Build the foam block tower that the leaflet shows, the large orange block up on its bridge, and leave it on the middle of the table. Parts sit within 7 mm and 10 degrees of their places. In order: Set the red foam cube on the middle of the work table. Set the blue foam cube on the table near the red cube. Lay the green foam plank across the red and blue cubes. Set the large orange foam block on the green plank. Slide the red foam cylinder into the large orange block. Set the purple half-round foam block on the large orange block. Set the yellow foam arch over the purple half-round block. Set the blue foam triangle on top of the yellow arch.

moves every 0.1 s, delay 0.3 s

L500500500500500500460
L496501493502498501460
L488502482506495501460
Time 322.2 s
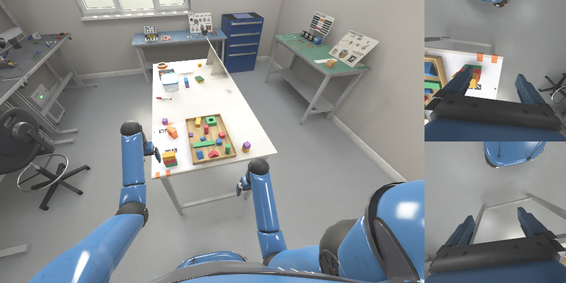C550 R544692330500600500402500483094e551656254 L419672360500600500402500483094e434639285

L481504470507492502467
L476505460507490502500
L474506456506488502500
L473506455505487502500
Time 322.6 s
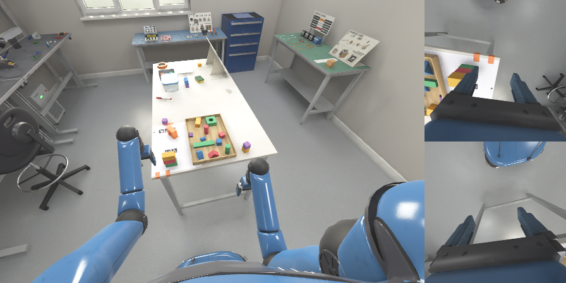C550 R544693330500600500402500483094e551656253 L413674350497600508404499474053e434645276

L473506455503486501500
L474507455501485501500
L473507455500485501500
L473507454499485500500
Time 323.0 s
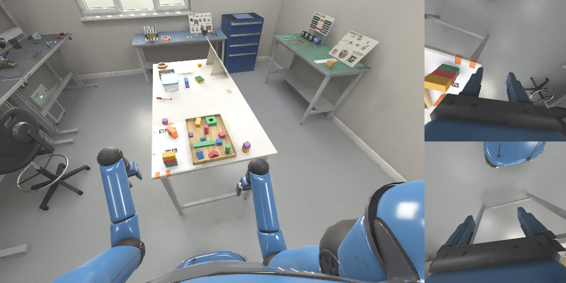C550 R544692330500600500402500483094e551656254 L403676332493599514410500457053e435652258

L473507453499485500500
L473507453499485500500
L473506453498485499500
L474506454497485499500
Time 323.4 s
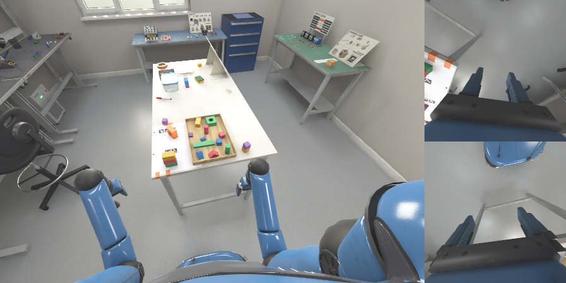C550 R544692330500600500402500483094e551656254 L391679312490599513422500437053e437655244

L474507454498486499500
L474507454498486499500
L475507455498487498500
L476506458498489498500
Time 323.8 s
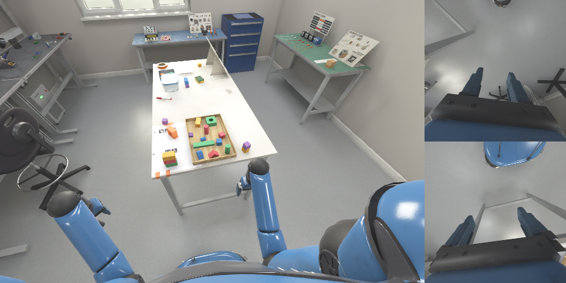C550 R544692330500600500402500483094e551656254 L378682288490599508440500420053e440656237

L480505465498491499500
L484504474499493499500
L490502484499496499500
L496500494
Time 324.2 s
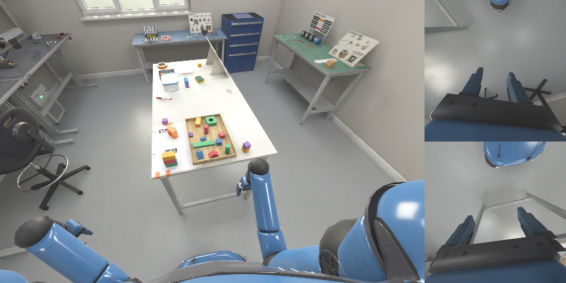C550 R544692330500600500402500483094e551656254 L369685271491600505454500411053e441656236

hold
hold
L500500500
B500497501
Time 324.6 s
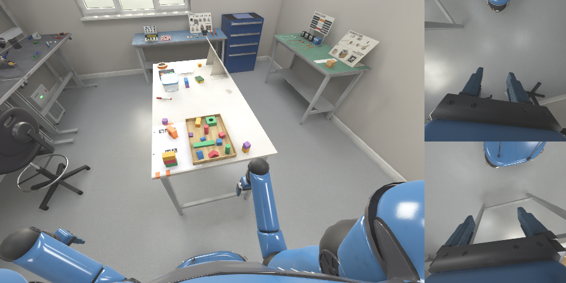C550 R544692330500600500402500483094e551656254 L367685268492600504456500410053e440656236

B501491504
B503481508
B504472512
B505463515
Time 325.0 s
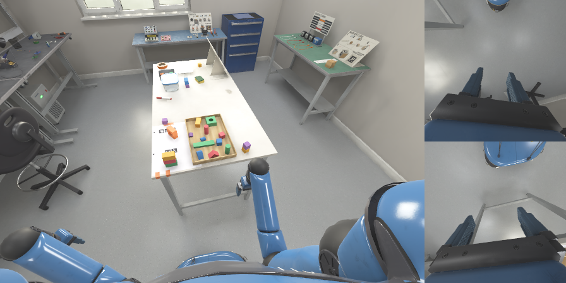C550 R544692330500600500402500483094e552656254 L368686268492600504456500410053e441656236

B506456518
B507450520
B508446523
B508443524
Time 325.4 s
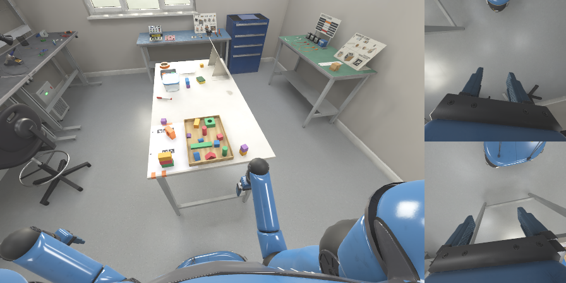C550 R544692330500600500402500483094e551656254 L367685268492600504456500410053e440656236

B509440525
B509439526
B509441525
B508443524
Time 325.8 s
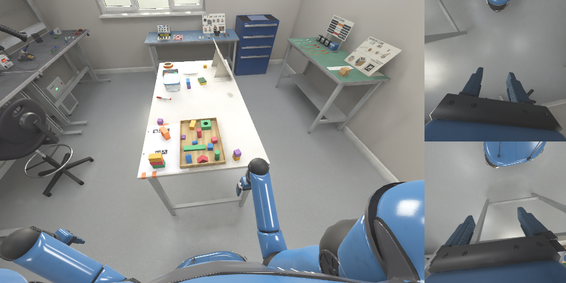C550 R544692330500600500402500483094e548656253 L367685268492600504456500410053e437656236

B508446522
B507452520
B506458518
B504466514
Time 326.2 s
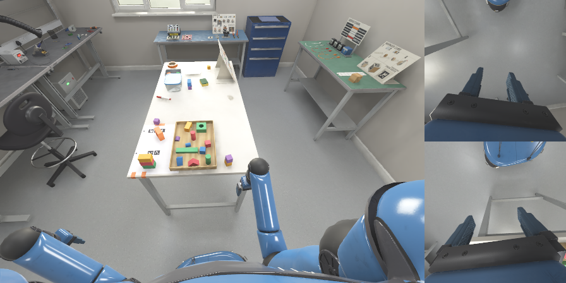C550 R543693330500600500402500483094e547656253 L367685268492600504456500410053e436656235

B503475510
B502483507
hold
B501497501
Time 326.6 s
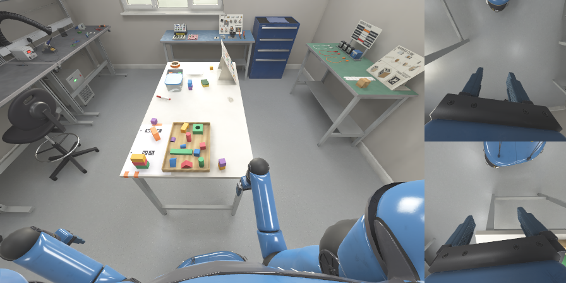C550 R543693330500600500402500483094e550656253 L367685268492600504456500410053e439656235

B502495501
B503489502
B504484502
B505479502
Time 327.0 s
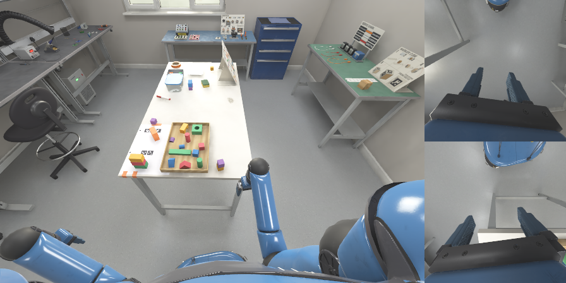C550 R544692330500600500402500483094e552656254 L368685269492600504456500410053e441656236

B507474503
B508470504
B509466505
B510462505
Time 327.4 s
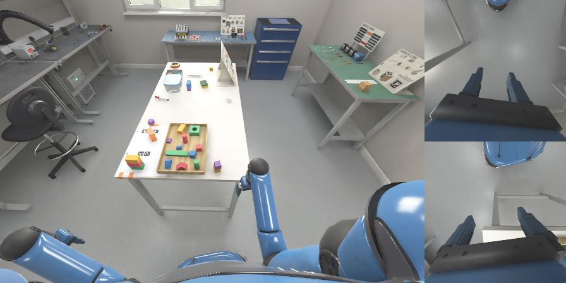C550 R544692330500600500402500483094e551656254 L367685268492600504456500410053e440656236

B512458506
B513455506
B514450506
B514447507
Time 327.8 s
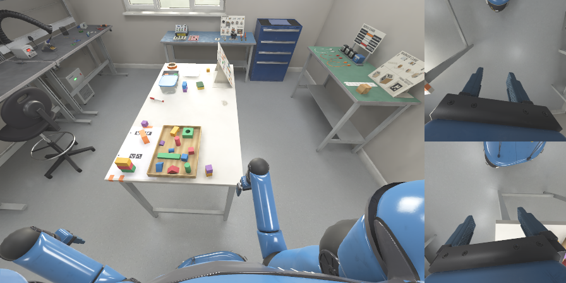C550 R544692330500600500402500483094e552656254 L368685269492600504456500410053e441656236

B515444508
B516441508
B517438508
B518437508
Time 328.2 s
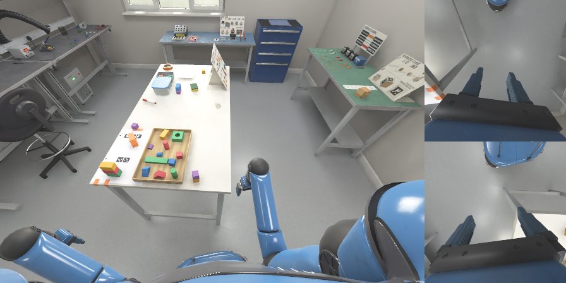C550 R544692330500600500402500483094e548656252 L367685268492600504456500410053e437656235

B518435509
B519433509
B519431509
B519431509
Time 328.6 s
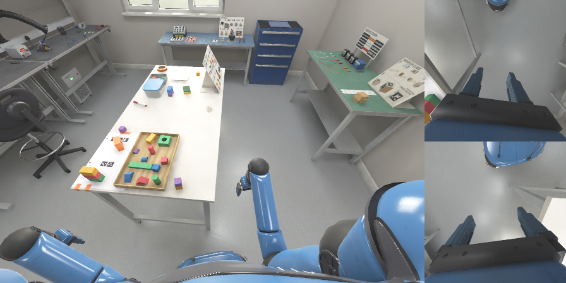C550 R544692330500600500402500483094e551656254 L367685268492600504456500410053e440656236

B519430510
B519430510
B519430509
B520431509
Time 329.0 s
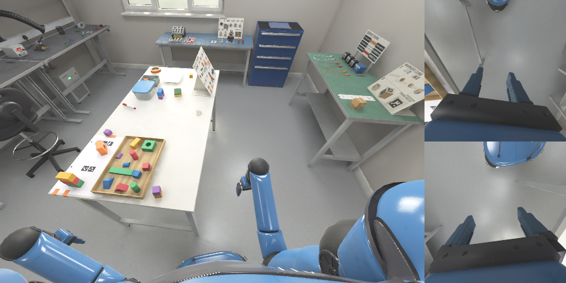C550 R544692330500600500402500483094e547656252 L367685268492600504456500410053e436656234

B520432509
B519433509
B518434509
B517436509
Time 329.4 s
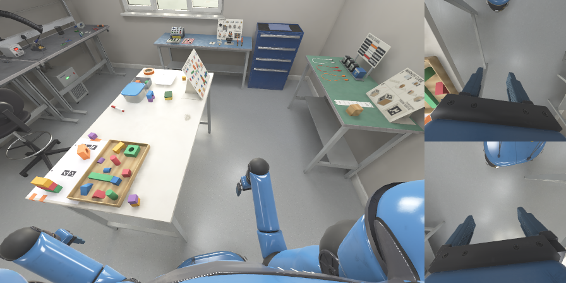C550 R544692330500600500402500483094e551656254 L367685268492600504456500410053e440656236

B517438508
B516440508
B516443508
B515446507
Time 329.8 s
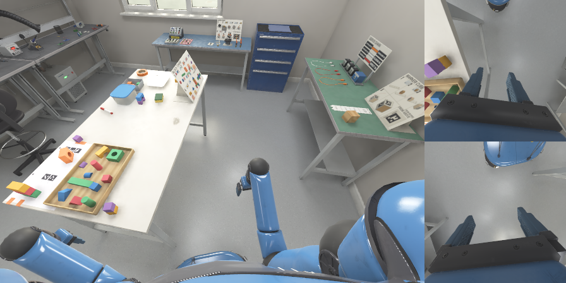C550 R544692330500600500402500483094e551656254 L367685268492600504456500410053e439656236

B514449506
B513453506
B512457506
B510461506
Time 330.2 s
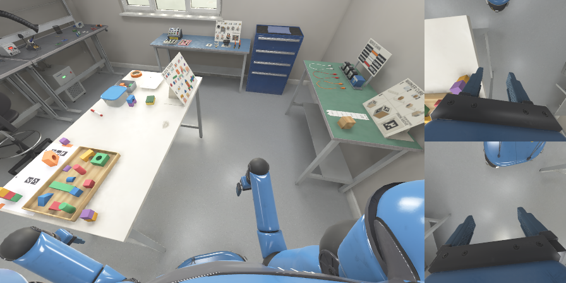C550 R544693330500600500402500483094e550656253 L367685268492600504456500410053e439656235

B509465505
B509469504
B508473503
B506478503
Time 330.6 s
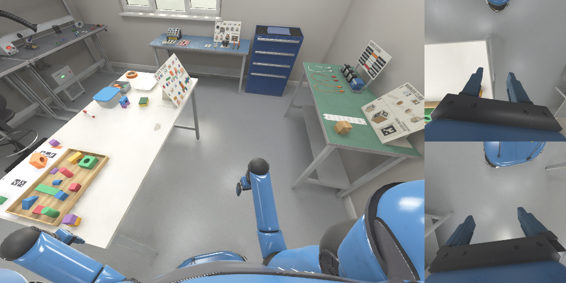C550 R543693330500600500402500483094e550656254 L367685268492600504456500410053e439656235

B504483503
B503487502
B502492501
hold
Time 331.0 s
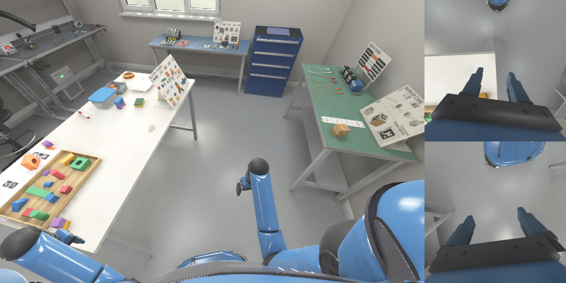C550 R543693330500600500402500483094e550656253 L367685268492600504456500410053e439656235

B502500500
B504500501
B507500503
B509500505
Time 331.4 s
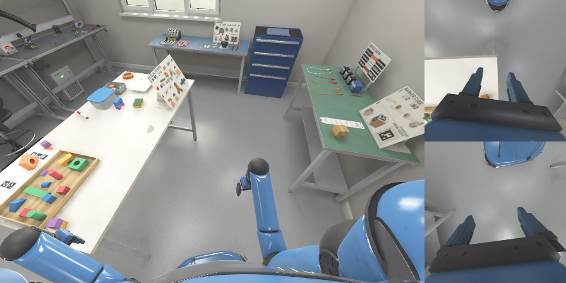C550 R544692330500600500402500483094e550656254 L367685268492600504456500410053e439656236

B512500505
B515500506
B518501508
B520501509
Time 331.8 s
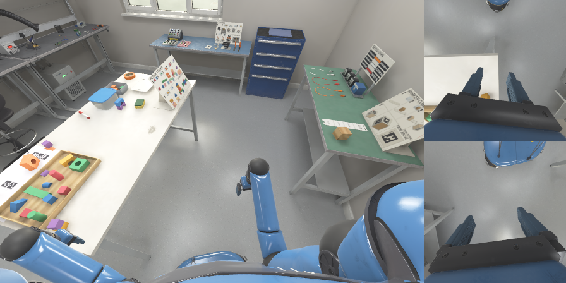C550 R544692330500600500402500483094e551656254 L367685268492600504456500410053e440656236

B522501510
B525501511
B527501512
B529501512
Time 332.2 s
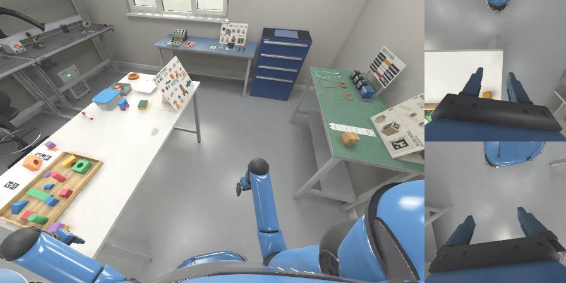C550 R544692330500600500402500483094e551656254 L367685268492600504456500410053e440656236

B531501513
B533501515
B534501515
B536501516
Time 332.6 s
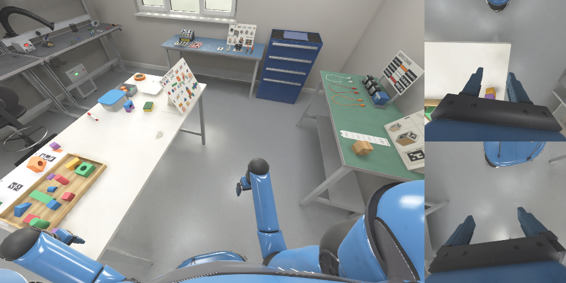C550 R544692330500600500402500483094e551656252 L367685268492600504456500410053e440656234

B537501516
B539502517
B540502517
B540501518
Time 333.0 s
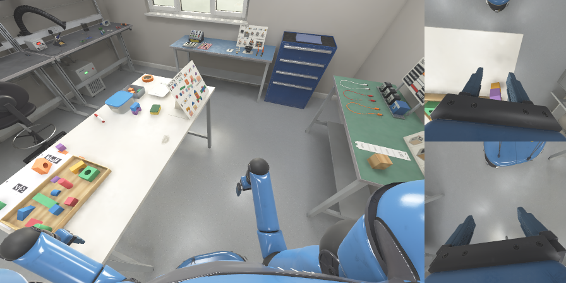C550 R544692330500600500402500483094e551656254 L367685268492600504456500410053e440656236

B540501518
B541502518
B542502518
B542502518
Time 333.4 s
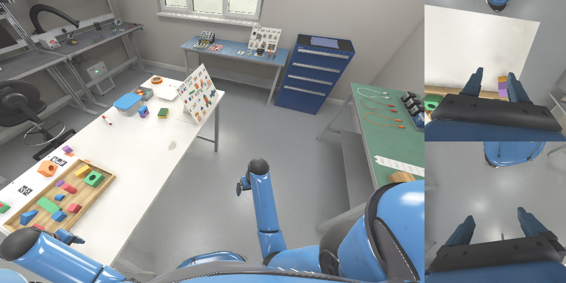C550 R544692330500600500402500483094e552656251 L367685268492600504456500410053e440656234

B542502518
B542501519
B541501518
B540502517
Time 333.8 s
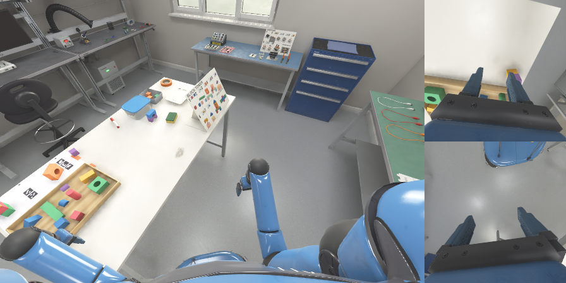C550 R544692330500600500402500483094e551656254 L367685268492600504456500410053e440656236

B539502517
B538501517
B538501517
B537502516
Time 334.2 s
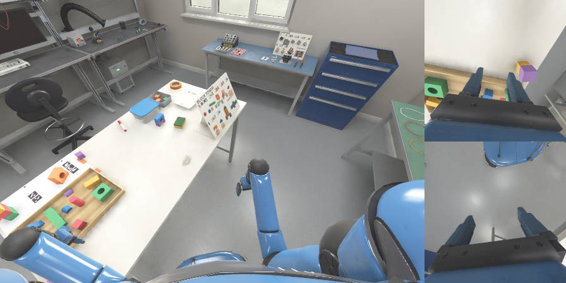C550 R544692330500600500402500483094e551656251 L367685268492600504456500410053e440656234

B535501515
B533501515
B531501514
B529501513
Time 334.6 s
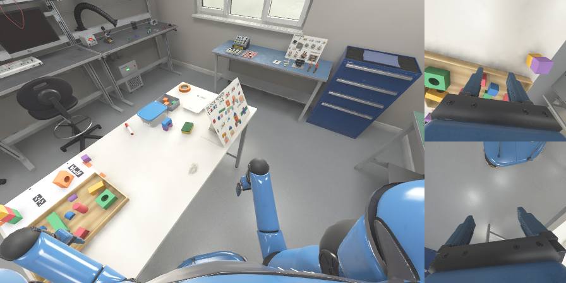C550 R544693330500600500402500483094e551656251 L367685268492600504456500410053e440656234

B527501512
B525501511
B522501509
B520500509
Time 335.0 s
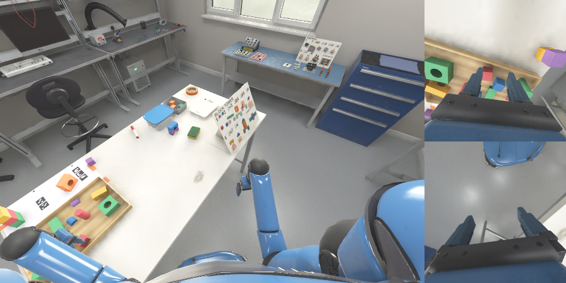C550 R544692330500600500402500483094e551656254 L367685268492600504456500410053e440656236

B518500508
B515500507
B513501505
B510501504
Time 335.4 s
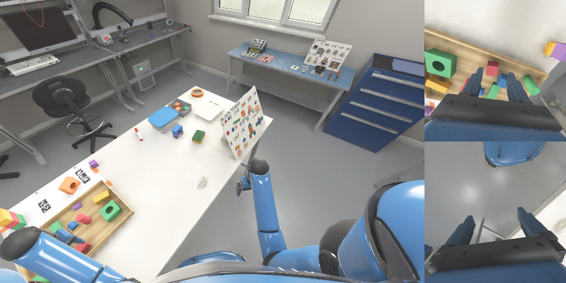C550 R544692330500600500402500483094e551656253 L367685268492600504456500410053e440656235

B507500503
B504500502
hold
hold
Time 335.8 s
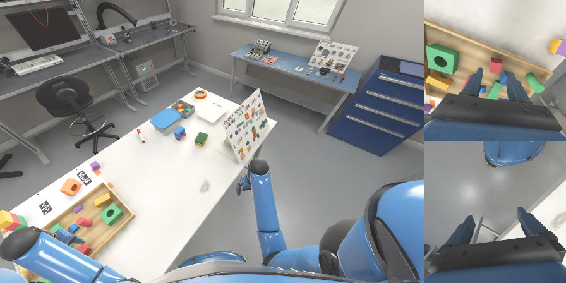C550 R544692330500600500402500483094e551656253 L367685268492600504456500410053e440656235

hold
hold
hold
hold
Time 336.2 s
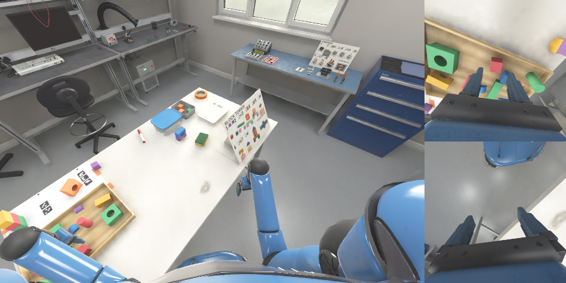C550 R544692330500600500402500483094e551656254 L367685268492600504456500410053e440656236

hold
hold
hold
L495510501499500498500
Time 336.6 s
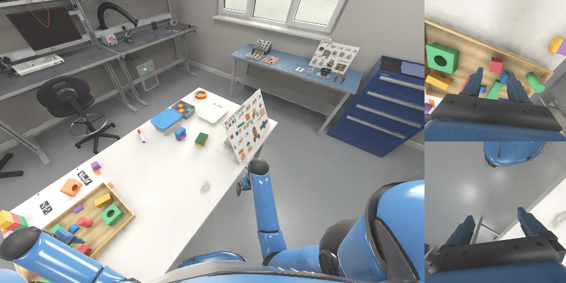C550 R544692330500600500402500483094e551656254 L367685268492600504456500410053e440656236

L490521502498500496500
L492528501498500495500
L495530501498500495500
L498526500
L501521500
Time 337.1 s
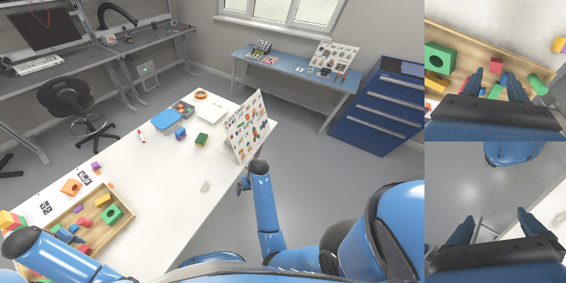C550 R544692330500600500402500483094e551656254 L364691269496600502456500410053e436656237

L502516499
L501512499500500500500
L500506500
hold
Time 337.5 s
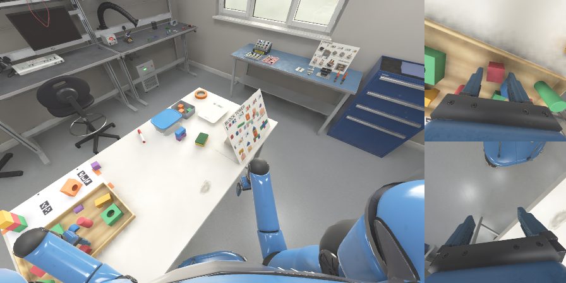C550 R544692330500600500402500483094e551656254 L364703269500600500456500410053e437656237

hold
L500500500
L500500500500500500476
hold
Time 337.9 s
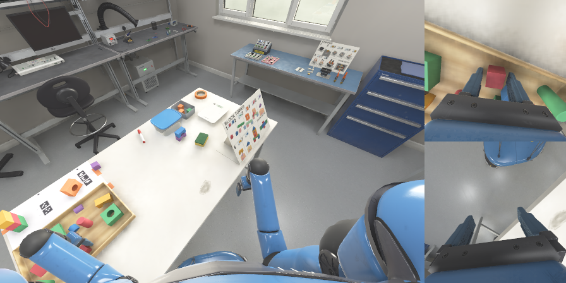C550 R544692330500600500402500483094e551656254 L364705269500600500456500410053e437656237

hold
hold
hold
hold
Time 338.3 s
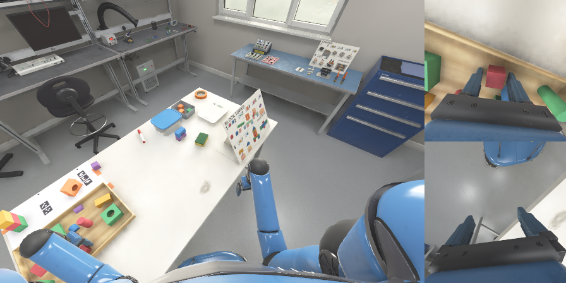C550 R544692330500600500402500483094e551656254 L364705269500600500456500410053e437656237

hold
hold
L500500500500500500493
L500500500500500500504
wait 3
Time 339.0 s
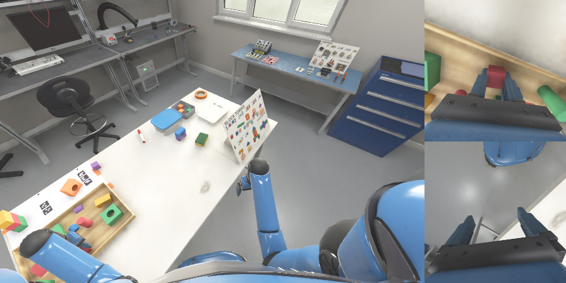C550 R544692330500600500402500483094e551656254 L364705269500600500456500410034e437656237

hold
L502485502500500500506
L505472507
L512469520500501500500
L520473533500502500500
L525483541500502500500
L528492545501503500500
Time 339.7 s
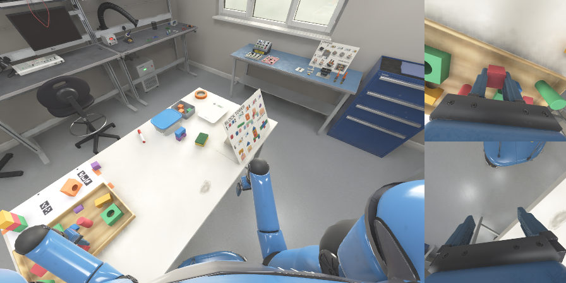C550 R544692330500600500402500483094e551656254 L367696274499600500455500410034e436656238

L529497546501503500500
L528499546500503499500
L528501546500503499500
L529501547500503499500
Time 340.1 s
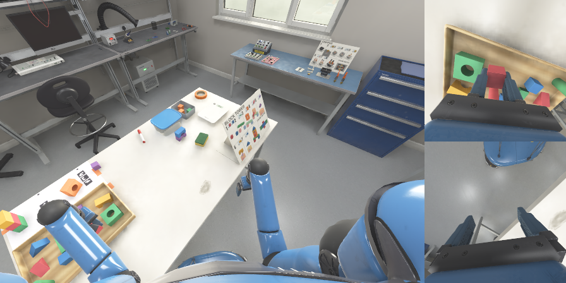C550 R544692330500600500402500483094e551656254 L378691293499600500452499412034e436655241

L529501547500504499500
L528501547501504499500
L528501547501503499500
L529501547501503499500
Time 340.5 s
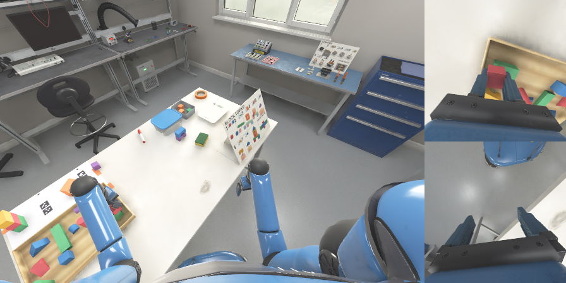C550 R544692330500600500402500483094e551656254 L391691313499600499447499415034e434654250

L529501546501503499500
L528502546500503500500
L528504547500503500500
L528506546501503499500
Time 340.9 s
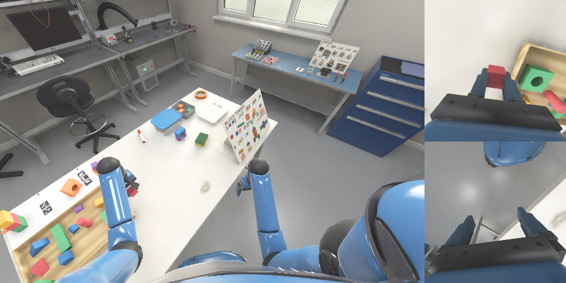C550 R544692330500600500402500483094e551656254 L404691334500600500443500418034e433651262

L525512540501503499500
L520517532501502500500
L512519520501501500500
L505518509
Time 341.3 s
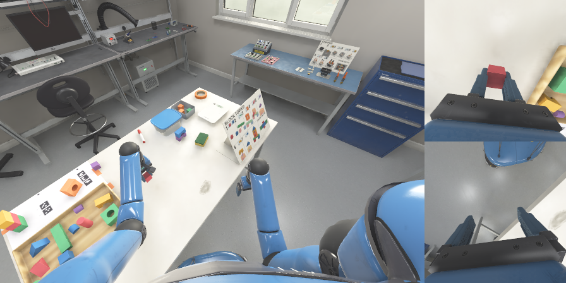C550 R544692330500600500402500483094e551656254 L416696355501600499439500421034e434644277

L501511502
hold
hold
L500500500
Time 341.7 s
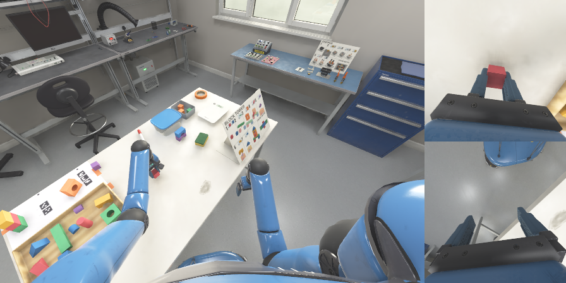C550 R544692330500600500402500483094e551656254 L419702359501600500439500421034e435642281

hold
hold
L501504500
L501509499501501501500
L501509499
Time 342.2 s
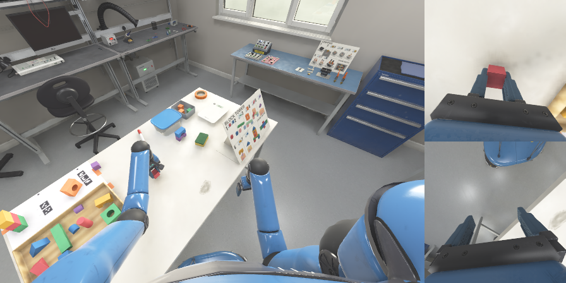C550 R544692330500600500402500483094e551656254 L419702359501600500439500421034e435642281

L500507500
L500506500
L500504500500500500514
hold
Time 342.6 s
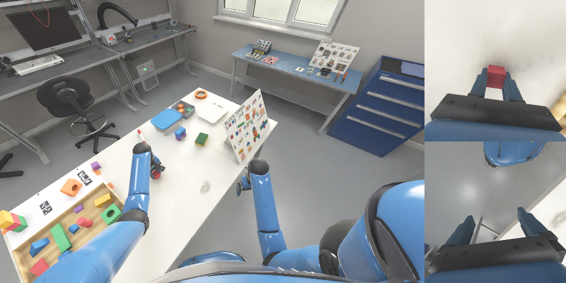C550 R544692330500600500402500483094e551656254 L419705359500600501438500421034e435642281

hold
hold
hold
hold
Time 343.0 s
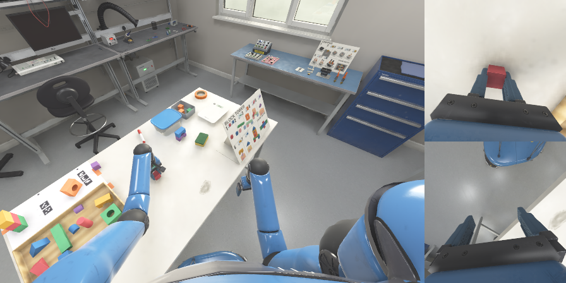C550 R544692330500600500402500483094e551656254 L419707359500600501438500421034e435642281

hold
hold
L500487499
L498474497
L491467489
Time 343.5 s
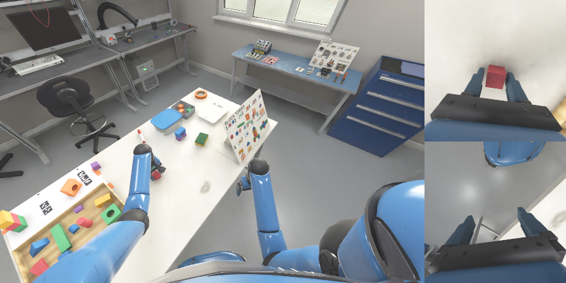C550 R544692330500600500402500483094e551656254 L419706359500600501438500421048e435642281

L484468478501501501505
L477479468
L472492461501501502500
L470498459501502502500
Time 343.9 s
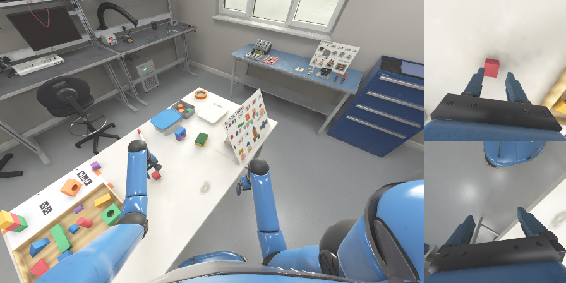C550 R544693330500600500402500483094e551656254 L415694354499600502438501422048e434645276

L469500459501502502500
L469500460501501502500
L470500460501501502500
L470499459501501502500
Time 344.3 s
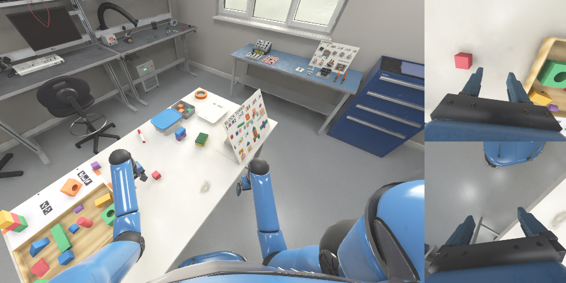C550 R544692330500600500402500483094e551656254 L401691334496600505436501424053e434651262

L470499459501501502500
L470499460501502503500
L470500460
L470500460501501502500
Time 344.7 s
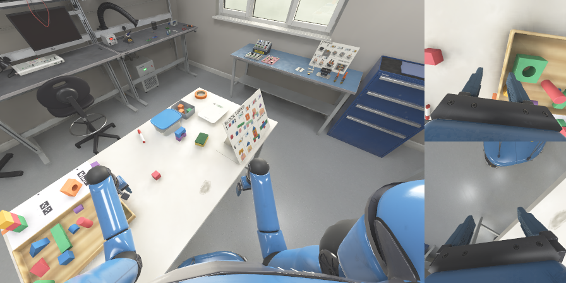C550 R544692330500600500402500483094e551656254 L389691319494600507434502425053e434654250

L470499460501501503500
L470499460501502503500
L470499460501502502500
L469499460501501502500
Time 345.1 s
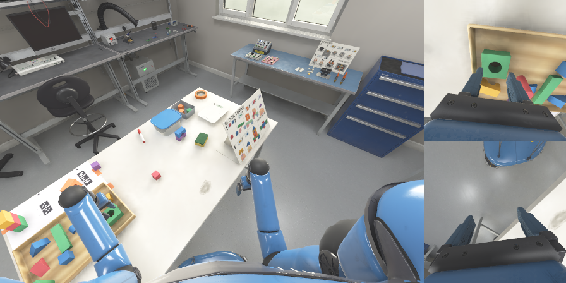C550 R544692330500600500402500483094e551656254 L374691298491599510432501426053e436655242

L469499460501501502500
L470499460501501502500
L470500461501501502500
L473502465501501502500
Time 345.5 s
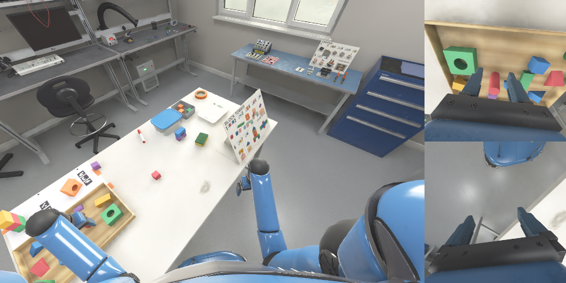C550 R544692330500600500402500483094e551656254 L363690282489599512431501428053e436656238

L477505470
L484509480500500501500
L492511489
L497507495
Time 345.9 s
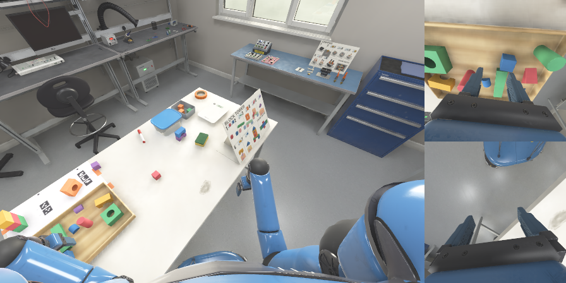C550 R544692330500600500402500483094e551656254 L351691267487598514430501429053e433655237

L499502499
hold
hold
hold
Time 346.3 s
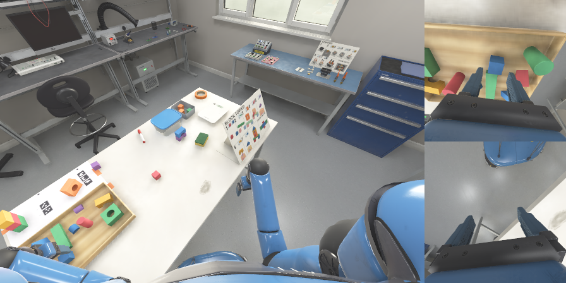C550 R544692330500600500402500483094e551656254 L349694263486598514430501429053e432655236

L500509500
L500517500500501501500
L500518500
L500515500
L500512500
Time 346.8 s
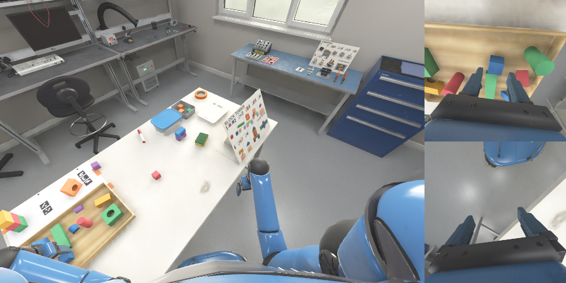C550 R544692330500600500402500483094e551656254 L349697264486598514429500429053e433655236

L500509500
L500505500
hold
hold
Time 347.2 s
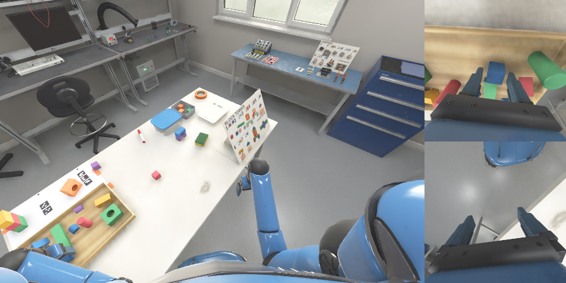C550 R544692330500600500402500483094e551656254 L349704264486598514429500430053e434655236

hold
L500499500500500500476
hold
hold
hold
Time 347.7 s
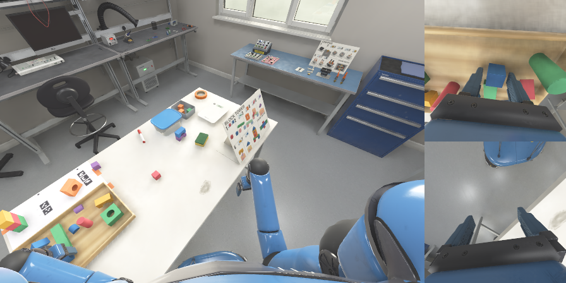C550 R544692330500600500402500483094e551656254 L349705264486598514429500430053e434655236

hold
hold
L500500500500500500493
L500500500500500500504
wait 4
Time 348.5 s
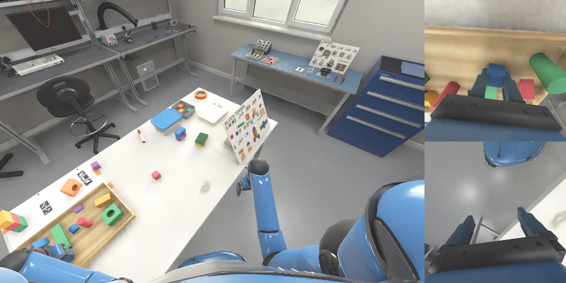C550 R544692330500600500402500483094e551656254 L349704264486598514429500430034e434655236

hold
L501487502500500500506
L504474506
L512470516500499500500
L521473528
L527481536500499499500
L530490540500499499500
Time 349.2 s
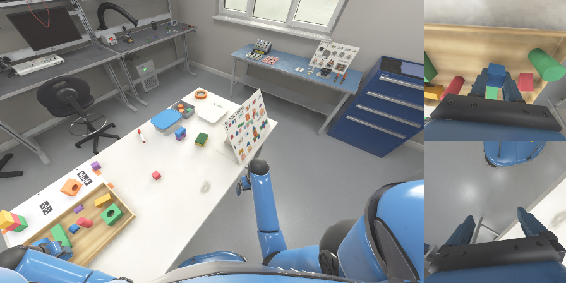C550 R544692330500600500402500483094e551656254 L351695267485598514430499429034e435655237

L531496541500499500500
L531499541501499500500
L531501541501499499500
L531501541501498499500
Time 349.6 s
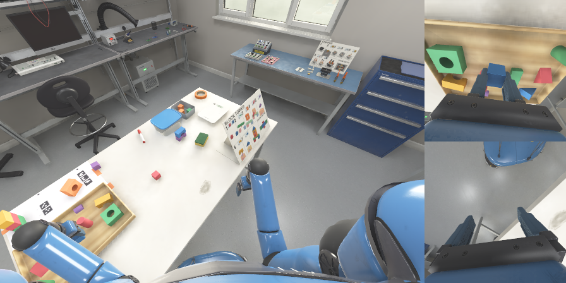C550 R544692330500600500402500483094e551656254 L364690284485598513431499428034e438656237

L531501542
L530501542
L530501541500499499500
L531501541500498499500
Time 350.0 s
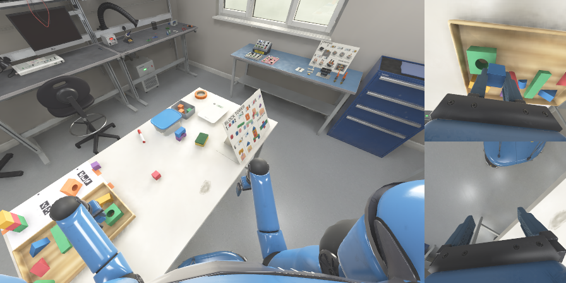C550 R544692330500600500402500483094e551656254 L378690303485598513433499426034e439656240

L531501542501498500500
L531501542
L531500541501499499500
L531500541500498499500
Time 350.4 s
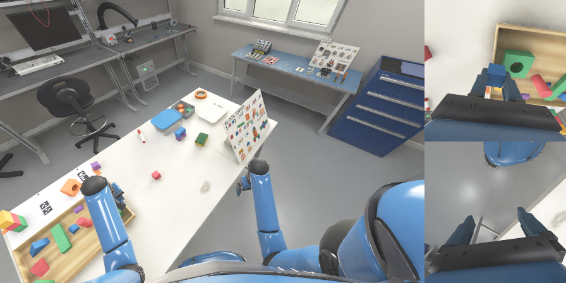C550 R544692330500600500402500483094e551656254 L391690321484598513434499425034e437655247

L531501542
L530501542501499500500
L530500541501499500500
L531500541501499499500
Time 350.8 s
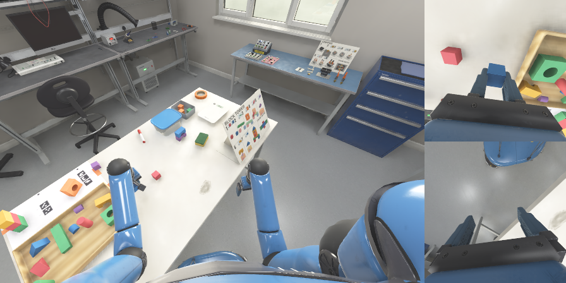C550 R544692330500600500402500483094e551656254 L406691342484598512436499423034e437652259

L531500541501499499500
L530501541500499500500
L530503540500498500500
L530506540
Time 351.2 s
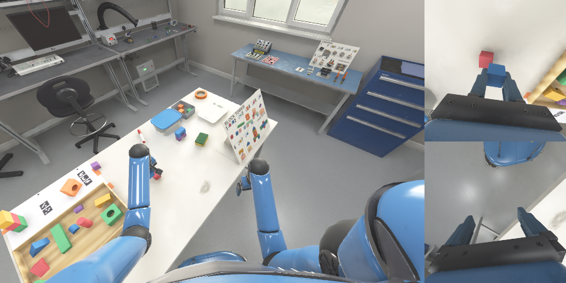C550 R544692330500600500402500483094e551656254 L420691361484598512438500422034e439647273

L526512534
L520516527501499499500
L511518516
L504517506
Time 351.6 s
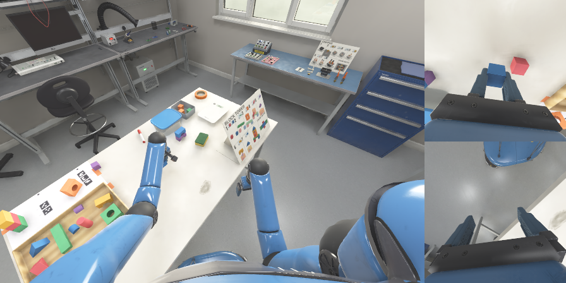C550 R544692330500600500402500483094e551656254 L432696377484598511439499420034e443637289

L500510501
hold
hold
L500501499
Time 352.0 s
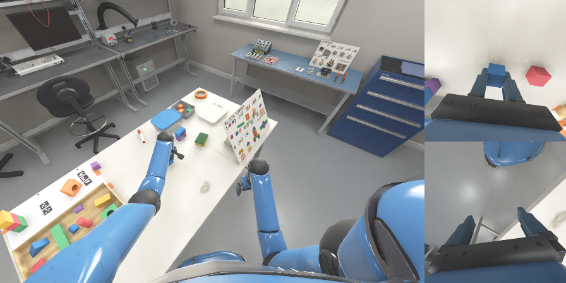C550 R544692330500600500402500483094e551656254 L434701380484598512440500420034e444633294

hold
L500500500
L500500500
L501504499500501501500
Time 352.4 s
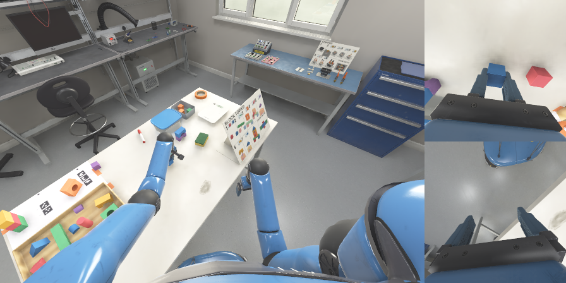C550 R544692330500600500402500483094e551656254 L434701380485598512440500420034e444633294

L502507498
L501508499
L500507500501500500500
L500505500
L500504500500500500514
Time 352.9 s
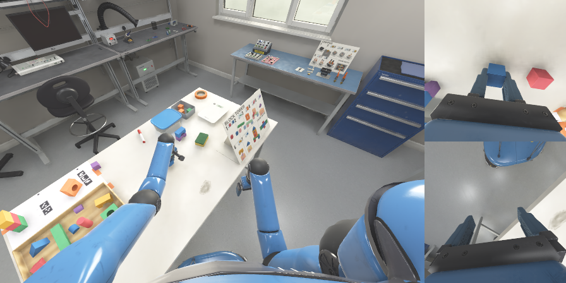C550 R544692330500600500402500483094e551656254 L435704380484598512439500421034e445633294

L500502500
hold
hold
hold
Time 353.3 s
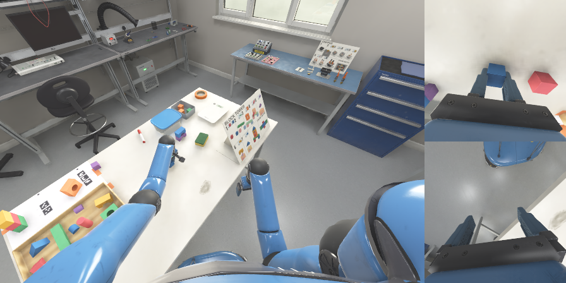C550 R544692330500600500402500483094e551656254 L435706380484598513439500421034e445633294

hold
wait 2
L500486499
L497472497
L488466490500500499500
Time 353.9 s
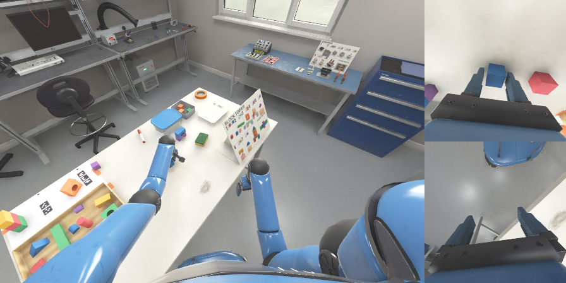C550 R544692330500600500402500483094e551656254 L435706380484598513439500421048e445633294

L477468481499501499505
L468479472499501499500
L462492467498500498500
L459498466
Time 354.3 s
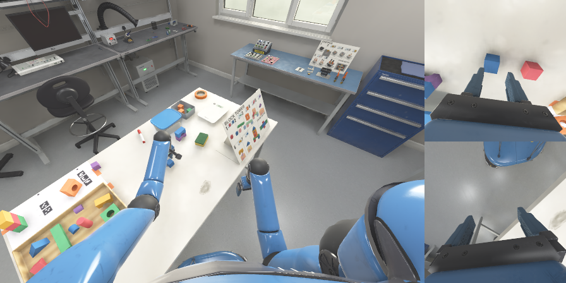C550 R544693330500600500402500483094e551656254 L430693375485598513439501421048e442638288

L458499466498500499500
L460499466498501499500
L460498466498500499500
L460498466498500498500
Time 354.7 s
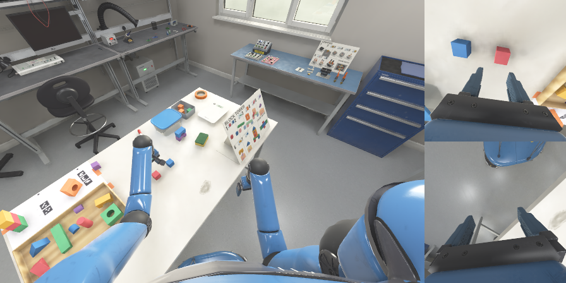C550 R544692330500600500402500483094e551656254 L412690361487599511438501421053e436644277

L460499466
L460499466498500499500
L460498466498500498500
L460498467498501498500
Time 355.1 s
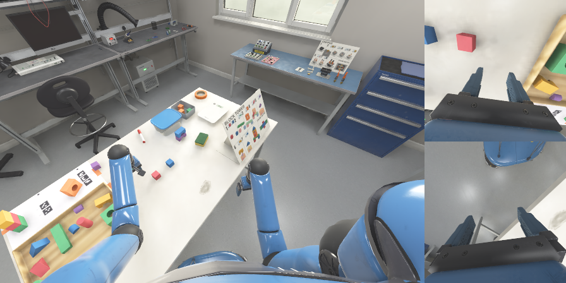C550 R544692330500600500402500483094e551656254 L394690345490599509438501422053e430648268

L460498467
L460499466498500499500
L460499466498500499500
L460498466498500499500
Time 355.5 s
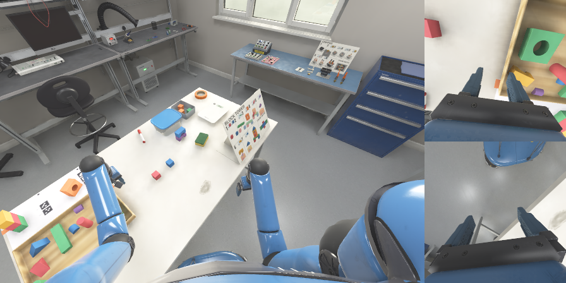C550 R544692330500600500402500483094e551656254 L377689330493600507437501422053e425649262

L461498466498500499500
L460498467498500499500
L460498467498500498500
L460498466
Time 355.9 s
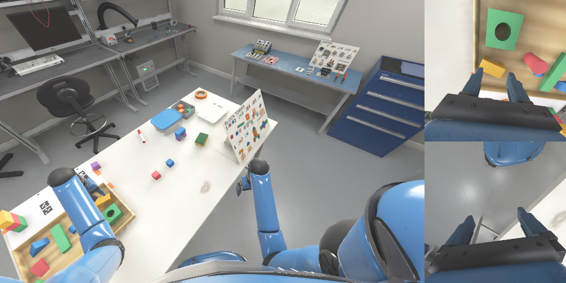C550 R544692330500600500402500483094e551656254 L359688315495600504437500422053e418648259

L460498466499501499500
L460498466498501499500
L462501467498500499500
L468510473
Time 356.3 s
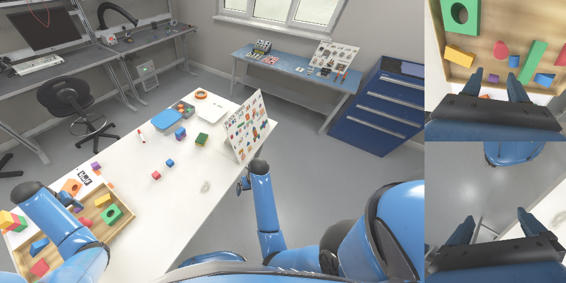C550 R544692330500600500402500483094e551656254 L339687298499600502436501423053e408645256

L475518480499500500500
L486520488
L495518496
L499510500
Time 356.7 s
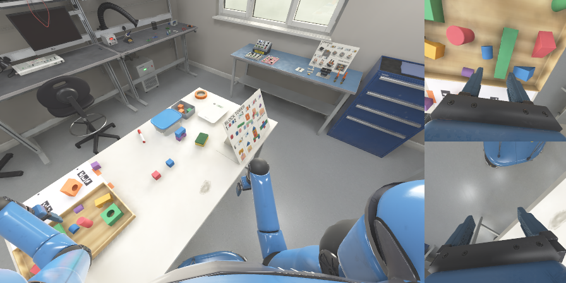C550 R544692330500600500402500483094e551656254 L327692287500600501436501423053e399641254

hold
L501500500500500500500
hold
hold
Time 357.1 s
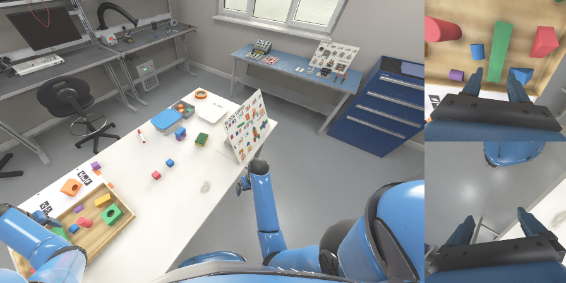C550 R544692330500600500402500483094e551656254 L325697286500600500436500423053e398641254

L500509500
L501518499
L501519499
L500516500
L500513500
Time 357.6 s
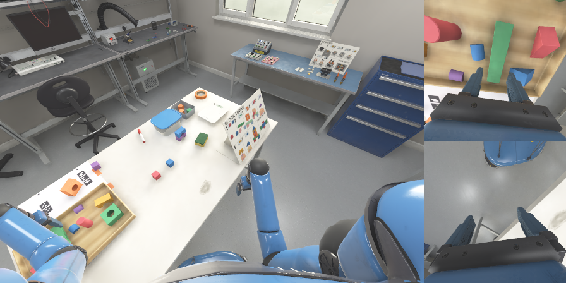C550 R544692330500600500402500483094e551656254 L325700286500600500436500423053e398641254

L500510500
L500505500
L500501500
hold
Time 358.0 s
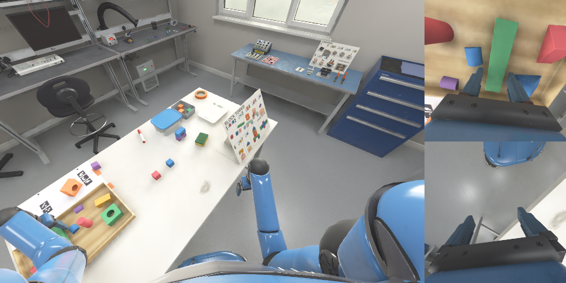C550 R544692330500600500402500483094e551656254 L325707286500600500436500423053e398641254

hold
L500500500500500500476
hold
hold
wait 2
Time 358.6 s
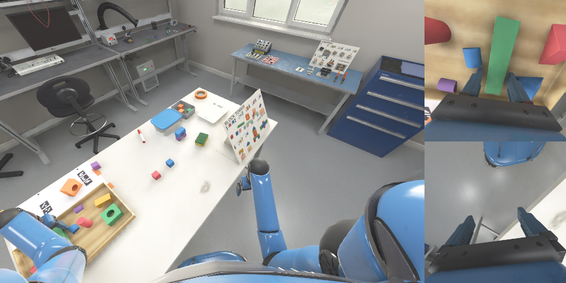C550 R544692330500600500402500483094e551656254 L325708286500600500436500423053e398640254

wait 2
L501499500500500500493
L501499500500500500504
L500500500
hold
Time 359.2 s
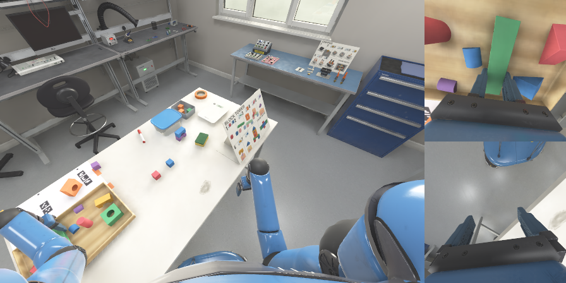C550 R544692330500600500402500483094e551656254 L325708286500600500436500423034e398641254

hold
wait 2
L501486500500500500506
L502471501500499500500
L508461506500494500500
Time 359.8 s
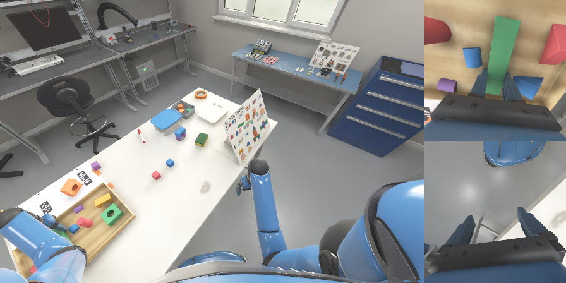C550 R544692330500600500402500483094e551656254 L326707286500600500436500423034e398640254

L516457512499488500500
L526464519499484499500
L534475526500483499500
L538486530500482499500
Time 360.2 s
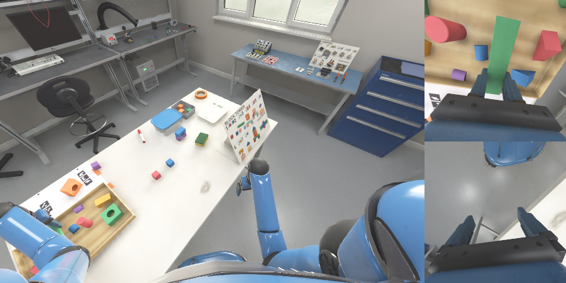C550 R544692330500600500402500483094e551656254 L330690290499600500447499415034e401642255

L540495531500482499500
L539501531500482499500
L538503530500482500500
L538504529501482500500
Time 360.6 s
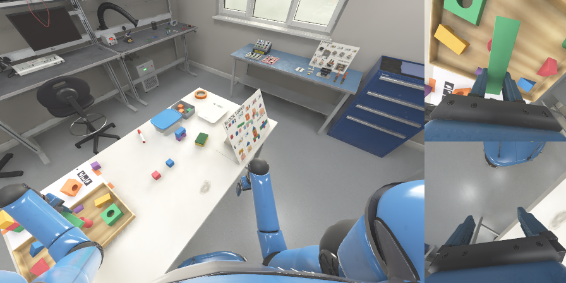C550 R544692330500600500402500483094e551656254 L347685303500600500471500404034e409645258

L537504528501482499500
L536503528500482499500
L536503528500482500500
L536503528501482500500
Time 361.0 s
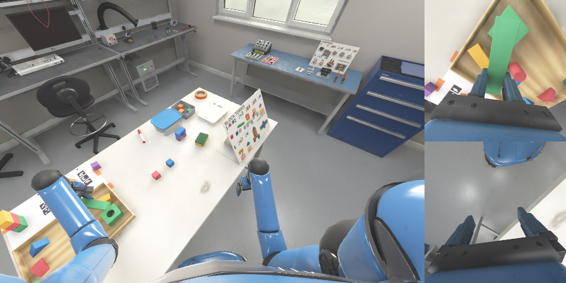C550 R544692330500600500402500483094e551656254 L364686316500600500499500400034e417647261

L536503528501482499500
L536503528500482499500
L536502528500482500500
L537502529501482500500
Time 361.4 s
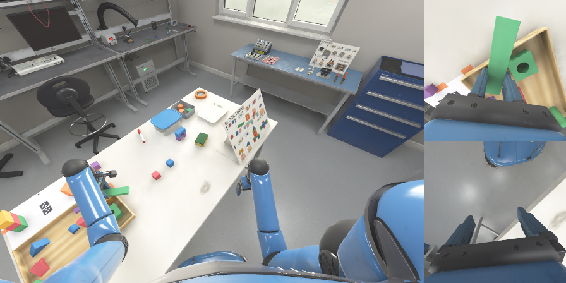C550 R544692330500600500402500483094e551656254 L378688328500600500524500403034e423648264

L537503530501482500500
L539504530500482499500
L540503531500482499500
L540504532501483500500
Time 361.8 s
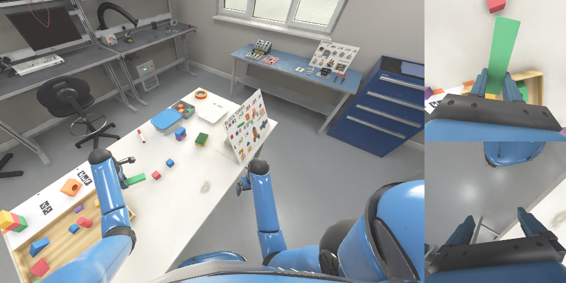C550 R544692330500600500402500483094e551656254 L396689342500600500553500415034e428647270

L540505531501484500500
L537506528501485500500
L531507525501488500500
L521510517500493499500
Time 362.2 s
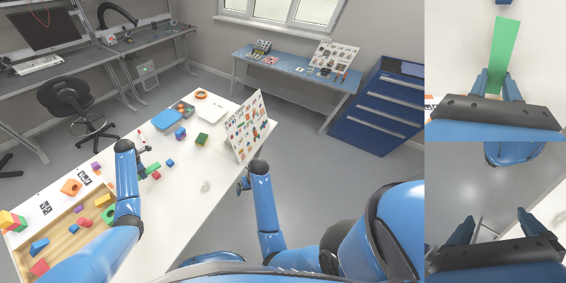C550 R544692330500600500402500483094e551656254 L412691355500600500571500429034e433643278

L513511509500497499500
L506507504
hold
hold
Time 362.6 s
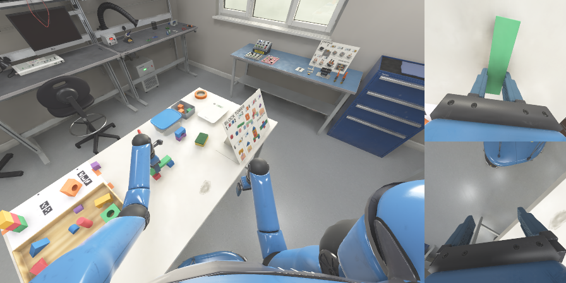C550 R544692330500600500402500483094e551656254 L422695363500600499579500439034e436640284

hold
hold
L499504500500499501500
L499508500
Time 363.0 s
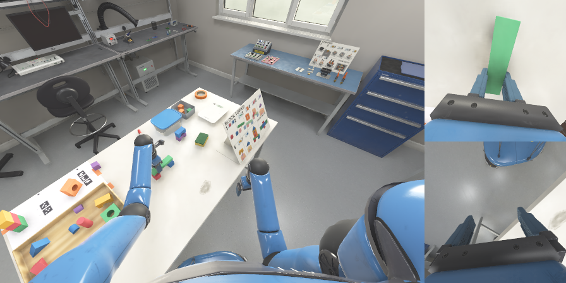C550 R544692330500600500402500483094e551656254 L423696363500600500579500439034e436640285

L500509500
L500507500
L500505500
L500504500500500500514
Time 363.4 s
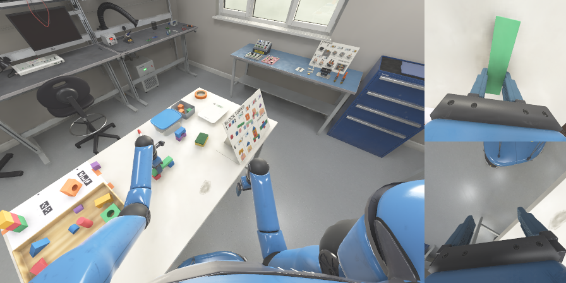C550 R544692330500600500402500483094e551656254 L423699363500600500580500439034e436640285

hold
hold
hold
hold
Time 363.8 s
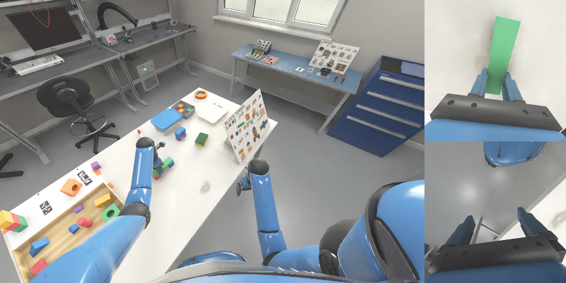C550 R544692330500600500402500483094e551656254 L423701364500600500580500439040e436640285

hold
L494487498
L486476496500501501500
L471475493499505503500
L457480489497510506540
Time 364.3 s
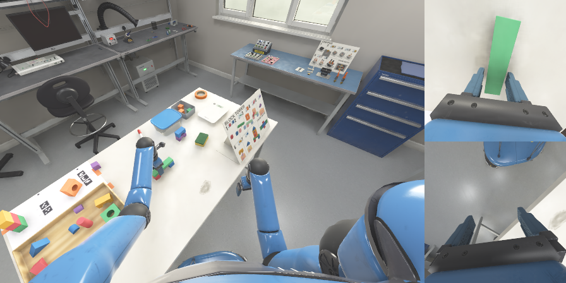C550 R544692330500600500402500483094e551656254 L421697363499600500579501439048e436640284

L449486488496512507500
L447491487496513508500
L447494487496514509500
L447494488496514509500
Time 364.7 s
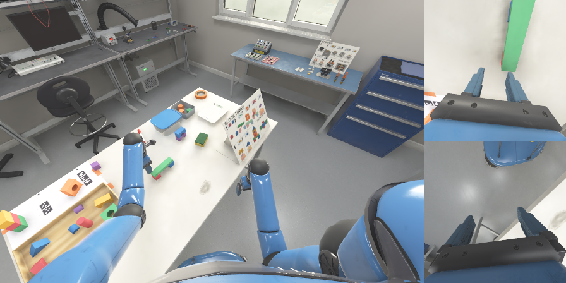C550 R544692330500600500402500483094e551656254 L404690359492600497571504430052e430639284

L446494488496515509500
L446494488496515509500
L447495488496515510500
L448495488496515510500
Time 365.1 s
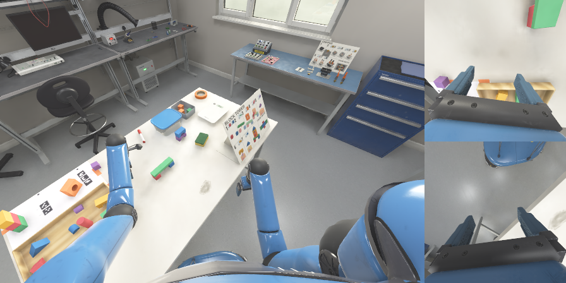C550 R544692330500600500402500483094e551656254 L377687352476597494550507414088e424638283

L448495488496515509500
L447494488496515509500
L447494489496515510500
L447494489496515510500
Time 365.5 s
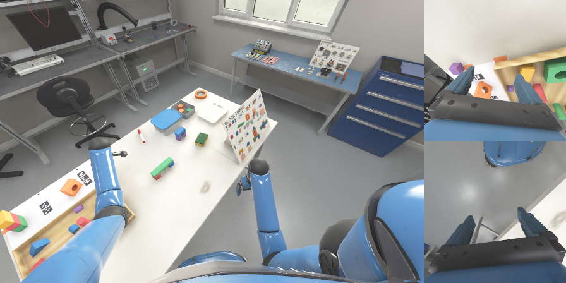C550 R544692330500600500402500483094e551656254 L357685348464593495531507405088e418638281

L447495489497514509500
L448496489497513508500
L452498490497511507500
L459500491498509506500
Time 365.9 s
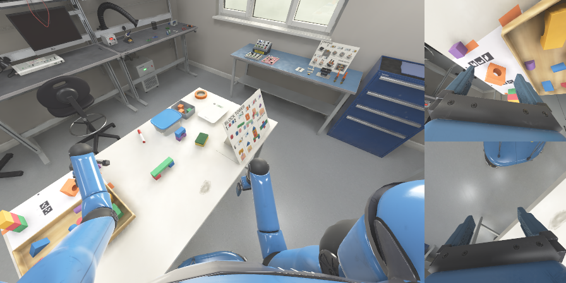C550 R544692330500600500402500483094e551656254 L333683342451587499507504400088e410636279

L471505494499506504500
L483508497
L493506499
hold
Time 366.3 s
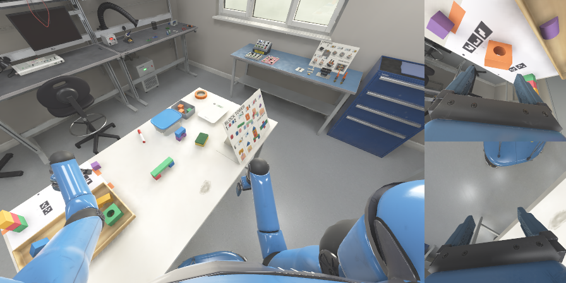C550 R544692330500600500402500483094e551656254 L315683338444583503493500400088e403632278

hold
L501500500500501500500
hold
L500504499
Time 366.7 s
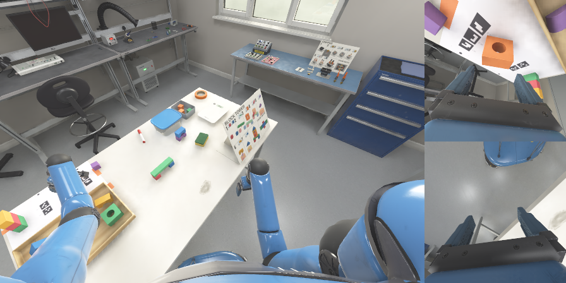C550 R544692330500600500402500483094e551656254 L313685338444582504493500400088e401631278

L499512500
L499518500
L499517500501501500500
L500515500
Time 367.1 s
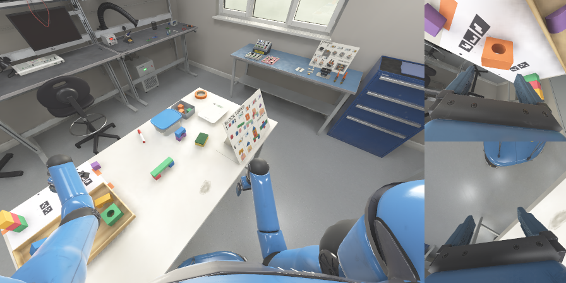C550 R544692330500600500402500483094e551656254 L313688338444583504492500400088e401631278

L501512500
L501506500
L501502500
hold
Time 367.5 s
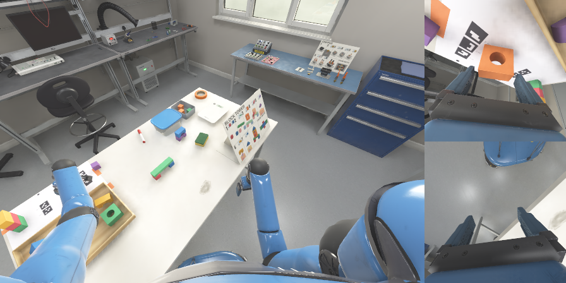C550 R544692330500600500402500483094e551656254 L313695338444582505491500400088e400630279

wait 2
L500500500500500500474
hold
L500499500
hold
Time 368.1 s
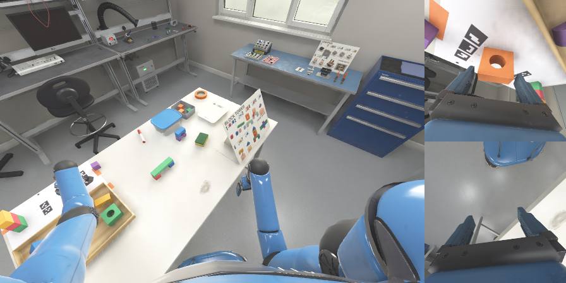C550 R544692330500600500402500483094e551656254 L313695338444582505491500400088e400630279

hold
hold
hold
L500500500500500500491
hold
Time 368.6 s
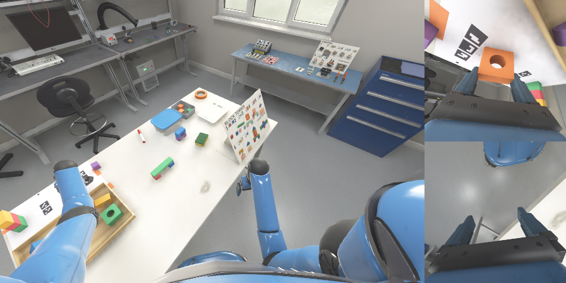C550 R544692330500600500402500483094e551656254 L313695338444582505491500400069e400630279

hold
L505488501500500500506
L512476503
L526475507500502500500
L540479510500505500500
L547485512500506500500
L550489513499506500500
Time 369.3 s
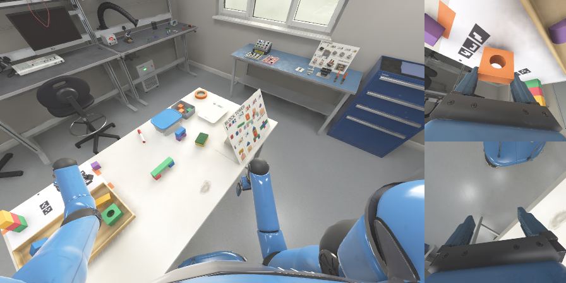C550 R544692330500600500402500483094e551656254 L317689339444582506491501400069e406635277

L550493514499507500500
L550495515500508500500
L550495514500508500500
L550495513500508500500
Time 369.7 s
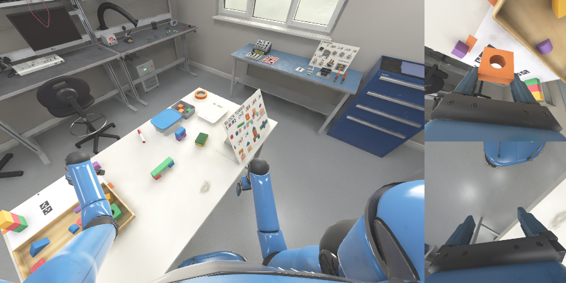C550 R544692330500600500402500483094e551656254 L340682346444582512480500402069e417642273

L551495514500508500500
L551495514500508500500
L550494514500508500500
L550495514500508500500
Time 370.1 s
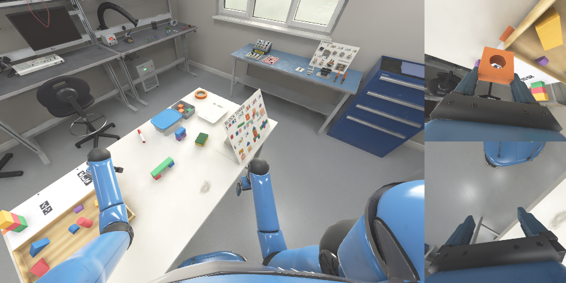C550 R544692330500600500402500483094e551656254 L360680351446582518469501405069e428647270

L550495515500508500500
L550495514500508500500
L550494514501508500500
L550495513500508500500
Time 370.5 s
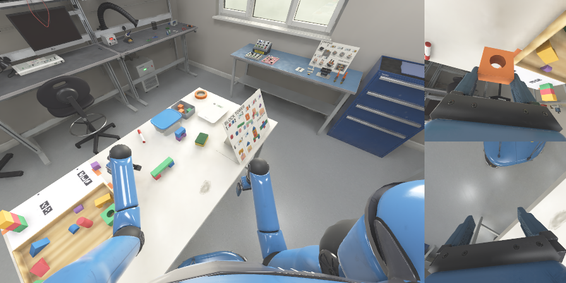C550 R544692330500600500402500483094e551656254 L383677358448582525458500409069e435648269

L550495513500507500500
L549496514500507499500
L545499513500506499500
L538502510500505500500
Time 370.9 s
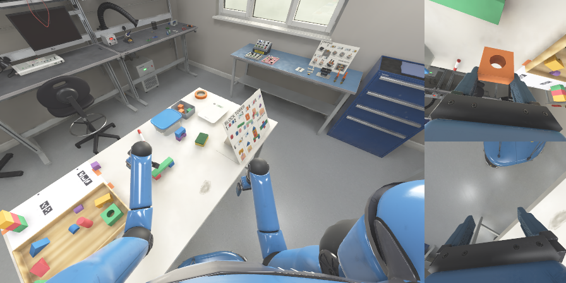C550 R544692330500600500402500483094e551656254 L405675364451581531447500415069e442649270

L527505507
L517508505
L507506502
L502502500
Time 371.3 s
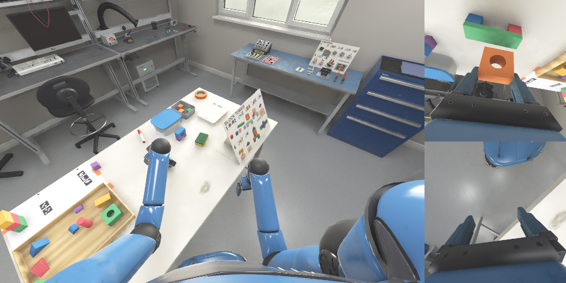C550 R544692330500600500402500483094e551656254 L423675369454581535440500420069e447647272

L500500499500501500500
hold
hold
L500499500
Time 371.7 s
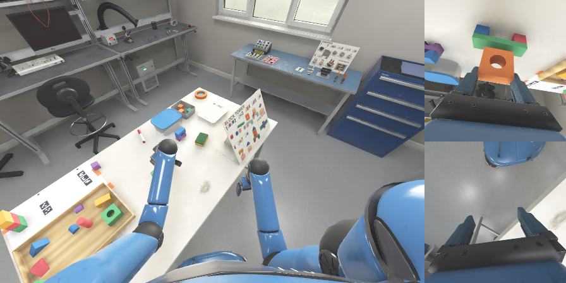C550 R544692330500600500402500483094e551656254 L427677370454582535440500420069e448647272

hold
hold
L500504500501500499500
L500508499
L500509499
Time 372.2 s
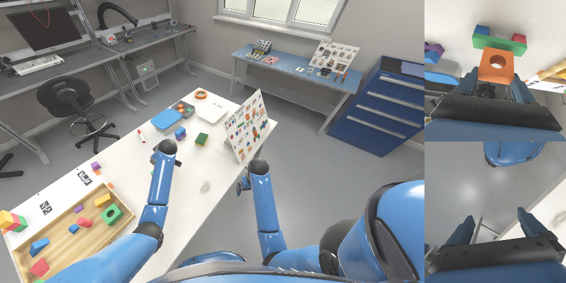C550 R544692330500600500402500483094e551656254 L427677370454582535440501420069e448647272

L501507499
L501506499
L500504500500500500514
L500502500
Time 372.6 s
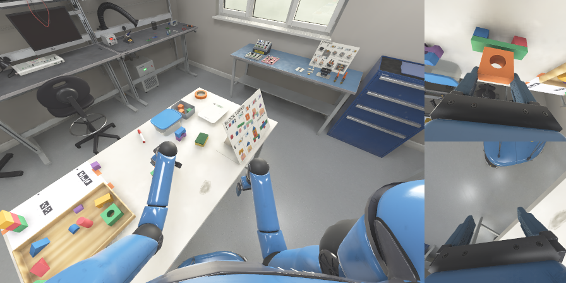C550 R544692330500600500402500483094e551656254 L427681370455582536440501420069e448648271

hold
hold
hold
hold
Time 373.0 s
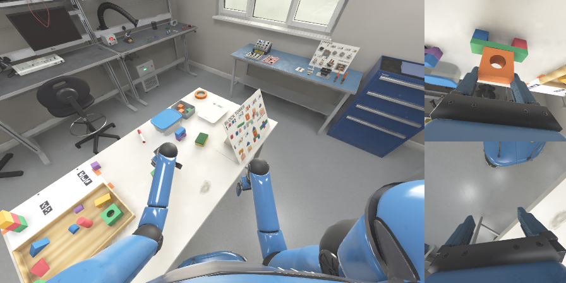C550 R544692330500600500402500483094e551656254 L427682370455582536440501420070e448648271

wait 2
L498487498
L493476494500501500500
L483478483497505499500
L473487472494510499467
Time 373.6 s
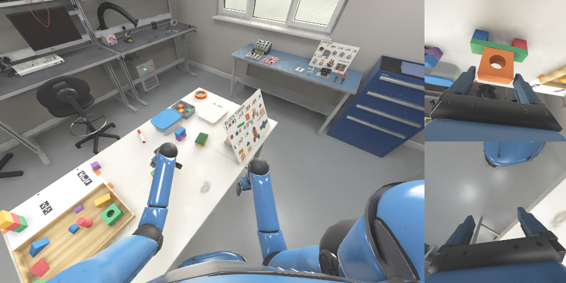C550 R544692330500600500402500483094e551656254 L427681370455582536440501420083e447648270

L467495468493513498500
R498498500 L465502466492514497500
R489492504503500500500 L466504466492514498500
R478486509505499501500 L467504468492514498500
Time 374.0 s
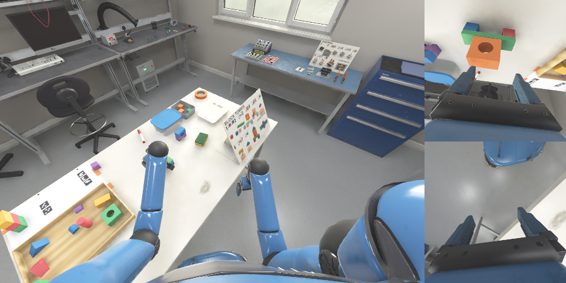C550 R544693330500600500402500483094e551656254 L418673361460584536431498427083e443651263

R466486513505496502500 L468504469491514498500
R457488516504494502494 L469504469491514498500
R452489516502492502500 L470505469491514498500
R450490516501491502500 L469504469491515498500
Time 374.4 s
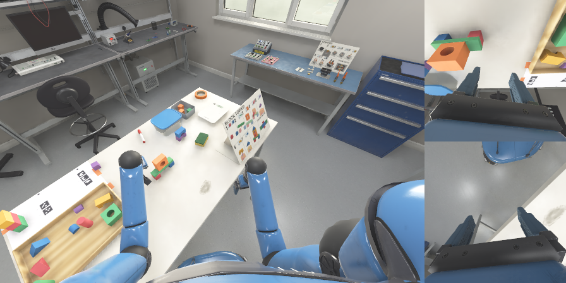C550 R537688333499600505402500481094e550656257 L403675346471590533417494445051e438653255

R450491517502491502500 L469504469491515497500
R451491517502490503500 L470503469491514497500
R451491517503490503500 L470503468491514498500
R450491518505490504500 L469503468492515498500
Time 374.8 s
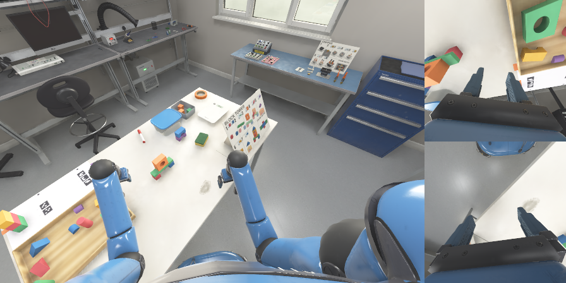C550 R515684340496600508405499469088e544654268 L389677332482595526406491467050e434653252

R450491518506489504500 L468503467491515498500
R451491517505489504500 L467504466491514498500
R450491517505490503500 L465503466493514500500
R450491517506490503500 L465504466494514501500
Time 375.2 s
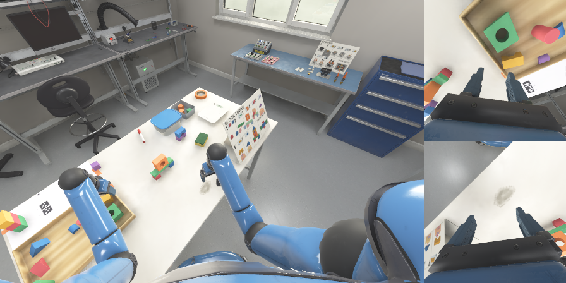C550 R493680348490599513411497455088e535651277 L376678317491598517401493490050e428652252

R450490517506489504500 L468506469494512501500
R451490518505489504500 L474508474494509500500
R451491518505490503500 L484510483495505498500
R451491517505490503500 L492511491496502497500
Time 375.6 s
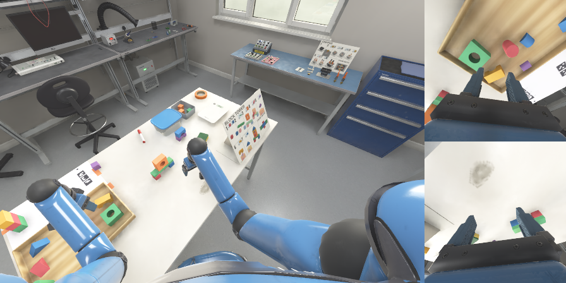C550 R471676355483597518420497441088e525645286 L361680302495600508401494512050e421651251

R451491517505491504500 L497508496
R452492518504491504500
R456495516504492503500
R462498513504494502500 L501499500
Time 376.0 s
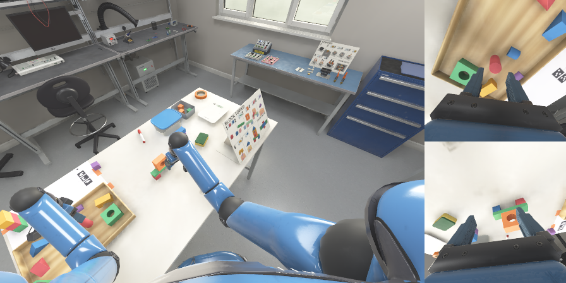C550 R445672363475594522431498428088e513636293 L354685295498600501402498520050e418650252

R473503509
R485507506501498501500
R494506504
R499502502
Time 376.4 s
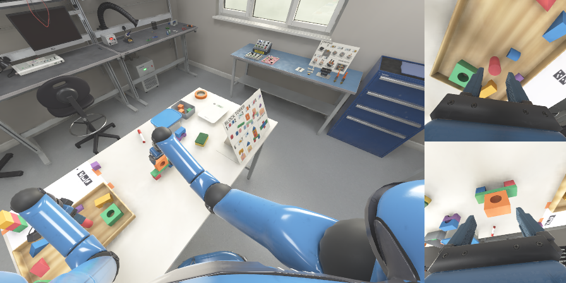C550 R429671369470592524438500421088e503626299 L354685296498600501402498520050e418650251

hold
hold
hold
hold
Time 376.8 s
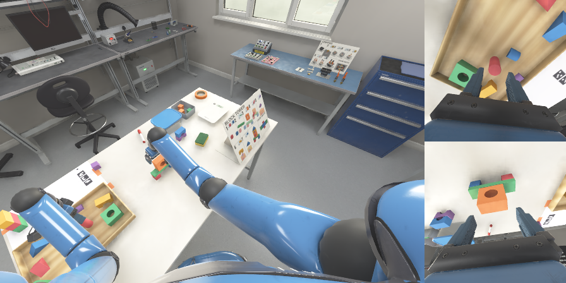C550 R426673370469592523439500421088e502624300 L354685296498600501402498520050e418650251

L500508500499500499500
L501517500499500498500
L501518500499499498500
L500516500
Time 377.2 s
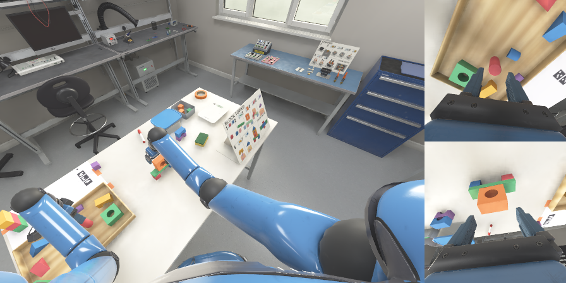C550 R426673370469592524439500421088e502624300 L354687296499600501402499520050e418650252

L500513500
L501509499
L500504500
L500501500
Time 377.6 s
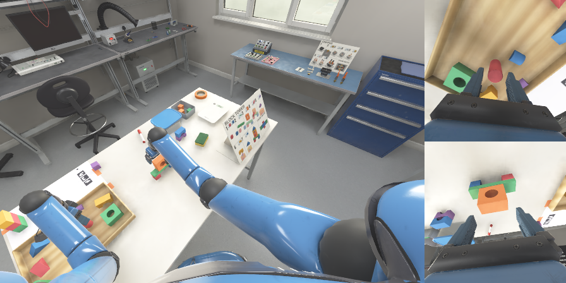C550 R426673370469592524439500421088e502624300 L355695296501600500402501519050e419650251

hold
hold
L500499500500500500474
hold
hold
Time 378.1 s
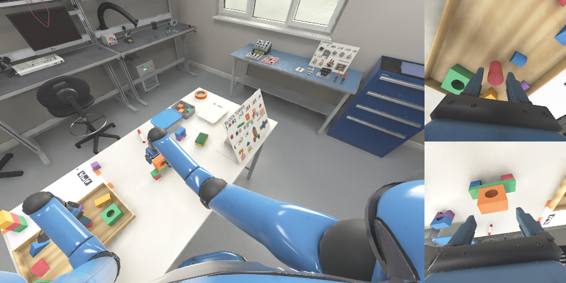C550 R426673370469592524439500421088e502624300 L354695296501600500402501519050e419651251

hold
hold
hold
L500500499500500500492
hold
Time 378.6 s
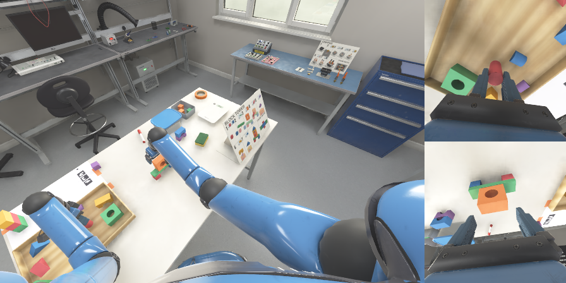C550 R426673370469592524439500421088e502624300 L354695296501600500402501519031e419651251

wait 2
R500508501 L500486500500501500506
R500517502500499500500 L501471500500501502500
R501518502 L502464502500504507500
R501515501 L506464505500507513500
R501513500 L518474512499509515500
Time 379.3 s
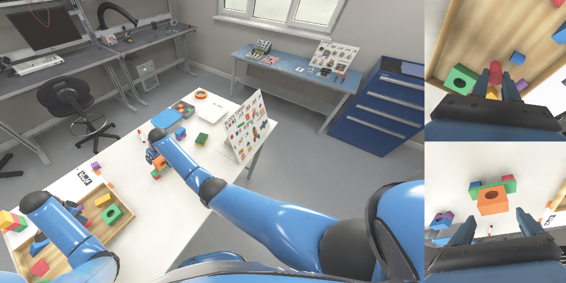C550 R427678371469592523440500420088e502624301 L355687296498600500402498520031e419650251

R501509499 L529486518498510514500
R500504500 L532497519498511514500
R500502500501500500496 L531503519499511515500
L529505518499510515500
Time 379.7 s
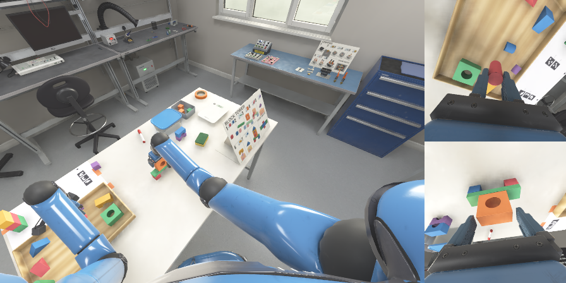C550 R427682371469592523440500420088e502624301 L362678301479598500408480532031e427653250

R500499499500500500500 L528505518500510515500
L527505518500510515500
L527505517499510515500
R500500500500500500496 L527505517499510515500
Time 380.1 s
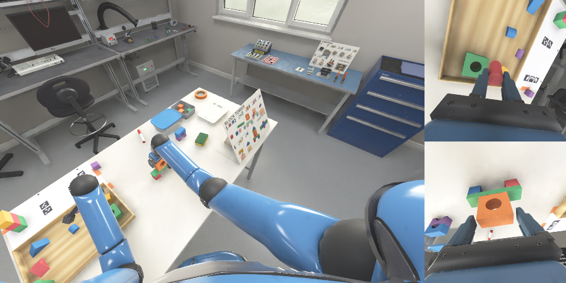C550 R427683371469592524440500420087e502624300 L375679309456590503421460547031e439655243

L527504518500510515500
R500500500500500500496 L527503518500510515500
L527504517499511515500
R500499500500500500496 L527504517499511515500
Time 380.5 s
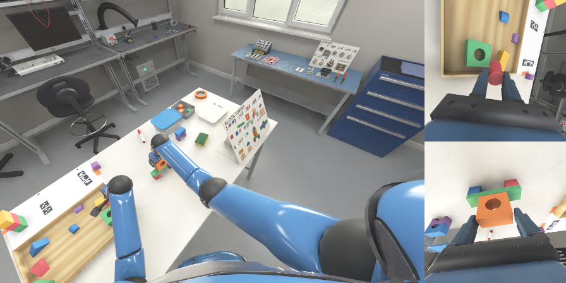C550 R426683371469592524440500420080e502624301 L387681317437577510441444558031e444656236

L527503517499510515500
R500499500500500500496 L528503518499510515500
L528503519499510515500
R500500500500500500496 L528503518499510514500
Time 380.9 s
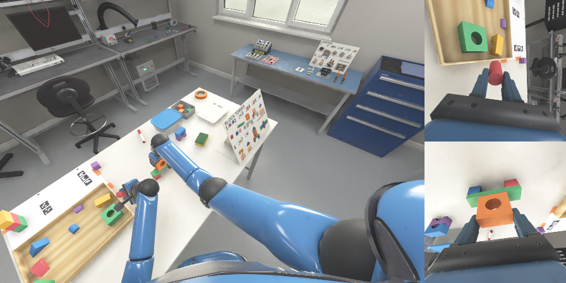C550 R427683371469592524440500420072e502624301 L399683325423561520466434567031e445656234

L529503518500510514500
L530503519500510515500
L530503519499510515500
L531503519499510515500
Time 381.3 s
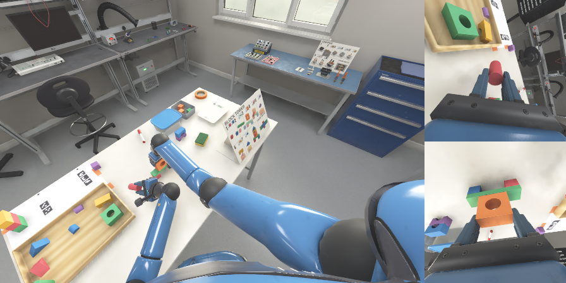C550 R426683371469592524440500420069e501624301 L412684333415542532492430571031e445656236

L533503520499511515500
L534504520499510515500
L534504520499509514500
L531503520499509512500
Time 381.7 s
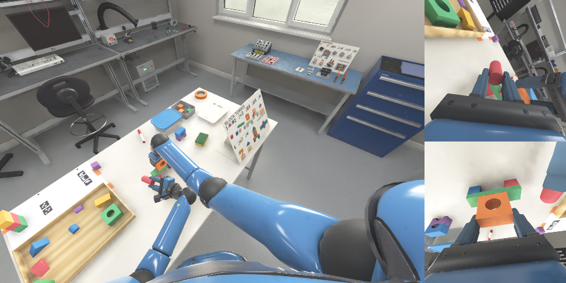C550 R426683371469592524440500420069e501624301 L426686342414522545520433571031e449656243

L528503518499508511500
L523504517499506509500
L517503516499505507500
L507502514
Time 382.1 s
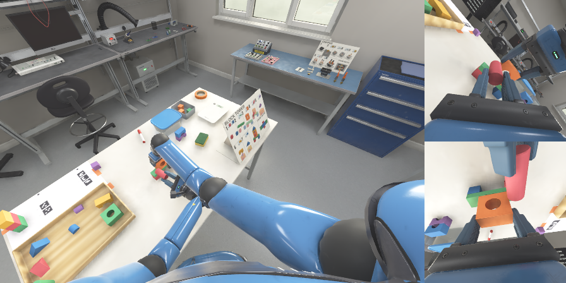C550 R426683371469592524440500420069e501624301 L441687352418504557544441568031e455654252

L499501511500501501500
L497500506
hold
hold
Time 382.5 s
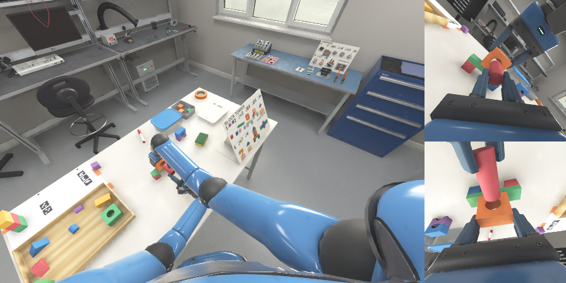C550 R426683371469592524440500420069e501624301 L444688357420500560549444566031e458651259

hold
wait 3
L498499501500500499500
L495499503
L495499504
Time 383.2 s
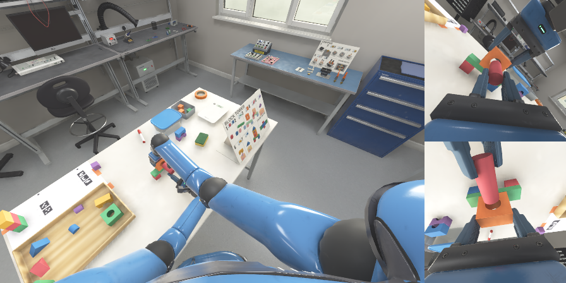C550 R426683371469592524440500420069e501624301 L444688358420500560549444566031e458651259

L495500503
L495500503
L496500503
hold
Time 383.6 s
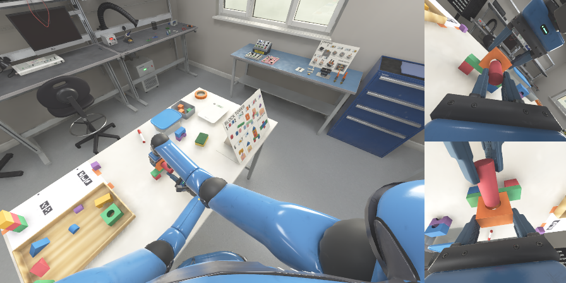C550 R426683371469592524440500420069e502624301 L442688359420501560549443566031e458651260

hold
L500499500
hold
hold
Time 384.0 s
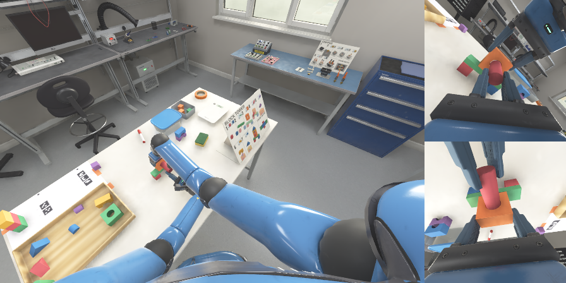C550 R426683371469592524440500420069e501624301 L441688360420501560549443566031e457651260

hold
L497500502499501500500
L493500505
L490500507
L489500509
L488500510
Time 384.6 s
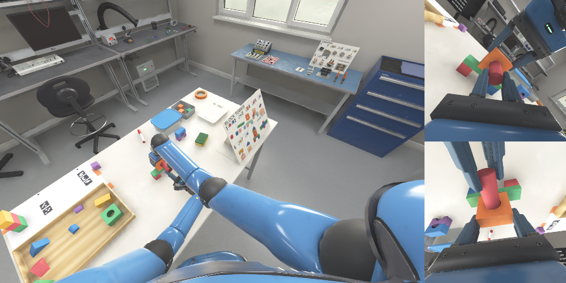C550 R426683371469592524440500420069e501624301 L438688362420502561549444566031e457651260

L488500509
L490500507
L493500506
L495499504
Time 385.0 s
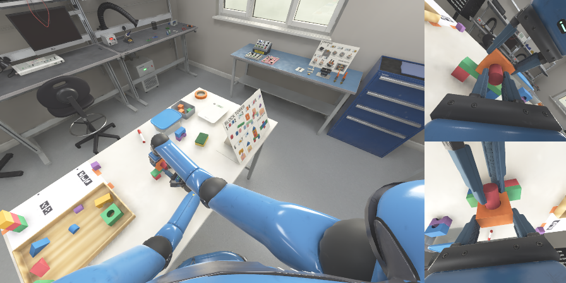C550 R426683371469592524440500420069e501624301 L434688365420501561550444566031e456650263

L497499502
hold
hold
R500500500500500500515 L500500500500500500515
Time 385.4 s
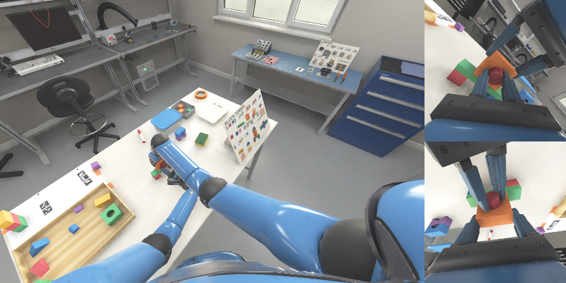C550 R426683371469592524440500420069e501624301 L431688367420502561549444566031e455650265

hold
hold
hold
hold
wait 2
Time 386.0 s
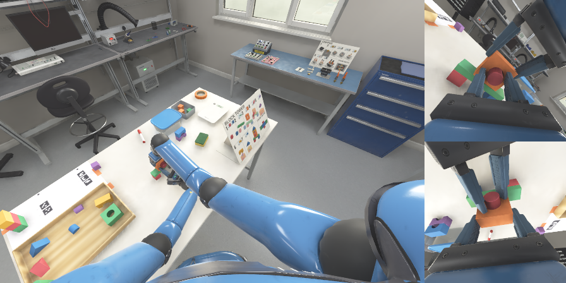C550 R426683371469592524440500420069e501624301 L431688367420502561549444566046e455650265

hold
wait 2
R501486499 L511499491
R504472500 L522497483500499499500
R516467500 L525491478503494495500
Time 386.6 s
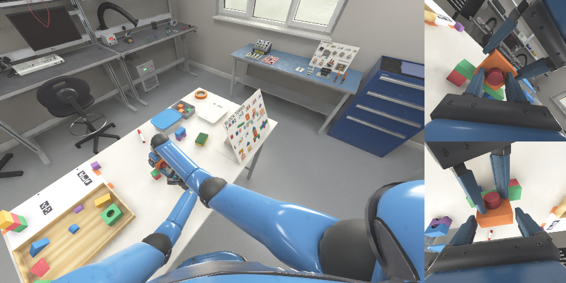C550 R426683371469592524440500420084e501624301 L431688367420502561549444566046e455650265

R530470499 L521485478506490491500
R542482501 L505482482507488490500
R549495502 L487482487507487489500
R552502502 L474488488507487489500
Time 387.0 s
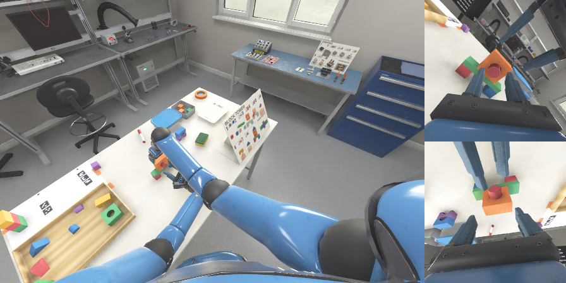C550 R434670371469592524440501420084e506629300 L441685359416505554540438567046e458651260

R552503502 L469496487507487489507
R551503501 L468500486507487489500
R552503501 L469501486507488489500
R552502501 L471502486506488489500
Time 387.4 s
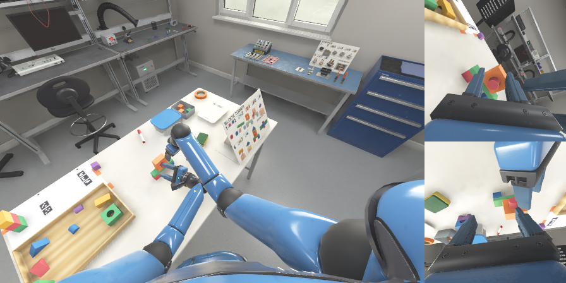C550 R456669371469592524440500420084e519638296 L431680353409515538515426565046e455652258

R552502501 L472503487507487489500
R548504501 L473504488507487490500
R542507501 L473504488506488490500
R530511501 L473504488507488489500
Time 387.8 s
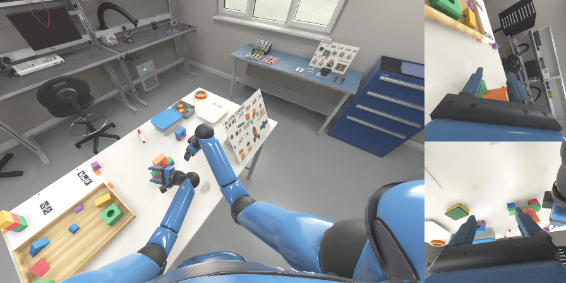C550 R479669372469592524440500420084e531644292 L418681347407528523490419557053e451653257

R518513500 L473504488507487489500
R507508500500500500500 L474505488506487489500
R501503500 L475504488507488489500
L475504489507488489500
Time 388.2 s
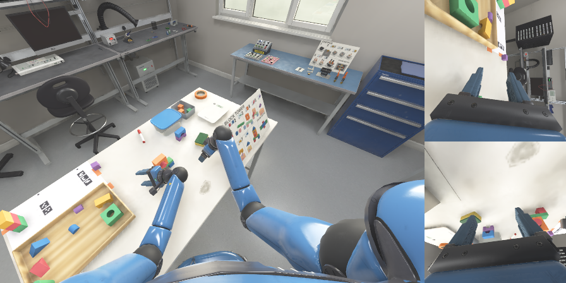C550 R493674373469592524440500420084e537647288 L406683341409542509466417544053e448653257

L475504489507488489500
L476504489507488489500
L476504489506488489500
L476503489506488489500
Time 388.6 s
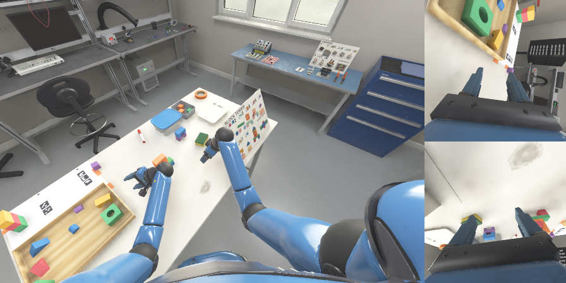C550 R493675373469592524440500420084e538647288 L393685335419558496443422524053e444653258

L476503489507487489500
L476504490507487489500
L477504490507488489500
L477504490507488489500
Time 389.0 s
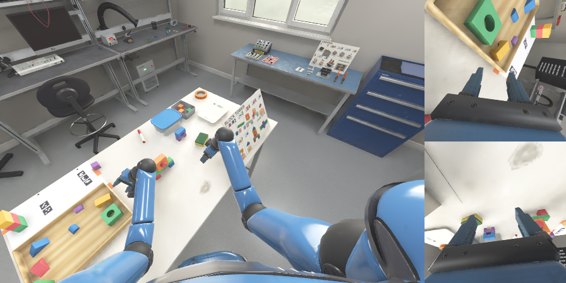C550 R493675373469592524440500420084e538647288 L384687331430570489429430507053e440652259

L476503490507488489500
L475503489506488489500
L475503489506488489500
L475503490507488489500
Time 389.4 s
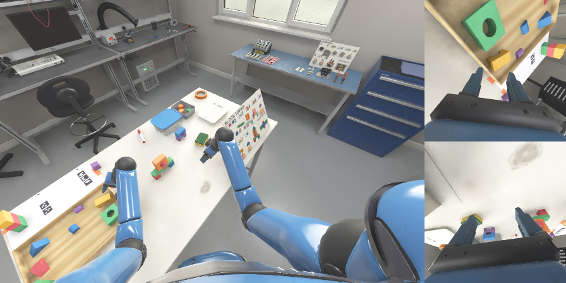C550 R493675373469592524440500420084e538647288 L372689326448584486418446482053e434651261

L475503490507487490500
L474503490507487489500
L474503490507488489500
L473503490506488489500
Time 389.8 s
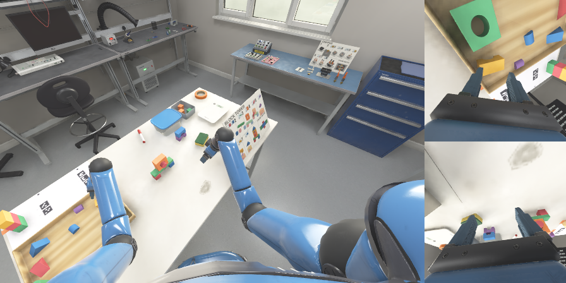C550 R493675373469592524440500420084e538647288 L362690322463592486416461464053e426649263

L472503490506488489500
L471504490507488490500
L471505490507488490500
L472506490506489490500
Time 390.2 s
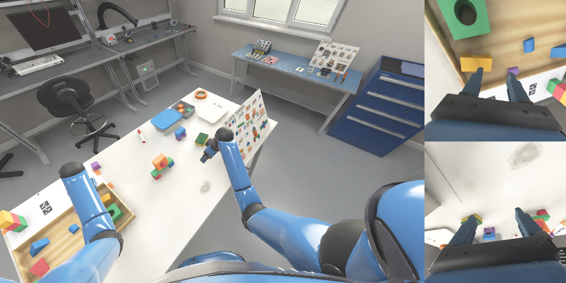C550 R493675373469592524440500420084e538647288 L350692317482598490419480445053e415645265

L475507491505491492500
L481509493504494495500
L488509496502497498500
R501500500 L495506498
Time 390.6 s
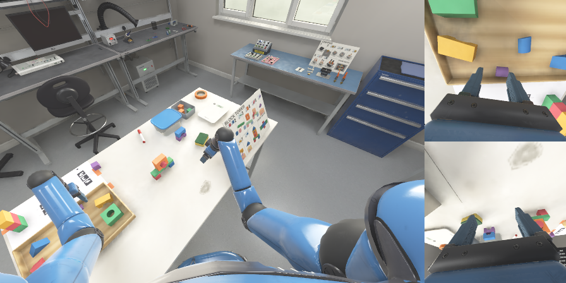C550 R493675373469592524440500420084e538647288 L338695313498600498428497431053e402639266

hold
hold
hold
hold
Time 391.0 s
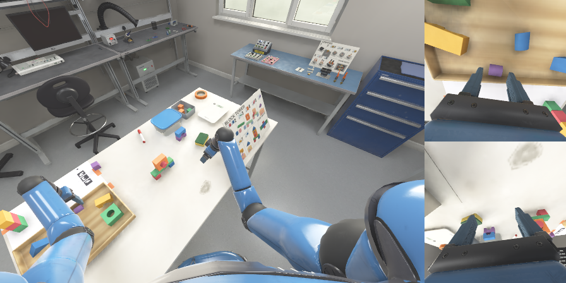C550 R493675373469592524440500420084e538647288 L334698312500600500430500429053e400637266

L499508499
L498516499
L498518499
L499516500
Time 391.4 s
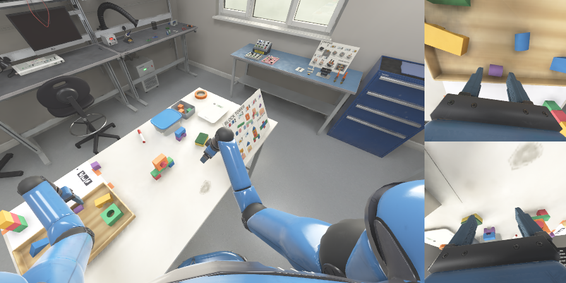C550 R493675373469592524440500420084e538647288 L334700312500600500430500429053e399637266

L501512500
L501509500
hold
hold
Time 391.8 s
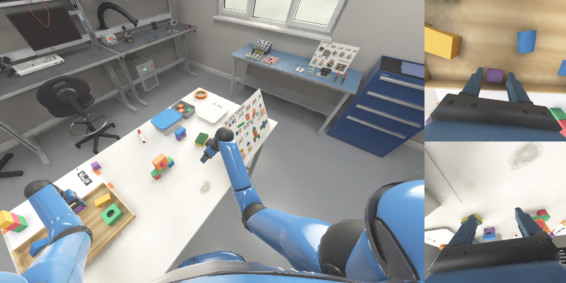C550 R493675373469592524440500420084e538647288 L334707312500600500430500429053e399636266

hold
hold
L500500500500500499476
hold
hold
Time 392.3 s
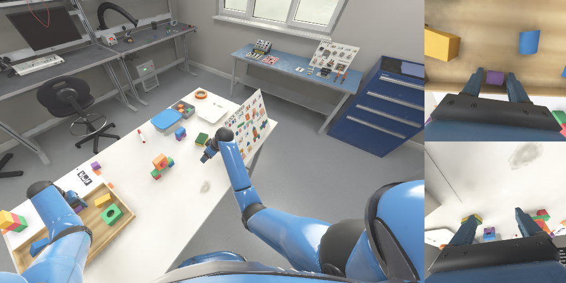C550 R493675373469592524440500420084e538647288 L334708312500600500430500429053e398636266

hold
hold
hold
hold
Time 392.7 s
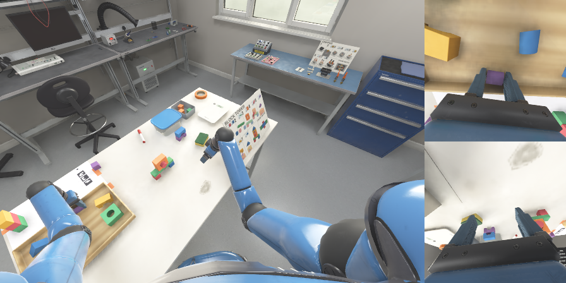C550 R493675373469592524440500420084e538647288 L334708312500600500430500429034e398636266

L500500499501500500493
L500500499501500500504
hold
hold
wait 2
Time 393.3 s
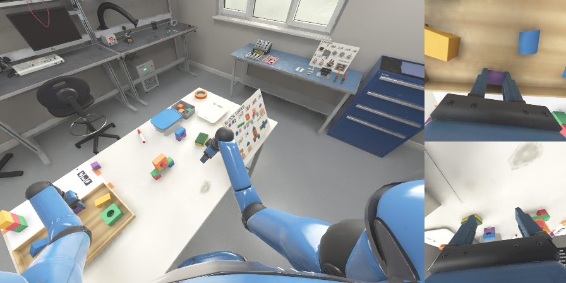C550 R493675373469592524440500420084e538647288 L334708312500600501430501429034e398636266

hold
L504487503500500500506
L510475506500501500500
L522472512499507500500
L532474519499513500500
L538479523500516500500
L540483524500517500500
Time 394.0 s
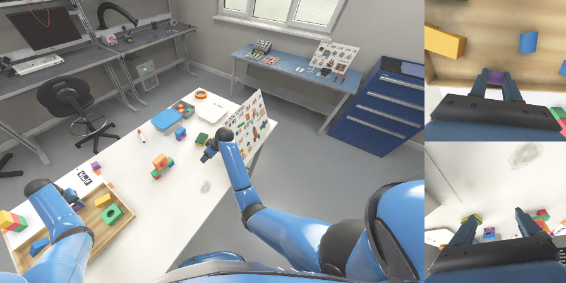C550 R493675373469592524440500420084e538647288 L339699315500600500427500432034e402639266

L539486524500518499500
L537488523500518499500
L536489522500518500500
L535490521500518500500
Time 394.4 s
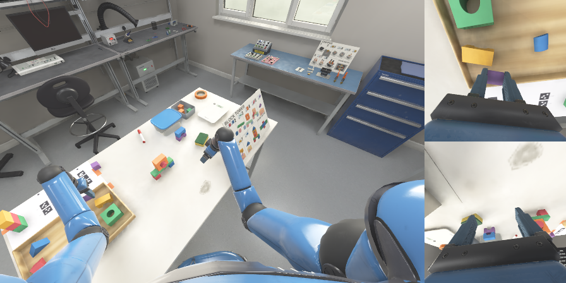C550 R493675373469592524440500420084e537647288 L353692324499600500413500450034e411642268

L535490520499517499500
L534489520500517499500
L534489521500517500500
L534490521500517500500
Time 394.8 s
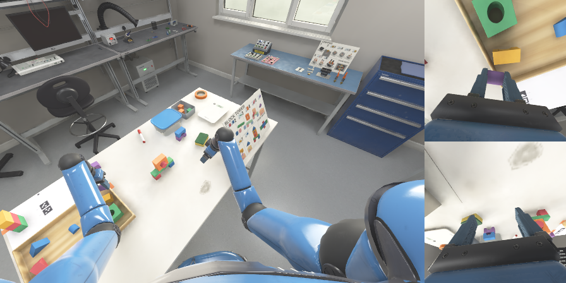C550 R493675373469592524440500420084e538647288 L369687334500600500403500476034e417643272

L533490520500517500500
L534490520500518500500
L535489521500518500500
L535489522500517499500
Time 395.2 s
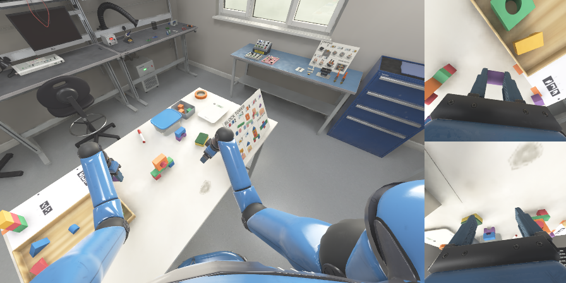C550 R493675373469592524440500420084e538647288 L386682344499600500400499506034e423642276

L535489522500517499500
L536489522501517500500
L538489523501517500500
L540490523500517500500
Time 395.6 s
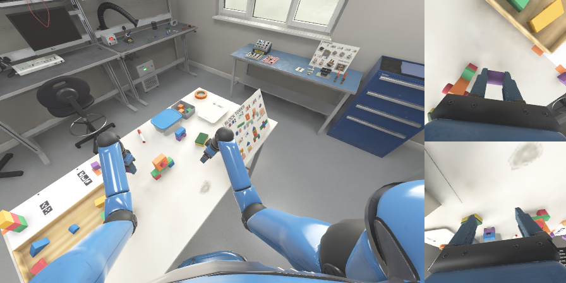C550 R493675373469592524440500420084e538647288 L400678353500600499404500530034e428640282

L538491523500515500500
L533495519499512500500
L523501514499507500500
L514506509500503500500
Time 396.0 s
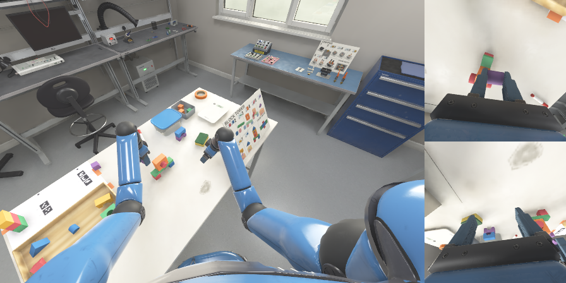C550 R493675373469592524440500420084e538647288 L417673363499600500416499554034e434636289

L506505504501501499500
L501501500
hold
hold
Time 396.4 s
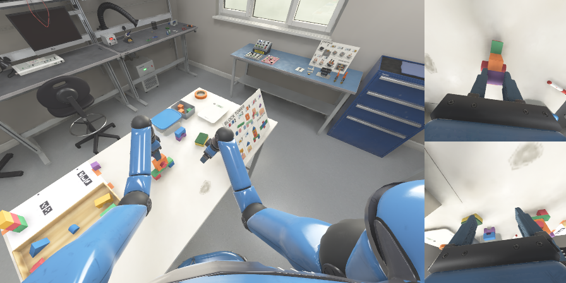C550 R493675373469592524440500420084e537647288 L426674369499600499421500562034e437634292

hold
hold
L500504500
L499508499
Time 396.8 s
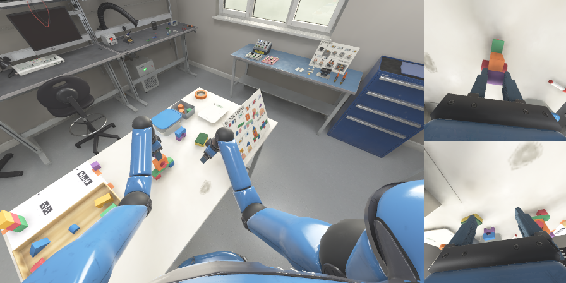C550 R493675373469592524440500420084e538647288 L426674369500600500421500561034e437634292

L499508499
L500506499
L500505500
L500504500500501500514
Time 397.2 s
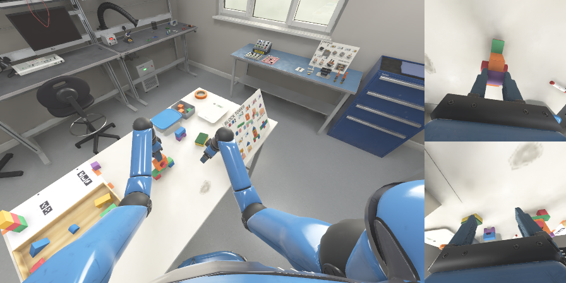C550 R493675373469592524440500420084e538647288 L426677369500600499421500561034e437634292

hold
L500500499500500500500
L500500500
hold
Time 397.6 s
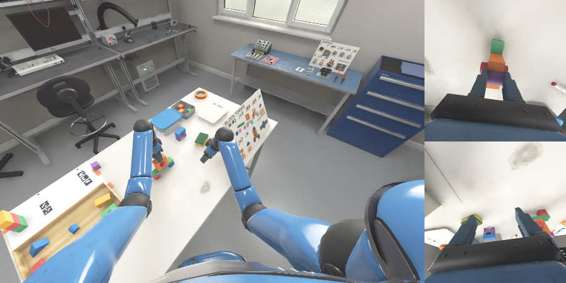C550 R493675373469592524440500420084e538647288 L426679369500600499422500562047e437635291

hold
L496489496
L488480491
L476484482502502499500
L466494474504504499505
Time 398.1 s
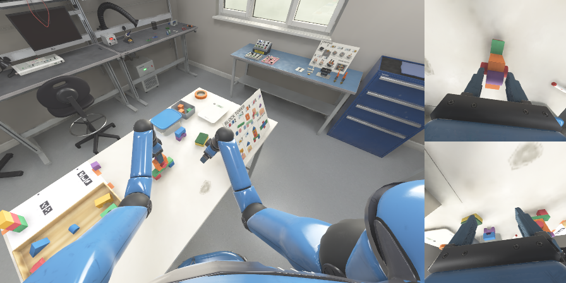C550 R493675373469592524440500420084e538647288 L426678369500600499421500562048e437635291

L460503471504505498500
L459508470503505497500
L460511471501506497500
L462512471500506497500
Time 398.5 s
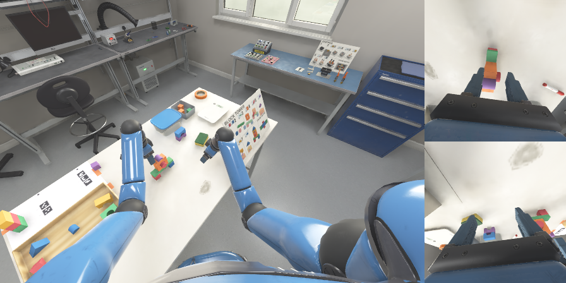C550 R493675373469592524440500420084e537647288 L414673360501600504424498565051e431640283

L462512472501506497500
L461512471502506497500
L461512471503506497500
L461512471503506497500
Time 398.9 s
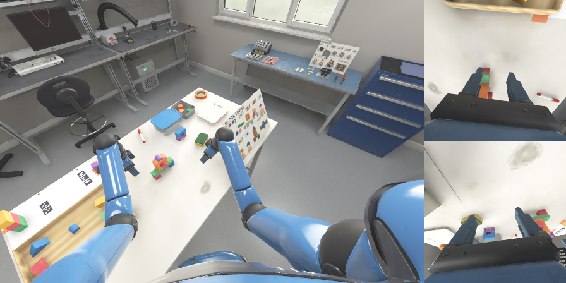C550 R493675373469592524440500420084e538647288 L394679345507600506431501572053e424644273

L461512471503506498500
L462513472502505498500
L466514475502504498500
L472514480502504499500
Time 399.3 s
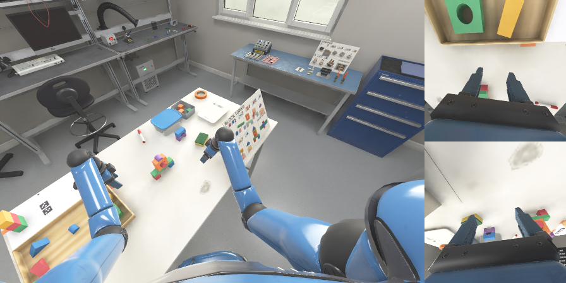C550 R493675373469592524440500420084e538647288 L379684334513599510437500578053e418646266

L481514486
L489513492
L495507496500500500500
hold
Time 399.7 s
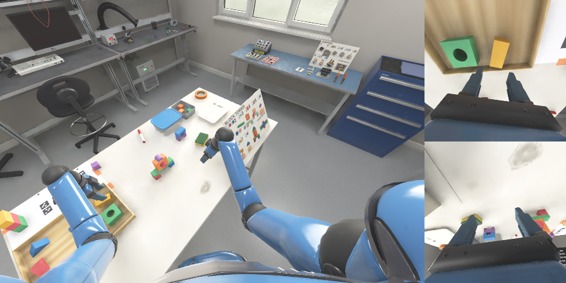C550 R493675373469592524440500420084e538647288 L365690324516598512443500582053e413645263

hold
hold
hold
L499509501
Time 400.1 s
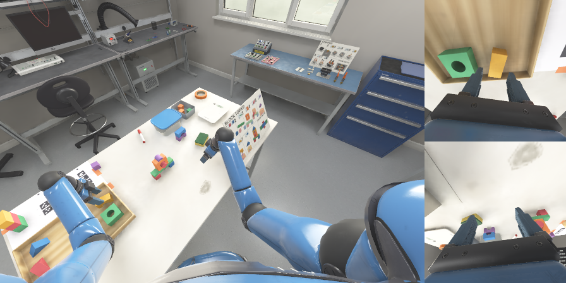C550 R493675373469592524440500420084e538647288 L363693322516598512443500582053e412645262

L499517501
L499518501
L500516500
L500512500
L500509500
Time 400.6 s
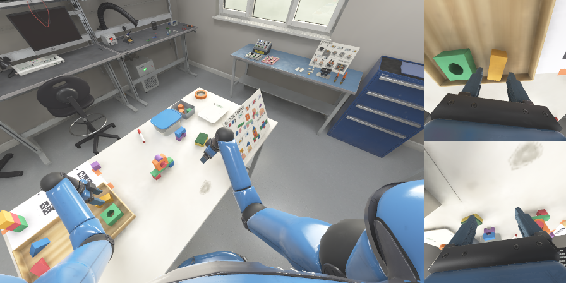C550 R493675373469592524440500420084e538647288 L363698322516598512443500582053e412645262

hold
L500501500
hold
hold
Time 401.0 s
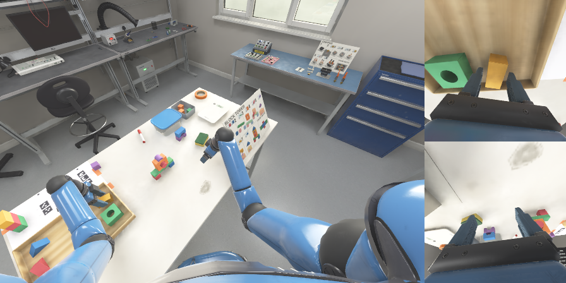C550 R493675373469592524440500420084e538647288 L363703323516598512443500582053e413645262

L500499500499500500476
hold
hold
hold
hold
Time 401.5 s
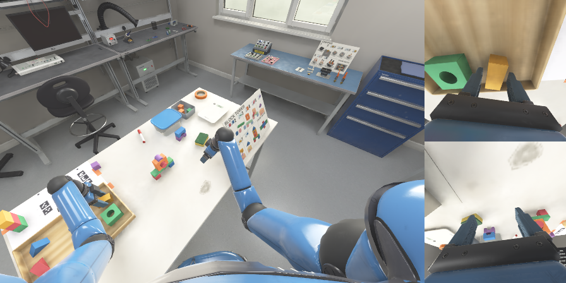C550 R493675373469592524440500420084e538647288 L363703323516598511443500582053e412645263

hold
hold
L500500500501500500493
hold
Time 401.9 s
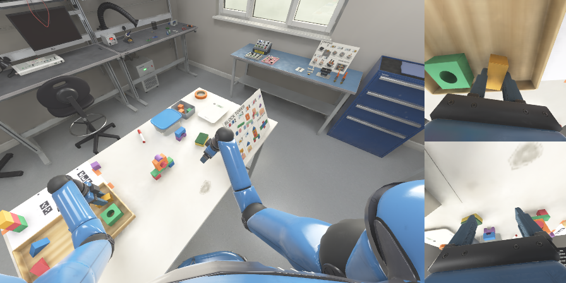C550 R493675373469592524440500420084e538647288 L363703323516598511443500582035e412645263

L500500499500500500500
hold
L500498500500500500506
L501487500
L502474502
L510465507500498500500
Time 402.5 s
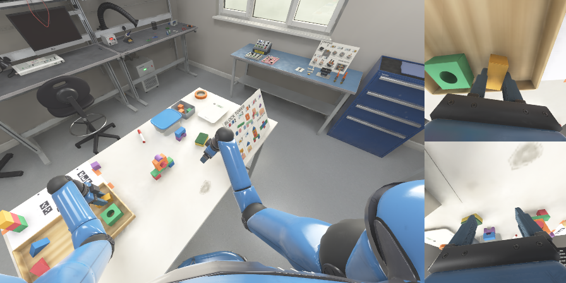C550 R493675373469592524440500420084e538647288 L363703323516598511443500582035e412645262

L519461513499497500500
L528468520499496499500
L535477526500495499500
L538483528500495500500
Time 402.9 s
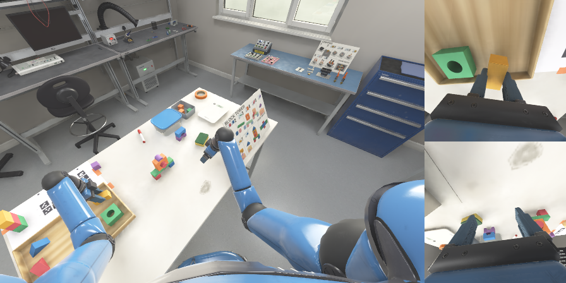C550 R493675373469592524440500420084e538647288 L366691325515598512441499581035e414645264

L539485528500495500500
L539485528500495499500
L539484528500494499500
L539484528500494500500
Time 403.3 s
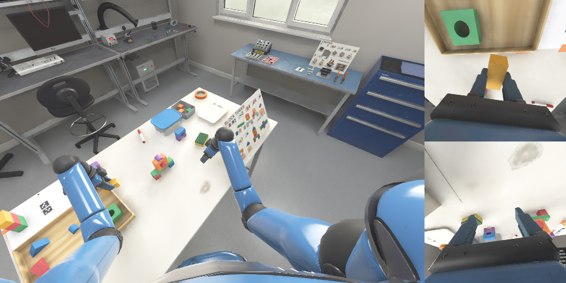C550 R493675373469592524440500420084e538647288 L381681336514598512435500576035e419645268

L539484528501495500500
L538484528501495499500
L538484528500495499500
L539485528500495500500
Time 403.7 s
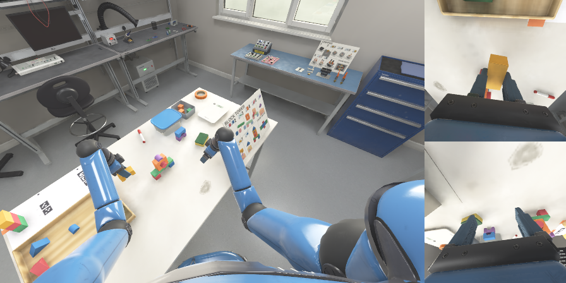C550 R493675373469592524440500420084e538647288 L398674349513598513429500570035e425643275

L538485528500495500500
L535488525500496499500
L530492521500497499500
L521500514
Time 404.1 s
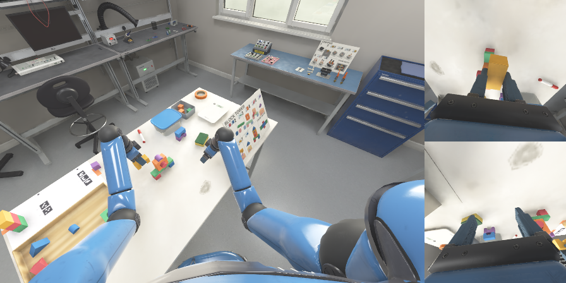C550 R493675373469592524440500420084e538647288 L416667362512598515423500564035e431639284

L511507508500499500500
L504506503
L501502500
hold
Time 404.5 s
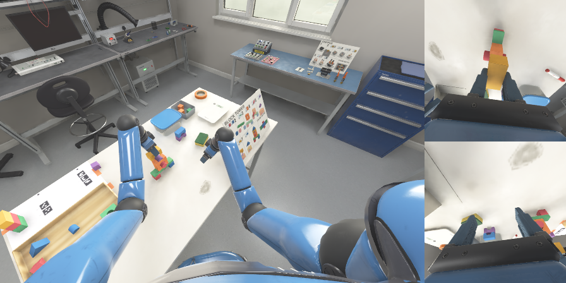C550 R493675373469592524440500420084e537647288 L427665370512598514421501561035e434637289

hold
hold
L500506500
L500513501
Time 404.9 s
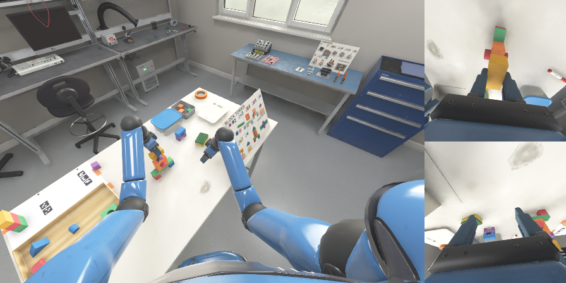C550 R493675373469592524440500420084e538647288 L428667371512598515421501561035e434637289

L500514500501501500500
L500511500
L500508500
L500505499500500500513
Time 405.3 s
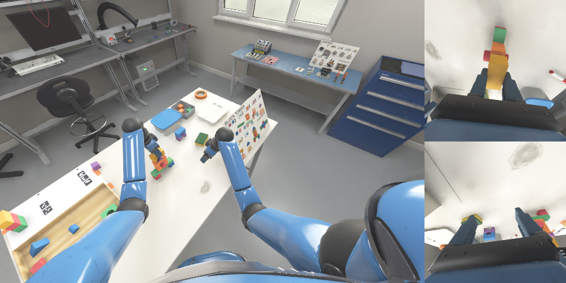C550 R493675373469592524440500420084e538647288 L428672371512598515421500562035e435638287

L500503499
hold
hold
hold
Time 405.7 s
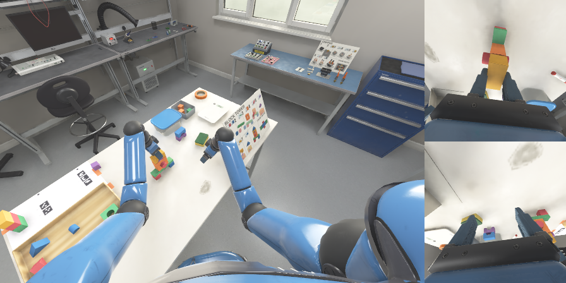C550 R493675373469592524440500420084e538647288 L428674371512598515421500562037e435638287

hold
L495488496
L489478490
L477482481500499500500
L466492471500499500505
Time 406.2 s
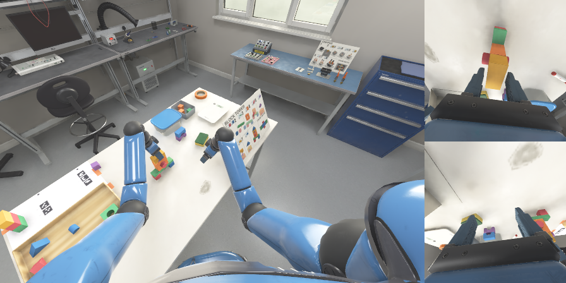C550 R493675373469592524440500420084e538647288 L427672370512598515421500562048e434638286

L461499467502499500500
L460505467503499501500
L461508468502499501500
L461508468502499501500
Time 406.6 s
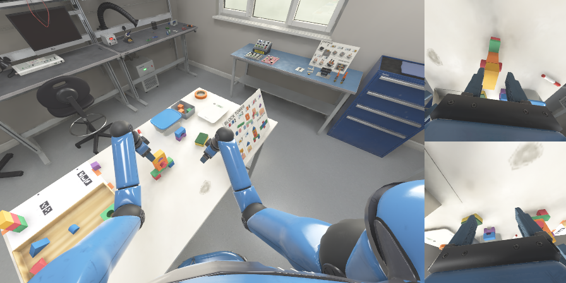C550 R493675373469592524440500420084e537647288 L416667361512598516421500561048e429642279

L461508468501499502500
L461509468
L461509467500499501500
L461509467500498501500
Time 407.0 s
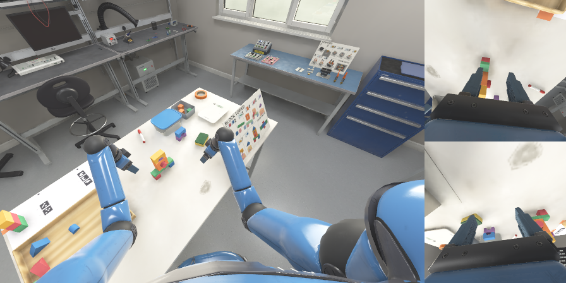C550 R493675373469592524440500420084e538647288 L398670346511597520420496560053e425647269

L461508467
L461509466498499500500
L462509466
L462508468498499500500
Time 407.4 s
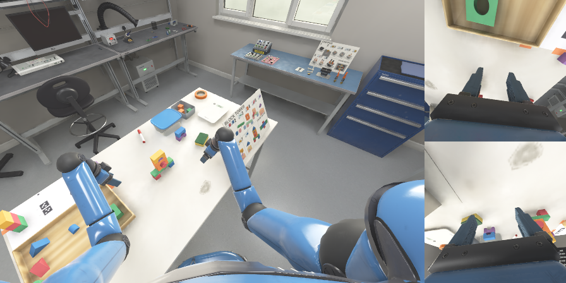C550 R493675373469592524440500420084e538647288 L381674332509597521419495558053e421648261

L462509467498498499500
L461509467498498499500
L461508467498499499500
L461508467498499499500
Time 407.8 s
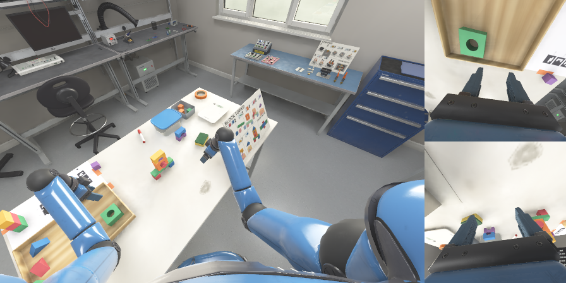C550 R493675373469592524440500420084e538647288 L363678316510598519418497557053e415648257

L461508467
L462508467
L462508467500499501500
L461508467500498501500
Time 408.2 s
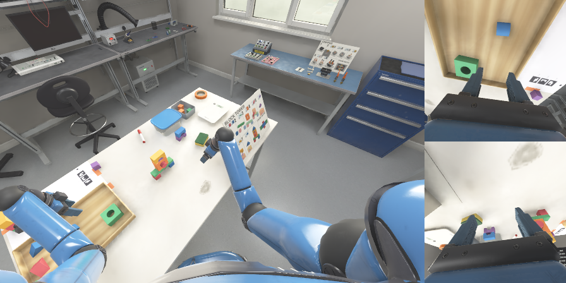C550 R493675373469592524440500420084e538647288 L346682301512598517417501555053e406645254

L461509467
L462510468
L466511471499499500500
L472511476
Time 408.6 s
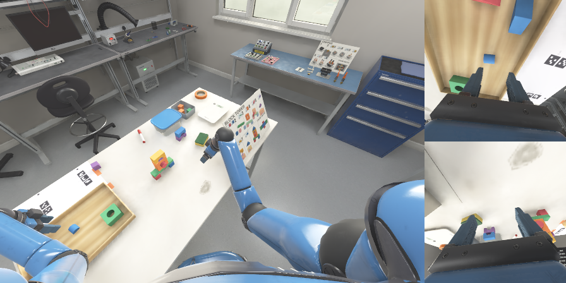C550 R493675373469592524440500420084e538647288 L329686287511598517416500554053e395640250

L480512483500499501500
L489512490
L496507496
hold
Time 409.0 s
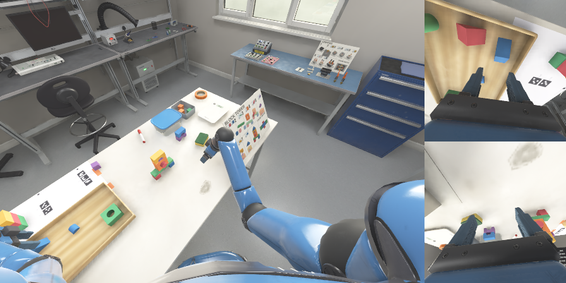C550 R493675373469592524440500420084e538647288 L315692275512598517415501553053e386633247

hold
hold
hold
L498508501
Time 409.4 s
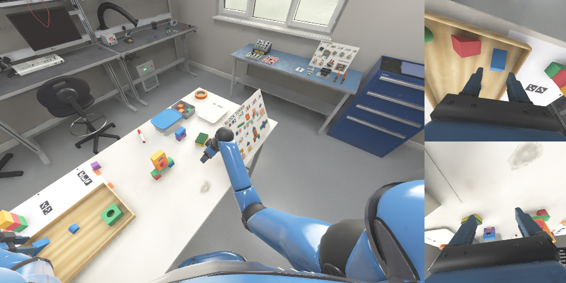C550 R493675373469592524440500420084e538647288 L313694273511598517415500553053e384632246

L496517501500501500500
L497518501
L499516500
L500513500500500501500
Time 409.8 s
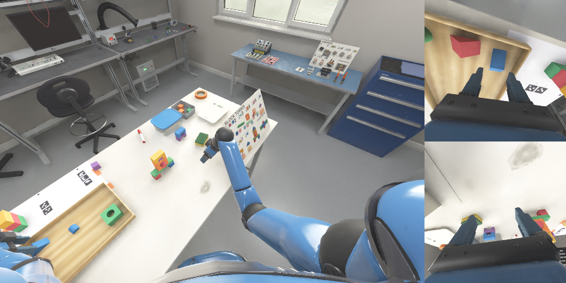C550 R493675373469592524440500420084e538647288 L312697273511598517415500553053e383631247

L500509500
L501505500
hold
hold
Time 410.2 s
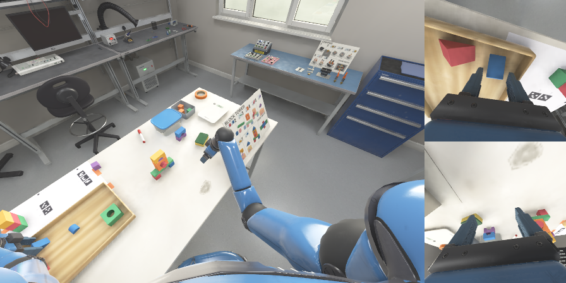C550 R493675373469592524440500420084e538647288 L312704273511598517416500554053e382629247

L500499500500500500476
hold
hold
hold
hold
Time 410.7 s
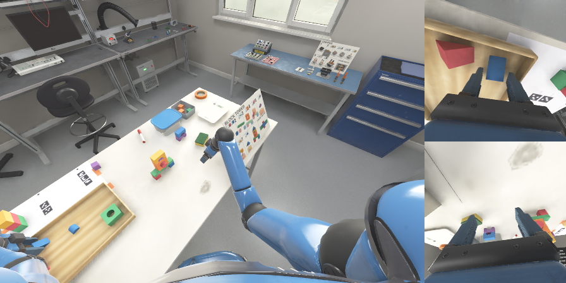C550 R493675373469592524440500420084e538647288 L312704273510598517416500554053e382629247

hold
hold
hold
L500500499500500500493
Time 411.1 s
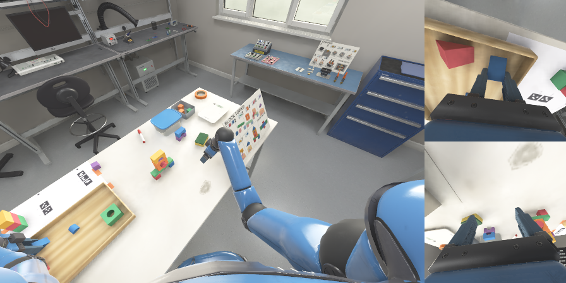C550 R493675373469592524440500420084e538647288 L312704273510598517416500554034e382629247

L500500499500500500504
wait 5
L508492507500500500506
L517483514
L527481522
L535482529
L539483532500501499500
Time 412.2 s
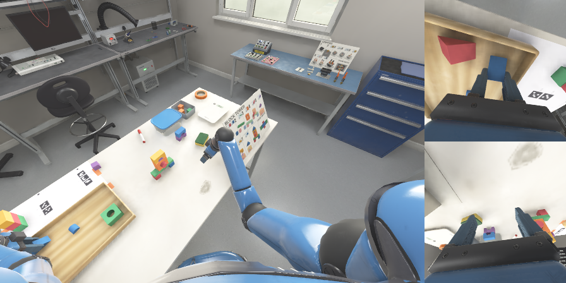C550 R493675373469592524440500420084e538647288 L315701276510598517416500554034e387633248

L540484533
L539486533
L539486533501501499500
L539485533
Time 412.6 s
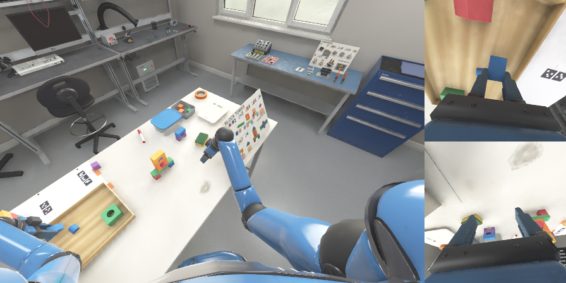C550 R493675373469592524440500420084e537647288 L331693290510598516416500554034e399642251

L539485532500501500500
L539486532
L539486532500501499500
L539485532
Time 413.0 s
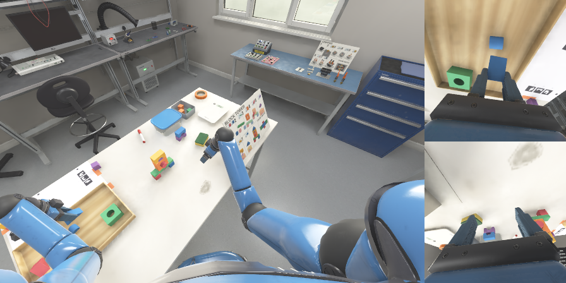C550 R493675373469592524440500420084e538647288 L350686306510598516417499555034e409646255

L539486532501501499500
L538486532502502500500
L538485532503501501500
L538485533503501501500
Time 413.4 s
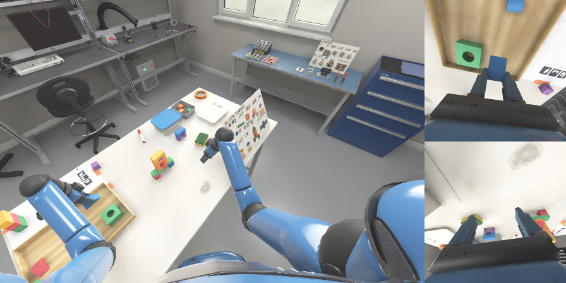C550 R493675373469592524440500420084e538647288 L365680319511598516417500556034e416648259

L538485533503501501500
L538485533503501501500
L538486532
L538485532502501499500
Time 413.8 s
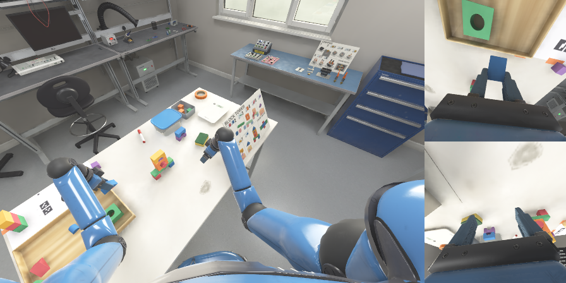C550 R493675373469592524440500420084e538647288 L385673336509597521418495558034e422648263

L538485532502501499500
L538486532
L538485532501501499500
L539485532500501499500
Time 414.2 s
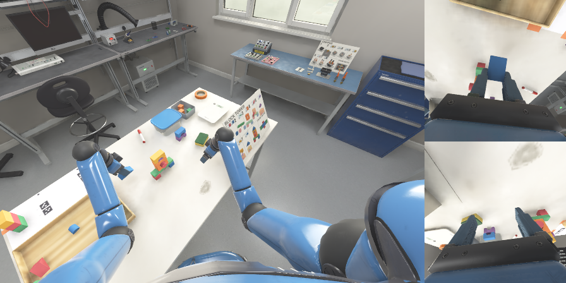C550 R493675373469592524440500420084e538647288 L399667348509597523419494558034e426646271

L538487531499501499500
L535490528498501498500
L531494524496501498500
L522501517496500499500
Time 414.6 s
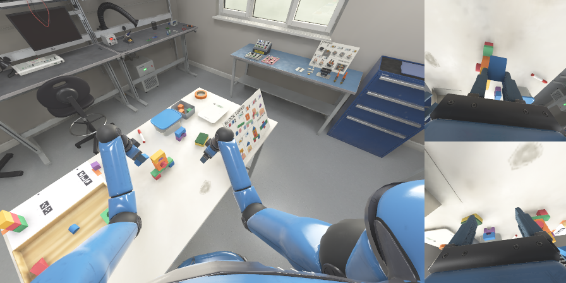C550 R493675373469592524440500420084e538647288 L416661363510597522420495559034e431641282

L513505510497500499500
L506504503
L501501500500500500500
hold
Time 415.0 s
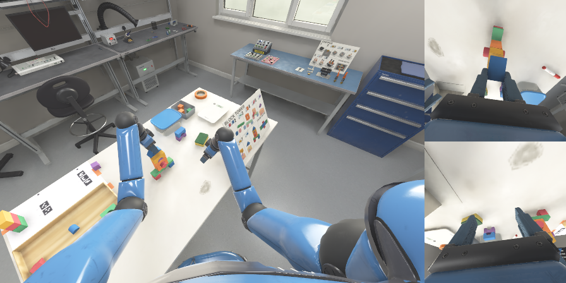C550 R493675373469592524440500420084e537647288 L427661371512598516420500560034e434636289

hold
hold
L501505500
L502509500
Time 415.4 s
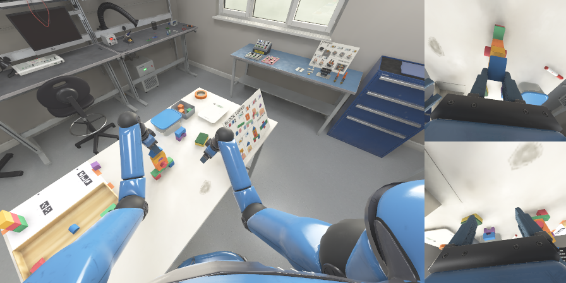C550 R493675373469592524440500420084e538647288 L427662371512598516420500560034e434636290

L501510499
L500508499
L500506499
L500504500500500500514
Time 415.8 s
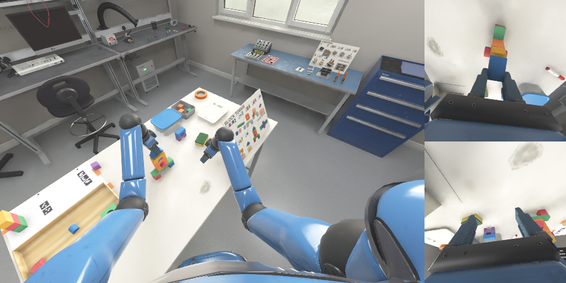C550 R493675373469592524440500420084e538647288 L428665371512598516420500560034e434637289

L500502500
hold
hold
hold
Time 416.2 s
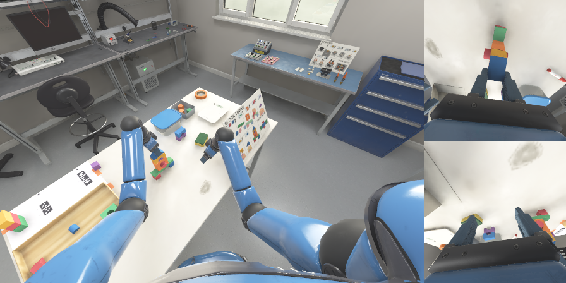C550 R493675373469592524440500420084e538647288 L427667371512598516420500560034e434637288

hold
hold
hold
hold
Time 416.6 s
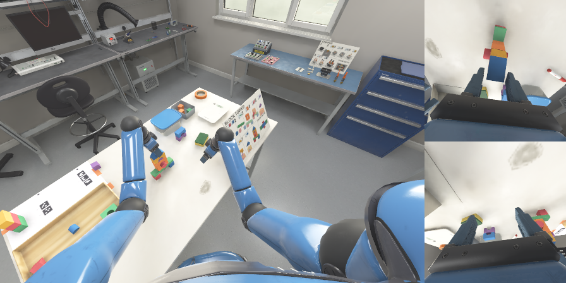C550 R493675373469592524440500420084e538647288 L428667371512598516420500560048e434637288

hold
hold
L500499499
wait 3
L498488499
L494477497501500500500
L483476493505500501500
L471480489509500503500
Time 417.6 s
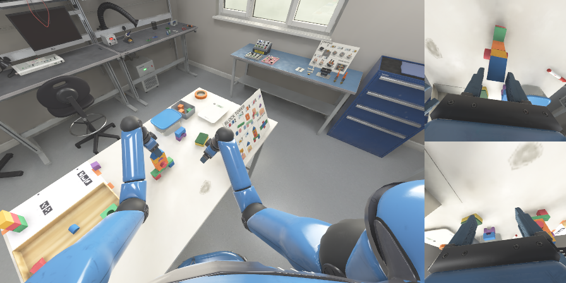C550 R493675373469592524440500420084e538647288 L427665371512598516420500560048e434637288

L462487484508500503500
L458494482506500503500
L457497482504500503500
L458498482503500502500
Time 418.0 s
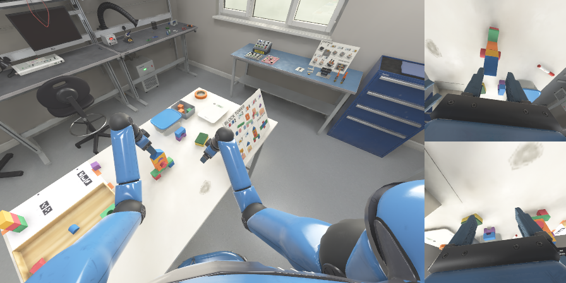C550 R493675373469592524440500420084e537647288 L418656367509596525420492560048e430639284

L462500483
L468503485500500501500
L478508489498500501500
L487512493496500499500
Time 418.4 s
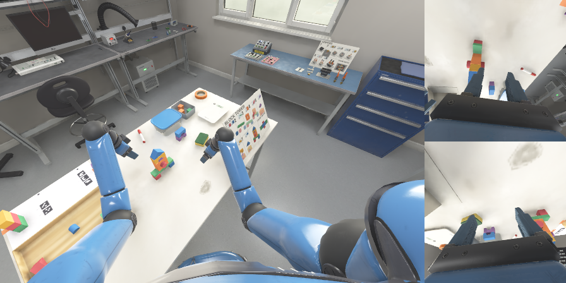C550 R493675373469592524440500420084e538647288 L399655359506595531421486559048e423641279

L495508496
L499502499
hold
hold
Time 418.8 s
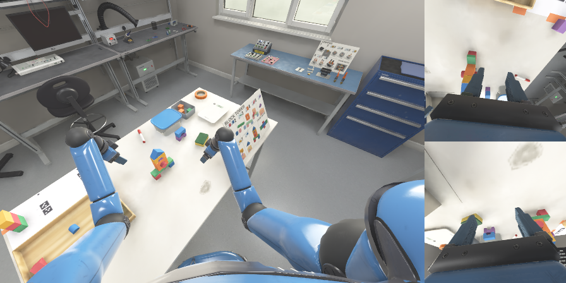C550 R493675373469592524440500420084e538647288 L390659355507596527421489560048e420641277

hold
hold
hold
hold
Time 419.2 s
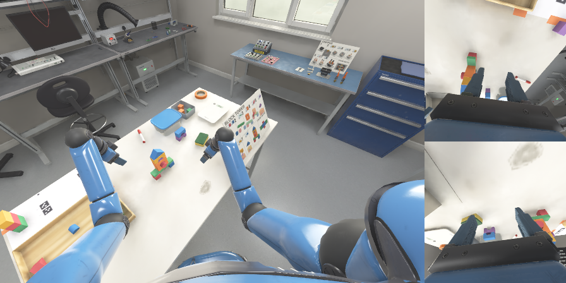C550 R493675373469592524440500420084e538647288 L390659354507596527421489560048e420641277

hold
hold
hold
hold
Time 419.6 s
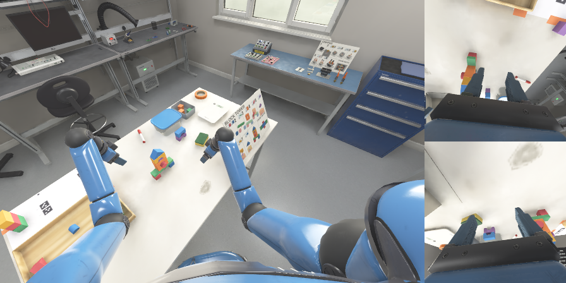C550 R493675373469592524440500420084e538647288 L390659355507596527421489560048e420641277

hold
hold
hold
hold
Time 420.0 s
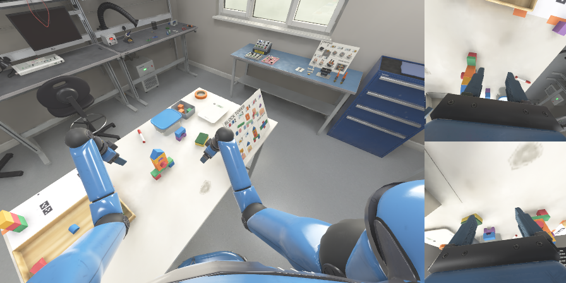C550 R493675373469592524440500420084e538647288 L390659355507596527421489560048e420641277

done
